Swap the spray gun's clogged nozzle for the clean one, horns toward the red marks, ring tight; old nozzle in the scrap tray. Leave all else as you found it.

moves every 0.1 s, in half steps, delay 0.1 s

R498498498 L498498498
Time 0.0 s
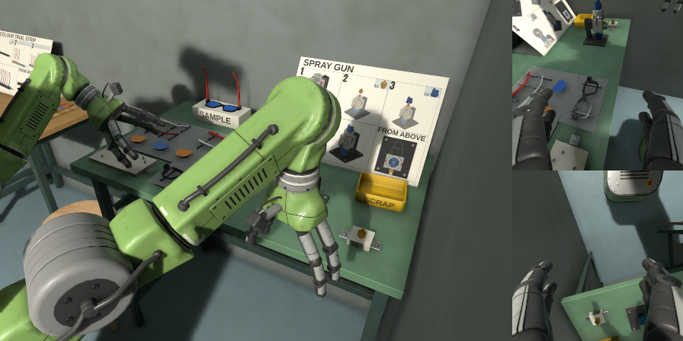C533 R516608352500600500429500571126t518426647i518574647m482574647r482426647e455573313 L433607446574566487476509403126t518574647i518426647m482426647r482574647e358603392

R498494498 L498494498
R498484500e502488502 L498484498e502486502
R498472500e502474502 L498470500e502472502
R498458498e502460502 L498458500e502460502
R498448498e504452503 L498448498e501454504
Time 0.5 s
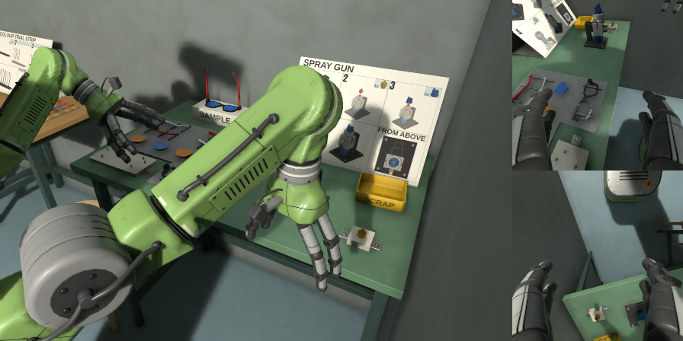C533 R516604352500600500429500571126t518426647i518574647m482574647r482426647e455570314 L433603446574566487476508403126t518574647i518426647m482426647r482574647e358600392

R498446498e502452502 L498446498e502452502
R498450498e502454502 L498450498e502452502
R498454498e502458502 L498456500e502456502
R498454500e502458502 L498456500e502456502
R498454500e502456502 L498454498e502454500
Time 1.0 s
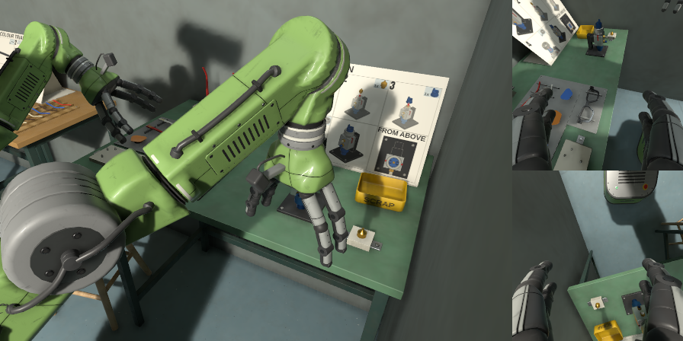C533 R516591352500600500429500571126t518426647i518574647m482574647r482426647e455557313 L433590446574566487476508403126t518574647i518426647m482426647r482574647e358587393

R498454500e502456502 L498454498e500454500
R496454497e502458502 L498454498e502454502
R496454497e502456500 L498452498e502454502
R498456498e502458502 L498456498e502456502
R498464498e502464502 L498464498e500462500
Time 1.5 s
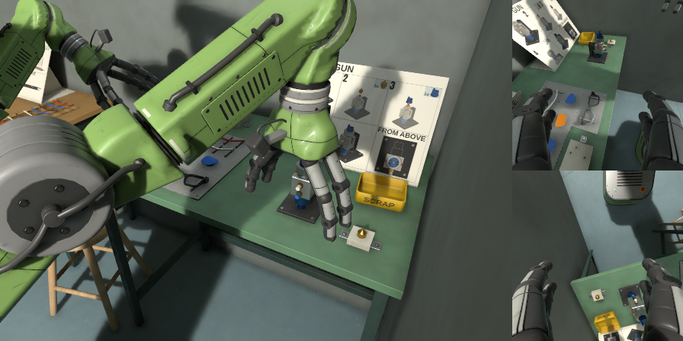C533 R516580352500600500429500571126t518426647i518574647m482574647r482426647e454545313 L433578446574566487476508403126t518574647i518426647m482426647r482574647e358575393

R498478498e502478502 L498478500e498472498
R498490498 Le500486498
hold
L498498498
hold
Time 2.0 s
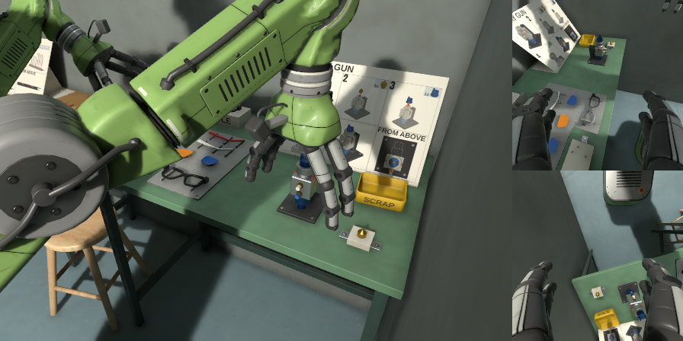C533 R516575352500600500429500571126t518426647i518574647m482574647r482426647e454540313 L433574446574566487476508403126t518574647i518426647m482426647r482574647e358569392

hold
B501500500
B506501500
B515503500
B526504500
B534505500
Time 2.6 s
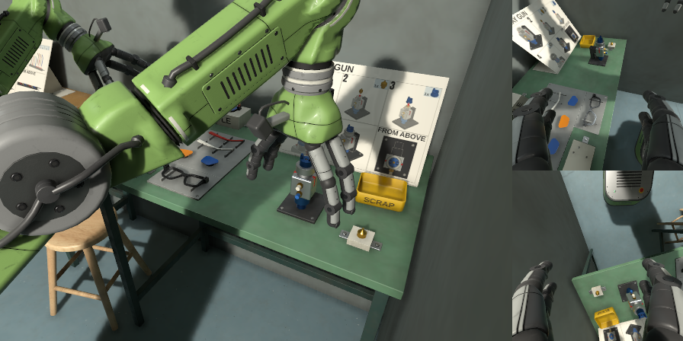C533 R517574353500600500430500571126t518426647i518574647m482574647r482426647e456540316 L434573447575565487476509403126t518574647i518426647m482426647r482574647e360569394

B541507501
B546508501
B550508501
B551508500
B550508500
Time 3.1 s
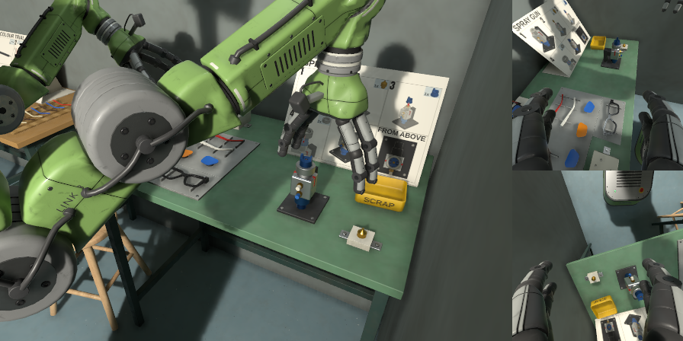C533 R531575373500600500429500571126t518426647i518574647m482574647r482426647e470540334 L448574467574566487476508403126t518574647i518426647m482426647r482574647e373569413

B547507500
B542507501
B536506501
B529505500
B520503500
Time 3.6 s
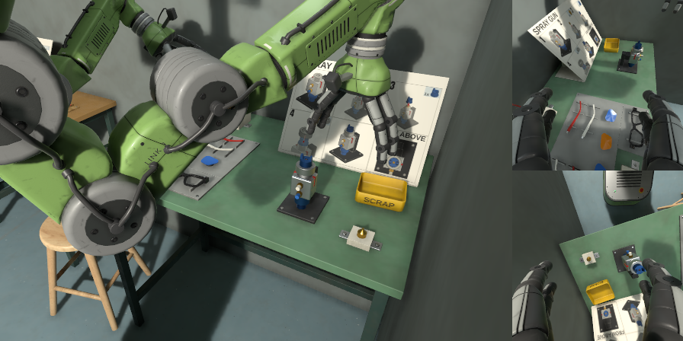C533 R545575393500600500429500571126t518426647i518574647m482574647r482426647e483540354 L462574487574566487476508403126t518574647i518426647m482426647r482574647e387569432

B509501500
hold
hold
hold
hold
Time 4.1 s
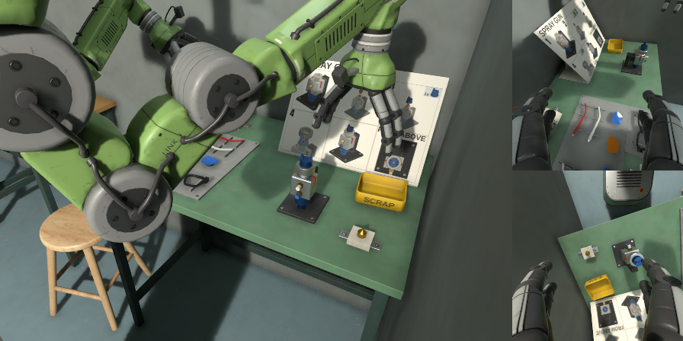C533 R548574397500600500429500571126t518426647i518574647m482574647r482426647e486539358 L465573490575565488476509403126t518574647i518426647m482426647r482574647e390569436

hold
hold
hold
hold
hold
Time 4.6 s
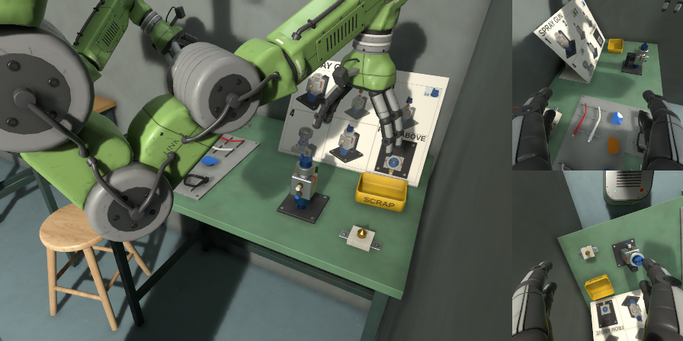C533 R548575397500600500429500571126t518426647i518574647m482574647r482426647e487540358 L465574491574566487476508403126t518574647i518426647m482426647r482574647e390569437

hold
hold
hold
hold
hold
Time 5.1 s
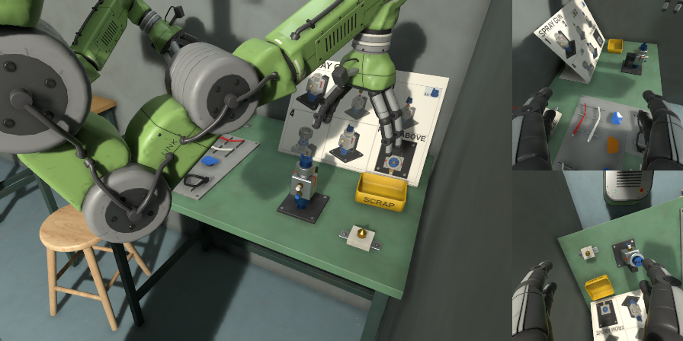C533 R548575397500600500429500571126t518426647i518574647m482574647r482426647e487540358 L465573491574566487476508403126t518574647i518426647m482426647r482574647e390569437

hold
hold
hold
hold
R498500502500504500500t500501500i500499500m500499500r500501500
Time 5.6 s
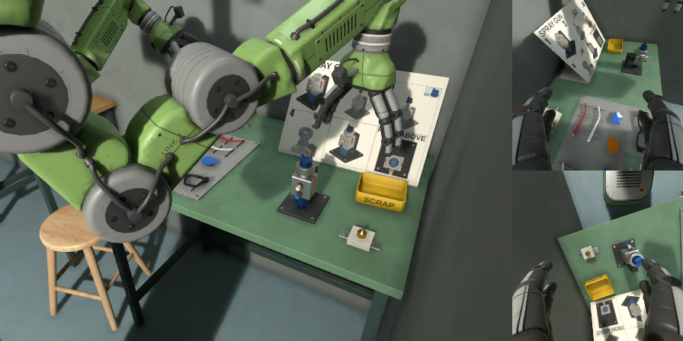C533 R548575397500600500429500571126t518426647i518574647m482574647r482426647e487540358 L465573491574566487476508403126t518574647i518426647m482426647r482574647e390569436

R496502501500508500500t500507500i500494500m500494500r500506500
R493502503500514500500t500512500i500488500m500488500r500512500
R491504507500520500500t500511500i500489500m500489500r500511500
R488508510500528500500t500509499i500489499m500489499r500511499
R486510512500536500500t500506500i500489500m500489500r500511500
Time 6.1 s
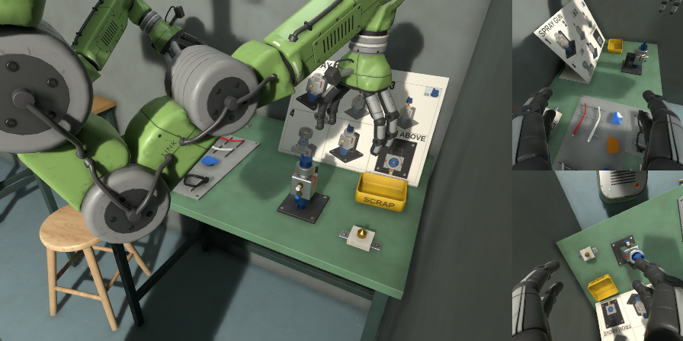C533 R547575398500600500437500577110t518437647i518563647m482563647r482437647e486541359 L465573491574566487476508403126t518574647i518426647m482426647r482574647e390569437

R486510514500540500500t500505500i500489500m500489500r500511500
R486512514502544500500t500505500i500488500m500488500r500512500
R485512516502546500500t500507500i500489498m500489498r500511498
R483512515500546500500t500508500i500489493m500489493r500511493
R483512515500544500500t500508500i500488487m500488487r500512487
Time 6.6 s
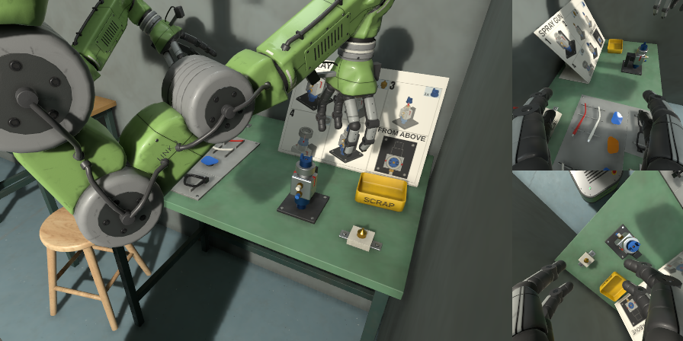C533 R543579403500600500474500597081t518448647i518545646m482545646r482455646e485544360 L465573491574566487476508403126t518574647i518426647m482426647r482574647e390569437

R483512515500544500500t500509498i500488486m500488486r500512486
R486514514500546500500t500509494i500491490m500491490r500509490
R486512514500546500500t500509490i500496495m500496495r500504495
R483512515502544500500t500510488i500498499m500498499r500502499
R483512515502544500500t500511492i500496499m500496499r500504499
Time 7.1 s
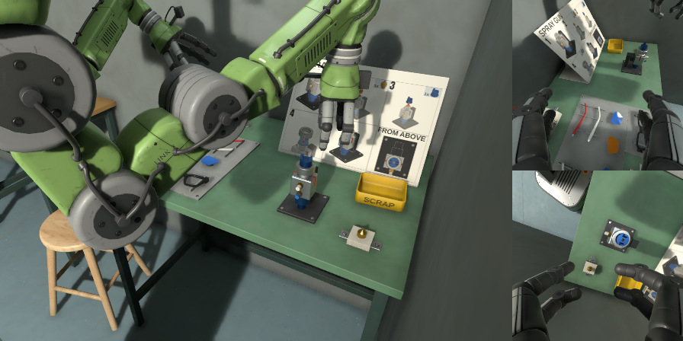C533 R539583407500600500517500599052t518462639i518530631m482530631r482470631e483548362 L465573491574566487476508403126t518574647i518426647m482426647r482574647e390569437

R483514515500546500500t500511500i500487496m500487496r500513496
R485514516500546500500t500498501i500500499m500500499r500500499
R485512516500546500500t500500496i500503501m500503501r500497501
R486512514500546500500
R484512513500544500500
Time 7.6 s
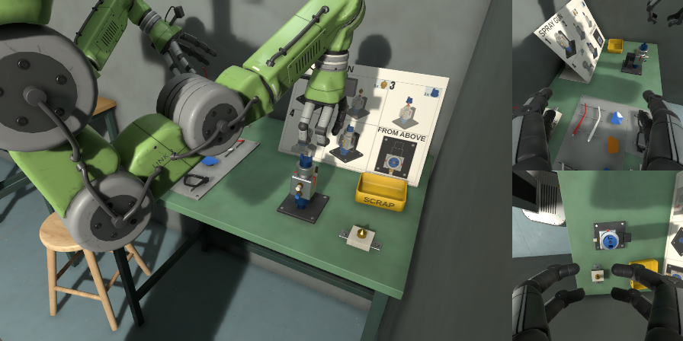C533 R536586412500600500553500585041t518469635i518526629m482526629r482474629e482551364 L465573491574566487476508403126t518574647i518426647m482426647r482574647e390569437

R483512515502544500500
R485512516502546498500
R485514516500546500500
R483512515500544500500
R484512513500544500500
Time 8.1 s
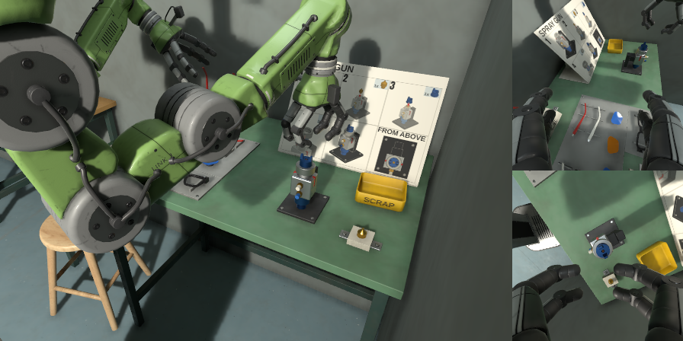C533 R532590417500600500585500552042t518471630i518529631m482529631r482471631e480555366 L465573491574566487476508403126t518574647i518426647m482426647r482574647e390569437

R486512512500542500500
R488510512502538500500
R490506511502530500500
R491506507500524500500
R493504503500516500500
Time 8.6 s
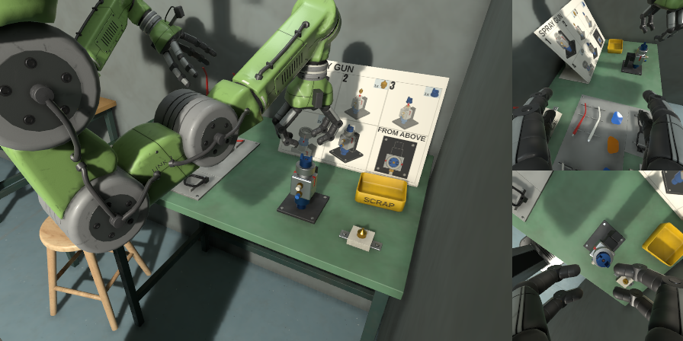C533 R529593420500600500598500522042t518471630i518529631m482529631r482471631e479559368 L465573491574566487476508403126t518574647i518426647m482426647r482574647e390569437

R496502501500510500500
hold
R498498500500502498500
hold
hold
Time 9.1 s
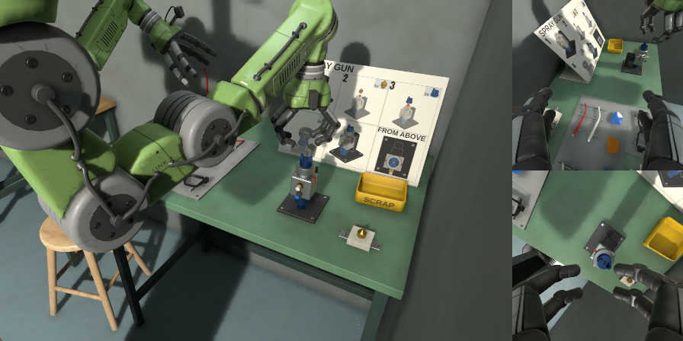C533 R528594421500600500599500513042t518471630i518529631m482529631r482471631e479559369 L465573491574566487476508403126t518574647i518426647m482426647r482574647e390569437

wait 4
R499498496
R497498495
R497498495
hold
hold
R502504498t500501500i500499500m500499500r500501500
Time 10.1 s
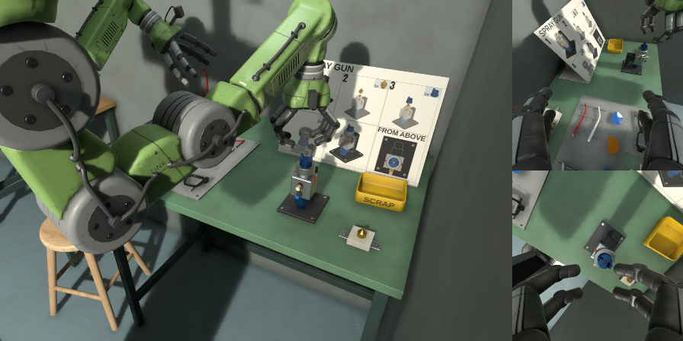C533 R528594421501600500599499513042t518471630i518529631m482529631r482471631e479559368 L465573491574566487476508403126t518574647i518426647m482426647r482574647e390569437

R504512501e508506503
R508524503502500502500e506508503
R510536504
R512542504
R508546503
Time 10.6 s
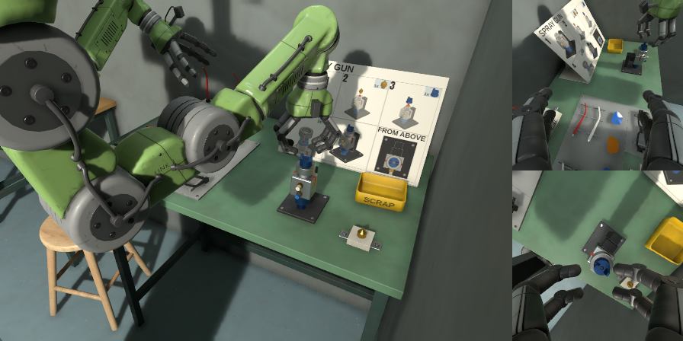C533 R530600422499600500599501513040t518472630i518528631m482528631r482472631e480562369 L465573491574566487476508403126t518574647i518426647m482426647r482574647e390569437

R504544501
R502540498
R500532498
R498526498
R498518498
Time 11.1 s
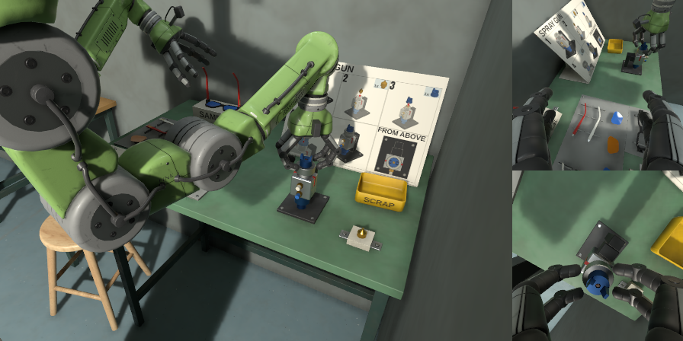C533 R531611423499600500599501513040t518472630i518528631m482528631r482472631e480570369 L465573491574566487476508403126t518574647i518426647m482426647r482574647e390569437

R498508498
R498502498
hold
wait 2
Rt500505500i500494500m500494500r500506500
Rt500511500i500490500m500490500r500510500
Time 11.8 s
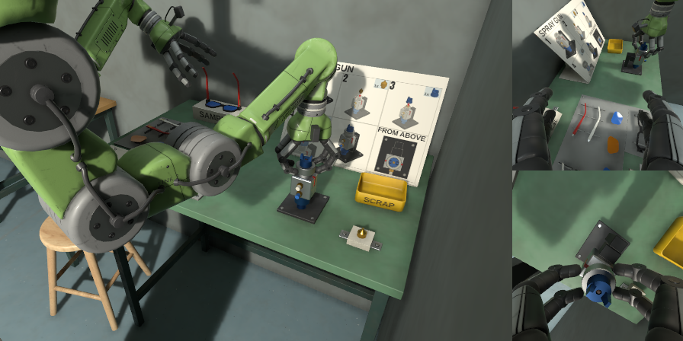C533 R531613423500600500599500513040t518472630i518528631m482528631r482472631e480572369 L465573491574566487476508403126t518574647i518426647m482426647r482574647e390569437

Rt500504499i500493498m500493498r500507498
Rt500508496i500486493m500486493r500514493
Rt500513492i500477486m500477486r500520487
Rt500515491i500475484m500475484r500523485
R498496498500488500500t500511494i500480489m500480489r500518490
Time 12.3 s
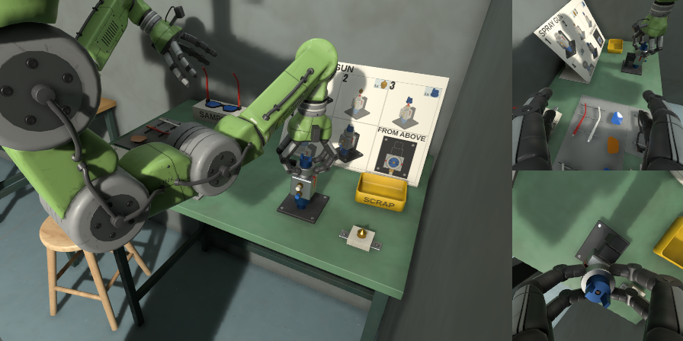C533 R531613423499600500599501513029t519478630i518523630m482523630r482479630e480572369 L465573491574566487476508403126t518574647i518426647m482426647r482574647e390569437

R498496498500468500500t500509495i500483491m500483491r500516492
R498496498500442500500t500510495i500481490m500482490r500517491
R498496498500414498500t500512494i500479488m500479488r500519489
R498496498502398498500t499514492i500476486m500477486r500522487
R496496497502396500500i500475485m500476485r500523486
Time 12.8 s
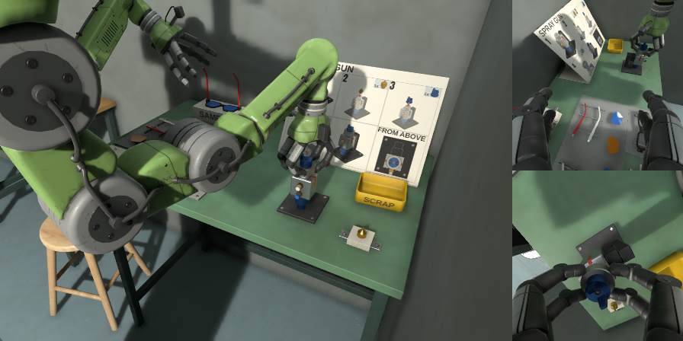C533 R531613423500600500581500559028t519478630i518523630m482522630r482479630e480571369 L465573491574566487476508403126t518574647i518426647m482426647r482574647e390569436

R496496497500396500500t499513493i500478487m500478487r500521488
R496496497500394498500t500515491i500476484m500476484r500523486
R496496497500394498500
R496496499500396500500
R496496499502396500500
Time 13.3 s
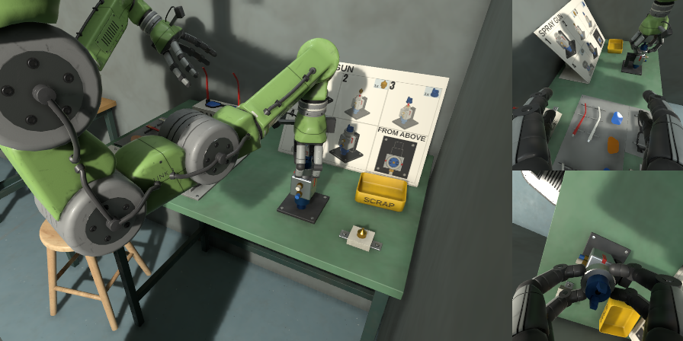C533 R531613423500600500496500600028t519478630i518523630m482522630r482479630e479566368 L465573491574566487476508403126t518574647i518426647m482426647r482574647e390569436

R496496497502396500500
R496496497502396498500
R496496497502396498500
R496496497502394500500
R496496497500396500500e502490502
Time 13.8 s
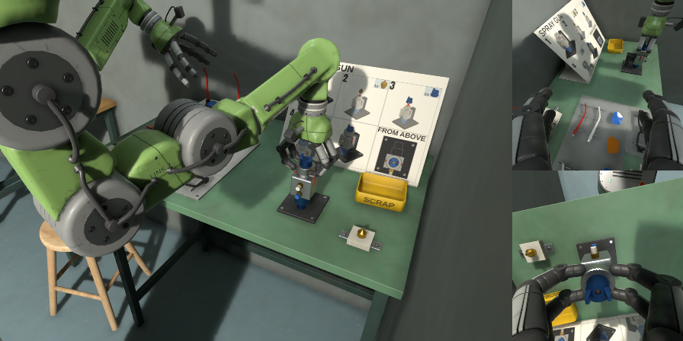C533 R531613423500600500415499553028t519478630i518523630m482522630r482479630e478562367 L465573491574566487476508403126t518574647i518426647m482426647r482574647e390569436

R496496497500396500500e502500502
R496496497502396500500
R496496497502396500500e502502500 Le502498502
R496496497502396500500e502506502
R496496497502396500500
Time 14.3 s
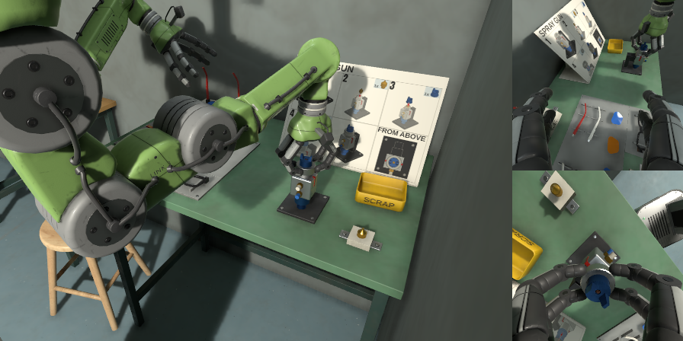C533 R531613423500600500409500460028t519478630i518522630m482522630r482478630e478561367 L465573491574566487476508403126t518574647i518426647m482426647r482574647e390569436

R496496497502396500500
R496496497500396500500
R496496497500396500500
R496496497502396500500
R496496497502396500500
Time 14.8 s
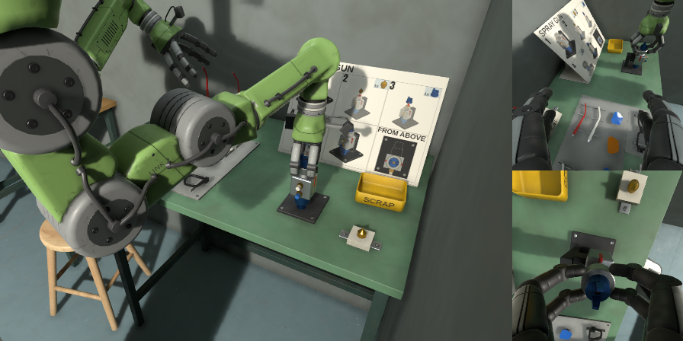C533 R531613423500600500482500402028t519478630i518523630m482522630r482478630e478558367 L465573491574566487476508403126t518574647i518426647m482426647r482574647e390569436

R498496498500396500500
R498496498500394500500
R498496498500394500500
R498496498500396500500
R498496498500408500500
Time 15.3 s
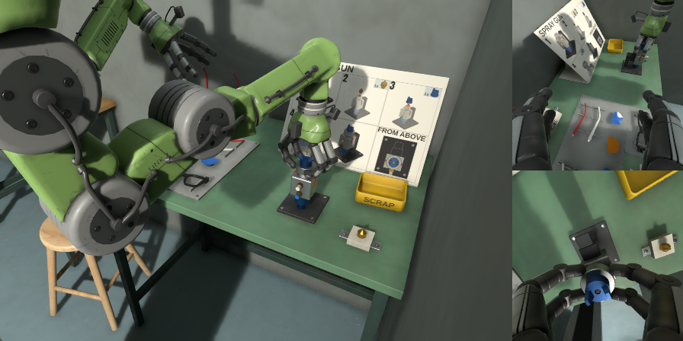C533 R531613423499600500571501430028t519478630i518522630m482522630r482478630e478555367 L465573491574566487476508403126t518574647i518426647m482426647r482574647e390569436

R498496498502428500500
R498496498502454500500
R498496498500480500500
Rt499513492i501478486m501478486r501521488
Rt499509495i501483491m501483491r501516492
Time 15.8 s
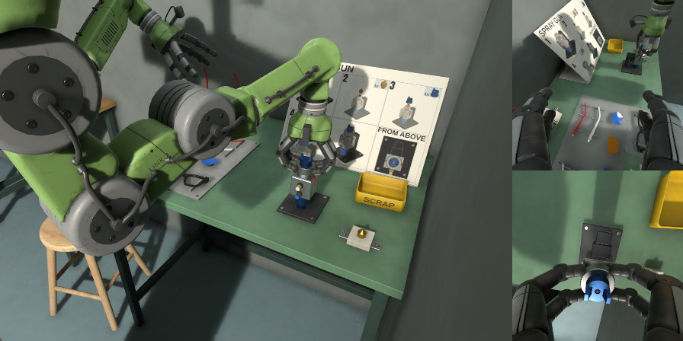C533 R531613423499600500595501470028t519478630i518522630m482522630r482478630e478555367 L465573491574566487476508403126t518574647i518426647m482426647r482574647e390569436

Rr501516492
Rr501516492
Rm501483490
R496496497
hold
Rt500510494i501482490m501482490r501517491
Rt500511494i501481489m501480489r501518490
Rt500512493i501479488m501479488r501519489
Rt500510495i500483491m500483491r500516492
Rt500503498i500494497m500494497r500506497
R496494497500502498500t500499500i500501500m500501500r500499500e502512502 Le502498502
R496496497500504498500t500498500e502516502 Le502496502
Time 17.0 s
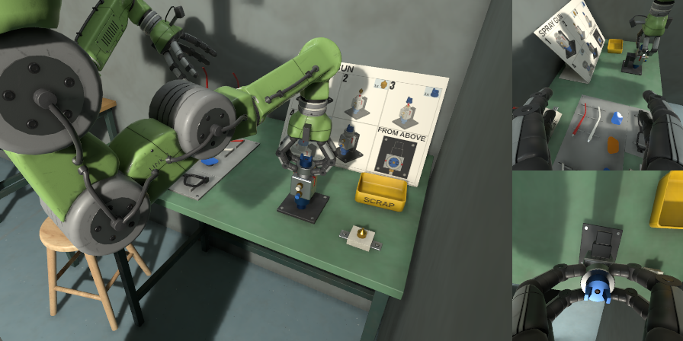C533 R531613423499600500595501469028t519478630i518522630m482522630r482478630e478554367 L465573491574566487476508403126t518574647i518426647m482426647r482574647e390569436

R496496497500508500500t500497500i500502500m500502500r500497500
R498496498500526500500t500497500i500503500m500503500r500497500
R498498498500548500500t500497500i500503500m500504500r500496500
R498502498500574500500i500503500m500503500
R500502498500596500500
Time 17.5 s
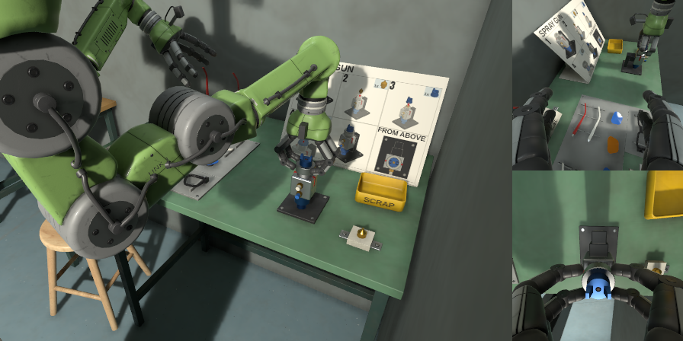C533 R531612423500600501587501451035t519474630i518526631m482525631r482475630e478557367 L465573491575565487476508403126t518574647i518426647m482426647r482574647e390568436

R500498498500606502500i500501500
R498498498500608502500
R498498498500608500500
R498500498498608500500
R498498498500608500500
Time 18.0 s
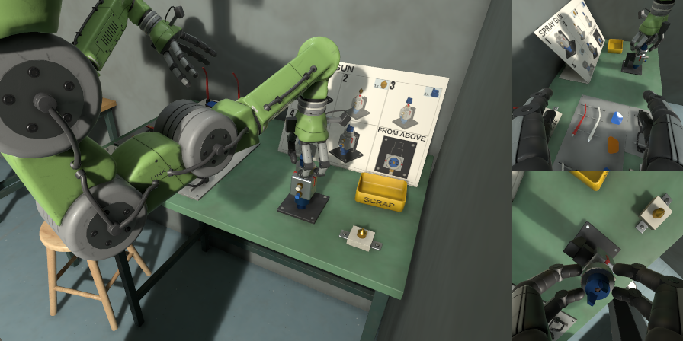C533 R531612423499600501510501401038t519473630i518527631m482527631r482473630e479563367 L465573491574566487476508403126t518574647i518426647m482426647r482574647e390568436

R498498498500608500500
R500500498500608500500
R500498498500608502500
R498498498500608502500
R498500498498608500500
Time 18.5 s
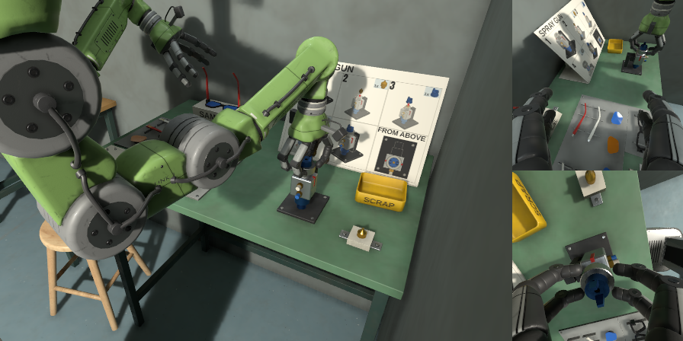C533 R531612423499600501421500438038t519473630i518527631m482527631r482473630e480569368 L465573491574566487476508403126t518574647i518426647m482426647r482574647e390568436

R498500498498608500500
R500498498500608500500e503504505
R500498498500608500500
R498498498500608502500e506500503
R498500498500608502500e502496502 Le503508505
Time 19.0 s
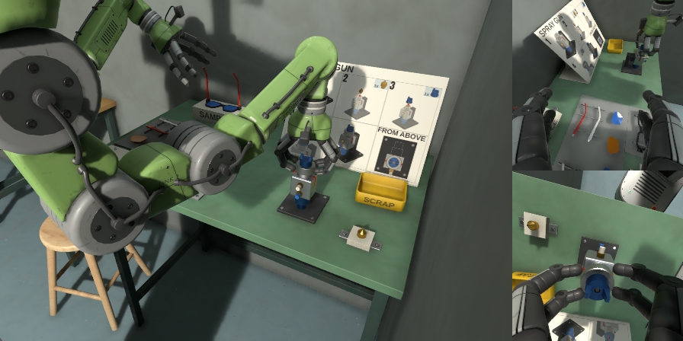C533 R531612423500600500406500534038t519473630i518527631m482527631r482473630e480572369 L465573491575566487476509403126t518574647i518426647m482426647r482574647e390568436

R498498498500608500500e502496500
R498500498500608500500e502500502
R498498498500604500500e502498502
R498498498500586500500
R498498498500562500500
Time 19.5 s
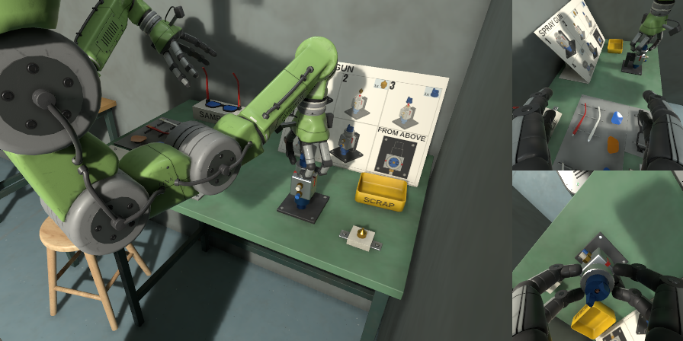C533 R531612423500600500478500598038t519473630i518527631m482527631r482473630e480572369 L465573491574566487476508403126t518574647i518426647m482426647r482574647e390569437

R500498498500534500500e504498503 Le502502502
hold
R498500498
hold
hold
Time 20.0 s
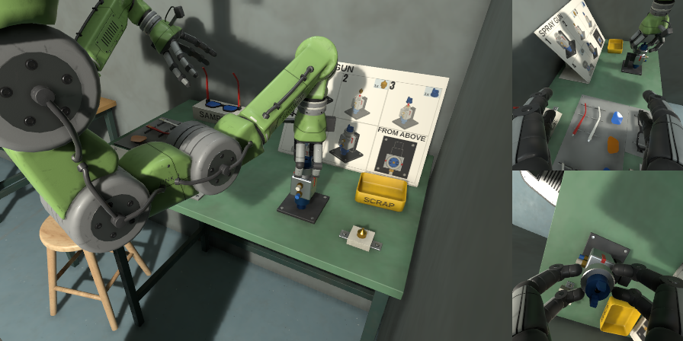C533 R531613423500600500507500600038t519473630i518527631m482527631r482473630e480572369 L465574491574566487476508403126t518574647i518426647m482426647r482574647e390569437

hold
hold
R500500498
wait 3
Rt499505501i500495500m500495500r500505501
hold
Ri500495500m500495500r500505500
R498498498500498500500t500500499i500496500m500496500
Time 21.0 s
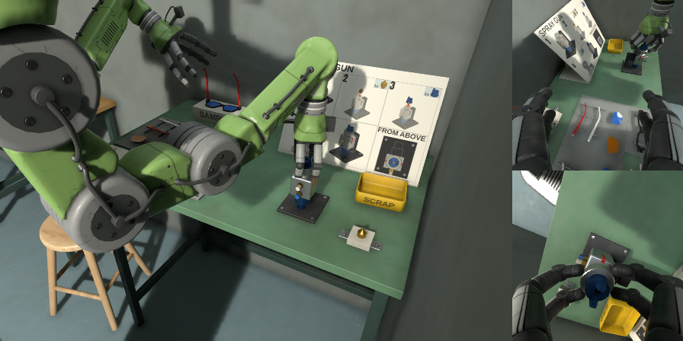C533 R531613423500600500507500600032t518477631i518524631m482524631r482476631e480572369 L465573491574566487476508403126t518574647i518426647m482426647r482574647e390569437

R498498498500496500500t500503497i500492496m500492496r500509495
R498498498500492500500t500508495i500484492m500485492r500516492
R498498498500476500500t500509495i500484491m500484491r500518491
R498498498502454500500t500508496i500486492m500485492r500516492
R498498498502426500500t500507497i500487494m500487494r500515493
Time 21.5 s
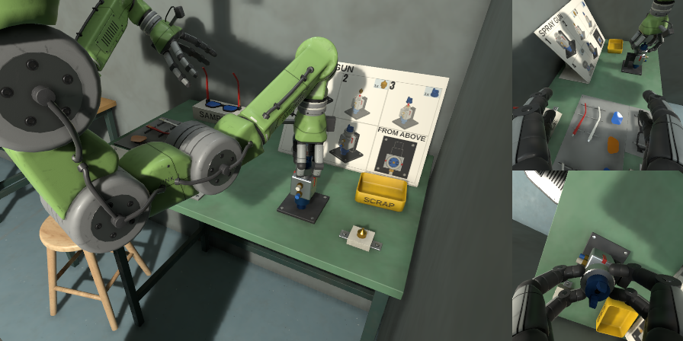C533 R531613423500600500498500600029t518477630i518522630m482522630r482478631e480572369 L465573491574566487476508403126t518574647i518426647m482426647r482574647e390569437

R498498498500404500500
R498498498500394498500i500486493m500486493
R498498498502392500500t500508496m500485492r500516492
R498498498502394500500
R498498498500394500500t500507497m500486493r500515493
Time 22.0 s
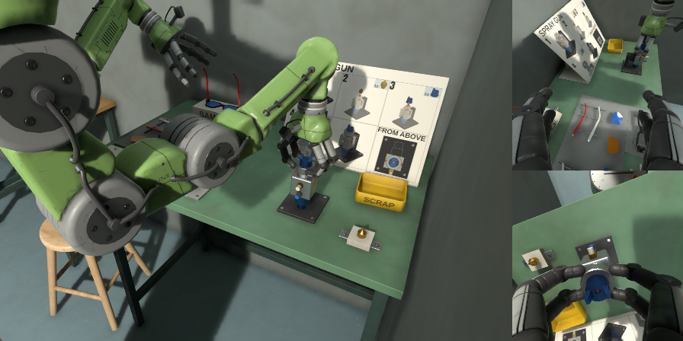C533 R531613423499600500423499564029t518477630i518522630m482522630r482478630e480568368 L465573491574566487476508403126t518574647i518426647m482426647r482574647e390569437

R498498500500392498500
R498498500502392498500
R498498498502392500500
R498498498500392500500i500487494m500487494r500514493
R498498498500394500500i500488494
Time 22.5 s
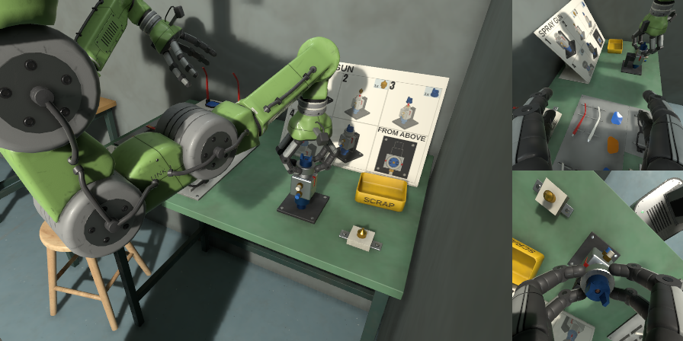C533 R531613423499600500405500470029t518477630i518522630m482522630r482477631e479563368 L465573491574566487476508403126t518574647i518426647m482426647r482574647e390569437

R498498498500394500500e502494502
R498498498502394500500t500506497e502504502
R498498498502394500500
R498498498500392500500e502500502 Le502498502
R498498500500392498500
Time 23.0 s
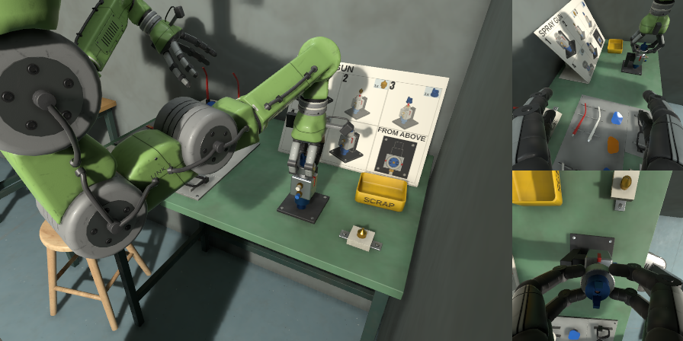C533 R531613423499600500463500407029t518477630i518522630m482522630r482478631e479561367 L465573491574566487476508403126t518574647i518426647m482426647r482574647e390569437

R498498500502392500500
R498498498502394500500
R498498498500394500500
R498498498500396498500
R498498498502414500500
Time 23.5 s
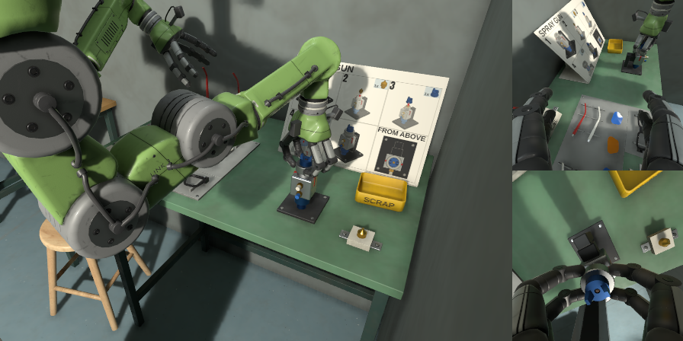C533 R531613423499600500566500425029t518477630i518522630m482522630r482477631e478558367 L465573491574566487476508403126t518574647i518426647m482426647r482574647e390569437

R498498498502438500500
R498498498500466500500
Rt500505498i500490496m500490495r500512495
Rt500504499i500492497m500492496r500510496
Re504544503
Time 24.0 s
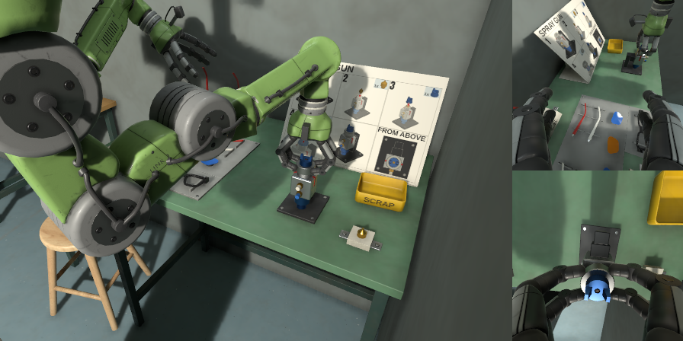C533 R531612423500600500594500465029t518477630i518522630m482522630r482477631e478555367 L465573491574566487476508403126t518574647i518426647m482426647r482574647e390569437

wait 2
R498498498500502500500t500503499i500494498m500494497r500507497
Rt500501500i500498499m500498499r500503499
R498498498500504500500t500499500i500501500m500501500r500499500e502514502 Le502498502
R498498498500508500500t500498500
R498498498500526500500t500497500i500502500m500502500r500498500
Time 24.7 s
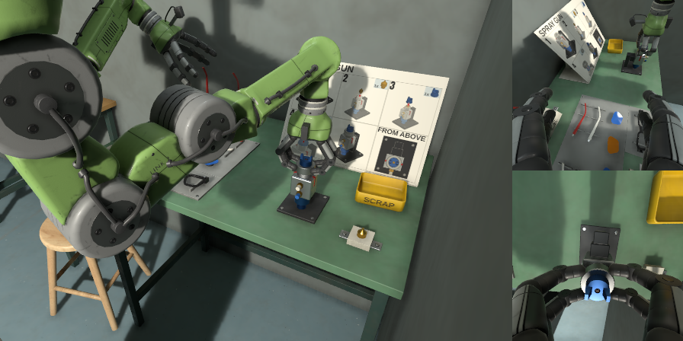C533 R531612423499600500593501462030t518477630i518523630m482523630r482477631e478556367 L465574491574566487476508403126t518574647i518426647m482426647r482574647e390569437

R498500498500548500500t500497500i500503500m500503500r500497500
R498500498500574500500i500503500m500503500r500497500
R498498498500596500500i500503500m500503500r500497500
R498500498500608500500
R498500498500608500500
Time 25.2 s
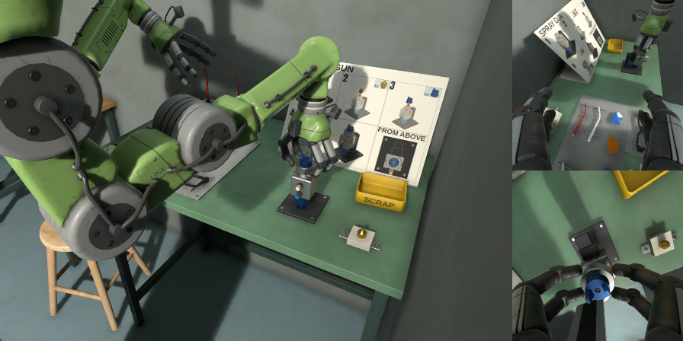C533 R531612423500600500552501415037t518473630i518526631m482526631r482473631e479560367 L465573491574566487476508403126t518574647i518426647m482426647r482574647e390569437

R498500498500608500500
R498498498500608500500
R498498498500608500500
R500498498500608502500
R500500498500608502500
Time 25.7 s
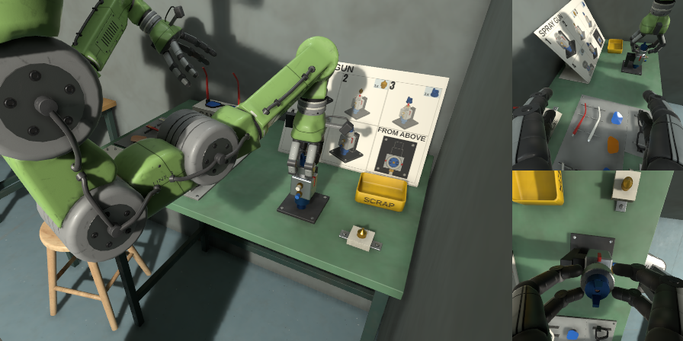C533 R531612423500600501456501410038t518473630i518527631m482527631r482473631e479566368 L465573491574566487476508403126t518574647i518426647m482426647r482574647e390569437

R498500498498608500500
R498500498498608500500
R498498498500610500500
R498498498500608500500e503508505
R498498498500608500500e502496502
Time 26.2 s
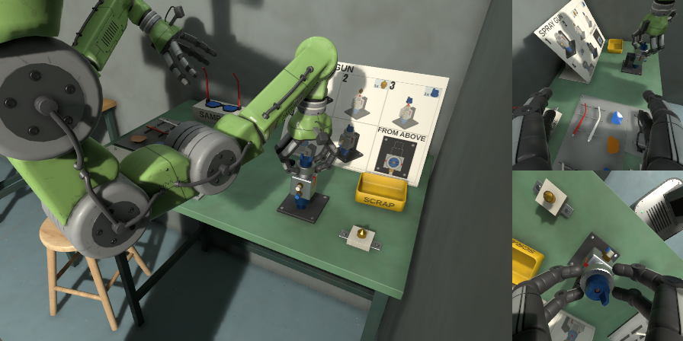C533 R531612423500600500400500491038t518473630i518527631m482527631r482473631e480572369 L465573491574566487476508403126t518574647i518426647m482426647r482574647e390569437

R498498498500608502500
R498500498500608502500e506504503
R500500498500608500500e504500503
R500500498500608500500e502498500
R498498498500608500500e504500503
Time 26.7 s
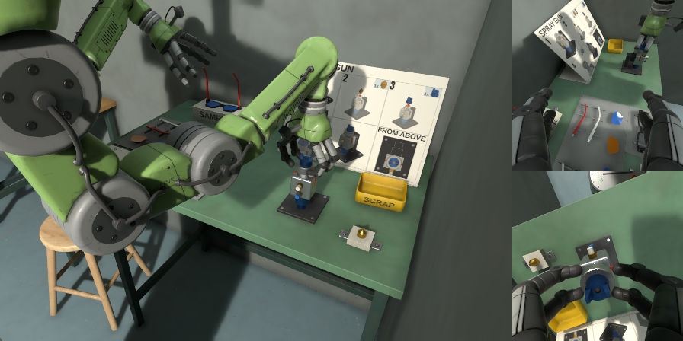C533 R531613423500600500439500579038t518473630i518527631m482527631r482473631e480572369 L465573491574566487476508403126t518574647i518426647m482426647r482574647e390569436

R498498498500606500500e502502502
R498498498500586500500e504498503
R498498498500562500500
R498498498500534500500
hold
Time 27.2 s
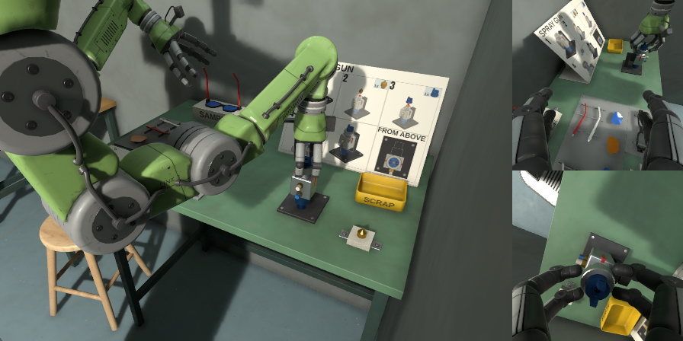C533 R531612423500600500512500599038t518473630i518527631m482527631r482473631e480572369 L465573491574566487476508403126t518574647i518426647m482426647r482574647e390569436

hold
hold
Rt500506501i500495500m500495500r500505500
hold
Ri500495500m500495500r500505500
R498500498500498500500t500500499i500498499m500498499r500502499
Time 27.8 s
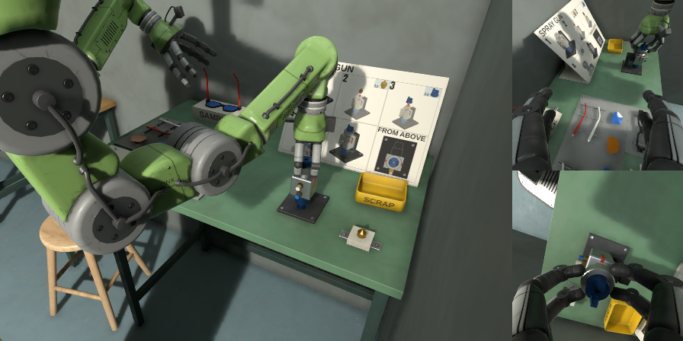C533 R531612423500600500513500599030t518477631i518523631m482524631r482476631e481573369 L465573491574566487476508403126t518574647i518426647m482426647r482574647e390569436

R500500498500496500500t500506496i500490495m500489495r500510495
R500500498500492500500t500510494i500484491m500483491r500517491
R498498498500476500500i500486493m500485492r500515492
R498498498502454500500i500485493m500484492r500516492
R498498498502424500500t500508496i500488495m500487494r500512494
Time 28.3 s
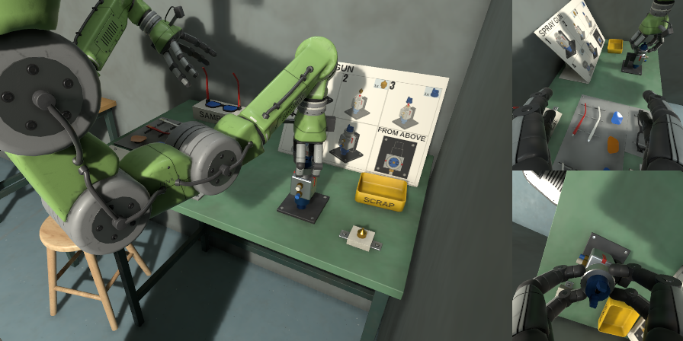C533 R531613423499600500500500600028t518478630i518522630m482523630r482478630e480572369 L465573491574566487476508403126t518574647i518426647m482426647r482574647e390569436

R500498498500402498500
R500498500500394498500i500487494r500513494
R498498500500392500500t500509495i500486493m500485493r500514493
R500498498500392500500
R498498500502392500500t501508496i500487494m500486493
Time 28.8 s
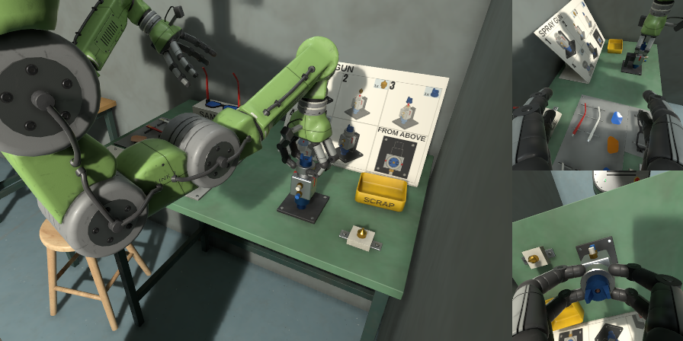C533 R531612423499600500421500561028t518477630i518522630m482523630r482478630e480568369 L465573491574566487476508403126t518574647i518426647m482426647r482574647e390569436

R498498500502392500500r500513494
R498498500500392498500
R498498498500392498500i500488494m500487494
R498498498500392500500t499507497m500488494
R498498498500392500500r500512494
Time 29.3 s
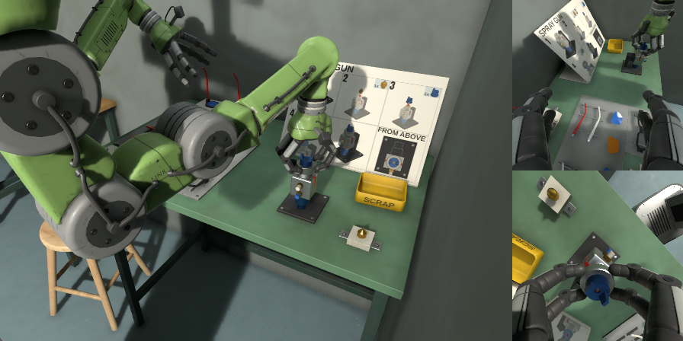C533 R531612423500600500406500465028t519478630i518522630m482522630r482478630e479563368 L465573491574566487476508403126t518574647i518426647m482426647r482574647e390569436

R498498498502390500500i500489495m500489494e502494500
R498498498502392500500e504502503
R498498500500392500500t500506497r500511495e504502503
R498498500500392500500
R498498498502392500500m500489495e502502502 Le502498502
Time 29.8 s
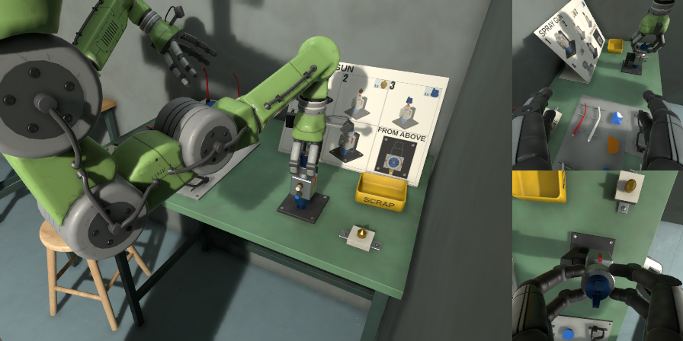C533 R531612423500600500479500402028t518478630i518522630m482522630r482478630e479562368 L465573491574566487476508403126t518574647i518426647m482426647r482574647e390569437

R498498498502392500500i500490496
R498498498500392498500
R498498498500392498500
R498498498500396500500
R498498498500414500500
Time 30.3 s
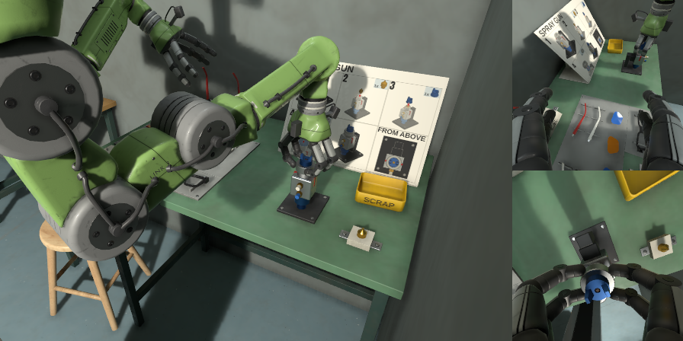C533 R531612423500600500571500430028t519478630i518522630m482522630r482478630e478559367 L465573491574566487476508403126t518574647i518426647m482426647r482574647e390569436

R498498498500436500500
R498498498500466500500
Rt500504498i500492497m500492496r500508496
Ri500494498m500494497r500506497
Rt500503499
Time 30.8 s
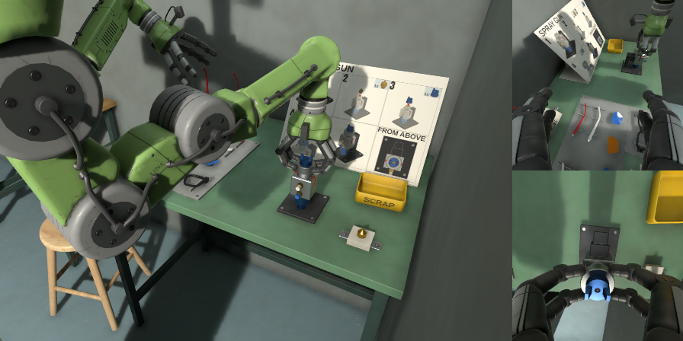C533 R531612423500600500593500463028t519478630i518522630m482522630r482478630e478557367 L465573491574566487476508403126t518574647i518426647m482426647r482574647e390569436

Rt500502499i500496498m500495498r500505498
Rt500501499i500498499m500498499r500502499
R498498498500502500500t500499500i500501500m500501500r500499500
R498498498500504500500t500498500e503512505 Le502498502
R498498498500508500500t500497500i500502500m500502500r500498500
R498500498500526500500t500497500i500503500m500503500r500497500
R498498498500548500500t500497500i500504500m500503500r500497500
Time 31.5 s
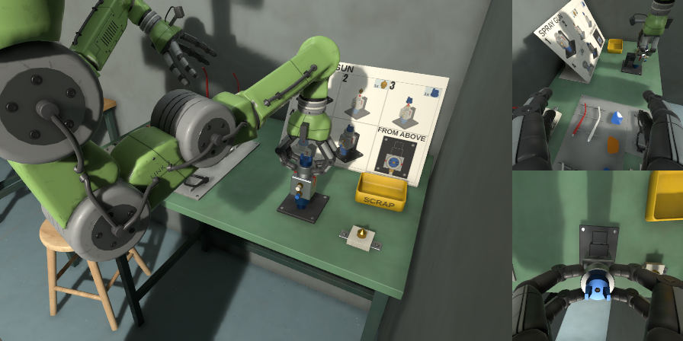C533 R531612423500600500590500457032t519475630i518523630m482524630r482476630e478558367 L465573491574566487476508403126t518574647i518426647m482426647r482574647e390569436

R498500498500574500500i500503500
R498498498500596500500
R498500498500606500500m500501500r500499500
R500500498500608500500
R500500498500610500500
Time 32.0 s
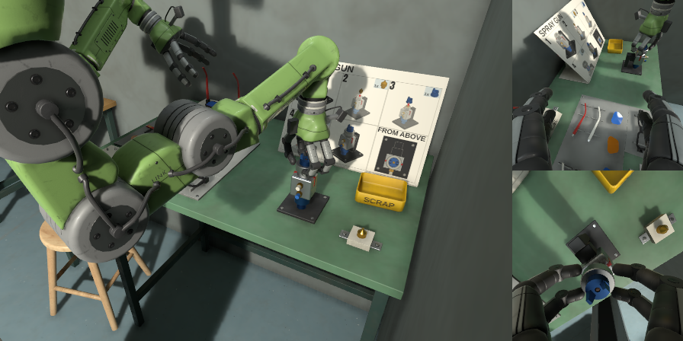C533 R531612423500600500532500405038t519473630i518527630m482526630r482474630e479562368 L465573491574566487476508403126t518574647i518426647m482426647r482574647e390568436

R498498498500610500500
R498498498500608500500
R498498498500608500500
R498498498500610500500
R498500498500610500500
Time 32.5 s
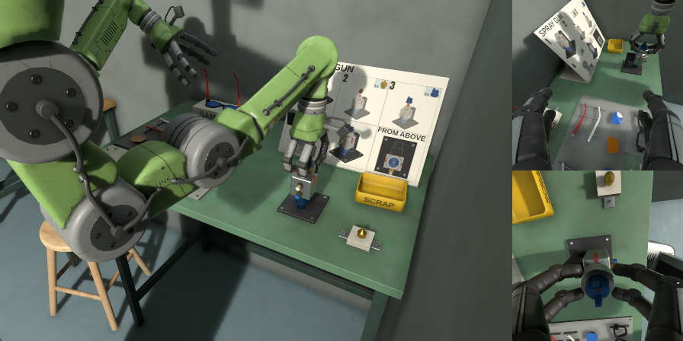C533 R531612423500600500436500423038t519473630i518527630m482527630r482473630e480568368 L465573491574566487476508403126t518574647i518426647m482426647r482574647e390568436

R500500498500608500500
R500498498500608500500e505506505
R498498498500608500500e504496501
R498498498500608502500
R498500498500608500500e506502503
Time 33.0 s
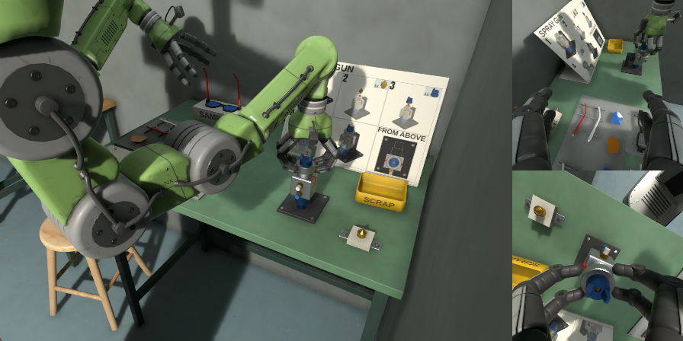C533 R531612423500600500401500513038t519473630i518527630m482527630r482473630e480572369 L465573491574566487476508403126t518574647i518426647m482426647r482574647e390568436

R500498498500608500500e504498503
R498498498500608500500e504500501
R498500498500610500500e504500503
R498498500500610500500e504498501
R498498498500604500500e502494500 Le502502502
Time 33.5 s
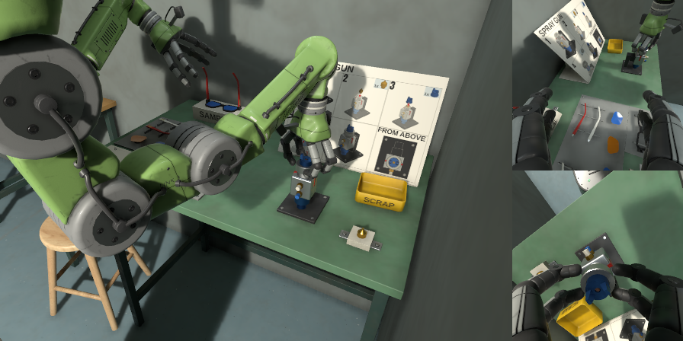C533 R531612423500600500459500591038t519473630i518527630m482527630r482473630e480572369 L465573491574566487476508403126t518574647i518426647m482426647r482574647e390568436

R498498498500586500500
R498500498502562500500e502502500 Le502502502
R498500498502534500500
hold
hold
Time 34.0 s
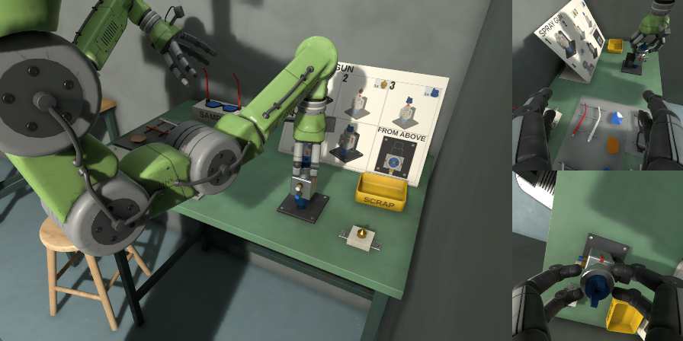C533 R531612423500600500517500599038t519473630i518527630m482527630r482473630e480572369 L465573491574566487476508403126t518574647i518426647m482426647r482574647e390568436

Rt500504500i500498500m500498500r500503500
Rt500506500i500496500m500495500r500505500
hold
R498498498500498500500i500496500m500495500r500505500
R498498498500496500500t500498500i500500501m500499500r500501500
R500498498500492500500t500504497i500490496m500490495r500510495
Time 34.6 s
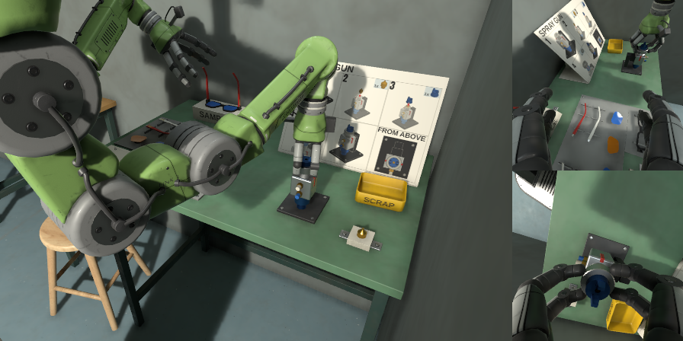C533 R531612423500600500516500599030t519478631i518523630m482523631r482477631e480572369 L465573491574566487476508403126t518574647i518426647m482426647r482574647e390568436

R498498498500476500500t500510494i500482491m500482490r500518490
R498498498500454500500t500510495i500483491m500483491
R498496498500428500500t500509496i500485492m500484492r500516492
R498496498500406498500i500485493
R498496498500396498500i500484492r500517491
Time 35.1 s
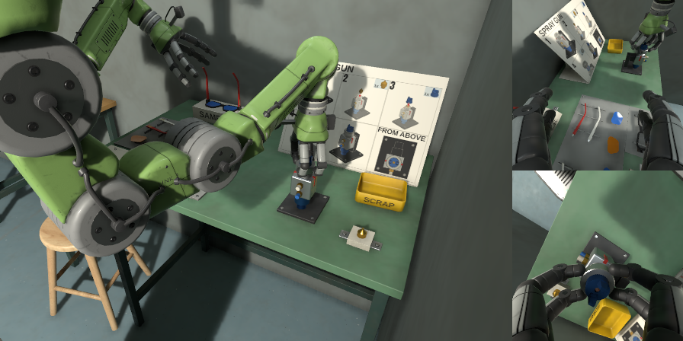C533 R531612423499600500482500598028t519478630i518522630m482522630r482478630e480570369 L465573491574566487476508403126t518574647i518426647m482426647r482574647e390568436

R498496498500396500500t499509495m500483491r500518490
R498496498500396500500
R498496498502396500500r500517491
R498496498502394500500t500509496i500485493m500484492r500516492
R498494498500394498500t500508496
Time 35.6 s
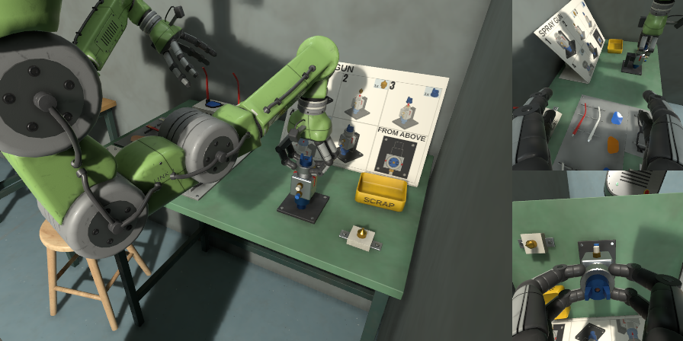C533 R531612423499600500409500541028t519478630i518522630m482522630r482478630e479565368 L465573491574566487476508403126t518574647i518426647m482426647r482574647e390568436

R498494498500394498500i500486493m500485492
R498494498500396500500r500515492
R500494498500396500500i500487493m500486493e504494503
R498494498502396500500
R498494498502394500500t500507496r500514493e504498503
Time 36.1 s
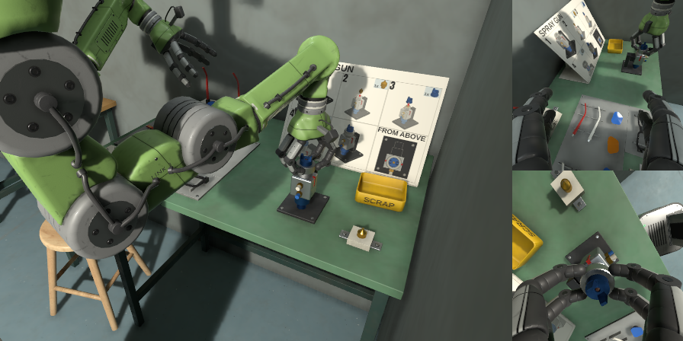C533 R531612423500600500415500447028t519478630i518522630m482522630r482478630e479562368 L465573491574566487476508403126t518574647i518426647m482426647r482574647e390569436

R498494498500394500500i500487494e504502503
R498494498500394498500
R498494498502394500500t499507497i500488494
R498492498500396500500
R498492500500396500500
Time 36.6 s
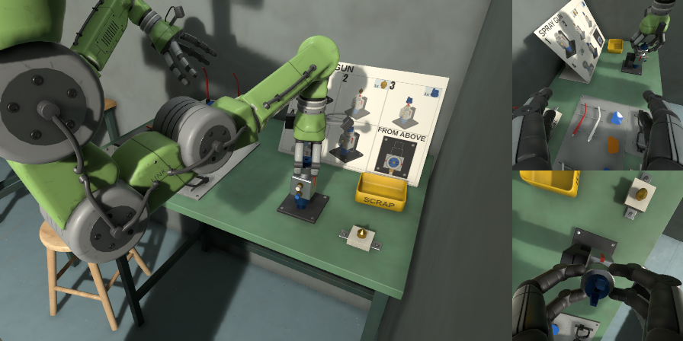C533 R531612423500600500497500400028t519478630i518522630m482522630r482478631e478560367 L465573491574566487476508403126t518574647i518426647m482426647r482574647e390569437

R498492500500394500500
R498492498502398500500m500487493
R498492498502418500500
R498492498500440500500
R498492498500466498500t500506497i500489495m500488494r500513494
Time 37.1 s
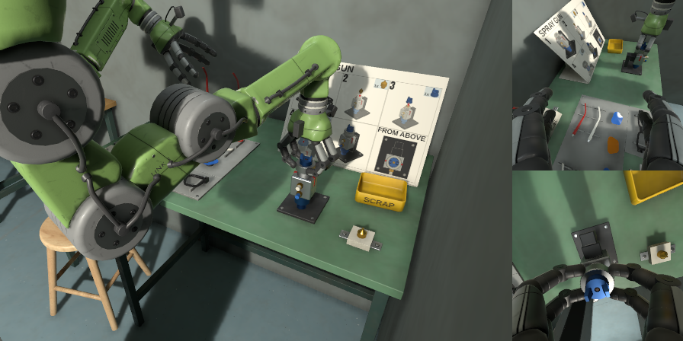C533 R531612423499600500577501436028t519477630i518522630m482522630r482478631e478556367 L465573491574566487476508403126t518574647i518426647m482426647r482574647e390569437

hold
R498502498t500505497i500491496m500490495r500511495
Rt500504498i500493497m500492496r500509496
hold
hold
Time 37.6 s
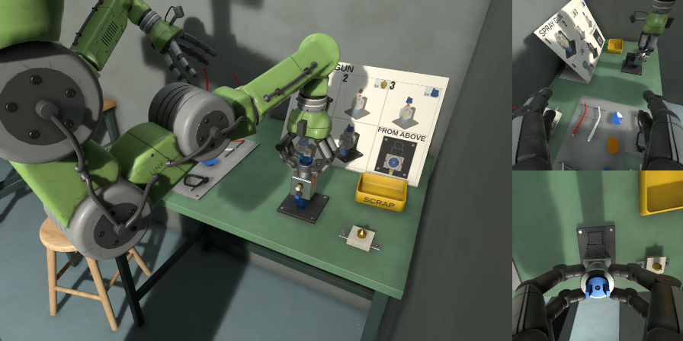C533 R531611423500600500586500448028t519477630i518522630m482522630r482478631e478556367 L465573491574566487476508403126t518574647i518426647m482426647r482574647e390569437

R496494497
R498486498e505504505 Le502498502
R498474498e507504505
R498466498
R498460498
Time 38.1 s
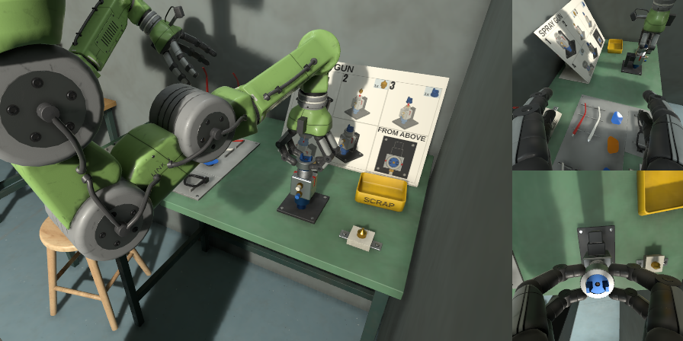C533 R531608423500600500585500448028t519477630i518522630m482522630r482478631e478556367 L465573491574566487476508403126t518574647i518426647m482426647r482574647e390569437

R498460498
R498472498
R500482498
R500490498
hold
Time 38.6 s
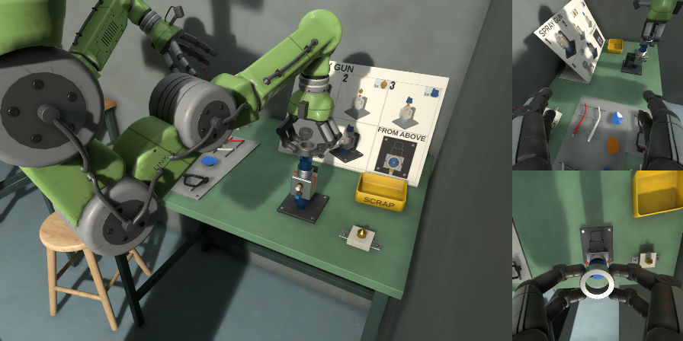C533 R531600423500600500585500448029t519477630i518522630m482521630r482478631e479552368 L465573491574566487476508403126t518574647i518426647m482426647r482574647e390569437

Rt500505497r500510495
hold
R496498497
R488496498i500492496m500492497
R477494502e493512503 Le502498502
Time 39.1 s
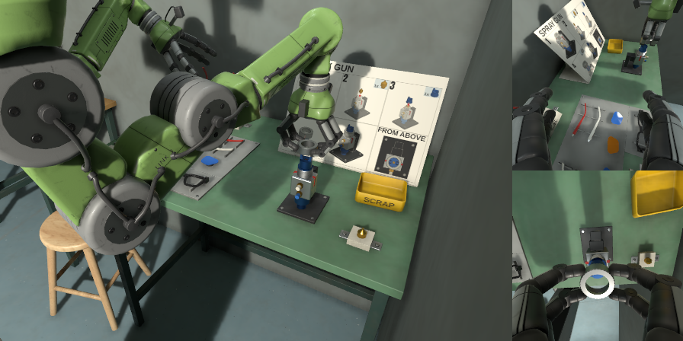C533 R531600423500600500585500448029t519477630i518522630m482521630r482478630e479552368 L465573491574566487476508403126t518574647i518426647m482426647r482574647e390569437

R461494506i500491496
R448498509500498500500
R437510512
R431528513500498502500
R435552511
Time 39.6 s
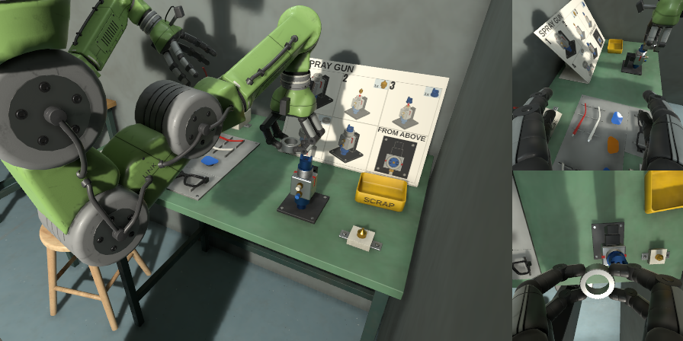C533 R520600426501600500586500449029t519477630i518522630m482521630r482478630e473555366 L465573491574566487476508403126t518574647i518426647m482426647r482574647e390569437

R445572511500498502500
R454588508
R458596507500498500500m500491496r500511494
R461596506t499506497i500489495m500489496r500512494
R467590505502498500500t499507497i500487494m500488495r500514493
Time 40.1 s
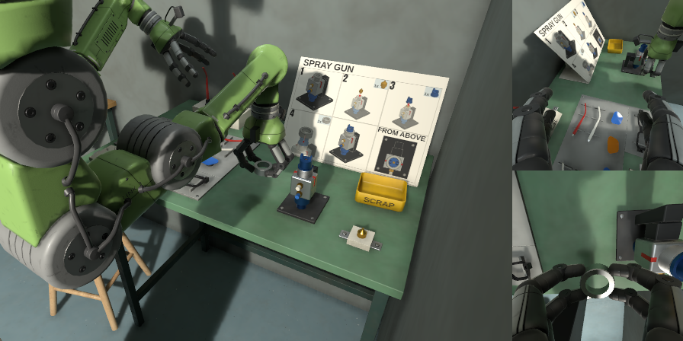C533 R506620429500600499587500450029t519477630i518522630m482521630r482478630e465569364 L465573491574566487476508403126t518574647i518426647m482426647r482574647e390569437

R473576504502498500500t500508496i500487493m500487494
R480562501t500508496
R488544500
R494530499
R498516500
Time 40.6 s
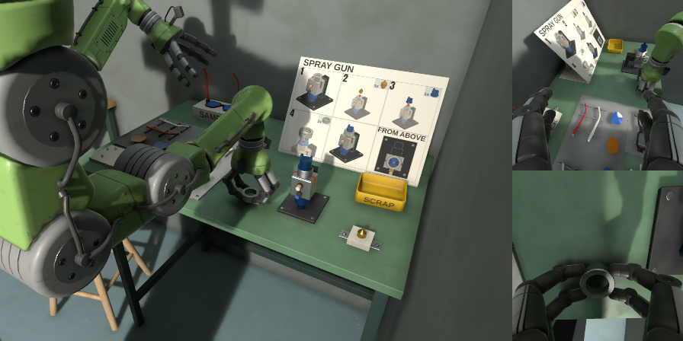C533 R499640430499600499587500451029t519477630i518522630m482522630r482478630e462579363 L465573491574566487476508403126t518574647i518426647m482426647r482574647e390569437

R498508498t500505498i500491496m500492497r500510495
hold
hold
R500500498
hold
Rt500504498i500493497m500494498r500508497
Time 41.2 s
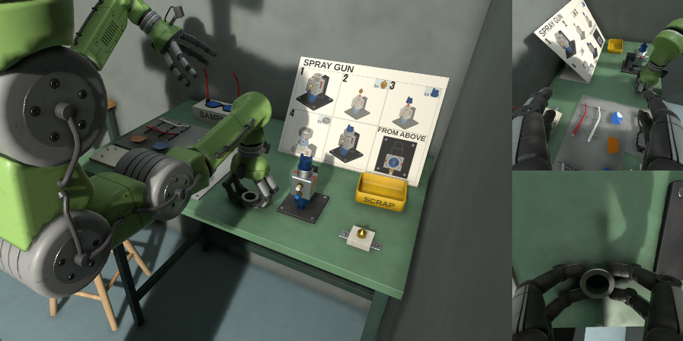C533 R499642430500600500587500451029t519477630i518522630m482522630r482478630e462580363 L465573491574566487476508403126t518574647i518426647m482426647r482574647e390569437

Rt500501499i500498499m500498499r500503499
Rt500499500i500501500m500501500r500499500
Rt500498500
Rt500498500i500503500m500503500r500498500
Rt500497500i500503500m500503500r500497500
Rt500494500i500506500m500507500r500493500
Rt500495500r500494500
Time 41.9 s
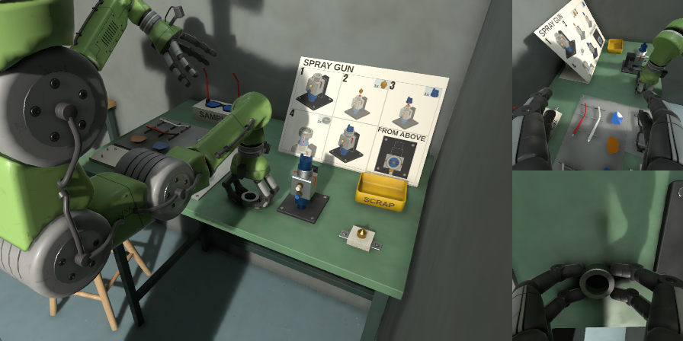C533 R499643430500600500587500451034t519475630i518525630m482524630r482475631e462580363 L465573491574566487476508403126t518574647i518426647m482426647r482574647e390569437

Rr500496500
Rt500499501
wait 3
Rm500500501
hold
hold
R498494498
R500488498
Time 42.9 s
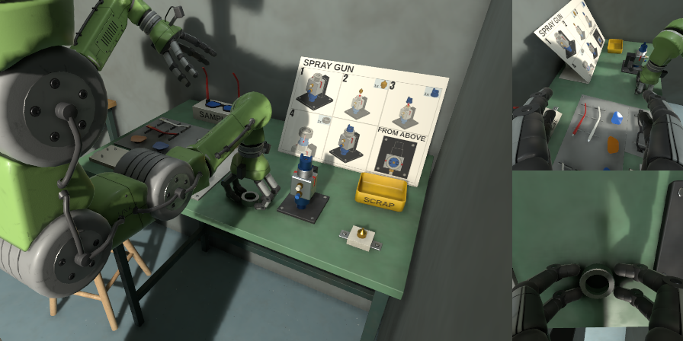C533 R499642430500600500587500451043t519470631i518529630m482530631r482471631e462580363 L465573491574566487476508403126t518574647i518426647m482426647r482574647e390569437

R500476498500500498500
R503464496503502496500
R507448495505504495500
R511434494507504493500
R515418496512506492500
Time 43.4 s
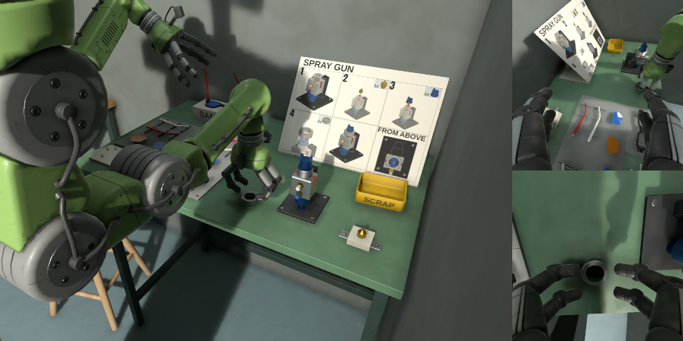C533 R500633430503600503586499450043t519470631i518529630m482530631r482471631e461578361 L465573491574566487476508403126t518574647i518426647m482426647r482574647e390569437

R519410495514508490500
R521406493514510488500
R523404494514510486500
R527410494516510487500
R534422493516510489500
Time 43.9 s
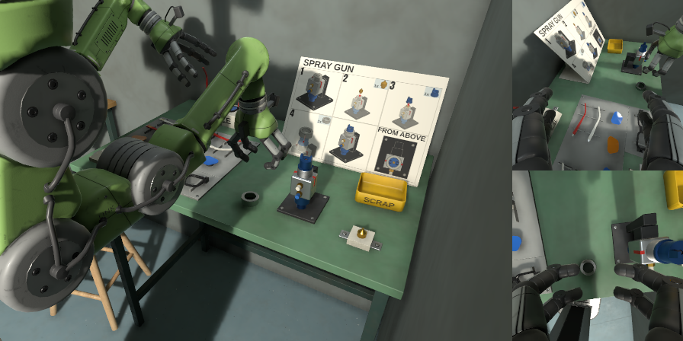C533 R506608430514598516582497443043t519470631i518529630m482530631r482471631e460573357 L465573491574566487476508403126t518574647i518426647m482426647r482574647e390569437

R546438492516510489500
R559456490516510487500
R571480488518510487500
R577496489518510489500
R571504490516508490500
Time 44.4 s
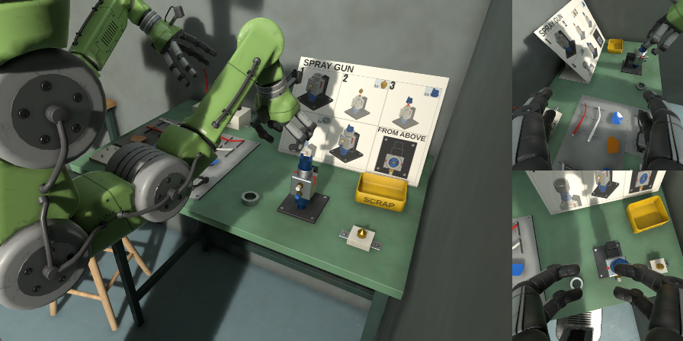C533 R522597428527592529576498435043t519470631i518529630m482530631r482471631e463574356 L465573491575565487476508403126t518574647i518426647m482426647r482574647e390569437

R560506492512506492500
R542506493509504493500
R525504494507502495500
R511502496
Re521544522
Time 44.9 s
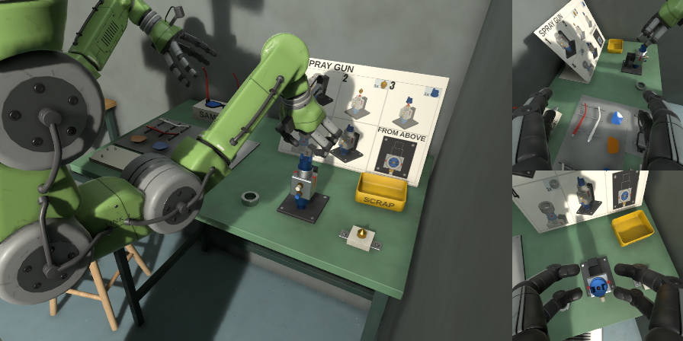C533 R535598427533587536573500432043t519470631i518529630m482530631r482471631e466578355 L465573491574566487476508403126t518574647i518426647m482426647r482574647e390569437

hold
hold
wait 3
R498502498t499501499i500499500m500499499r500501499
R498508498t499505499i500494499m500494498r500506498
R498516498t500503500i500498500m500497500r500502500
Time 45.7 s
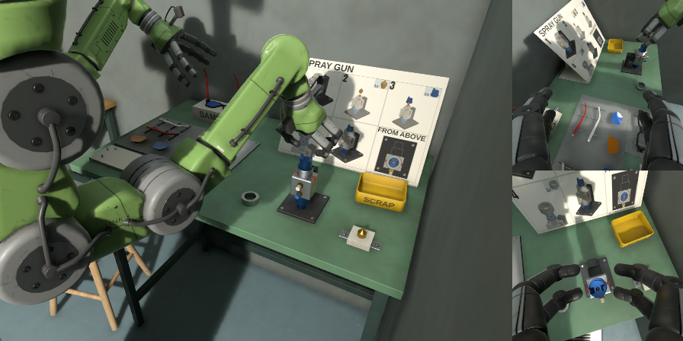C533 R535599427533587536573500432042t518471630i518529630m482529631r482471630e466579354 L465573491574566487476508403126t518574647i518426647m482426647r482574647e390569437

R498520498t500503499i500496499m500496499r500504499
R498524498t500506498i500491497m500490497r500509497
R498524498t500499500i500498500m500498500r500501500
R498522498t500499501i500502501m500503501r500498501
R498518498
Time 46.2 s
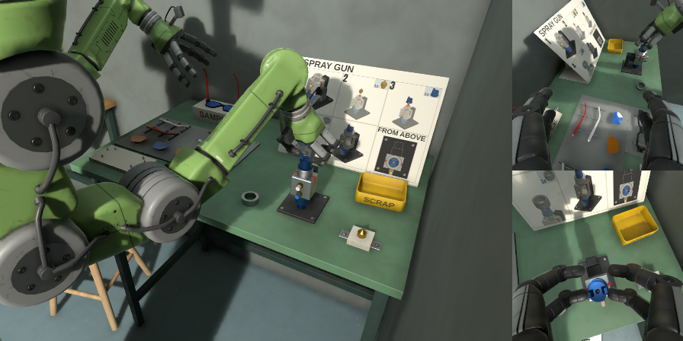C533 R535605427533587536573500432030t518476629i518522629m482521629r482478629e465582353 L465573491574566487476508403126t518574647i518426647m482426647r482574647e390569437

R498512500t500499501i500504501
R498506500r500498501
R498502498
Re507512507
hold
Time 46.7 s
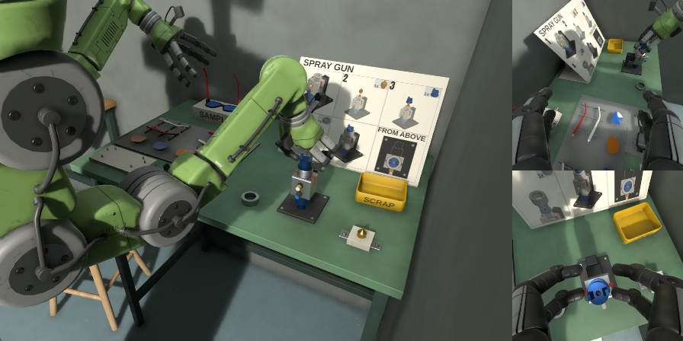C533 R535607427533587536573500432037t518474631i518526630m482527630r482474630e465583353 L465573491574566487476508403126t518574647i518426647m482426647r482574647e390569437

R500498498
Rt500504500i500498500m500498500r500503500
Rt500506500i500495500m500495500r500505500
hold
Ri500495500m500496500r500505500
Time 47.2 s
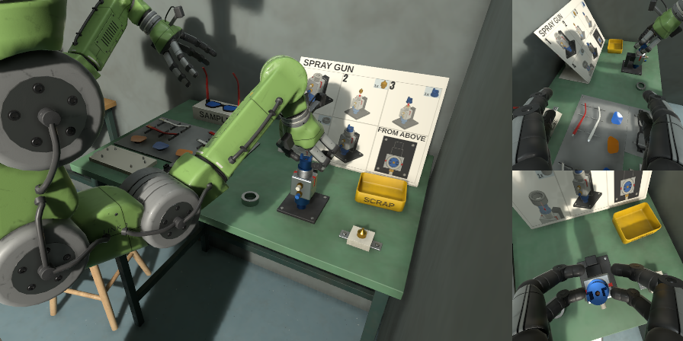C533 R535607427533587536573500432030t518478631i518524630m482524630r482476631e465584353 L465573491574566487476508403126t518574647i518426647m482426647r482574647e390569437

Rt500499499i500499499r500502499
Rt500501498i500496498m500496498r500505498
Rt500502498i500495498m500495498r500506497
Rt500503499i500495499m500494498r500506498
Rt500503500i500496499r500506498
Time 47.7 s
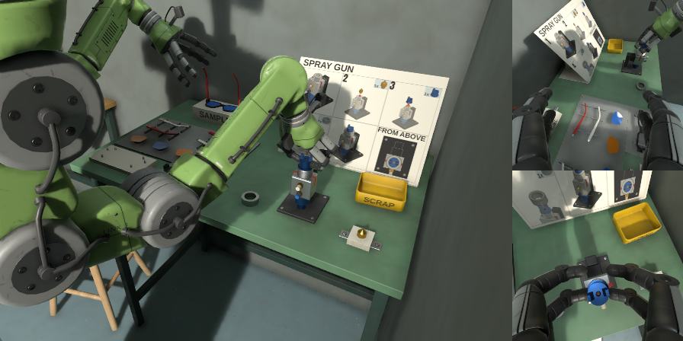C533 R535607427533587536573500432022t518480629i518518629m482521630r482480629e465584353 L465573491574566487476508403126t518574647i518426647m482426647r482574647e390569437

R498494498
R498490498t500499502i500504502m500499501r500499501
R498484498
R498478498t500498501m500499501r500499501
R500474498
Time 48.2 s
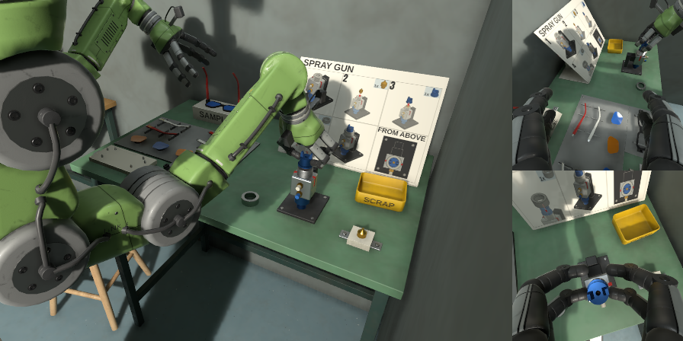C533 R535605427533587536573500432021t518481630i518518629m482521631r482479631e465583353 L465573491574566487476508403126t518574647i518426647m482426647r482574647e390569437

R500476498
R498482498m500498499r500501500
R498488500
R500492500r500502500
hold
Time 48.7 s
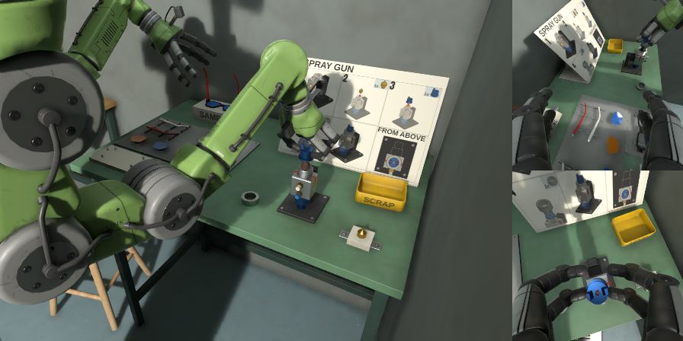C533 R535600427533587536573500432024t518480630i518520630m482521631r482479631e466581354 L465573491574566487476508403126t518574647i518426647m482426647r482574647e390569437

hold
Rm500498499r500503499
R496498497
R494496501
R488494508500498500500r500503498
R481502517500496500500
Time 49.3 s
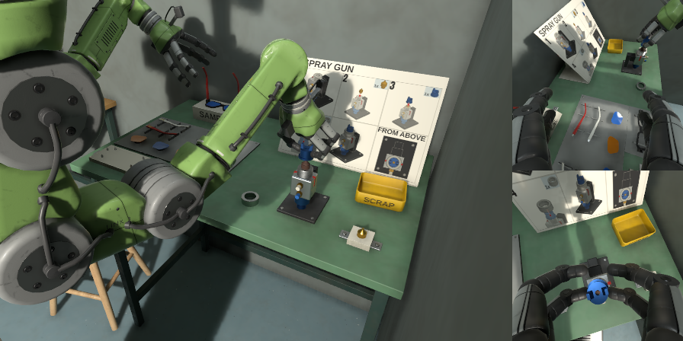C533 R534600427533587536573500432024t518480630i518520630m482520631r482479631e466581355 L465573491574566487476508403126t518574647i518426647m482426647r482574647e390569437

R473512526500494500500
R466528533500490500500m500497499
R461542538500488500500
R457560541500488500500
R457572541500488500500
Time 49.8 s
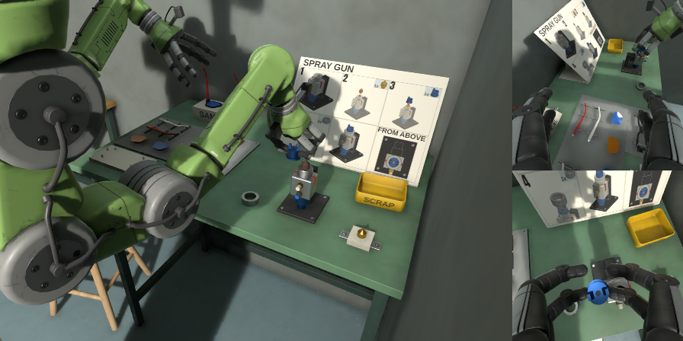C533 R527605435531587538578500437024t518480630i518520630m482521631r482480631e464583356 L465573491574566487476508403126t518574647i518426647m482426647r482574647e390569437

R459580542502488500500
R459578542502488500500m500497499
R461574536502488500500
R466566531502490500500
R474556524502492500500
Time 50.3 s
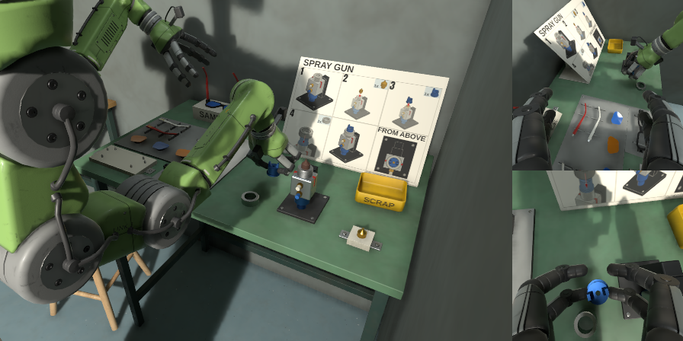C533 R516626447527588540584499446024t518480630i518520630m482521631r482480631e460590358 L465573491574566487476508403126t518574647i518426647m482426647r482574647e390569437

R481546515502494500500
R491534507m500496499
R496524501502498500500r500503499
R498512500
R498506498
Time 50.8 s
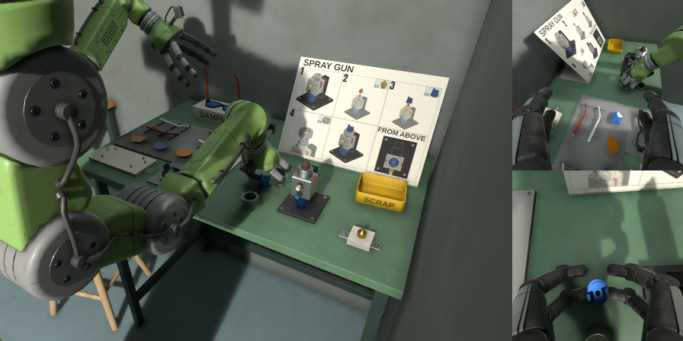C533 R512637451524587542586500450024t518480630i518520630m482520631r482480631e459594358 L465573491574566487476508403126t518574647i518426647m482426647r482574647e390569437

hold
R498500498m500497498
hold
hold
Rt500497501i500503501m500500499r500500499
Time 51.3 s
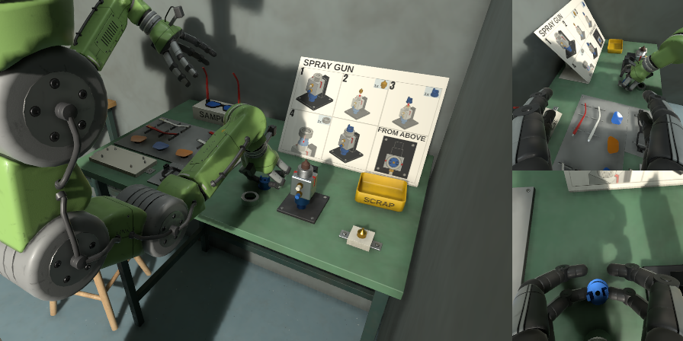C533 R512638451524587542587500450024t518480630i518520630m482520630r482480631e459594358 L465573491574566487476508403126t518574647i518426647m482426647r482574647e390569437

Rt500493500i500507501m500504499r500496499
Rt500494500i500506500m500505499r500495499
Rm500506500r500495499
Rm500504501r500497501
Rm500502501
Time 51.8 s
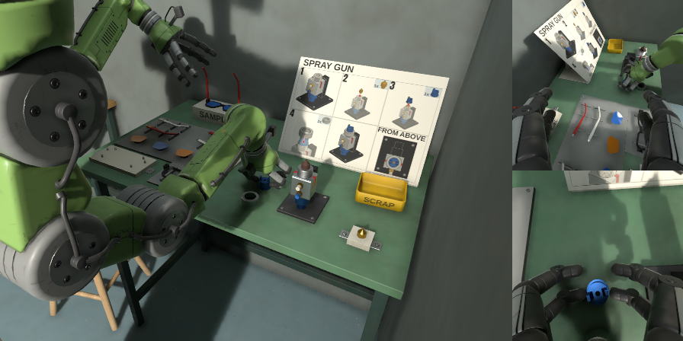C533 R512638451524587542587500450036t518474631i518526631m482525629r482475630e459594358 L465573491574566487476508403126t518574647i518426647m482426647r482574647e390569437

hold
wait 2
R500494498
R500488498
R501478496
R503468494498502502500
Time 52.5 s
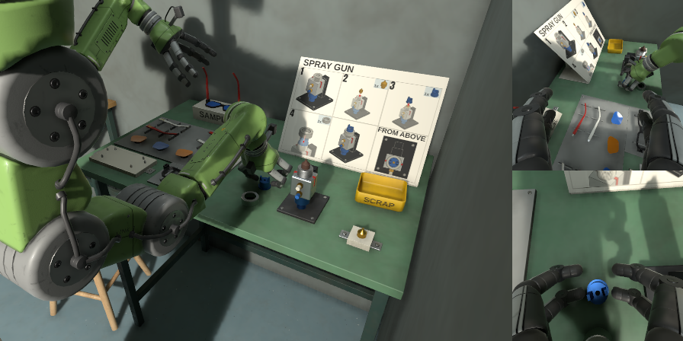C533 R512637451524587542587500450036t518474631i518526630m482527630r482474631e459594358 L465573491574566487476508403126t518574647i518426647m482426647r482574647e390569437

R506452491497504504500
R510436488495506503500
R515424484493508505500
R517416481491508507500
R522414475490510509500
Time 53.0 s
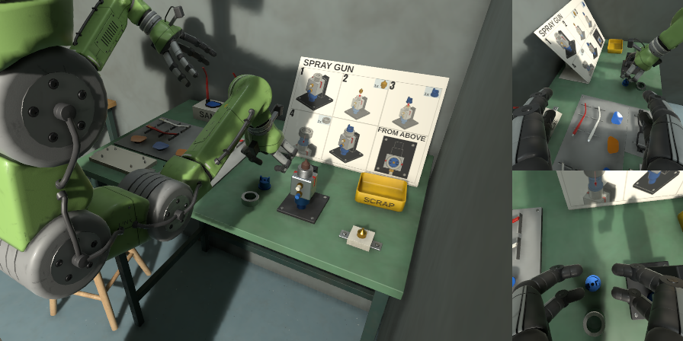C533 R514621448523590538584501446036t518474631i518526630m482527630r482474631e461589360 L465573491575566487476508403126t518574647i518426647m482426647r482574647e390569437

R527420470488512508500
R535434463488512508500
R542450456488512508500
R550466445488512508500
R552480442489512506500
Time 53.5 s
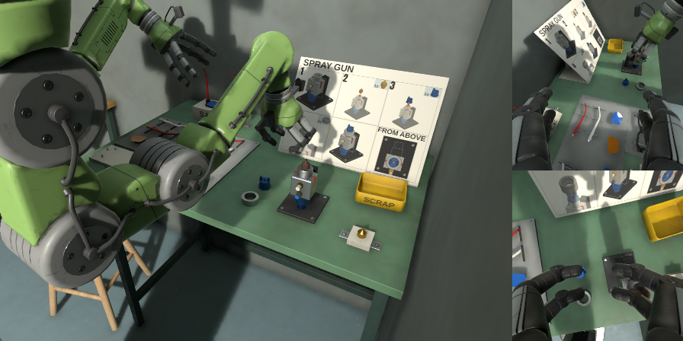C533 R523604439520594527578502437036t518474631i518526630m482527630r482474631e468577365 L465573491575565487476508403126t518574647i518426647m482426647r482574647e390569437

R550492445491510505500
R542498454491508505500
R528498468493506503500
R515498480498504502500
R508498489
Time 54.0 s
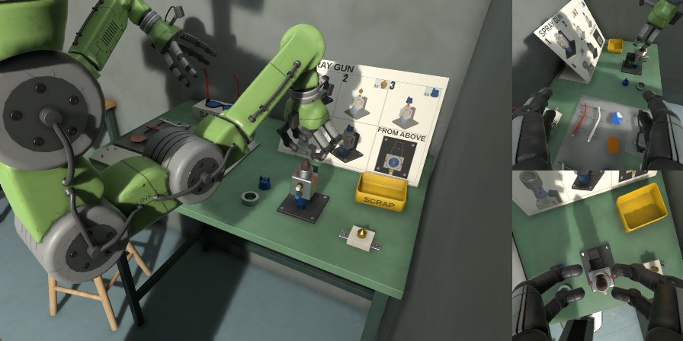C533 R534603427517597519573500431036t518474631i518526630m482527630r482474631e474572363 L465573491574566487476508403126t518574647i518426647m482426647r482574647e390569437

hold
hold
R498500498
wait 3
R498502498t500506500i500495500m500495500r500505500
R498506498
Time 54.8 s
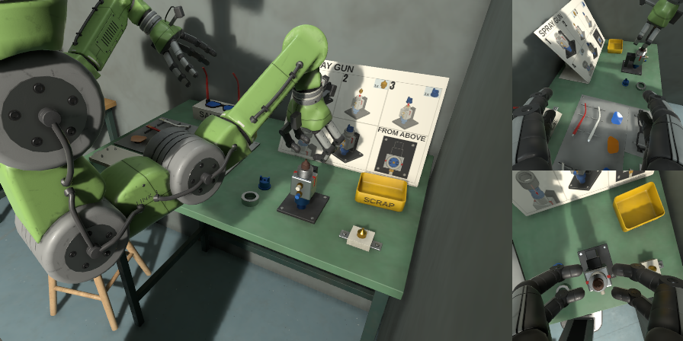C533 R535603427517597519572501431036t518474631i518526630m482527630r482474631e474572363 L465573491574566487476508403126t518574647i518426647m482426647r482574647e390569437

R498512498m500495500r500505500
R498516498t500499499i500499499m500499499r500502499
R499520496t500501499i500496498m500496498r500505498
R499522496t500498500i500500501m500500501r500501500
R500520498t501500500i500497500m500497500r500503499
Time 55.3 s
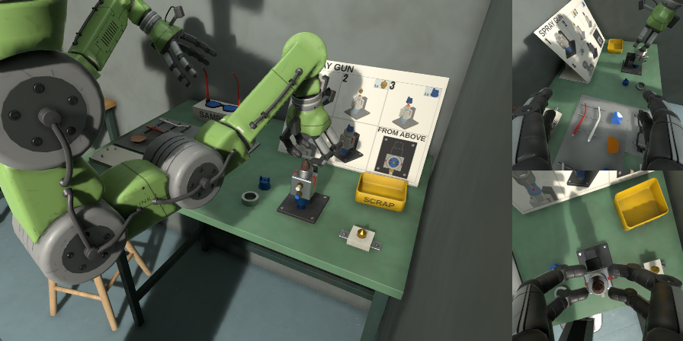C533 R535606426517597519572500431027t518478630i518521630m482521630r482479630e474574362 L465573491574566487476508403126t518574647i518426647m482426647r482574647e390569437

R500514498t500501501i500500501m500500501r500499501
R498508498t500502499i500498499m500498499r500502499
R498506498t500501501i500501501m500501501r500498501
R498502500498500500500
R498500498t500500501i500501501m500501501r500498501
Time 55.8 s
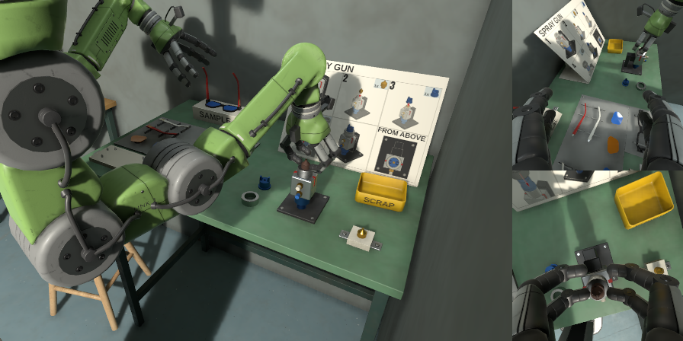C533 R535610426518597519572500431024t519480630i518519630m482520630r482481630e473576362 L465573491574566487476508403126t518574647i518426647m482426647r482574647e390569437

hold
hold
Rt500503500i500497500m500498501r500502501
Rt500502499i500498499m500499500r500501500
Rt500504498i500495498m500495498r500505498
Rt500505497i500493496m500492496r500507496
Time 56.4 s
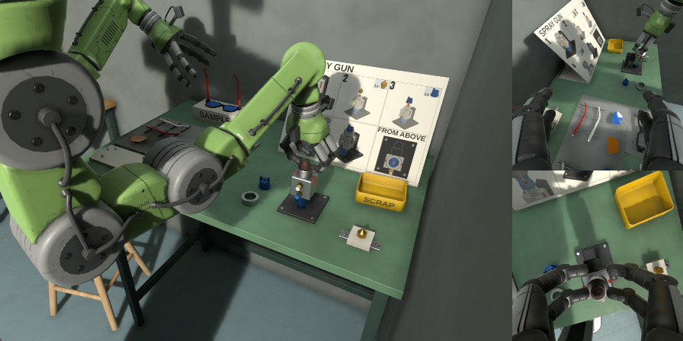C533 R535610426518597518572500431021t519481631i518519631m482519631r482481631e473576362 L465573491574566487476508403126t518574647i518426647m482426647r482574647e390569437

Rt500504498i500493497r500507497
Rt500503499
hold
Ri500499500
Rr500505498
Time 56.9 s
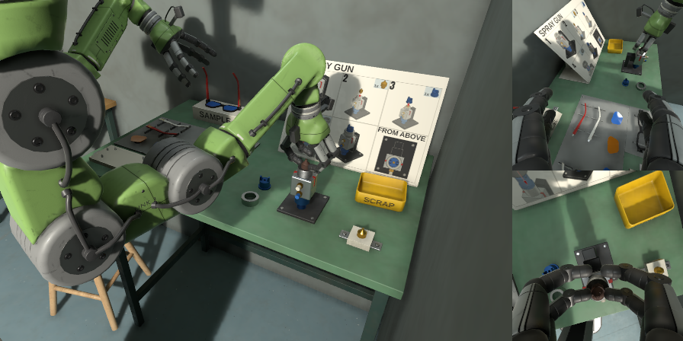C533 R535611426518597518572500431009t519486628i518512627m482516629r482484629e473576362 L465573491574566487476508403126t518574647i518426647m482426647r482574647e390569437

R500496498
R500494498
R498488498t500498502i500504503m500499502r500501502
R498482498
R498478498t500498502i500504503m500499502r500501502
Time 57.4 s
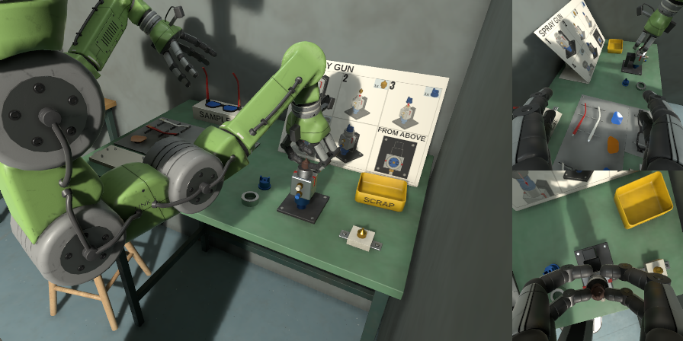C533 R535610426518597518572500431008t519487628i518511627m482516629r482484629e474575362 L465573491574566487476508403126t518574647i518426647m482426647r482574647e390569437

R498478498
R498480500m500498500r500502500
R500486498r500503499
R500492498m500497499
hold
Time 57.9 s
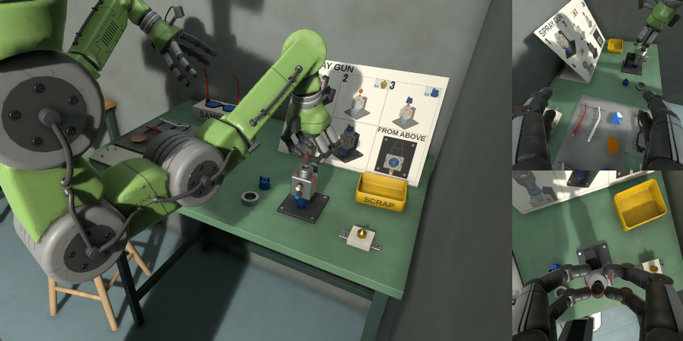C533 R535605426518597518572500431015t519485630i518515631m482517632r482483632e474573363 L465573491574566487476508403126t518574647i518426647m482426647r482574647e390569437

Rr500503498
Rm500497498
Rr500504498
R506498499502502498500
R518498501m500496498r500504498
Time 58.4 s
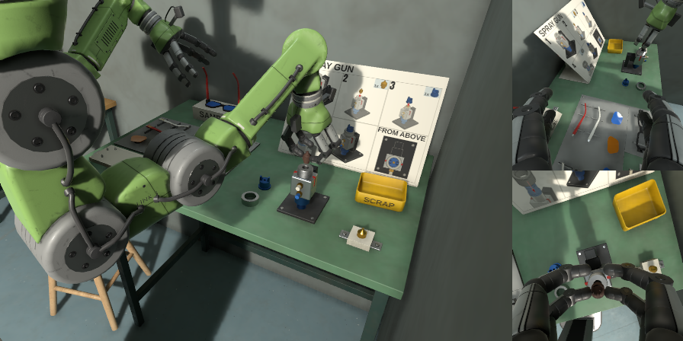C533 R535605426518597518572500431015t519484630i518515631m482516632r482484631e474572363 L465573491574566487476508403126t518574647i518426647m482426647r482574647e390569437

R536500504503504496500
R551502509503504494500
R567508511505506495500m500496497r500504497
R579514513507508493500
R585524514508508491500
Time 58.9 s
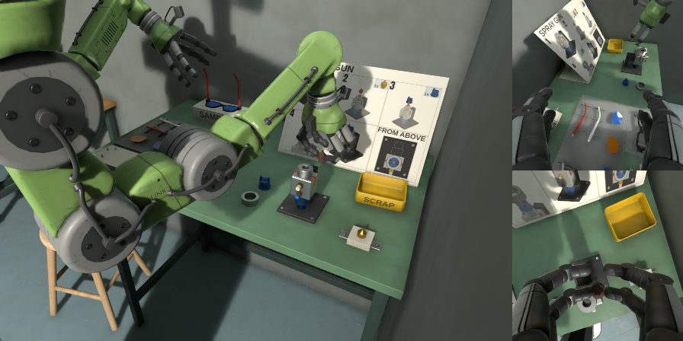C533 R546606429521596520570499428015t519484630i518515631m482516631r482484631e480572366 L465573491575566487476508403126t518574647i518426647m482426647r482574647e390569437

R587530515508508489500m500496498
R587536515508510489500
R583540514510510489500
R581542514510508489500m500495498
R579540513510506491500
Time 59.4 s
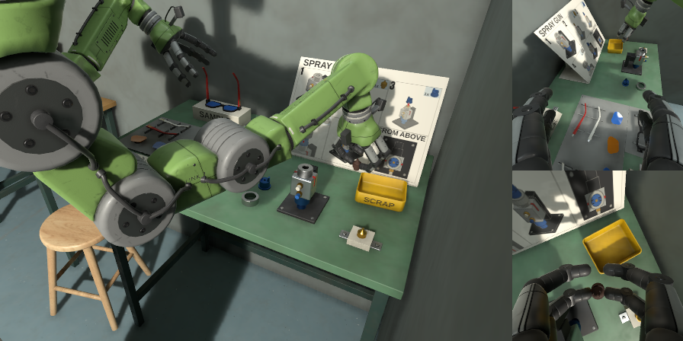C533 R569615433529593523563499423015t519484630i518515631m482516630r482484630e492572371 L465573491574566488476508403126t518574647i518426647m482426647r482574647e390569437

R567534511508506491500r500505498
R553526509507506493500
R536518506505504495500
R522508502505502495500r500505499
hold
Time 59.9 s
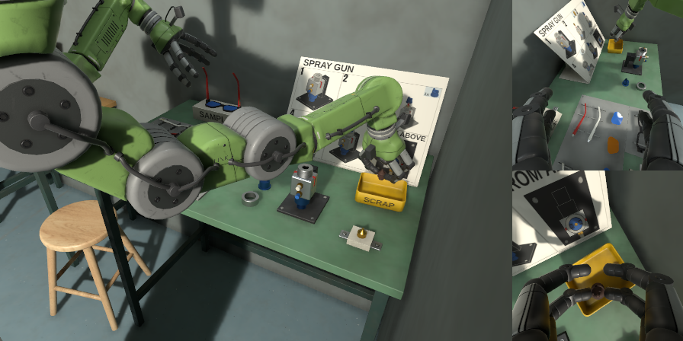C533 R586623437535590526559500420015t519484630i518515631m482516630r482484630e502568374 L465573491574566487476508403126t518574647i518426647m482426647r482574647e390569436

R500500498
Rm500495498
hold
Rm500494499
hold
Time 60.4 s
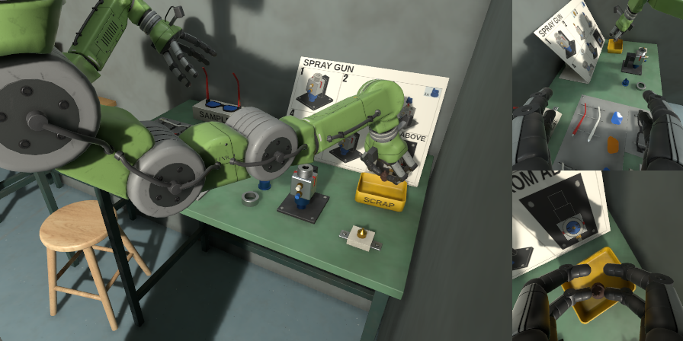C533 R588624437537589527559500419015t519484630i518515631m482516630r482484631e502568374 L465573491574566487476508403126t518574647i518426647m482426647r482574647e390569436

Rr500505497
Rr500506497
Rm500494497
hold
hold
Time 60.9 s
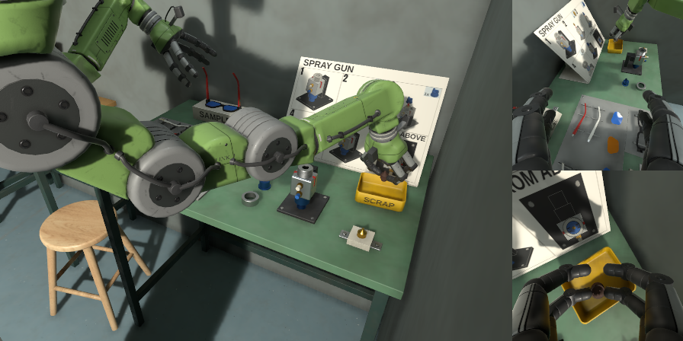C533 R588624437537589527559500419015t519484630i518515631m482516632r482484631e502568374 L465573491574566487476508403126t518574647i518426647m482426647r482574647e390569436

R498500500498498502500r500506497
R498504500497496504500
R498510502495490505500m500494496
R498518500495486505500
R498524500495486505500
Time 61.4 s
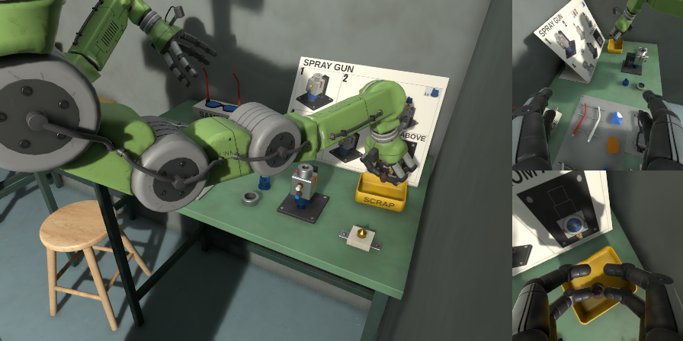C533 R588626437533591526562500422015t519484630i518515631m482516631r482484631e504566375 L465573491574566487476508403126t518574647i518426647m482426647r482574647e390569437

R496530499495490505500
R496528499497494504500
R496528499
R496524497r500506496
R496516497
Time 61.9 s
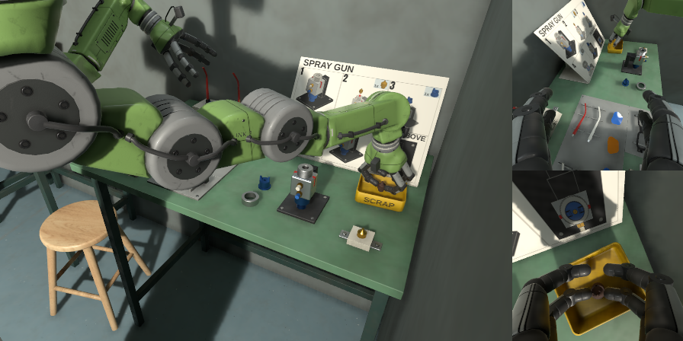C533 R588634438528593526568500427015t519484630i518515631m482516630r482484631e508561377 L465573491574566487476508403126t518574647i518426647m482426647r482574647e390569436

R496508497
R497504495
Rr500507497
hold
hold
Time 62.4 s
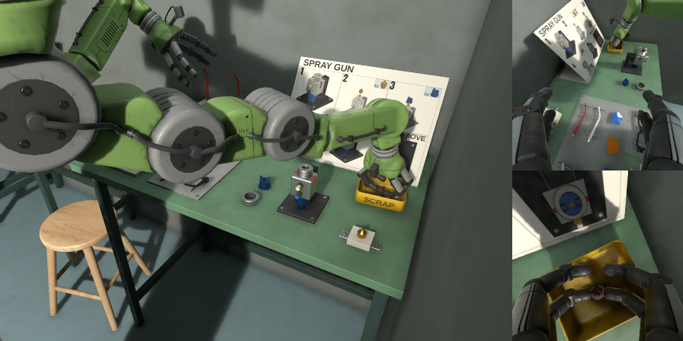C533 R588637438528593526568500427015t519484630i518515631m482516630r482484630e509561378 L465573491574566487476508403126t518574647i518426647m482426647r482574647e390569436

Rr500507498
R494496497
R492496497
hold
hold
hold
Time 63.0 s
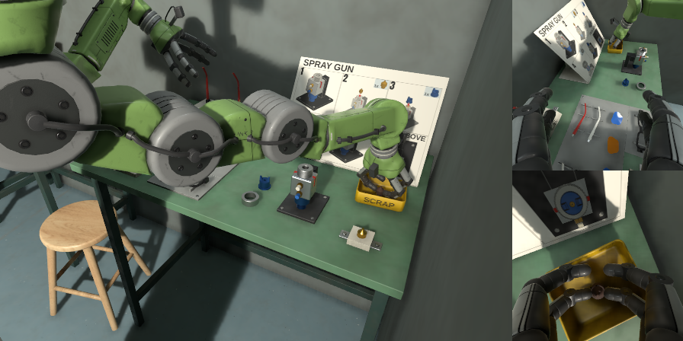C533 R587637438528592526568500427015t519484630i518515631m482516630r482484631e508562377 L465573491574566487476508403126t518574647i518426647m482426647r482574647e390569436

Rt500497500i500503500m500497498r500504497
Rt500496500i500504500m500499498r500502497
Ri500504500m500500498r500501497
Rm500500498r500500498
Rm500500499r500499499
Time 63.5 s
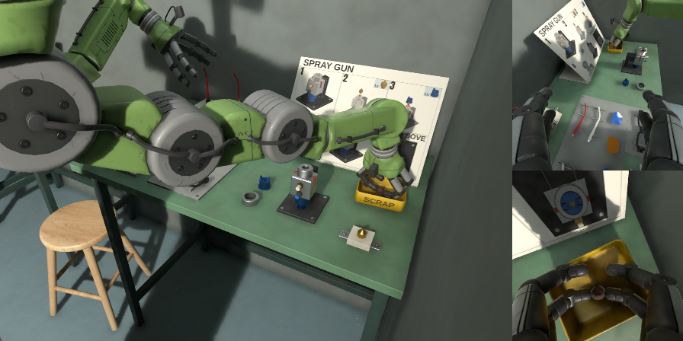C533 R587637438528593526568500427022t519481631i518519631m482517630r482484629e508562377 L465573491574566487476508403126t518574647i518426647m482426647r482574647e390569436

Rm500500499
Rm500501500r500499500
Rr500498501
Rm500502502r500498502
Rr500498502
hold
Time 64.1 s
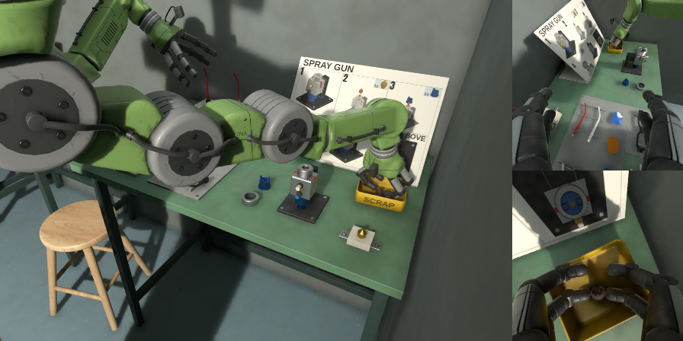C533 R587637438528593526568500427023t519480630i518520631m482519630r482481630e508562377 L465573491574566487476508403126t518574647i518426647m482426647r482574647e390569436

R495496495
R495492495
R496486497
R496476497
R493468493
R487464480498502502500
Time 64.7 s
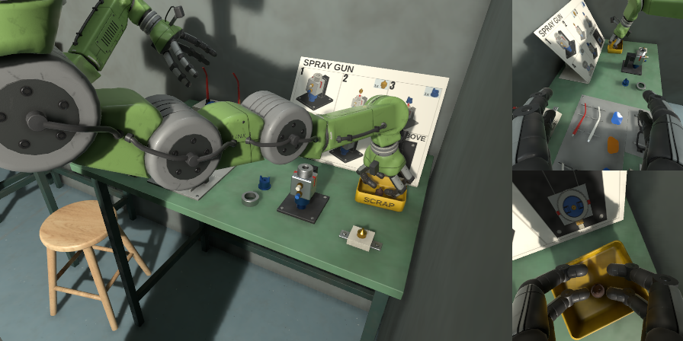C533 R587634438528592526568500427023t519480630i518520631m482519631r482481631e508563377 L465573491574566487476508403126t518574647i518426647m482426647r482574647e390569436

R481464466497502504500
R472474449497504506500
R463484433495506505500
R455496417495506505500
R450504411495506507500
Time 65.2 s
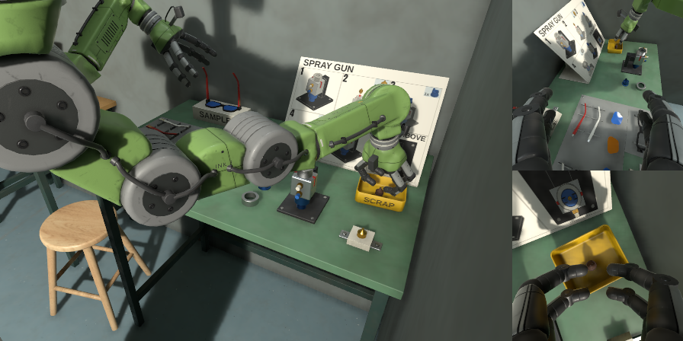C533 R583627429526594524567500425023t519480630i518520631m482519631r482481631e501570369 L465573491574566487476508403126t518574647i518426647m482426647r482574647e390569437

R451510407492508509500
R452510411493508507500
R458510424495506507500
R466508439495504507500
R477504456
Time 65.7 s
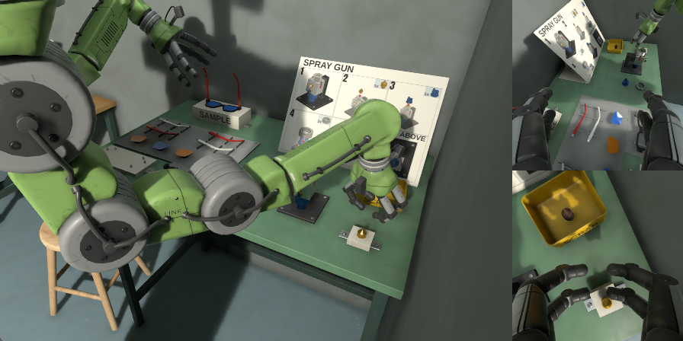C533 R570629406523596518562500421023t519480630i518520631m482519631r482481631e488581356 L465573491574566487476508403126t518574647i518426647m482426647r482574647e390569437

R485504471497502504500
R492502487498502502500
R497500495
hold
hold
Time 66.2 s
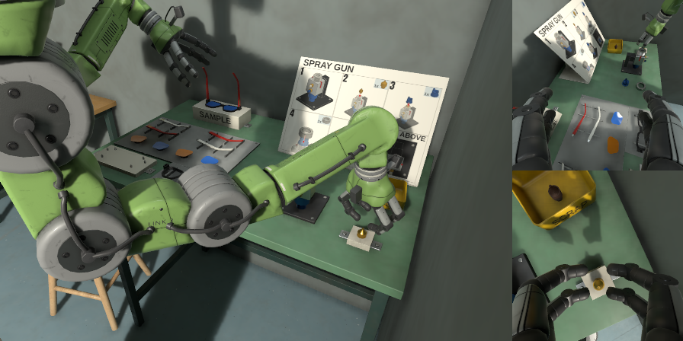C533 R565630398521596516560500420023t519480630i518520631m482519631r482481631e485582353 L465573491574566487476508403126t518574647i518426647m482426647r482574647e390569437

hold
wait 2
Re509522506
Re509522506
hold
Rt500499500i500501500m500501500r500499500
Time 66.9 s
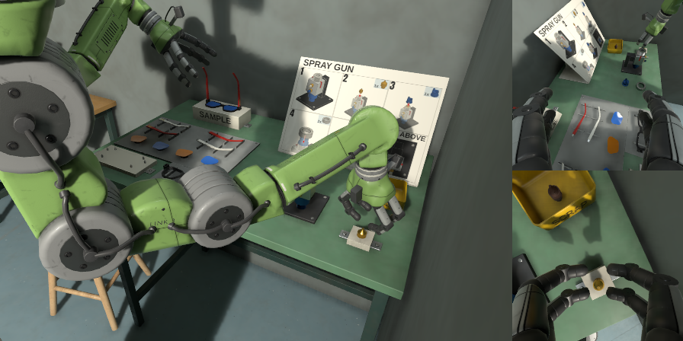C533 R565630398521597515560500420023t519480630i518520631m482519631r482481631e485583353 L465573491574566487476508403126t518574647i518426647m482426647r482574647e390569437

R498502498
R498506498
R498512498
R498518498
R498520498
R498522498
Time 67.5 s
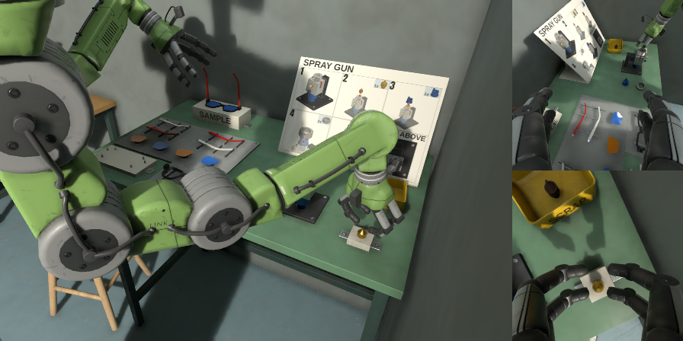C533 R565632398521597515560500420025t519480630i518521631m482520631r482480631e485584353 L465573491574566487476508403126t518574647i518426647m482426647r482574647e390569437

R500520498
R500516498
R498510498
R496504497
R498502500
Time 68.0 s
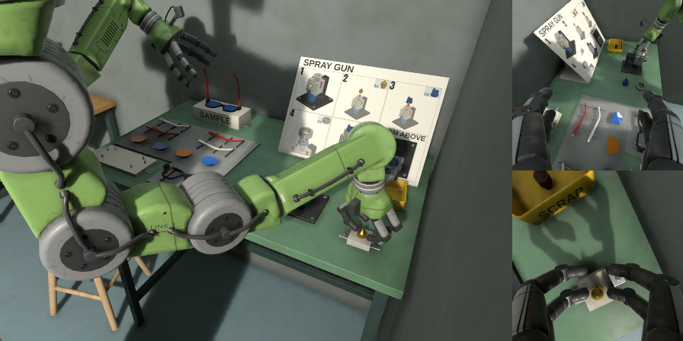C533 R566638398521597515560500420025t519480630i518521631m482520631r482480631e485586353 L465573491574566487476508403126t518574647i518426647m482426647r482574647e390569437

hold
R498500500
Rr500499501
Rt500503500i500497499m500498500r500502500
R498500498t500502500i500498499m500499500r500501500
Rt500503499i500495498m500496499r500504499
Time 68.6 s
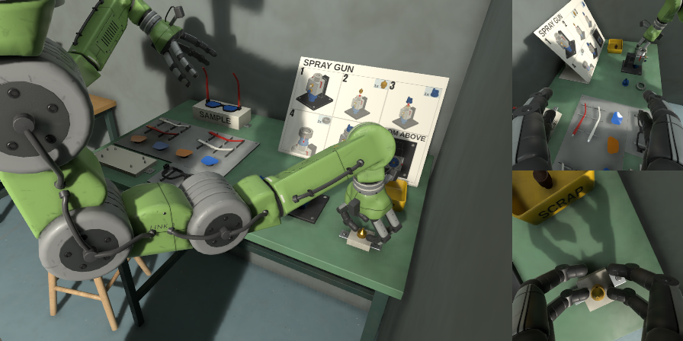C533 R566638398521597515560500420023t519481630i518520630m482519630r482481630e485586353 L465573491574566487476508403126t518574647i518426647m482426647r482574647e390569437

Rt500504498i500493497m500493497r500507497
Rt500504498
Rt500504499i500495499m500494498r500506498
hold
hold
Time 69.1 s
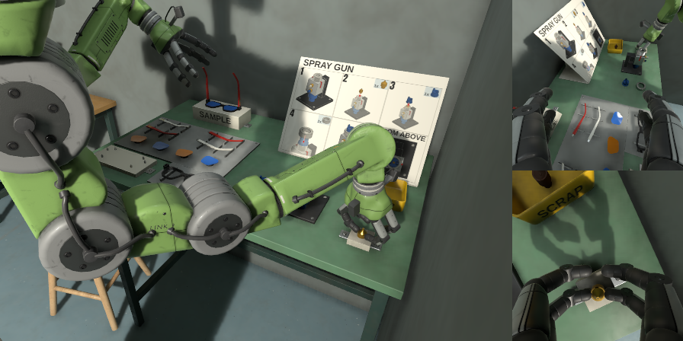C533 R566638398521597515560500420009t519486629i518512628m482516629r482484629e484586352 L465573491574566487476508403126t518574647i518426647m482426647r482574647e390569437

hold
R498496500
R498494500t500498502i500504503m500499502r500501502
R498488498
R498482498
R498478500
R498478500m500498499r500502499
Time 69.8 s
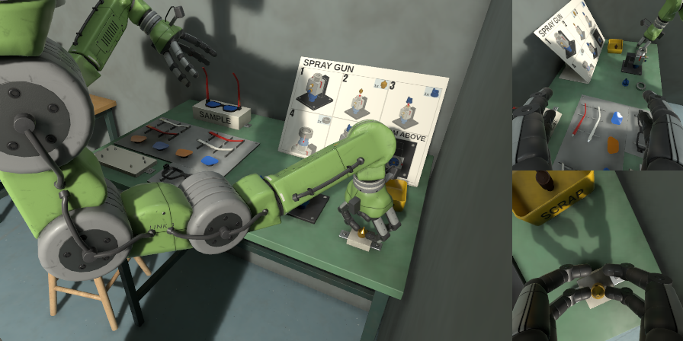C533 R566636398521597516560500420014t519485630i518515631m482517632r482483632e484585352 L465573491574566487476508403126t518574647i518426647m482426647r482574647e390569437

R500480498m500497499
R500486498m500497498r500503498
R498492500
Rm500497498
Rm500497498r500503498
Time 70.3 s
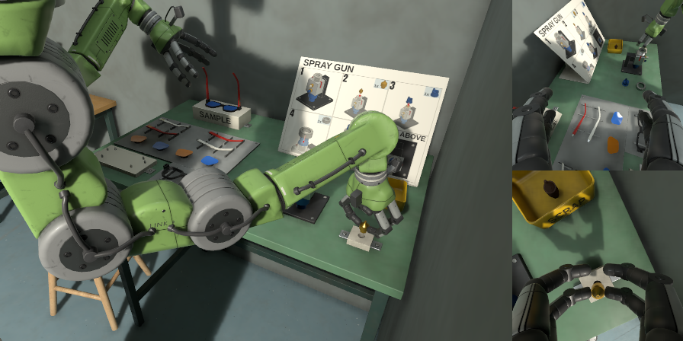C533 R566632398521597516560500420014t519485631i518515631m482516632r482484631e485584353 L465573491574566487476508403126t518574647i518426647m482426647r482574647e390569437

hold
Rm500496498
R498498498r500504498
R500500498
Rm500496498e509516506
Re509516506
hold
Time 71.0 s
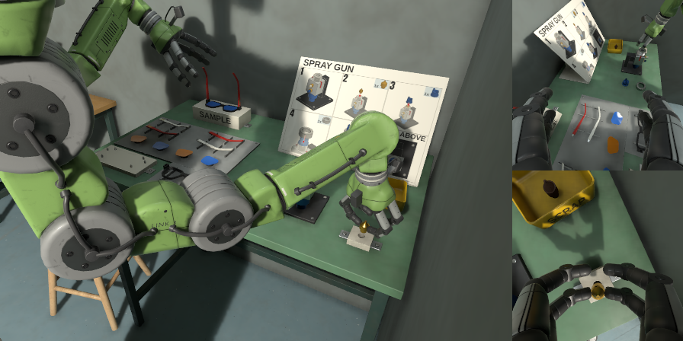C533 R566632398521597515560500420014t519485631i518515631m482516631r482484631e485585353 L465573491574566487476508403126t518574647i518426647m482426647r482574647e390569437

hold
R495492503m500495498r500505498
R491484507
R482472513
R472460522
R460444534
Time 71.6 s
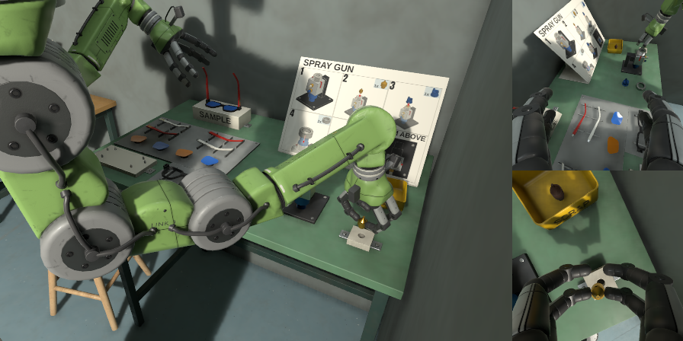C533 R564629400521597516560500420014t519485631i518515631m482516631r482484631e484584353 L465573491574566487476508403126t518574647i518426647m482426647r482574647e390569437

R453434541
R446428546
R443426549
R443428549500498502500
R443434549m500494497r500506497
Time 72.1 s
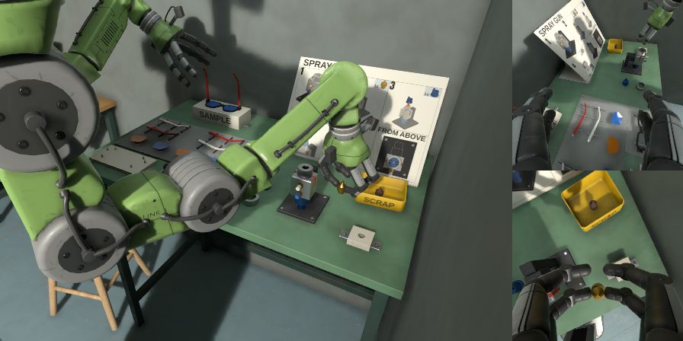C533 R552612411522596516560500420014t519485631i518515631m482516631r482484631e480579358 L465573491574566487476508403126t518574647i518426647m482426647r482574647e390569437

R448450546
R452468543
R460490536
R467508527
R477520516
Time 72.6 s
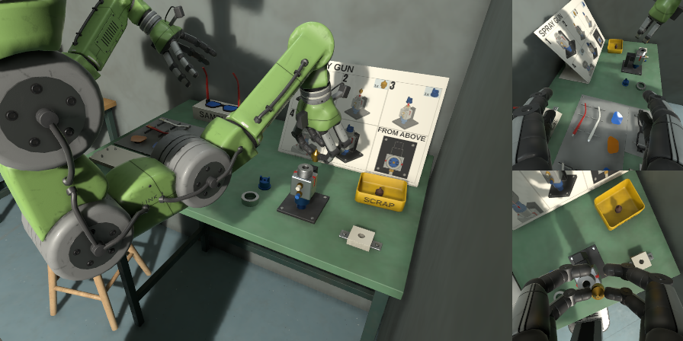C533 R539601423521597516561500420014t519485631i518515631m482516631r482484631e476573363 L465573491574566487476508403126t518574647i518426647m482426647r482574647e390569437

R487524508
R493520503
R496514499
R498510498
R498506498
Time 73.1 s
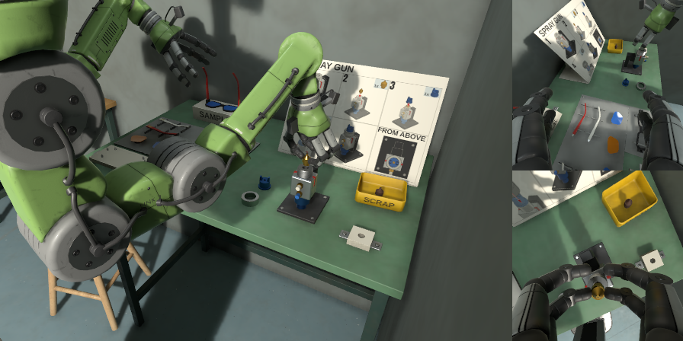C533 R535607426520597516561500420014t519485631i518515631m482516631r482484631e474577364 L465573491574566487476508403126t518574647i518426647m482426647r482574647e390569437

hold
Rr500507498
hold
hold
Rm500493498
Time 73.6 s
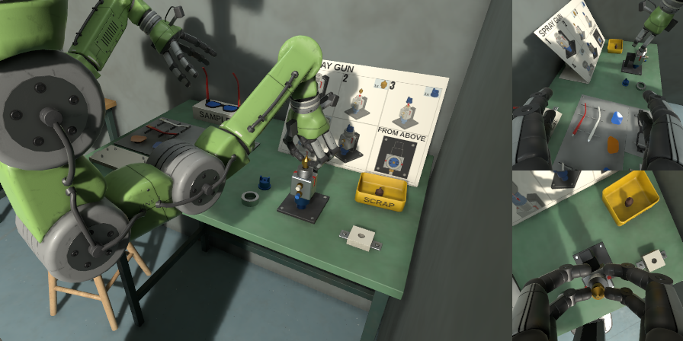C533 R535608426520597516561500421014t519485631i518515631m482516631r482484631e474577364 L465573491574566487476508403126t518574647i518426647m482426647r482574647e390569437

Rr500507497
Rm500493497
hold
Rr500506496
hold
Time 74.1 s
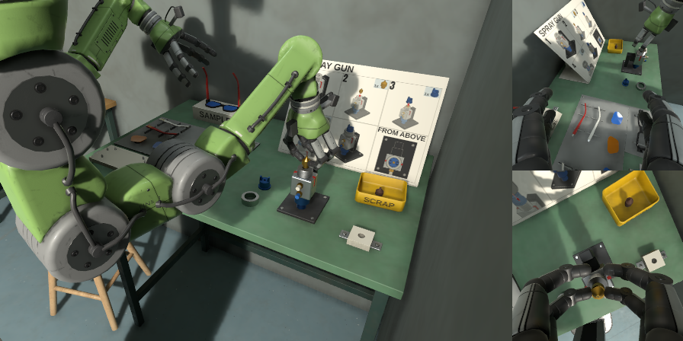C533 R535608426520597516561500420014t519485631i518515631m482516631r482484631e474577364 L465573491574566487476508403126t518574647i518426647m482426647r482574647e390569437

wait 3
Rr500507497
hold
R498500498
R498502498m500493496
R498508498
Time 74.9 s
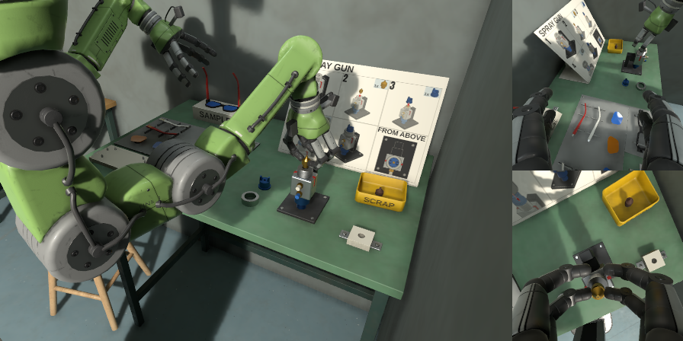C533 R535608426520597516561500420014t519485631i518515631m482516631r482484630e474577364 L465573491574566487476508403126t518574647i518426647m482426647r482574647e390569437

R498510498
R498508498
R498506498
hold
hold
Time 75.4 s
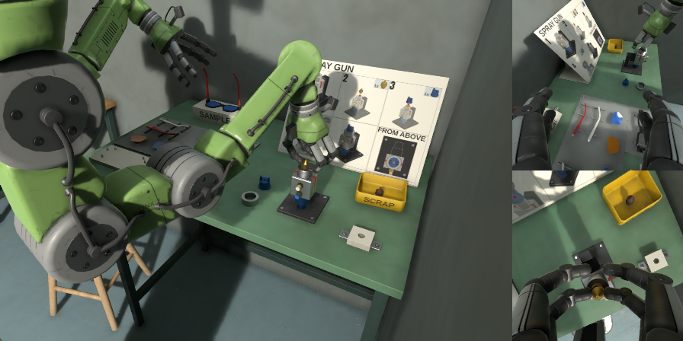C533 R535610426520597516561500420014t519485631i518515631m482515630r482484631e474579363 L465573491574566487476508403126t518574647i518426647m482426647r482574647e390569437

hold
Rt500495500i500505500m500499497r500502497
Rm500500497r500501497
Rm500501498r500500497
hold
Ri500501500m500501500r500499500
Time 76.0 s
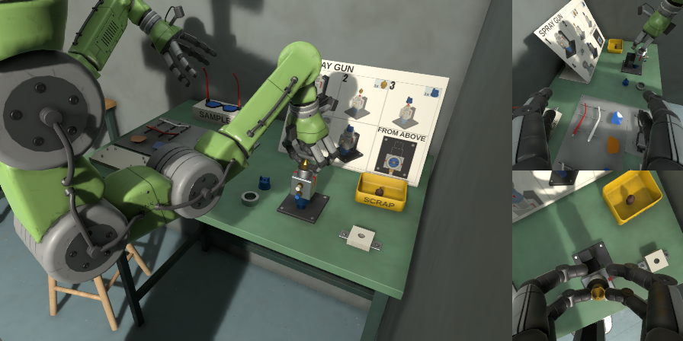C533 R535610426520597516561500420023t519480631i518519631m482517629r482483629e474579363 L465573491574566487476508403126t518574647i518426647m482426647r482574647e390569437

Rm500501500r500499500
Rr500498501
Rm500502502r500497502
hold
hold
R498494498t500495500i500505500m500506501r500494501
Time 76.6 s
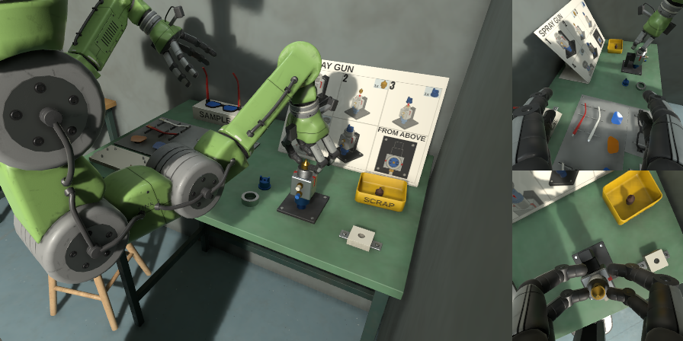C533 R535610426520597516561500420025t519480631i518520631m482520630r482480630e474579363 L465573491574566487476508403126t518574647i518426647m482426647r482574647e390569437

R498488498t500494500i500506500m500507500r500493501
R498476500
R496464501500498500500r500497500
R491446507502496498500
R488432510504494499500e506474513
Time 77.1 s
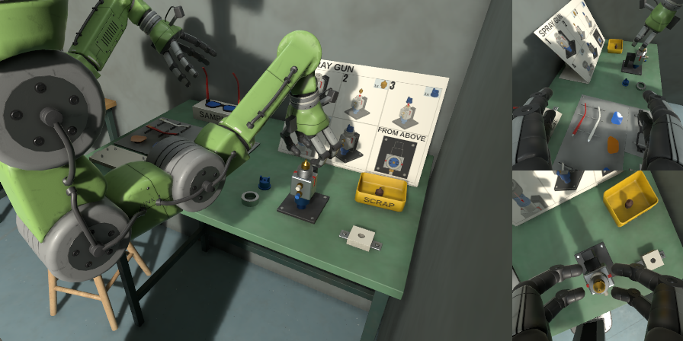C533 R535604426520597516561500421036t519474631i518526631m482526631r482474631e474576364 L465573491574566487476508403126t518574647i518426647m482426647r482574647e390569437

R484418513505492497500
R479412517505488497500
R476422520507486497500
R476440522507488497500
R476472524507488495500
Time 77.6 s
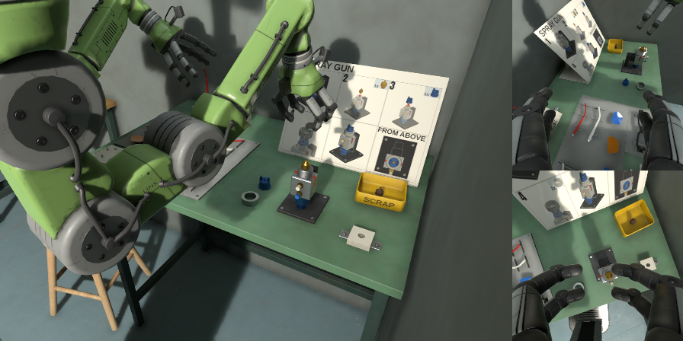C533 R530584432521595523569502427037t519473631i518526631m482527631r482474631e474567367 L465573491574566487476508403126t518574647i518426647m482426647r482574647e390569437

R474504524507486495500
R474542524505486495500
R471568526507488495500
R471584528507488495500
R471590526507488495500
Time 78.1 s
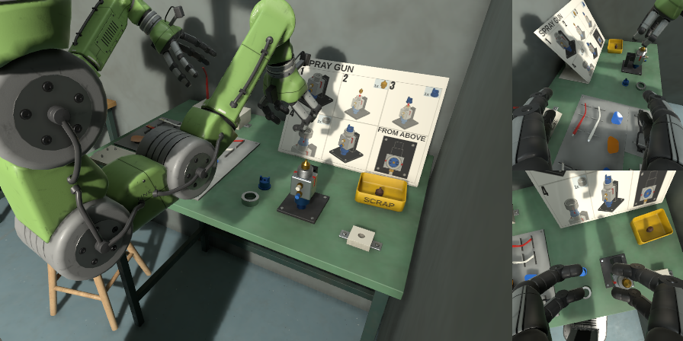C533 R523592439523592531577502436037t519473631i518526631m482527631r482474631e471573367 L465573491574566487476508403126t518574647i518426647m482426647r482574647e390569437

R471594526507486493500
R471594526507486493500
R471590526507488493500
R472586524507488495500
R476574520507490495500
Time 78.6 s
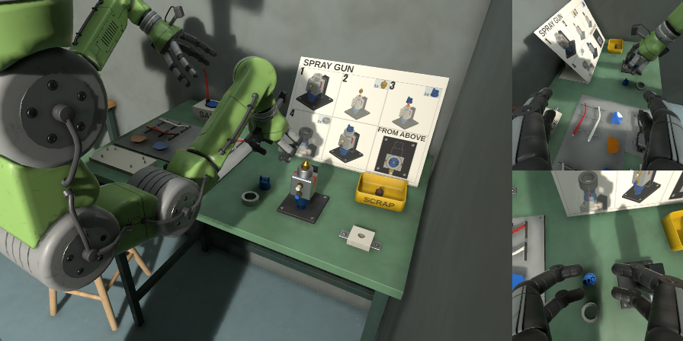C533 R515617447524589538584501446037t519473631i518526631m482527631r482474631e464589363 L465573491574566487476508403126t518574647i518426647m482426647r482574647e390569437

R481560517507492495500
R488540512
R493524505502496498500
R496510501502498498500
hold
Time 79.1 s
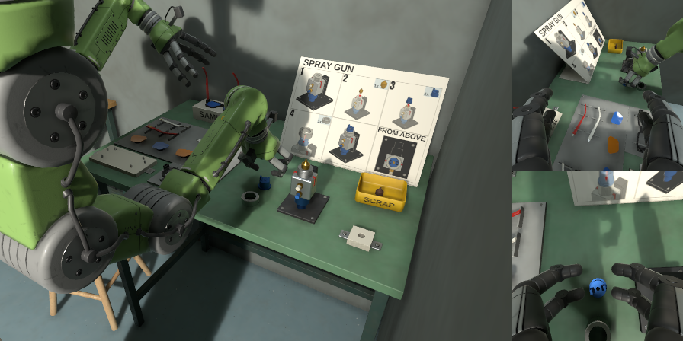C533 R511629451524587542587500451037t519473631i518526631m482527631r482474631e460596360 L465573491574566487476508403126t518574647i518426647m482426647r482574647e390569437

hold
hold
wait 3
R501502496
R501508496
R498516498
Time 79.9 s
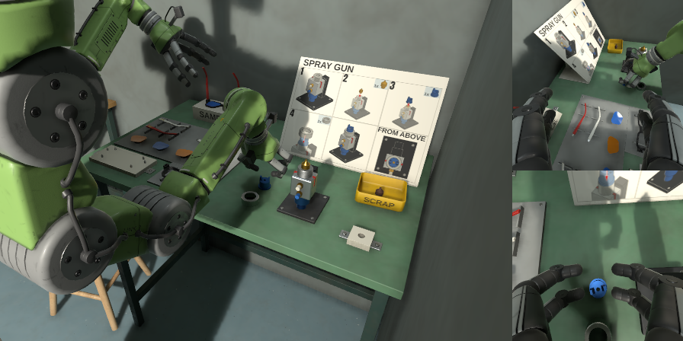C533 R512630451524587543587500451037t519473631i518526631m482527631r482474631e460596360 L465573491574566487476508403126t518574647i518426647m482426647r482574647e390569437

R498520498
R500522498
R500524498
R500522498
R498518498
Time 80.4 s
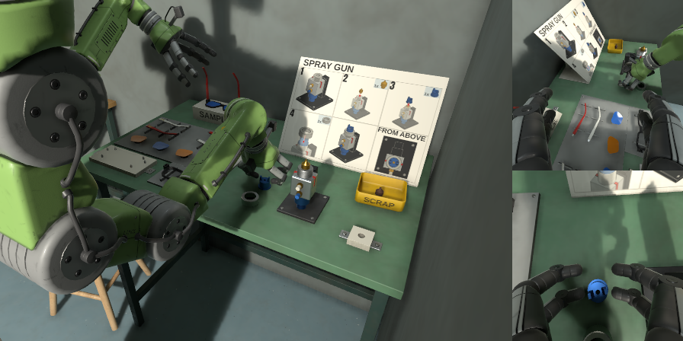C533 R512636451524587542587500451037t519473631i518526631m482527631r482474631e460598359 L465573491574566487476508403126t518574647i518426647m482426647r482574647e390569437

R498512498
R498508498
hold
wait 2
Rt500507500i500495500m500495500r500505500
hold
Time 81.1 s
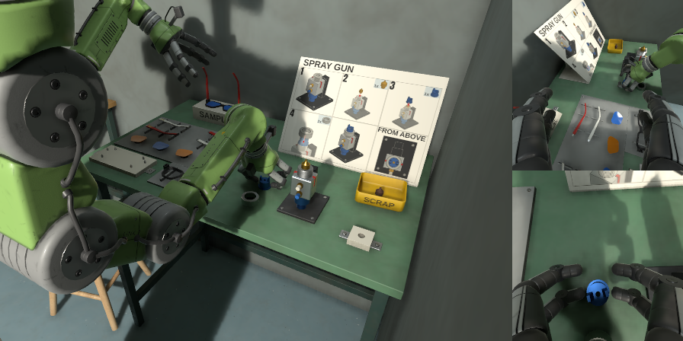C533 R511639451524587543587500451037t519473631i518526631m482527631r482474631e459599358 L465573491574566487476508403126t518574647i518426647m482426647r482574647e390569437

Ri500495500m500495500r500505500
Rt500499499i500498499m500499499r500501499
Rt500500499i500496498m500496498r500504498
Rt500501500i500499500m500498500r500502500
Rt500499500i500497499m500497499r500503499
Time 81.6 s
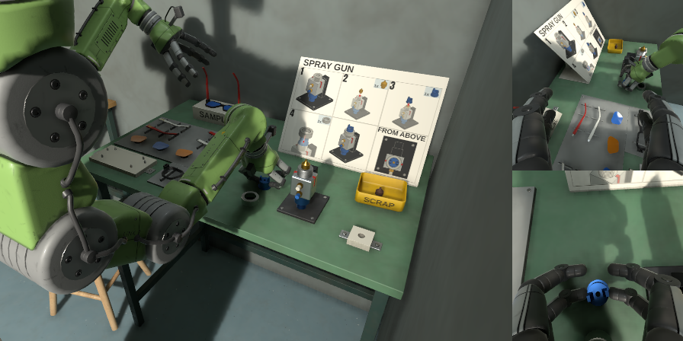C533 R511639451524587543587500451026t519479630i518521631m482522630r482478630e459599358 L465573491574566487476508403126t518574647i518426647m482426647r482574647e390569437

Rt500501499i500495498m500494498r500506498
hold
R500494498t500503499i500495498m500493498r500507498
R500486498t500500501i500504502m500500501r500500501
R498478498
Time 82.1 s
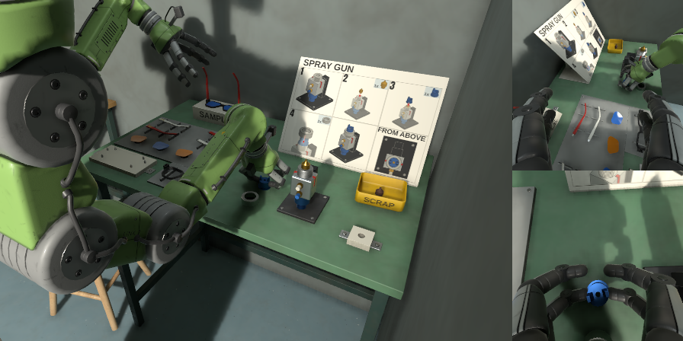C533 R512638451524587543587500451018t519481629i518515628m482520630r482480630e459599358 L465573491574566487476508403126t518574647i518426647m482426647r482574647e390569437

R499476496m500500501
R498476498
R500478498
R500484498m500498499
R500490498
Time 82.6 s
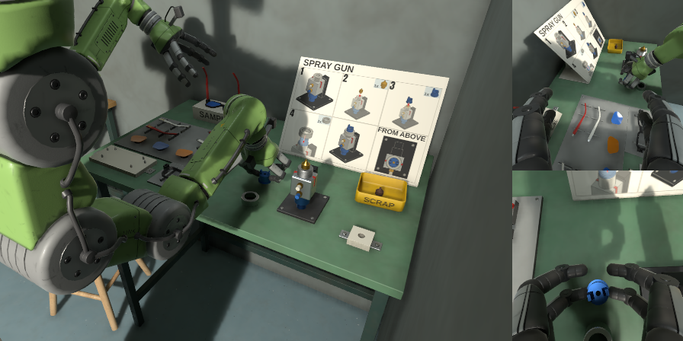C533 R511633451524587543587500451024t519480630i518520630m482521631r482479631e460597359 L465573491574566487476508403126t518574647i518426647m482426647r482574647e390569437

hold
Rm500498499r500502499
hold
Rm500497499
R501494496
R503488494
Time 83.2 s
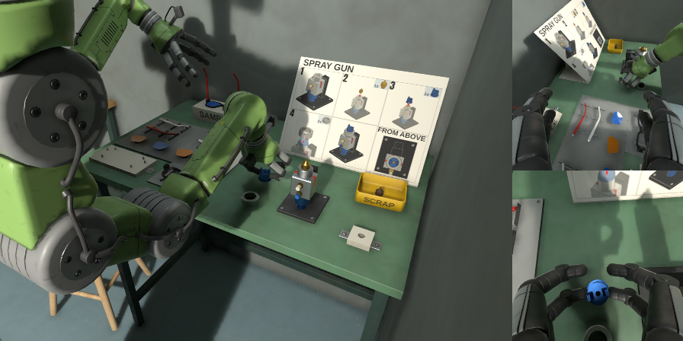C533 R512632451524587543587500451024t519480630i518520630m482521631r482479631e460597359 L465573491574566487476508403126t518574647i518426647m482426647r482574647e390569437

R508476487500504500500
R515460480500506500500
R525444472500508500500
R532428465500512500500r500503499
R537416460498514500500
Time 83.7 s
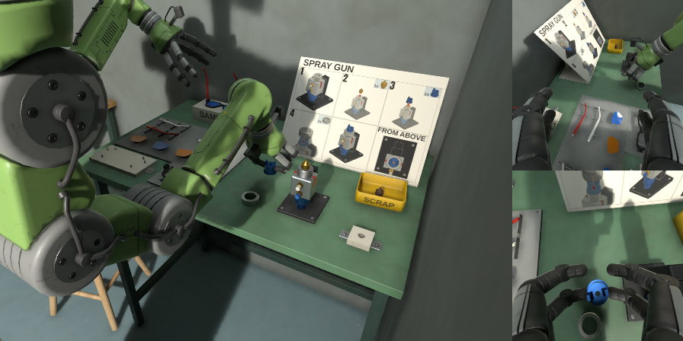C533 R516621447526587542584500446024t519480630i518520630m482520631r482479631e461595359 L465573491574565487476508403126t518574647i518426647m482426647r482574647e390569437

R540412456498514500500m500497499
R542418454498514502500
R544432453500516502500
R544450453500514500500
R540470454498512498500
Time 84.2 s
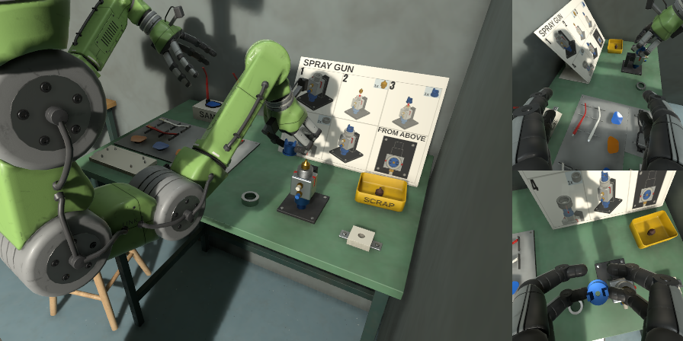C533 R527601435531587538576501436024t519480630i518520630m482520631r482479631e466587359 L465573491575565487476508403126t518574647i518426647m482426647r482574647e390569437

R535490461498510500500
R525508470500508500500r500503498
R517516481
R508520487
R503520494m500497498
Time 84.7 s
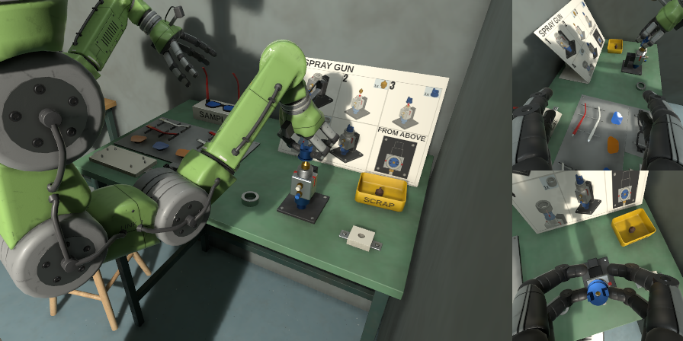C533 R535601427534587536572500431024t519480630i518520630m482520631r482480630e468586357 L465573491574566487476508403126t518574647i518426647m482426647r482574647e390569437

R500516498r500503499
R498510498
R498508498
hold
hold
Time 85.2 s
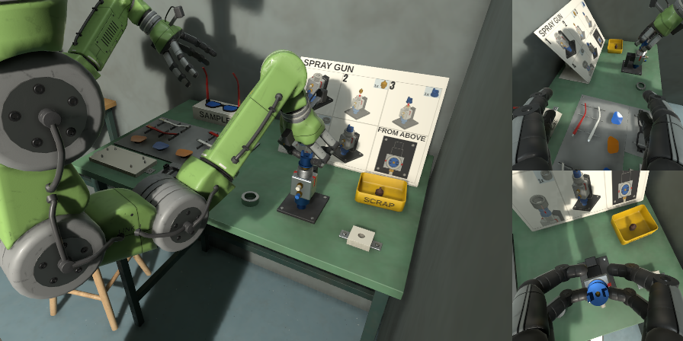C533 R535605427534587535572500431024t519480630i518520630m482520630r482480630e467588356 L465573491574566487476508403126t518574647i518426647m482426647r482574647e390569437

hold
hold
Rm500496499
hold
Rr500504499
Rr500504499
Rm500497499r500504499
Rr500504499
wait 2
R498500498r500504499
hold
R498502498m500496499
R498504498r500504499
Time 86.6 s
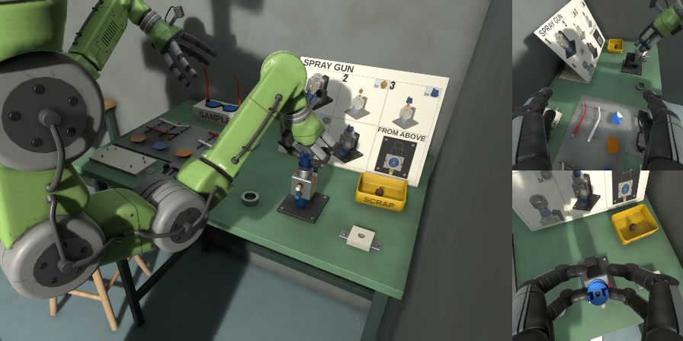C533 R535605427534587535572500431024t519480630i518520630m482520631r482480631e467589356 L465573491574566487476508403126t518574647i518426647m482426647r482574647e390569437

R498506498
R500506498m500496499
R500504498
R498502498
hold
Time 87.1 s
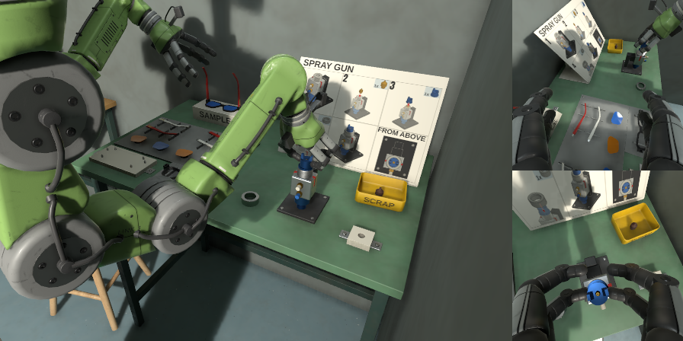C533 R535607427534587535572500431024t519480630i518520630m482520631r482480631e467589355 L465573491574566487476508403126t518574647i518426647m482426647r482574647e390569437

R498500498
hold
Rr500504498
Rt500495500i500506500m500502498r500498498
Rt500494500i500507500m500505498r500496498
Rm500505498r500495498
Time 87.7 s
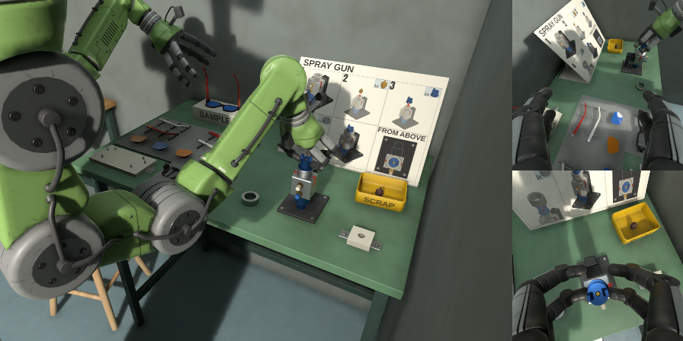C533 R535607427534587535572500431029t519477630i518522630m482521630r482479630e467589355 L465573491574566487476508403126t518574647i518426647m482426647r482574647e390569437

Rm500505500r500495500
Rm500503501r500497501
hold
Rr500499501
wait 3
R500494498
R498488498
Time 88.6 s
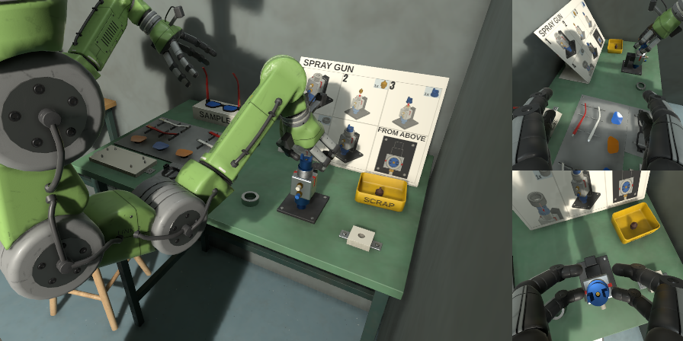C533 R535607427534587535572500431037t519474630i518527630m482526630r482474630e467589355 L465573491574566487476508403126t518574647i518426647m482426647r482574647e390569437

R496478497
R494466499498500500500
R488450500496498501500
R480438501495496503500
R467426503493496505500
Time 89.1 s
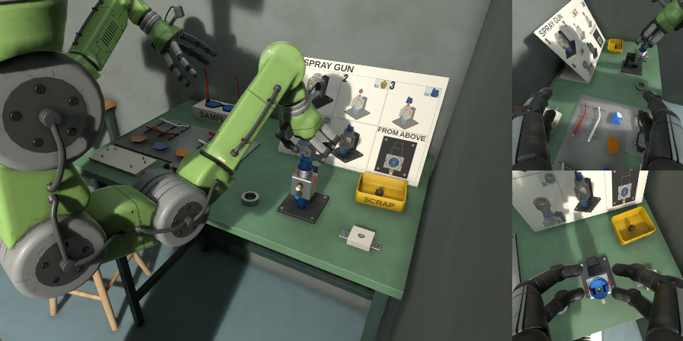C533 R534600427534588534573499431037t519474630i518527630m482526630r482474630e468586357 L465573491574566487476508403126t518574647i518426647m482426647r482574647e390569437

R459420503489496506500
R453416504487494508500
R449422504486494510500
R451444504488492510500e497442520
R455476505488492510500e495462515
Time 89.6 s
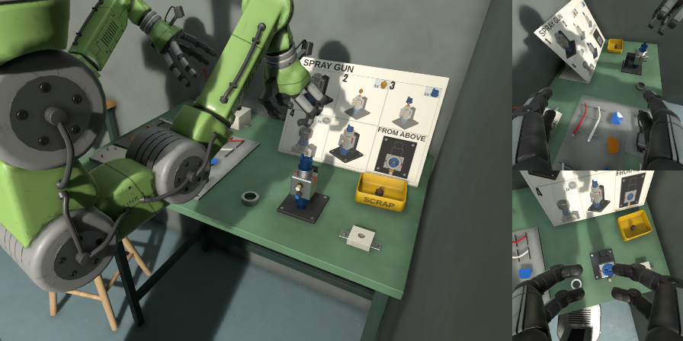C533 R523580428527592527576497435037t519474630i518527630m482526630r482473630e468569362 L465573491574566487476508403126t518574647i518426647m482426647r482574647e390569437

R461514504486494510500e492486511 Le501502504
R465546502486494510500e489510504
R469576501486492510500e490530498
R471590503488492508500
R473598502488492508500
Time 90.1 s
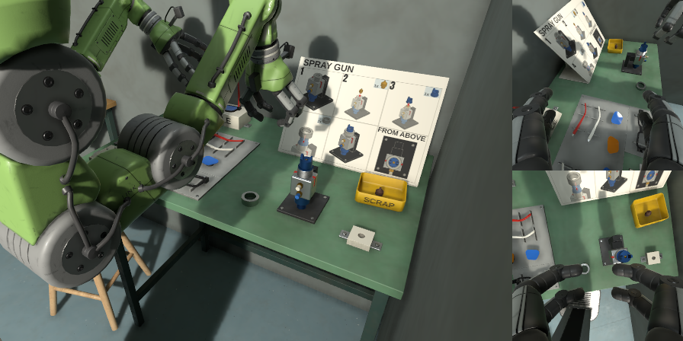C533 R512586429517597518580497441037t519474630i518527630m482526630r482473630e466567364 L465573491574566487476509403126t518574647i518426647m482426647r482574647e390570437

R473598502488492510500
R473598502490492511500e491534494
R474600500490492511500e489524492
R472596499490494509500e490524498
R473592502490494509500e494528501
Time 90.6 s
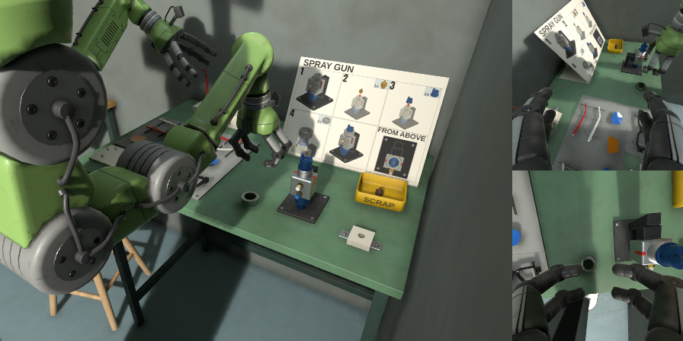C533 R505613430507599508585498447037t519474630i518527630m482526630r482473630e463577363 L465573491574566487476508403126t518574647i518426647m482426647r482574647e390569437

R477578502492494509500
R484562501495494507500
R488542498497496504500
R492526497498498502500
R494510497
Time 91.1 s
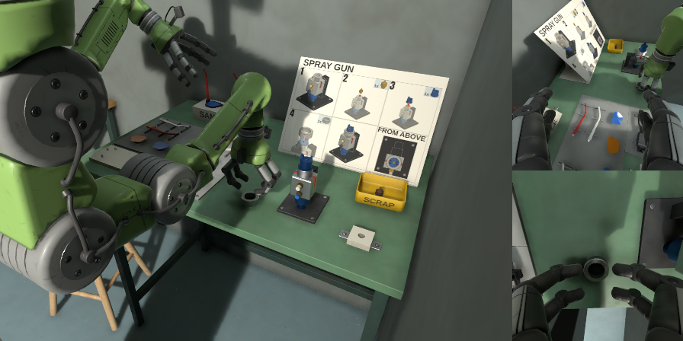C533 R500633431500600500587500451037t519474630i518527630m482526630r482473630e462584364 L465573491574566487476508403126t518574647i518426647m482426647r482574647e390570437

hold
hold
R500500498
hold
R500498498
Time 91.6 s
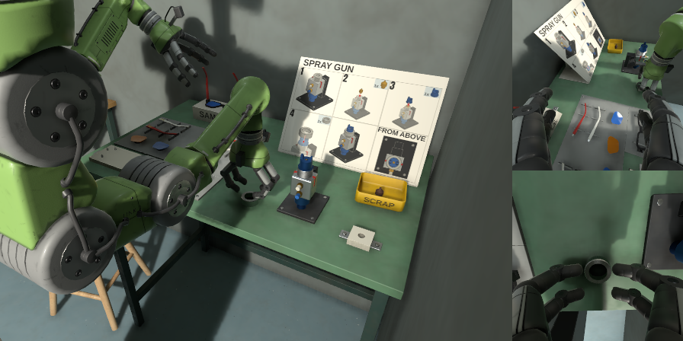C533 R499634430500600500587500452037t519474630i518527630m482526630r482473630e462584364 L465573491574566487476508403126t518574647i518426647m482426647r482574647e390570437

hold
hold
hold
R500502498t500499500
R500508498
R500512498
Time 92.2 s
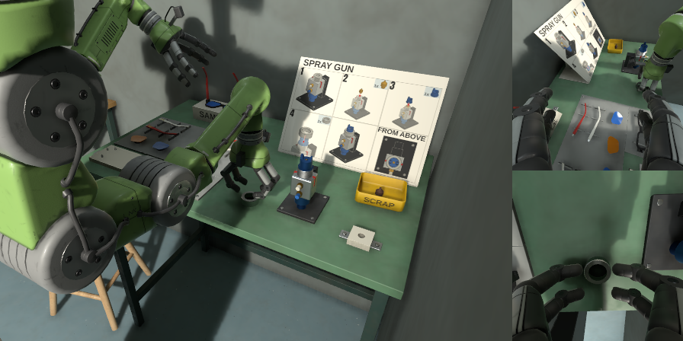C533 R499635431500600500587500452037t519473630i518527630m482526630r482473630e462584364 L465573491574566487476508403126t518574647i518426647m482426647r482574647e390570437

R498516498
R498520498
R500522498
R500520498
R500516498502500500500
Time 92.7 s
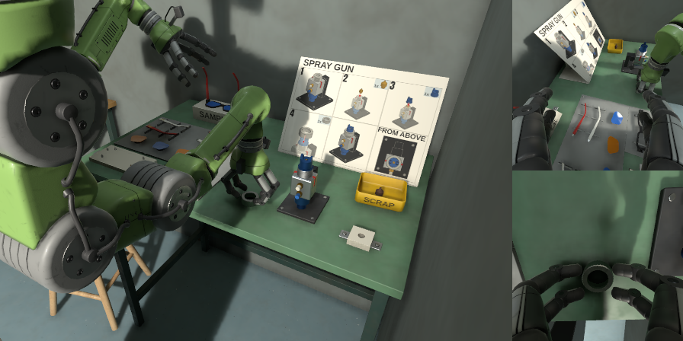C533 R499640431500600499587500452038t519473630i518527630m482526630r482473630e462587364 L465573491574566487476508403126t518574647i518426647m482426647r482574647e390570437

R499510496
R499506496
hold
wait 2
Rt500505500i500495500m500496500r500505500
hold
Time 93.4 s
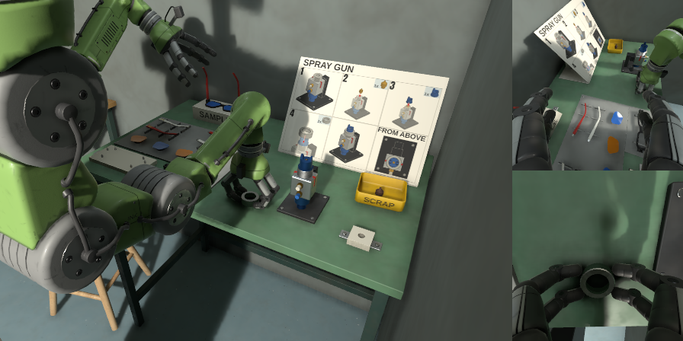C533 R499642430500600500587500452038t519473630i518527630m482526630r482473630e462588363 L465573491574566487476508403126t518574647i518426647m482426647r482574647e390570437

Rt500505500m500496500
Ri500495500m500496500r500505500
Rt500497500i500501500m500496500r500499500
Rt500504498i500490496m500491497r500509496
Rt500511494i500481490m500482491r500519490
Rt500512494i500481490m500483490r500520489
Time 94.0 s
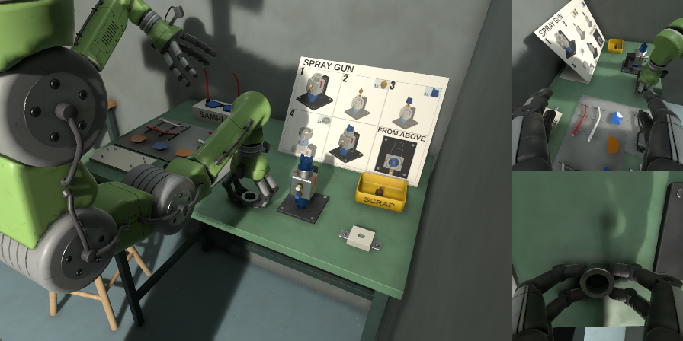C533 R499642430500600500587500452030t519476630i518522630m482521630r482478631e462588363 L465573491574566487476508403126t518574647i518426647m482426647r482574647e390570437

R500498498
R500494498
R500486498
R498478498
R498474498
R498472498
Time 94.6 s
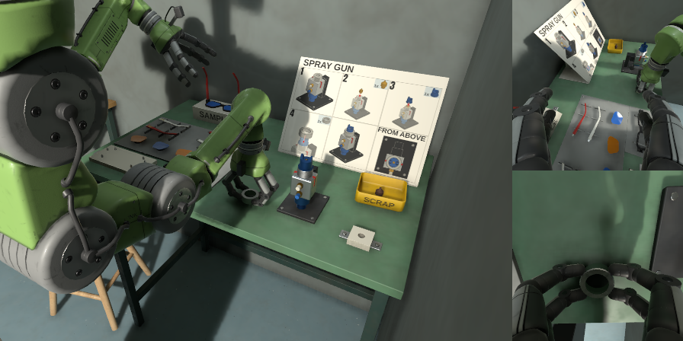C533 R499640430500600500587500452029t519477630i518522630m482521630r482478630e462587363 L465573491574566487476508403126t518574647i518426647m482426647r482574647e390570437

R500476498
R500484498
R500490498
hold
hold
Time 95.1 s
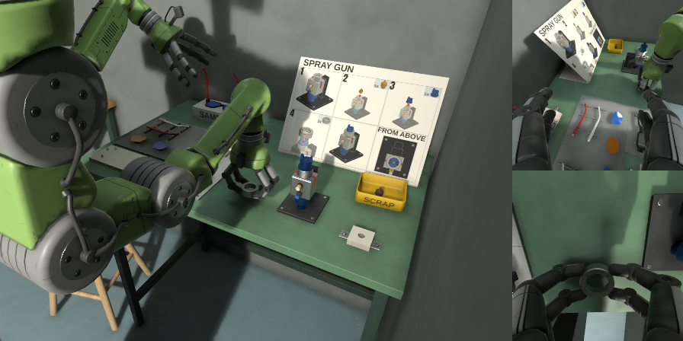C533 R499635430500600500587500452029t519477630i518522630m482521630r482478630e462585364 L465573491574566487476508403126t518574647i518426647m482426647r482574647e390570437

hold
R503492496
R507482495
R513466494
R521450493
R530434491500502500500
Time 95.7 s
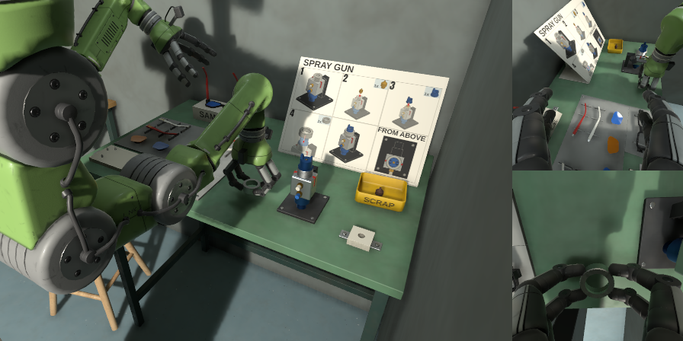C533 R501631430500600500588500452029t519477630i518522630m482521630r482478630e463583364 L465573491574566487476508403126t518574647i518426647m482426647r482574647e390570437

R536420490
R542410489t499512494i500480490m500482490r500521489
R545406487498502500500t499514492i500477487m500479487r500524486
R545406485t500511494i500481490m500483490r500520489
R545410487t500513493i500479488m500480489r500522487
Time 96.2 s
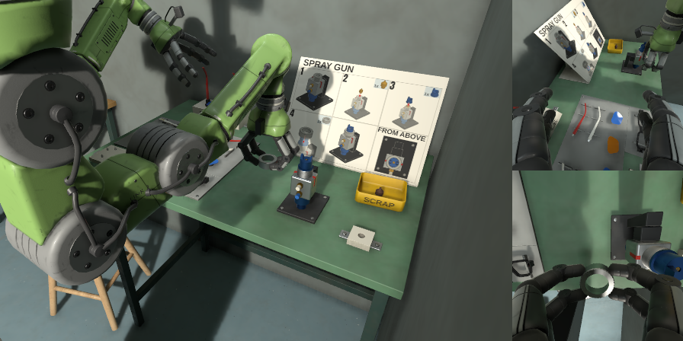C533 R511610428500600500587500450029t518477630i518522630m482521630r482478630e469569366 L465573491575566487476508403126t518574647i518426647m482426647r482574647e390570437

R547428488500502500500t500511494i500481490m500483490r500520489
R547450486
R547478486
R547500486500502500500
R538522488
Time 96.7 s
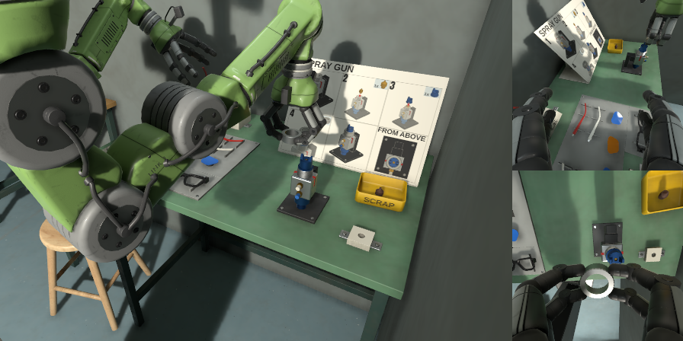C533 R524594425500600500586500449029t519477630i518522630m482521630r482478630e476555369 L465573491575566487476508403126t518574647i518426647m482426647r482574647e390570437

R530534491e516516501
R520532491t500511494m500483491
R511524494t500513493i500479488m500481489r500522487
R505522497i500480489m500482490r500521488
R500518498t499511494i500481490m500483491r500520489
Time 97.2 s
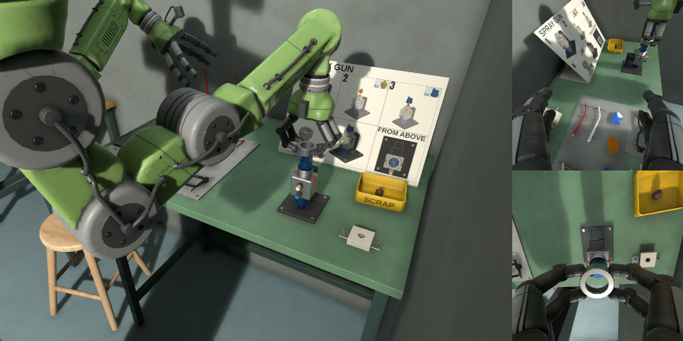C533 R531601423499600500586501449029t519477630i518522630m482521630r482478630e480559369 L465573491574566487476508403126t518574647i518426647m482426647r482574647e390570437

R498514498
R498510498
R498506498
R498504498
hold
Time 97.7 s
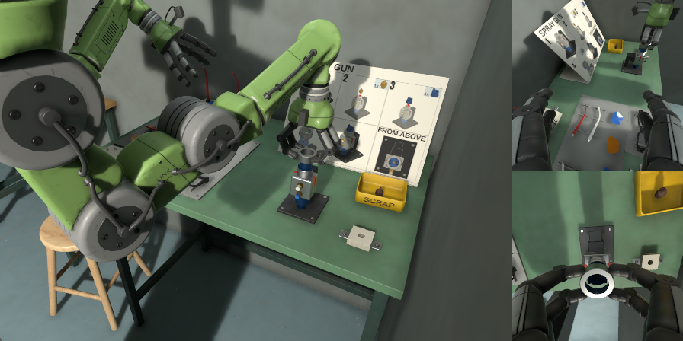C533 R532605423500600500586500449029t518477630i518522630m482521630r482478630e480562368 L465573491574566487476508403126t518574647i518426647m482426647r482574647e390570437

hold
hold
hold
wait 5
R498502498
R498504498
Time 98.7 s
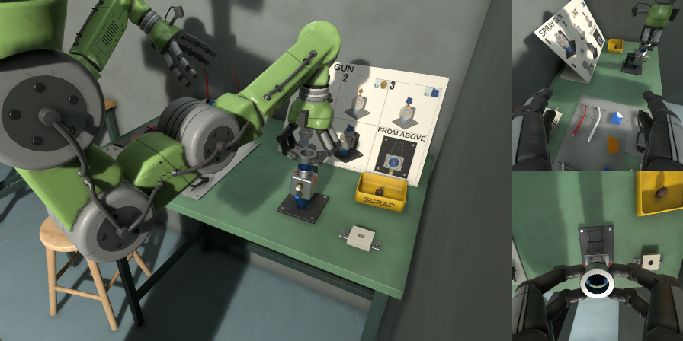C533 R531606423500600500586500449029t518477630i518522630m482521630r482478630e480562368 L465573491574566487476508403126t518574647i518426647m482426647r482574647e390570437

R498506498
R498510498
R498512498
R498512498
R498512498
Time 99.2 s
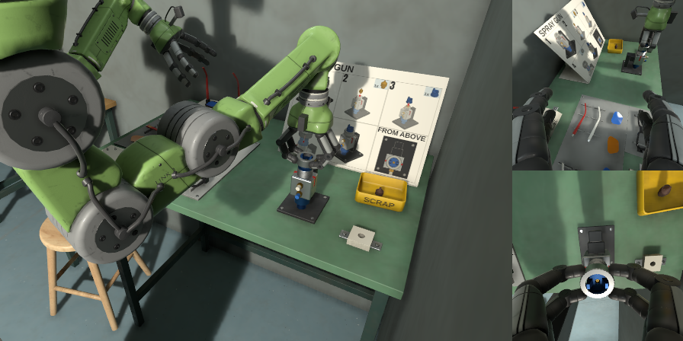C533 R531608423500600500586500449029t518477630i518522630m482521630r482478630e480564368 L465573491574566487476508403126t518574647i518426647m482426647r482574647e390570437

R498512498
R500510498
R500510498
R498506498
R498504498
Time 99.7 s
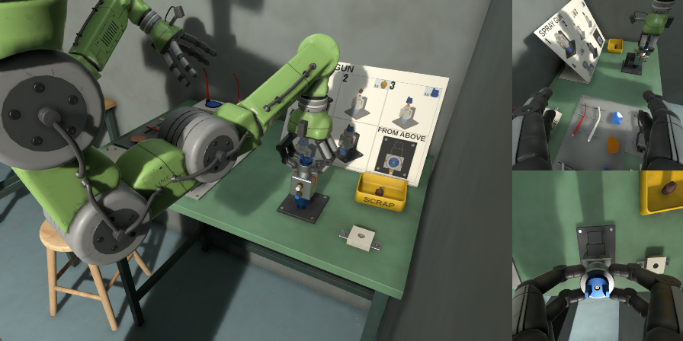C533 R532612423500600500586500449029t518477630i518522630m482521630r482478630e479566368 L465573491574566487476508403126t518574647i518426647m482426647r482574647e390570437

Rt500511495m500482490
Rt500512494i500480489m500481489r500521488
Rt500511495i500481490m500482490r500520489
hold
R498500498500504500500
R498500498500522500500e502494502
R498500498500546500500
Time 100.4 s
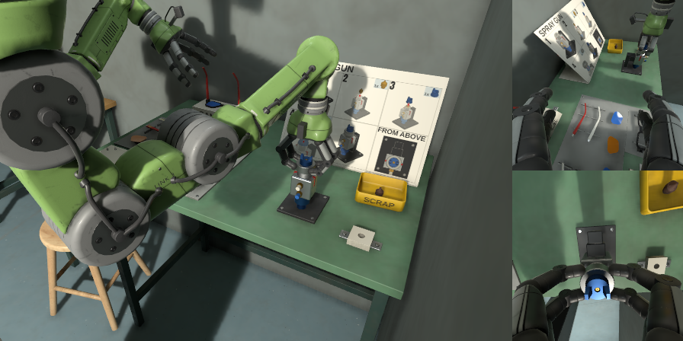C533 R531612423500600500586500448029t518477630i518522630m482521630r482478631e479566368 L465573491574566487476508403126t518574647i518426647m482426647r482574647e390570437

R498500498500576500500
R500500498500598500500t500512494i500480489m500481489r500521488
R500500498500608500500t500514493i500477487m500479487r500523486
R500500498500610500500t500516492i500475485m500476485r500526484
R500498498500608500500t500516491i500474484m500475484r500527483
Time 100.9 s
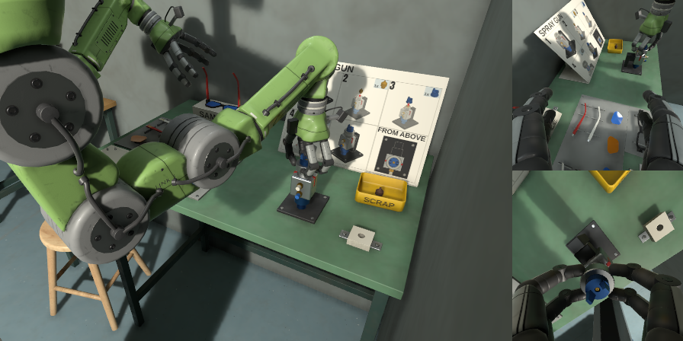C533 R531612423500600500530500404029t519477630i518522630m482521630r482478631e480569369 L465573491574566487476508403126t518574647i518426647m482426647r482574647e390569437

R500498498500608500500
R500498498500610500500
R500498498500610500500
R500498498500608500500
R500498498500608500500
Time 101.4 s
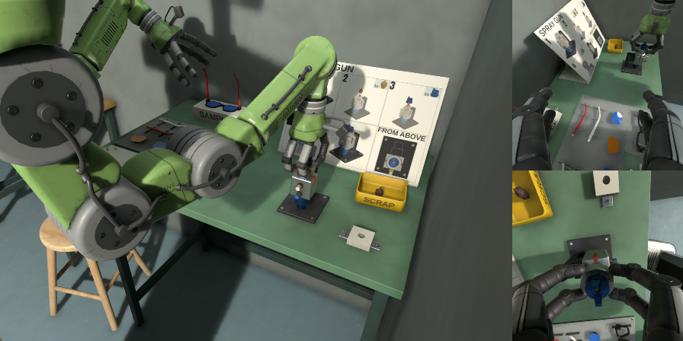C533 R531612423500600500434500425029t519477630i518522630m482521630r482478631e481575370 L465573491574566487476508403126t518574647i518426647m482426647r482574647e390569437

R500498498500608500500
R501498496500608500500
R501498496502610500500
R501498496502610500500
R501498496500608502500
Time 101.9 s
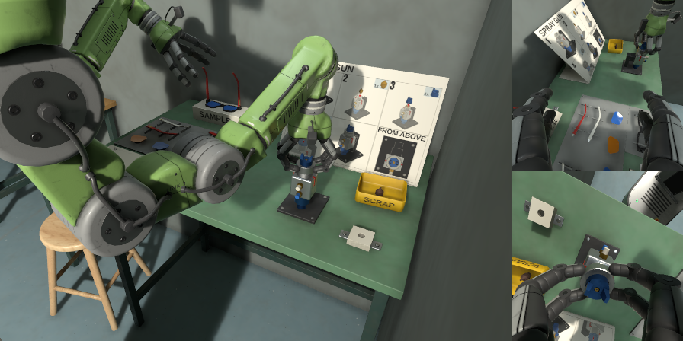C533 R531612423501600500401501516029t519477630i518522630m482521630r482478631e481578371 L465573491574566487476508403126t518574647i518426647m482426647r482574647e390569437

R499498496500610502500
R499498496502608500500
R499498496502608500500
R499498496500610500500
R498498498500610500500
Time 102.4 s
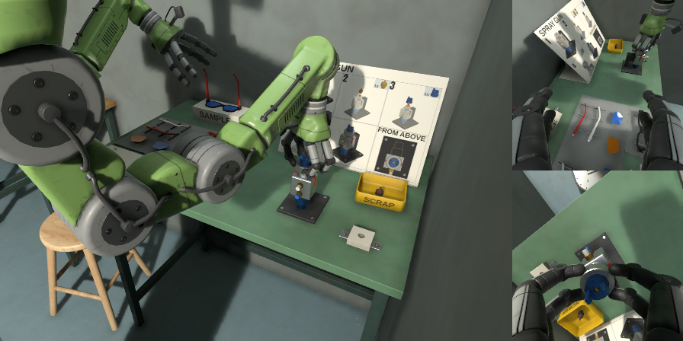C533 R531612423500600500452500588029t519478630i518522630m482521630r482478631e482578371 L465574491574566487476508403126t518574647i518426647m482426647r482574647e390569437

R498498498500608500500
R498498498502608500500
R498498498502608500500
R498498498500610500500
R496498497500608500500
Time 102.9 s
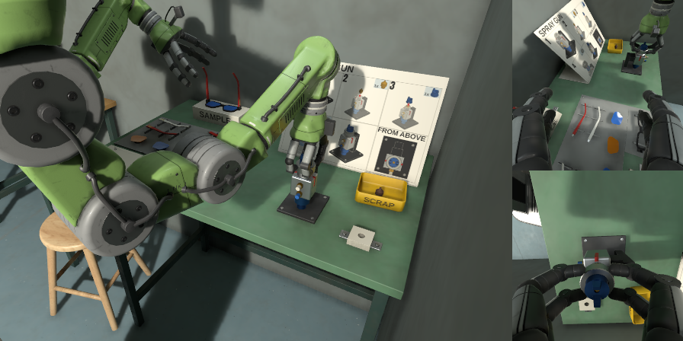C533 R532612423500600500558500582029t519477630i518522631m482521630r482478631e482578371 L465573491574566487476508403126t518574647i518426647m482426647r482574647e390569437

R496498497500604498500
R498498498500586498500
R498498500500562500500
R498498500500534500500
hold
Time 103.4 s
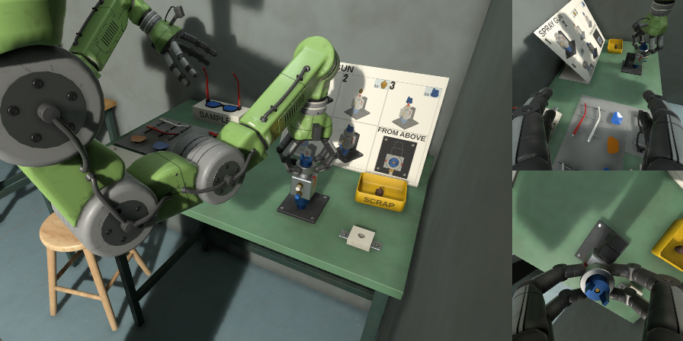C533 R531612423500600500599500511029t519477630i518522630m482521630r482478631e482578371 L465573491574566487476508403126t518574647i518426647m482426647r482574647e390569437

hold
Rt500512494i500480489m500481489r500521488
Rt500504498i500493497m500493497r500508497
R498498500500496500500t500499500i500500501m500501500r500500501e498492500 Le502502502
R498498500500492500500t500498500i500501500r500499500
R498498500500474500500t500497500i500502500m500502500r500498500
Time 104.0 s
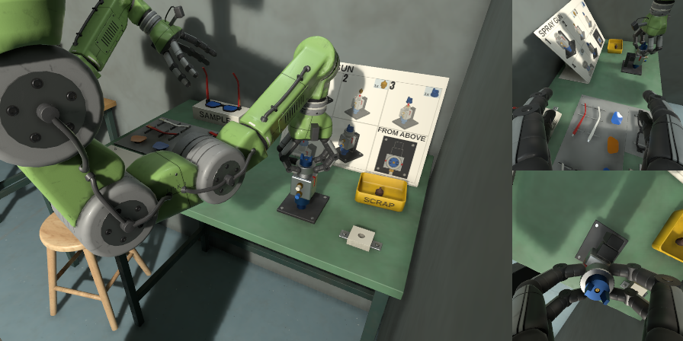C533 R531612423500600500600500507028t519478630i518522631m482521630r482478631e482577371 L465573491574566487476508403126t518574647i518426647m482426647r482574647e390570437

R498498500500450500500t500497500i500503500m500503500r500497500
R498498498500424500500t500496500i500504500m500504500r500496500
R498500498500404500500r500496500
R498498498500392498500
R498498498500390498500t499500500r500499499
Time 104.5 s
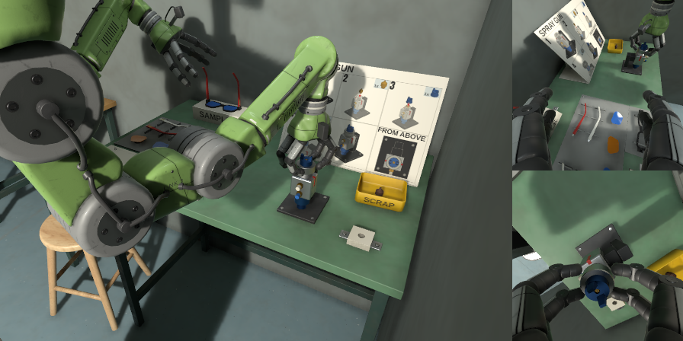C533 R531612423500600500582500557037t519473630i518526631m482525630r482474631e481574370 L465573491574566487476508403126t518574647i518426647m482426647r482574647e390570437

R498498498500392500500m500501500
R499500496500392500500
R500498498500392500500
R500498498500392500500
R498498498500392500500
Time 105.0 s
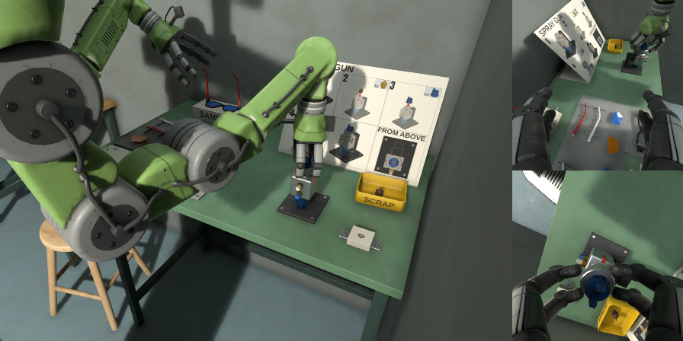C533 R531612423500600500494500600038t518473630i518527631m482527631r482473630e480570369 L465573491574566487476508403126t518574647i518426647m482426647r482574647e390570437

R498498498500392500500
R498498498500392500500
R498498498500390500500
R498500498500392500500
R498498498500392500500
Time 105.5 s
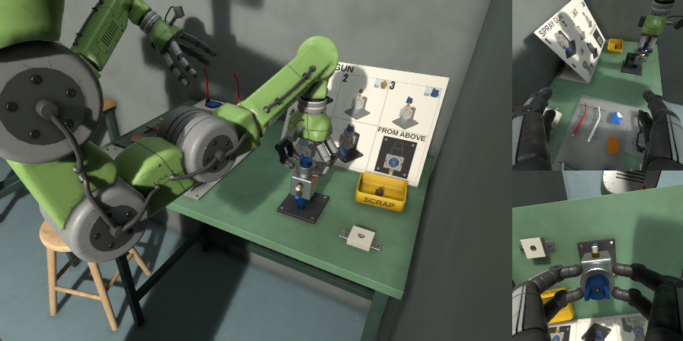C533 R531612423500600500412500548038t518473630i518527631m482527631r482473630e479565368 L465573491574566487476508403126t518574647i518426647m482426647r482574647e390570437

R498498498500392500500e500494500
R498498498500392498500e502504502
R498500498500390498500
R498498498500390500500e502496502
R498498498500390500500
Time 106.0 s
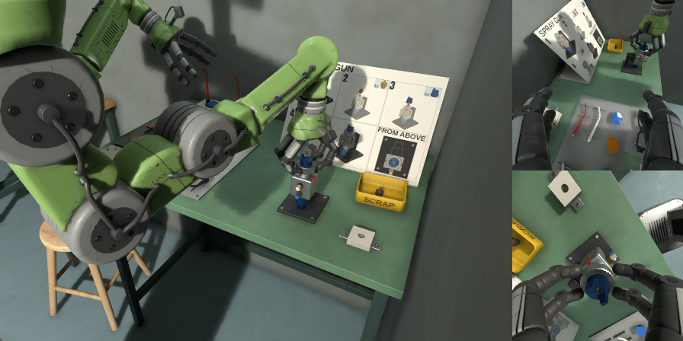C533 R531612423500600500413500451038t518473630i518527631m482527631r482473630e479563368 L465573491575565487476508403126t518574647i518426647m482426647r482574647e390570437

R500498498500396500500
R500498498500414500500
R498498498500438500500
R498498498500466500500
Re504528503
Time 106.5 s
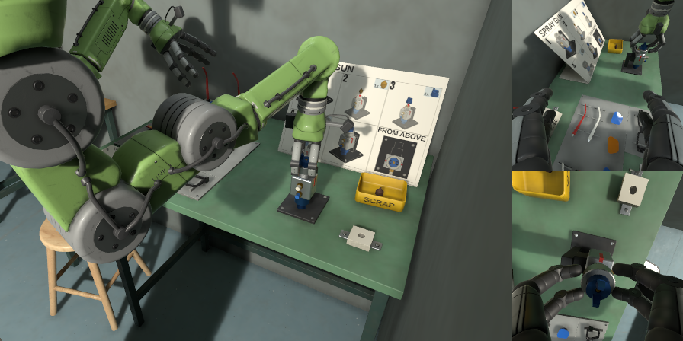C533 R531612423500600500479500402038t518473630i518527631m482527631r482473630e479560368 L465573491574566487476508403126t518574647i518426647m482426647r482574647e390570437

Re504530503
hold
hold
Rt500503500i500497499m500497500r500502500
Rt500505500i500495499m500495500r500505500
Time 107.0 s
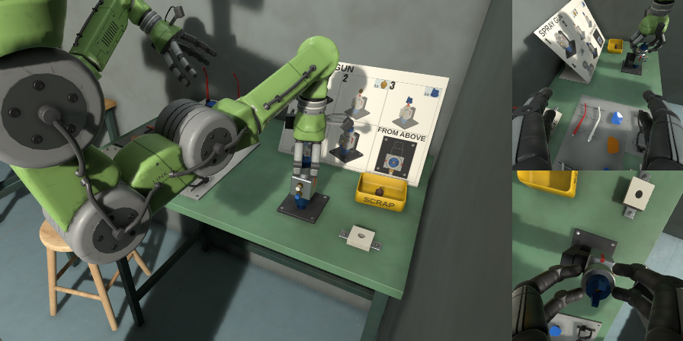C533 R531612423500600500484500401038t518473630i518527631m482527631r482473630e479562368 L465573491574566487476508403126t518574647i518426647m482426647r482574647e390570437

R498498498502502500500
Rt500503500i500495500m500496500r500505500
R498500498500504500500t500497500i500499500m500499500r500501500
R498500498500508500500t500503498i500492497m500491496r500508497
R498498498500524500500t500509495i500484492m500483491r500516492
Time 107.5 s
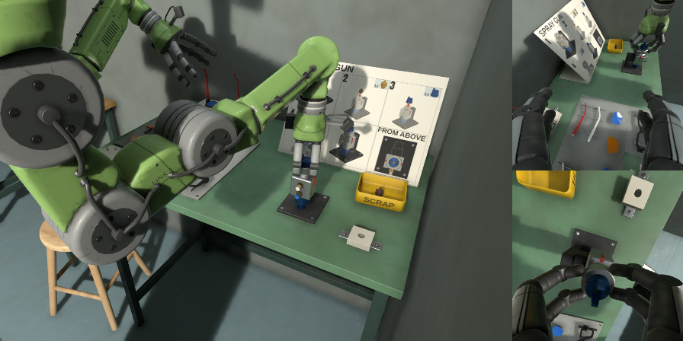C533 R531612423500600500482500402031t518476630i518522630m482523631r482477630e479563368 L465573491574566487476508403126t518574647i518426647m482426647r482574647e390570437

R498498498500546500500i500483492m500483491r500516492
R500498500500574500500i500485492m500485492r500515492
R500498498500596500500i500485493r500515493
R500498498500606500500i500485492m500484492
R500498498500606500500i500484492r500516492
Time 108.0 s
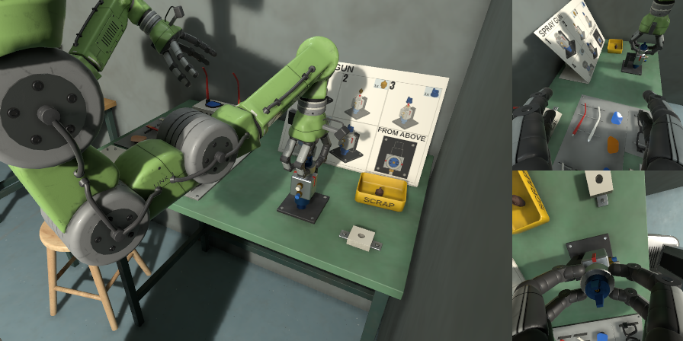C533 R531612423500600500428500431029t518477630i518522630m482522630r482478630e479566368 L465573491574566487476508403126t518574647i518426647m482426647r482574647e390570437

R498498498500606500500
R498498498500608500500i500485493r500515493
R498498498500608500500t500508497i500486493m500485493r500514493
R498498498500608500500e505508505
R498498498500606502500t500507497i500487494m500486494r500513494e506498503
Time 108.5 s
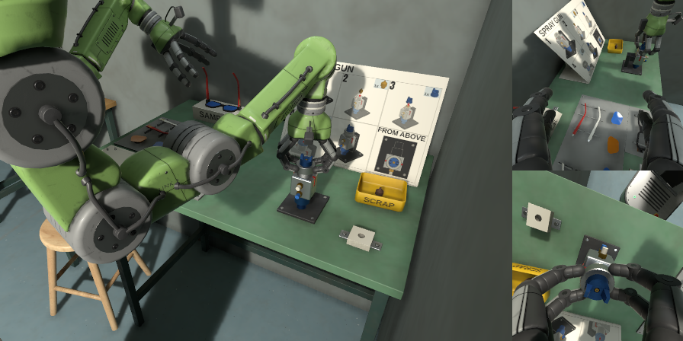C533 R531612423501600500403501523029t518477630i518522630m482522630r482478630e480572369 L465573491574566487476508403126t518574647i518426647m482426647r482574647e390570437

R498498498502608500500m500487494e504496503
R498498498502608500500e502498500
R498498498500606500500i500488494r500512494
R498498498500608500500e506504503
R498498498500608500500t500506497m500488494e504500501
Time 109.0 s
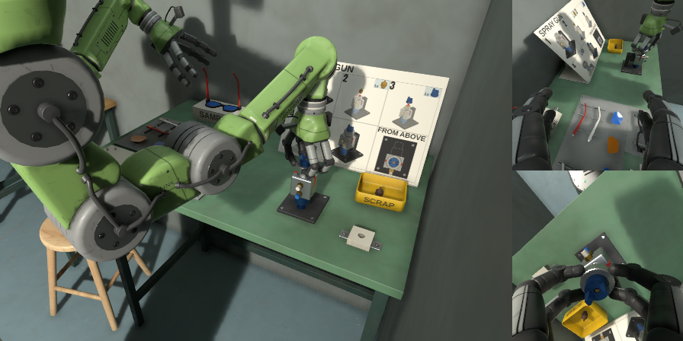C533 R531612423500600500466501594029t518477630i518522630m482522630r482478630e480572369 L465573491574566487476508403126t518574647i518426647m482426647r482574647e390570437

R498500498502606500500e504500501
R498498498502606500500e504502501
R498498498500608500500e504502503
R498498498500608500500e504498501
R498498498500608500500
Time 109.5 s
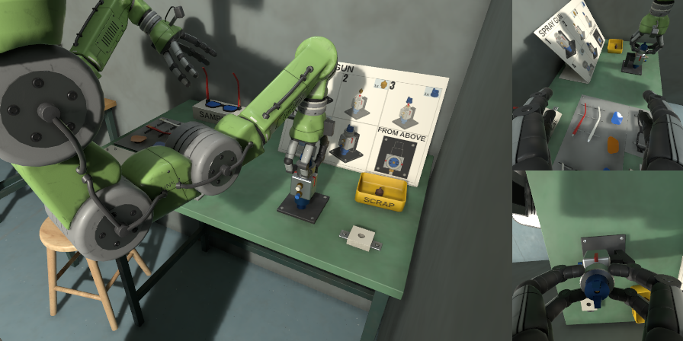C533 R531613423500600500553500585029t518477630i518522630m482522630r482478630e480572370 L465573491574566487476508403126t518574647i518426647m482426647r482574647e390570437

R498498498500604500500e504510503
R498498498500586498500
R498498498500562498500
R498498498502534500500
Rt500505498i500490495m500489495r500510495
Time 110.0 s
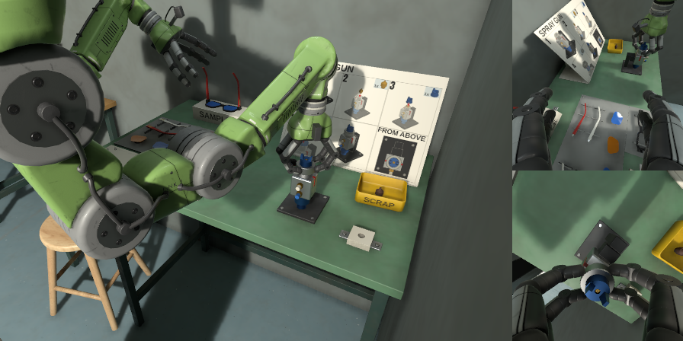C533 R531613423500600500598500518029t518477630i518522630m482522630r482478630e481575370 L465573491574566487476508403126t518574647i518426647m482426647r482574647e390570437

Rt500504498i500492496m500492496r500508496
hold
Rt500503499i500494497m500494497r500506497
Rt500501499i500498499m500498499r500502499
R498498500500498500500t500499500i500501500m500501500r500499500
R498498500500496500500t500498500
R498498498500492500500t500497500i500503500m500502500r500498500
R498500498500474500500t500497500i500503500m500503500r500497500
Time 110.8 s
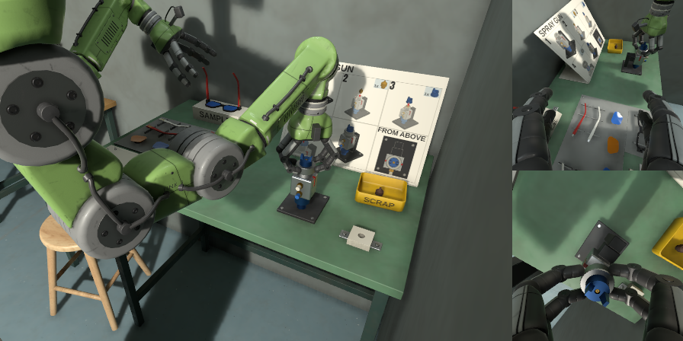C533 R531613423500600500599500514030t518476630i518522630m482522630r482477630e481575370 L465573491574566487476508403126t518574647i518426647m482426647r482574647e390570437

R498500498500452500500i500503500m500503500r500497500
R498498498500424500500i500503500m500503500
R498498498500402498500
R498498498500392498500t500500501
R498498498500388500500
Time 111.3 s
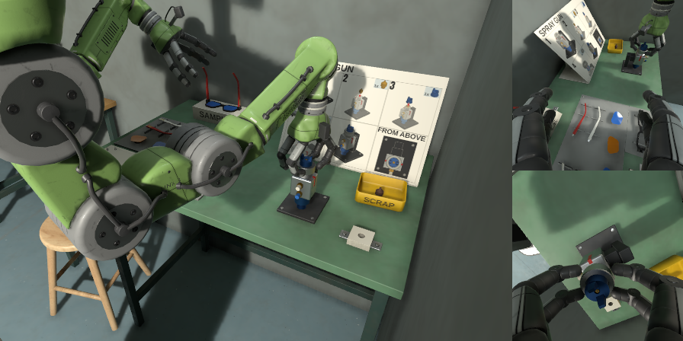C533 R531613423500600500577500564038t518473630i518526630m482526631r482474630e480573369 L465573491574566487476508403126t518574647i518426647m482426647r482574647e390570437

R498498498500390500500
R500498498500390500500
R500500498500390500500
R498498498500388500500
R498498498500390500500
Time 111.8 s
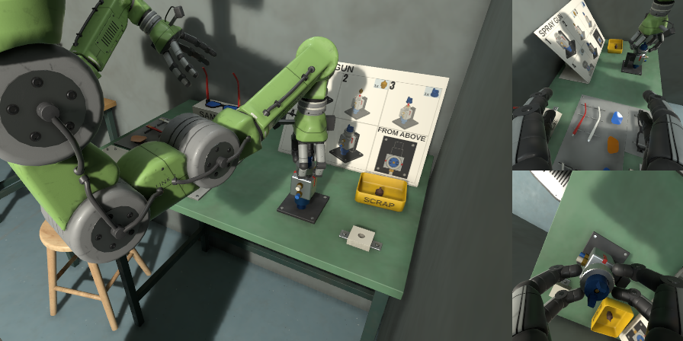C533 R531613423500600500485500599038t518473631i518527630m482527631r482473630e480568368 L465573491574566487476508403126t518574647i518426647m482426647r482574647e390570437

R498498498500390500500
R498498498500390500500
R498498498500390500500
R498500498500390500500e502496502
R498500498500390498500
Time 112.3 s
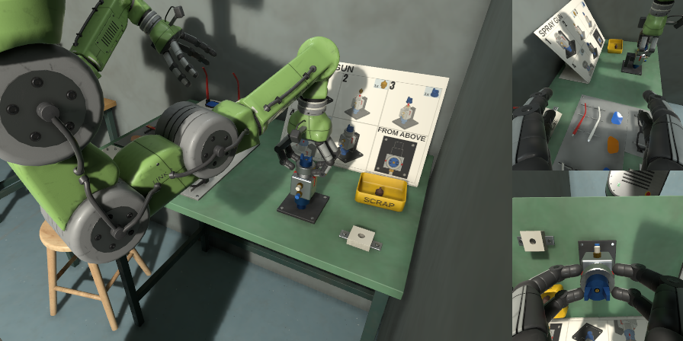C533 R531613423500600500407500538038t518473631i518527630m482527631r482473630e479563368 L465573491574566487476508403126t518574647i518426647m482426647r482574647e390570437

R498498498500388498500
R498496498500388500500
R498498498500390500500
R500498498500390500500
R500498498500390500500
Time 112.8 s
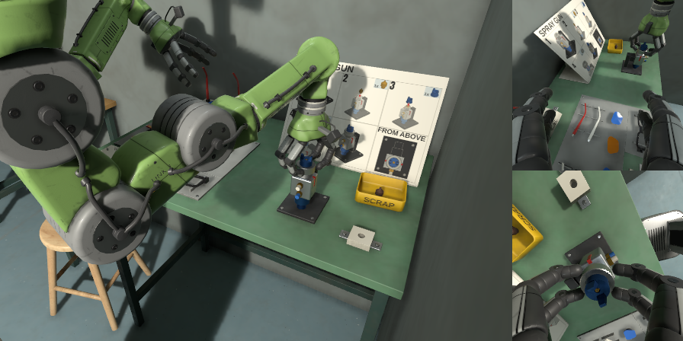C533 R531613423500600500420500440038t518473631i518527630m482527631r482473630e478560367 L465573491574566487476508403126t518574647i518426647m482426647r482574647e390570437

R498500498500394500500
R498500498500412500500
R498498498500436500500
R498498498500466500500
hold
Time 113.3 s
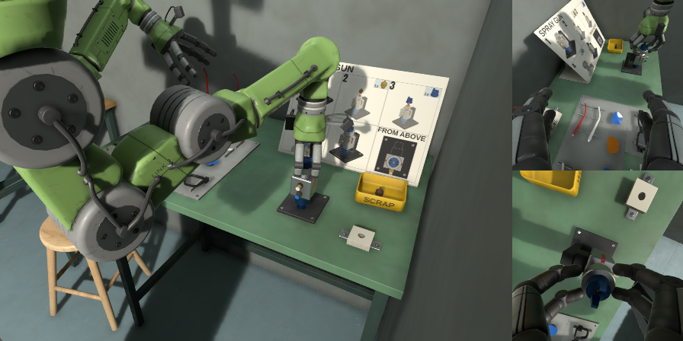C533 R531613423500600500494499400038t518473631i518527630m482527631r482473630e478557367 L465573491574566487476508403126t518574647i518426647m482426647r482574647e390570437

hold
Rt500504500i500497500m500497500r500502500
Rt500506500i500495500m500495500r500505500
Re502518500
R498498498502502500500i500495500m500496500r500504500
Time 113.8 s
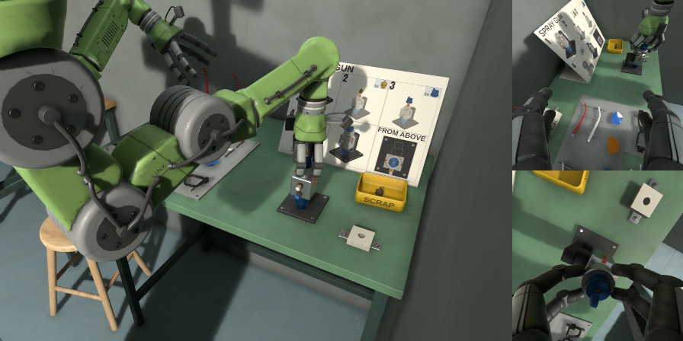C533 R531613423500600500498500400033t518476631i518525630m482525631r482475630e478557367 L465573491574566487476508403126t518574647i518426647m482426647r482574647e390570437

R498500498502504500500t500500498i500496498m500495498r500504498
R498500498500508500500t500506496i500488494m500487494r500511495
R498498498500524500500t500510494i500483491m500482490r500516491
R498498498500546500500t500509496i500485493m500485493r500515493
R498498498500576500500t500508496i500486494m500486493r500514494
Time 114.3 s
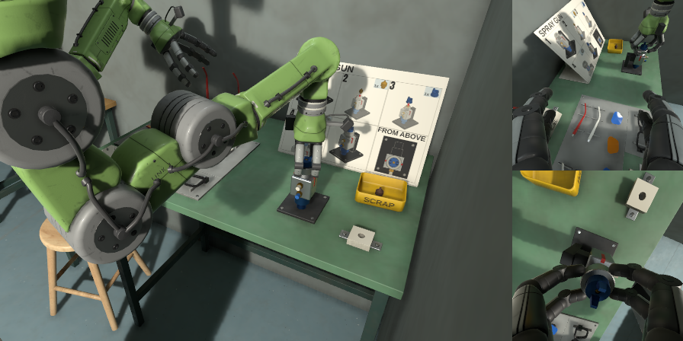C533 R531613423500600500489500401029t518477630i518522630m482522630r482478630e478559367 L465573491574566487476508403126t518574647i518426647m482426647r482574647e390570437

R498498498500598500500i500487494
R498498498500606500500i500486493
R498498498500608500500t500509496i500485493m500485493r500515493
R498498498500608500500
R498498498500608500500
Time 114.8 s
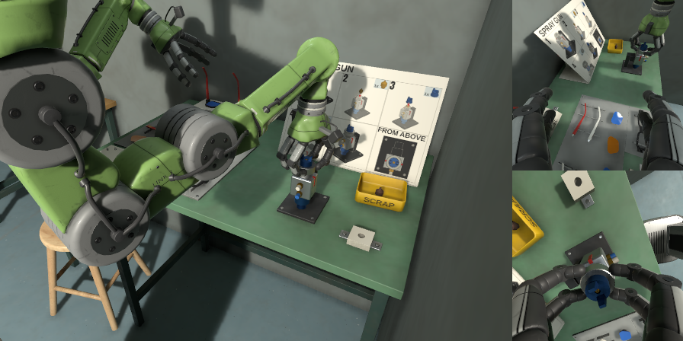C533 R531613423500600500412500452029t518477630i518522630m482522630r482478630e479564368 L465573491574566487476508403126t518574647i518426647m482426647r482574647e390570437

R498498498500608500500t500508496i500487494m500486493r500514494
R498498498500608500500t500507496m500487493r500513494
R498498498500610502500i500488494m500488494
R498498498500610502500r500512494
R498498498500608500500t500507497i500489495
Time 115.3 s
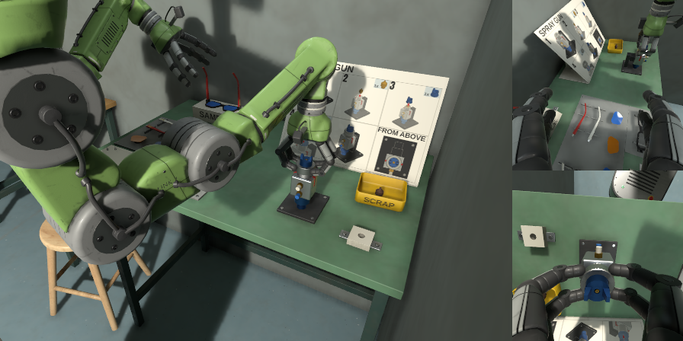C533 R531613423500600500413500549029t518477630i518522630m482522630r482478630e480570369 L465573491574566487476508403126t518574647i518426647m482426647r482574647e390570437

R498498498500608500500e503508505
R498498498500608500500t500506497r500512495e504498501
R498498498500608500500e504498501
R498498498500608500500m500489495e504500501
R498498498502608500500e504500501
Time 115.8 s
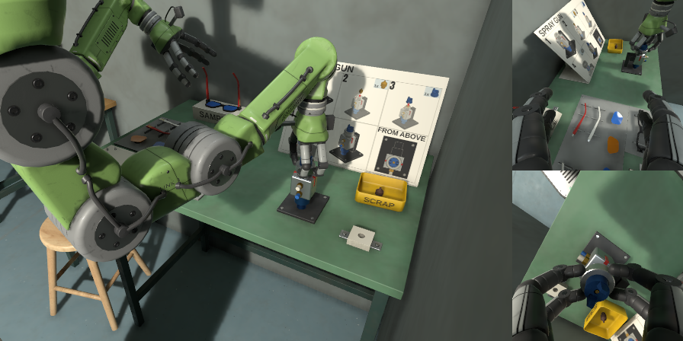C533 R531613423500600500495500600029t518477630i518522630m482522630r482478630e480572369 L465574491574566487476508403126t518574647i518426647m482426647r482574647e390570437

R498498498502608500500e502500500
R498498498500610500500e504500503
R498498498500610500500e504500503
R498498498500604500500
R498498498500586500500
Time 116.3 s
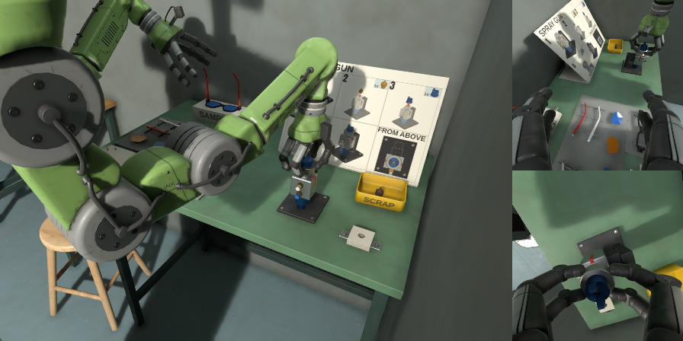C533 R531613423500600500582500557029t518477630i518522630m482522630r482478630e480573369 L465573491574566487476508403126t518574647i518426647m482426647r482574647e390570437

R498498498500562498500
R498498498500534498500
Rt500504498i500492496m500491496r500509496
Rt500503499i500493497m500493497r500507497
hold
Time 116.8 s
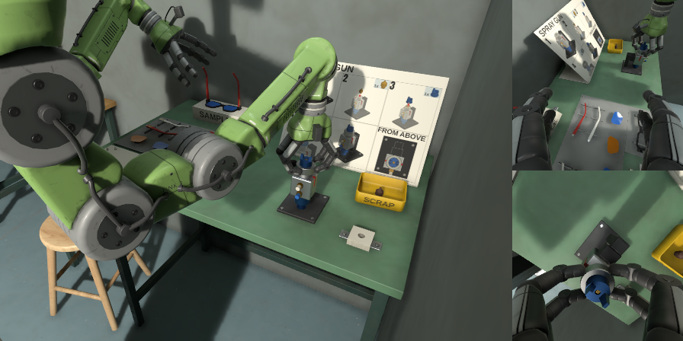C533 R531613423500600500598500522029t518477630i518522630m482522631r482478630e481575370 L465573491574566487476508403126t518574647i518426647m482426647r482574647e390570437

Rt500502499i500495498m500494498r500506498
Rt500501499i500498499m500498499r500502499
R498498498500498500500t500499500i500501500m500501500r500499500
R498498498500496500500t500498500
R498498498500492500500t500497500i500502500m500502500r500498500
R498498498500476500500t500497500i500503500m500503500r500497500
R498498498500456500500t500497500i500504500m500504500r500497500
R498500498500430500500i500503500
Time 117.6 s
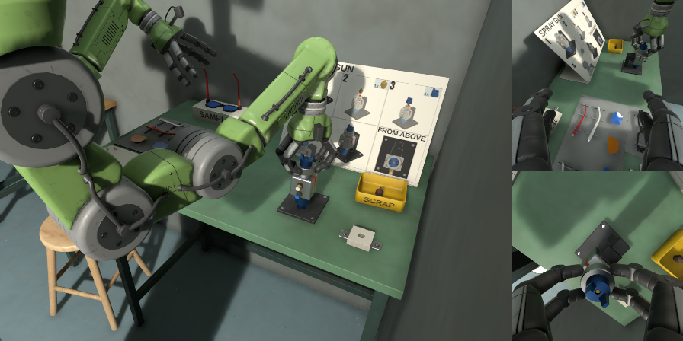C533 R531613423500600500595500530033t518475630i518524630m482524631r482476630e481574370 L465573491574566487476508403126t518574647i518426647m482426647r482574647e390570437

R498500498500408500500
R498500498500400500500
R498498498500400500500
R500498498500400500500
R500498498500398500500
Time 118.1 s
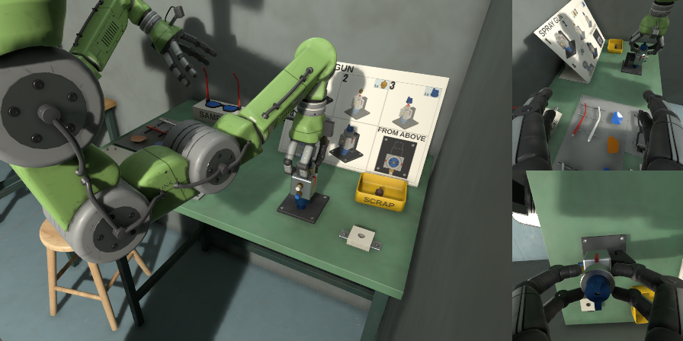C533 R531613423500600500544500590038t518473630i518527630m482527631r482473630e480571369 L465573491574566487476508403126t518574647i518426647m482426647r482574647e390570437

R498498498500398500500
R498498498500398500500
R498498498500398500500
R498498498500398500500
R498500498500400500500
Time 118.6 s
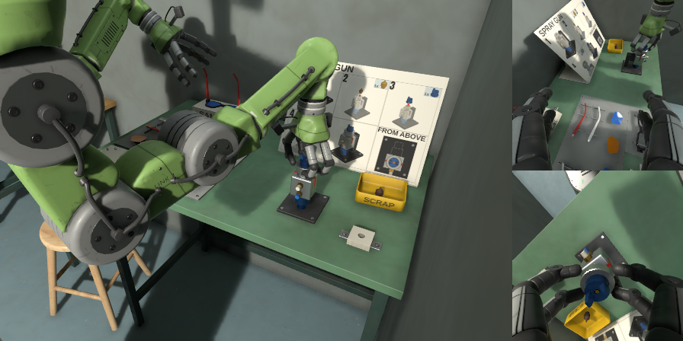C533 R531613423500600500452500588038t518473630i518527630m482527631r482473630e479567368 L465573491574566487476508403126t518574647i518426647m482426647r482574647e390570437

R498500498500398500500
R498498498500398500500e502494502
R500498498500400500500
R500500498500400500500
R498498498500398500500
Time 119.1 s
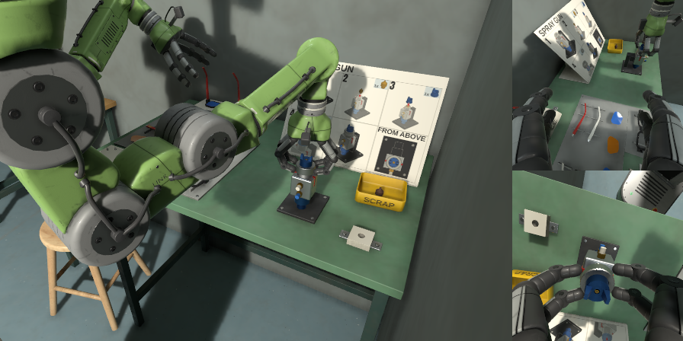C533 R531613423500600500401500513038t518473630i518527630m482527631r482473630e479564368 L465574491574566487476508403126t518574647i518426647m482426647r482574647e391570437

R498498498500398500500
R498498498500400500500
R498498498500400500500
R498498498500398498500
R498498498500398500500
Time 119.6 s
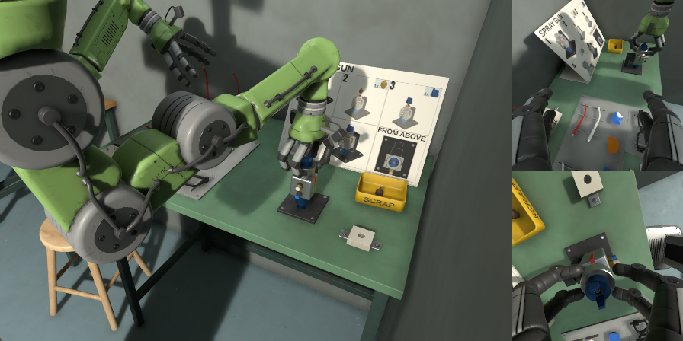C533 R531613423500600500432499427038t518473630i518527630m482527631r482473630e478559367 L465573491574566487476508403126t518574647i518426647m482426647r482574647e390570437

R498498498500402500500
R500498498502420500500
R498500498502442500500
R498498498500470500500
hold
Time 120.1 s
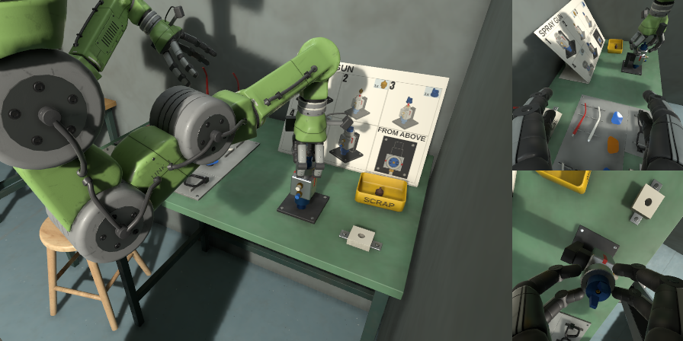C533 R531613423500600500504500400038t518473630i518527630m482527631r482473630e478557367 L465573491574566487476508403126t518574647i518426647m482426647r482574647e391570437

hold
R498500498500500500500
hold
Rt500505500i500497500m500497500r500502500
Rt500507500i500495500m500495500r500505500
Rm500495500
R500498498500502500500i500495500m500495500r500505500
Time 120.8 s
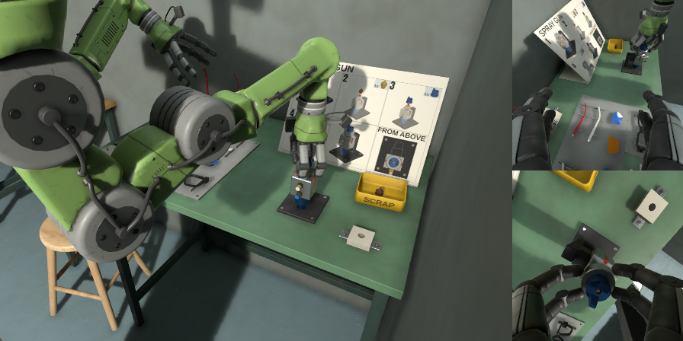C533 R531613423500600500509500400032t518477630i518525630m482525631r482475630e478557367 L465573491574566487476508403126t518574647i518426647m482426647r482574647e391570437

Rt500497500i500501500m500499500r500505500
R498500498500504500500t500497500i500499500r500501500
R498500498500508500500t500504497i500489495m500489494r500510495
R498500498500524500500t500512494i500480490m500480489r500519490
R500498498500544500500t500517491i500473483m500473483r500526483
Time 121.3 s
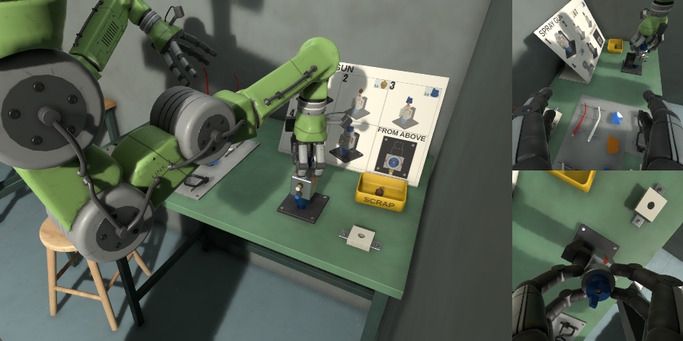C533 R531613423500600500505500400030t518476630i518523631m482522631r482479630e478557367 L465573491574566487476508403126t518574647i518426647m482426647r482574647e391570437

R500498498500572498500t500515492i500475485m500475485r500524485
R500498498500594498500t500514493
R500498498500602500500t500516491i500473483m500473483r500526483
R500498498500604500500
R500498498500604500500
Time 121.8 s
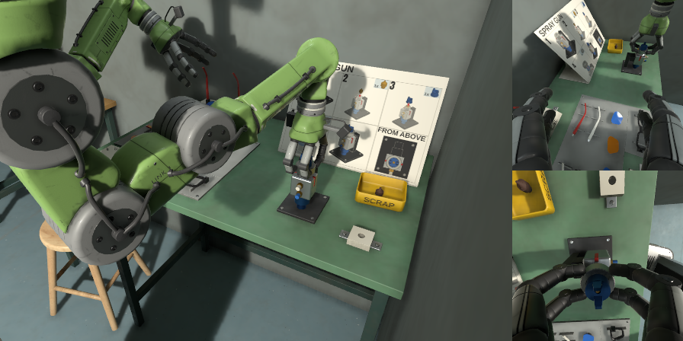C533 R531613423500600500440500420029t519478630i518522630m482522630r482478630e479562368 L465573491574566487476508403126t518574647i518426647m482426647r482574647e391570437

R500498498500604500500t499515492
R498498498500604500500
R498498498500604500500
R498498498500604500500
R498498498502604500500
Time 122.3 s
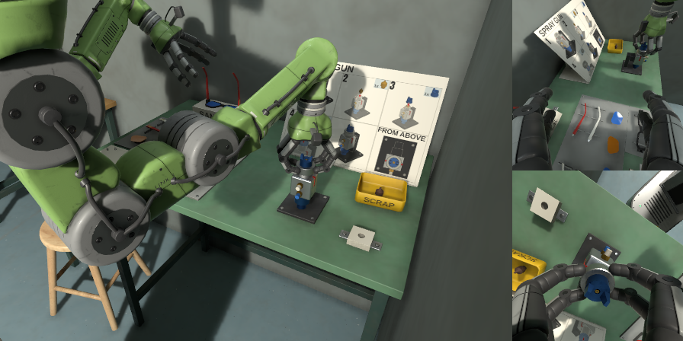C533 R531613423500600500400500504028t519478630i518522630m482522630r482478630e479568368 L465573491574566487476508403126t518574647i518426647m482426647r482574647e391570437

R498498498502604500500
R498498498500604500500
R498498498500604500500e505508505
R498498498502604500500e502500500
R498498498502604500500
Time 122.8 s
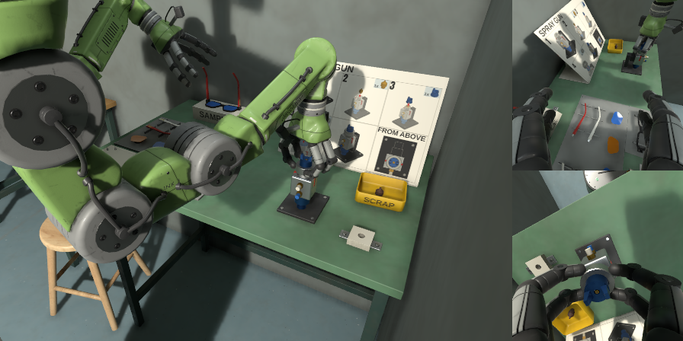C533 R531613423500600499439501579028t519478630i518522630m482522630r482478630e480573369 L465573491574566487476508403126t518574647i518426647m482426647r482574647e390570437

R498498498502604500500e502502502 Le502502502
R498498498502604500500e502500500
R498498498500604500500e502500500
R498498498500602500500e504502503
R498498498500598498500e502502500
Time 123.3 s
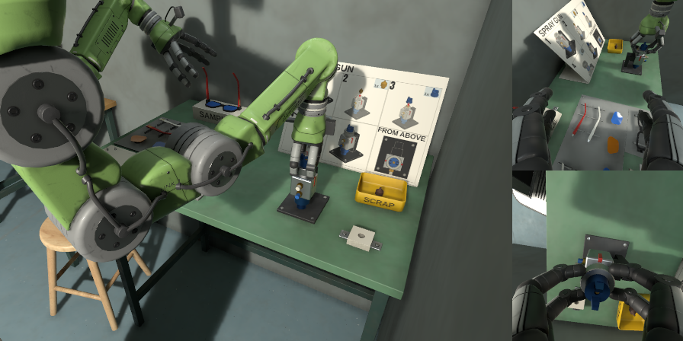C533 R531613423500600500540501592028t519478630i518522630m482522630r482478630e481573370 L465573491574566487476508403126t518574647i518426647m482426647r482574647e391570437

R498498498500582498500t500516491i500474484m500474484r500526484e502502500
R498498498500564500500e500496500 Le502502502
R498498500502550500500
R498498500500542498500r500527483
R498498500500532498500
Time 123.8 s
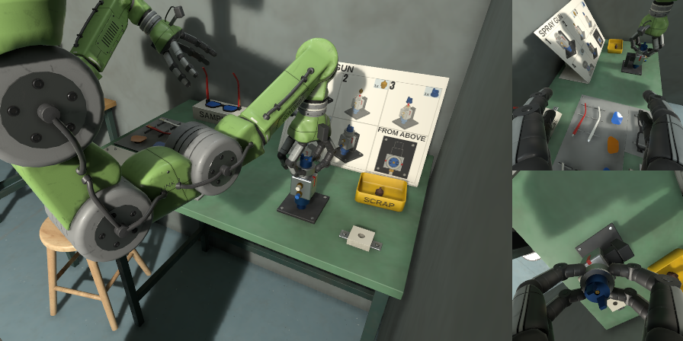C533 R531613423499600500589500545028t520478630i518522630m482521630r482478630e481573369 L465573491574566487476508403126t518574647i518426647m482426647r482574647e391571437

R498498500500524500500
R498498500500518500500
hold
hold
R498498498500506500500t499512493i500480488m500479488r500521488
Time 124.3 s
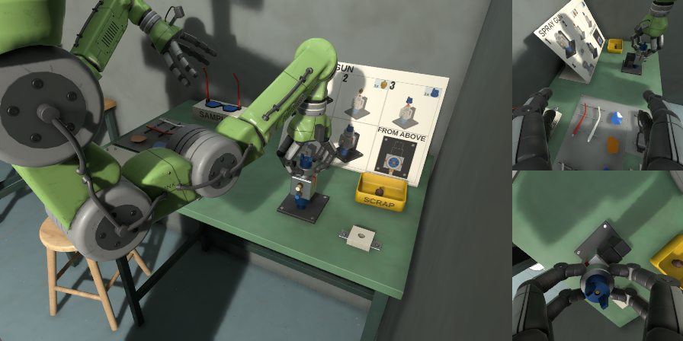C533 R531613423500600500595500533027t520479630i518522631m482522630r482478631e481574370 L465573491574566487476508403126t518574647i518426647m482426647r482574647e391571437

R498498500500502500500t499504498i500492497m500492497r500508497
R498498500500502500500t500499500i500500501m500500501r500500501
Rt500498500i500501500m500501500r500499500
Rt500498500i500502500m500503500r500498500
Rt500497500i500503500m500503500r500497500
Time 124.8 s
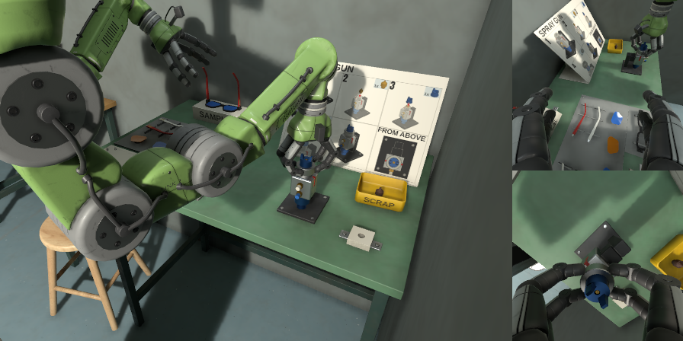C533 R531613423500600500595500533029t520477630i518522631m482522631r482477631e481573370 L465573491574566487476508403126t518574647i518426647m482426647r482574647e391571437

R498494498t500494500i500507500m500507500r500493500
R498488498t500490503i500512503m500512503r500487503
R498478498t500488509i500515510m500515510r500485510
R499468496t499486514i500512512m500511512r500489512
R495458493502496498500i500509510m500508510r500492510
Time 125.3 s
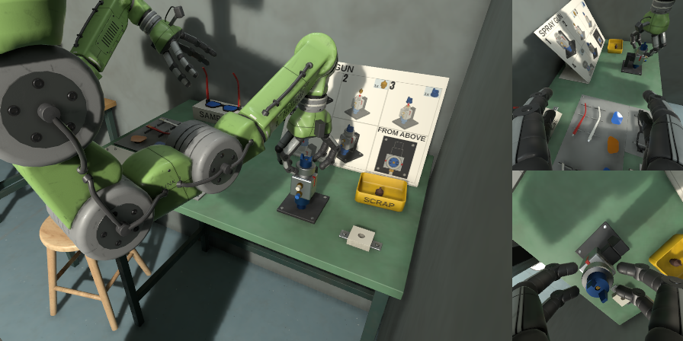C533 R531610423500600500595500532055t520465636i518536637m482537637r482463637e481572370 L465573491574566487476508403126t518574647i518426647m482426647r482574647e391571437

R491452490505494495500i500504506m500504506
R488450486510490491500t499497503
R483450481512486488500t500499500
R480452476513480484500r500500501
R476454474515478482500
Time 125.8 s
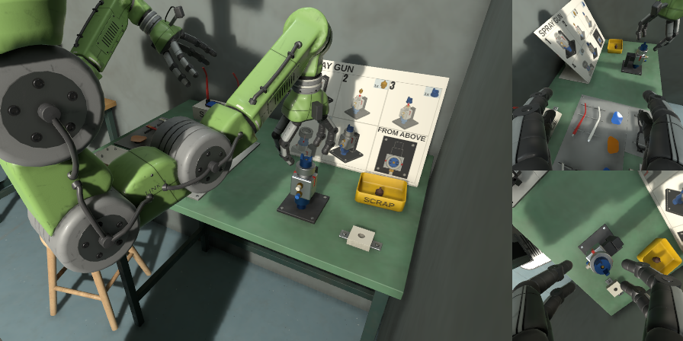C533 R529597420508599508591490540070t519456646i518543645m482543645r482457645e477568366 L465573491574566487476508403126t518574647i518426647m482426647r482574647e391571437

R474456471516476478500
R472456471516476476500
R472456473514476478500
R476460474512478478500e474528471 Le502498502
R480466476510480479500
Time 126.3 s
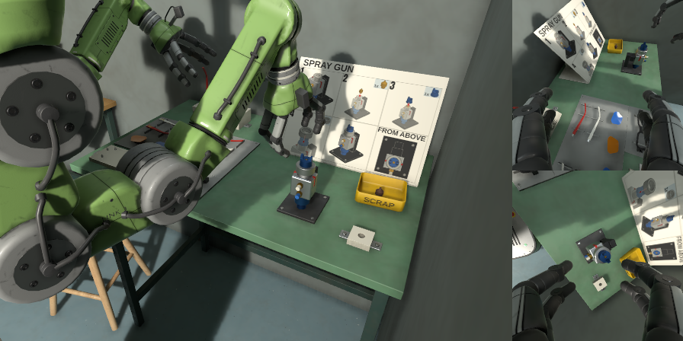C533 R522585414524593526575465556070t519457645i518543645m482543645r482457646e466574355 L465573491574566487476508403126t518574647i518426647m482426647r482574647e391571438

R483472481507484483500
R488478486504490488500
R491490490503494494500
hold
hold
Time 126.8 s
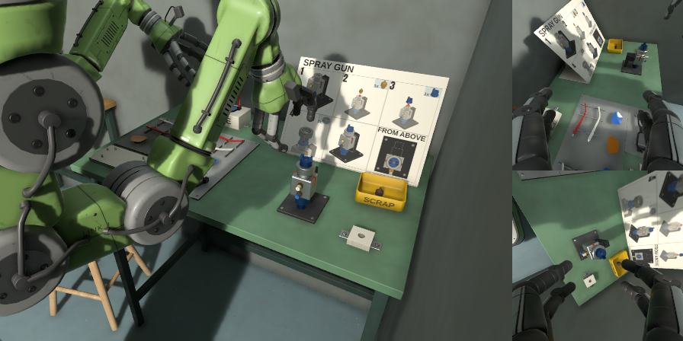C533 R519579410532588534564453561070t519457645i518543645m482543645r482457646e462579350 L465573491574566487476508403126t518574647i518426647m482426647r482574647e391570438

hold
R498498498
hold
hold
hold
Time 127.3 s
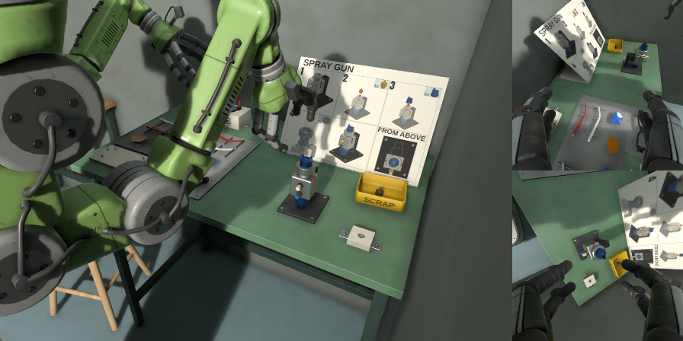C533 R519579410532588534564453561070t519457645i518543645m482543645r482457646e462579350 L465573491574566487476508403126t518574647i518426647m482426647r482574647e391570437

hold
hold
hold
hold
hold
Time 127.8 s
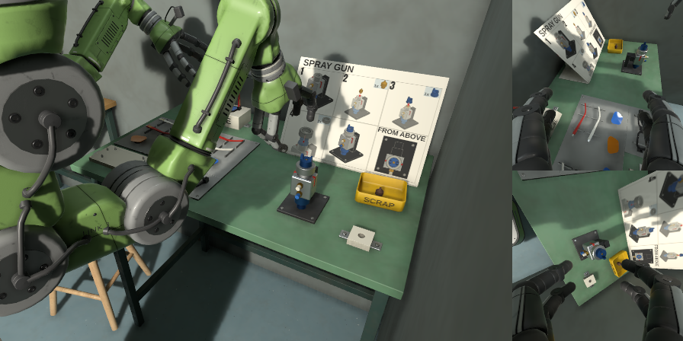C533 R519580410532588534564453561070t519457645i518543645m482543645r482457646e462579350 L465573491574566487476508403126t518574647i518426647m482426647r482574647e391570437

done
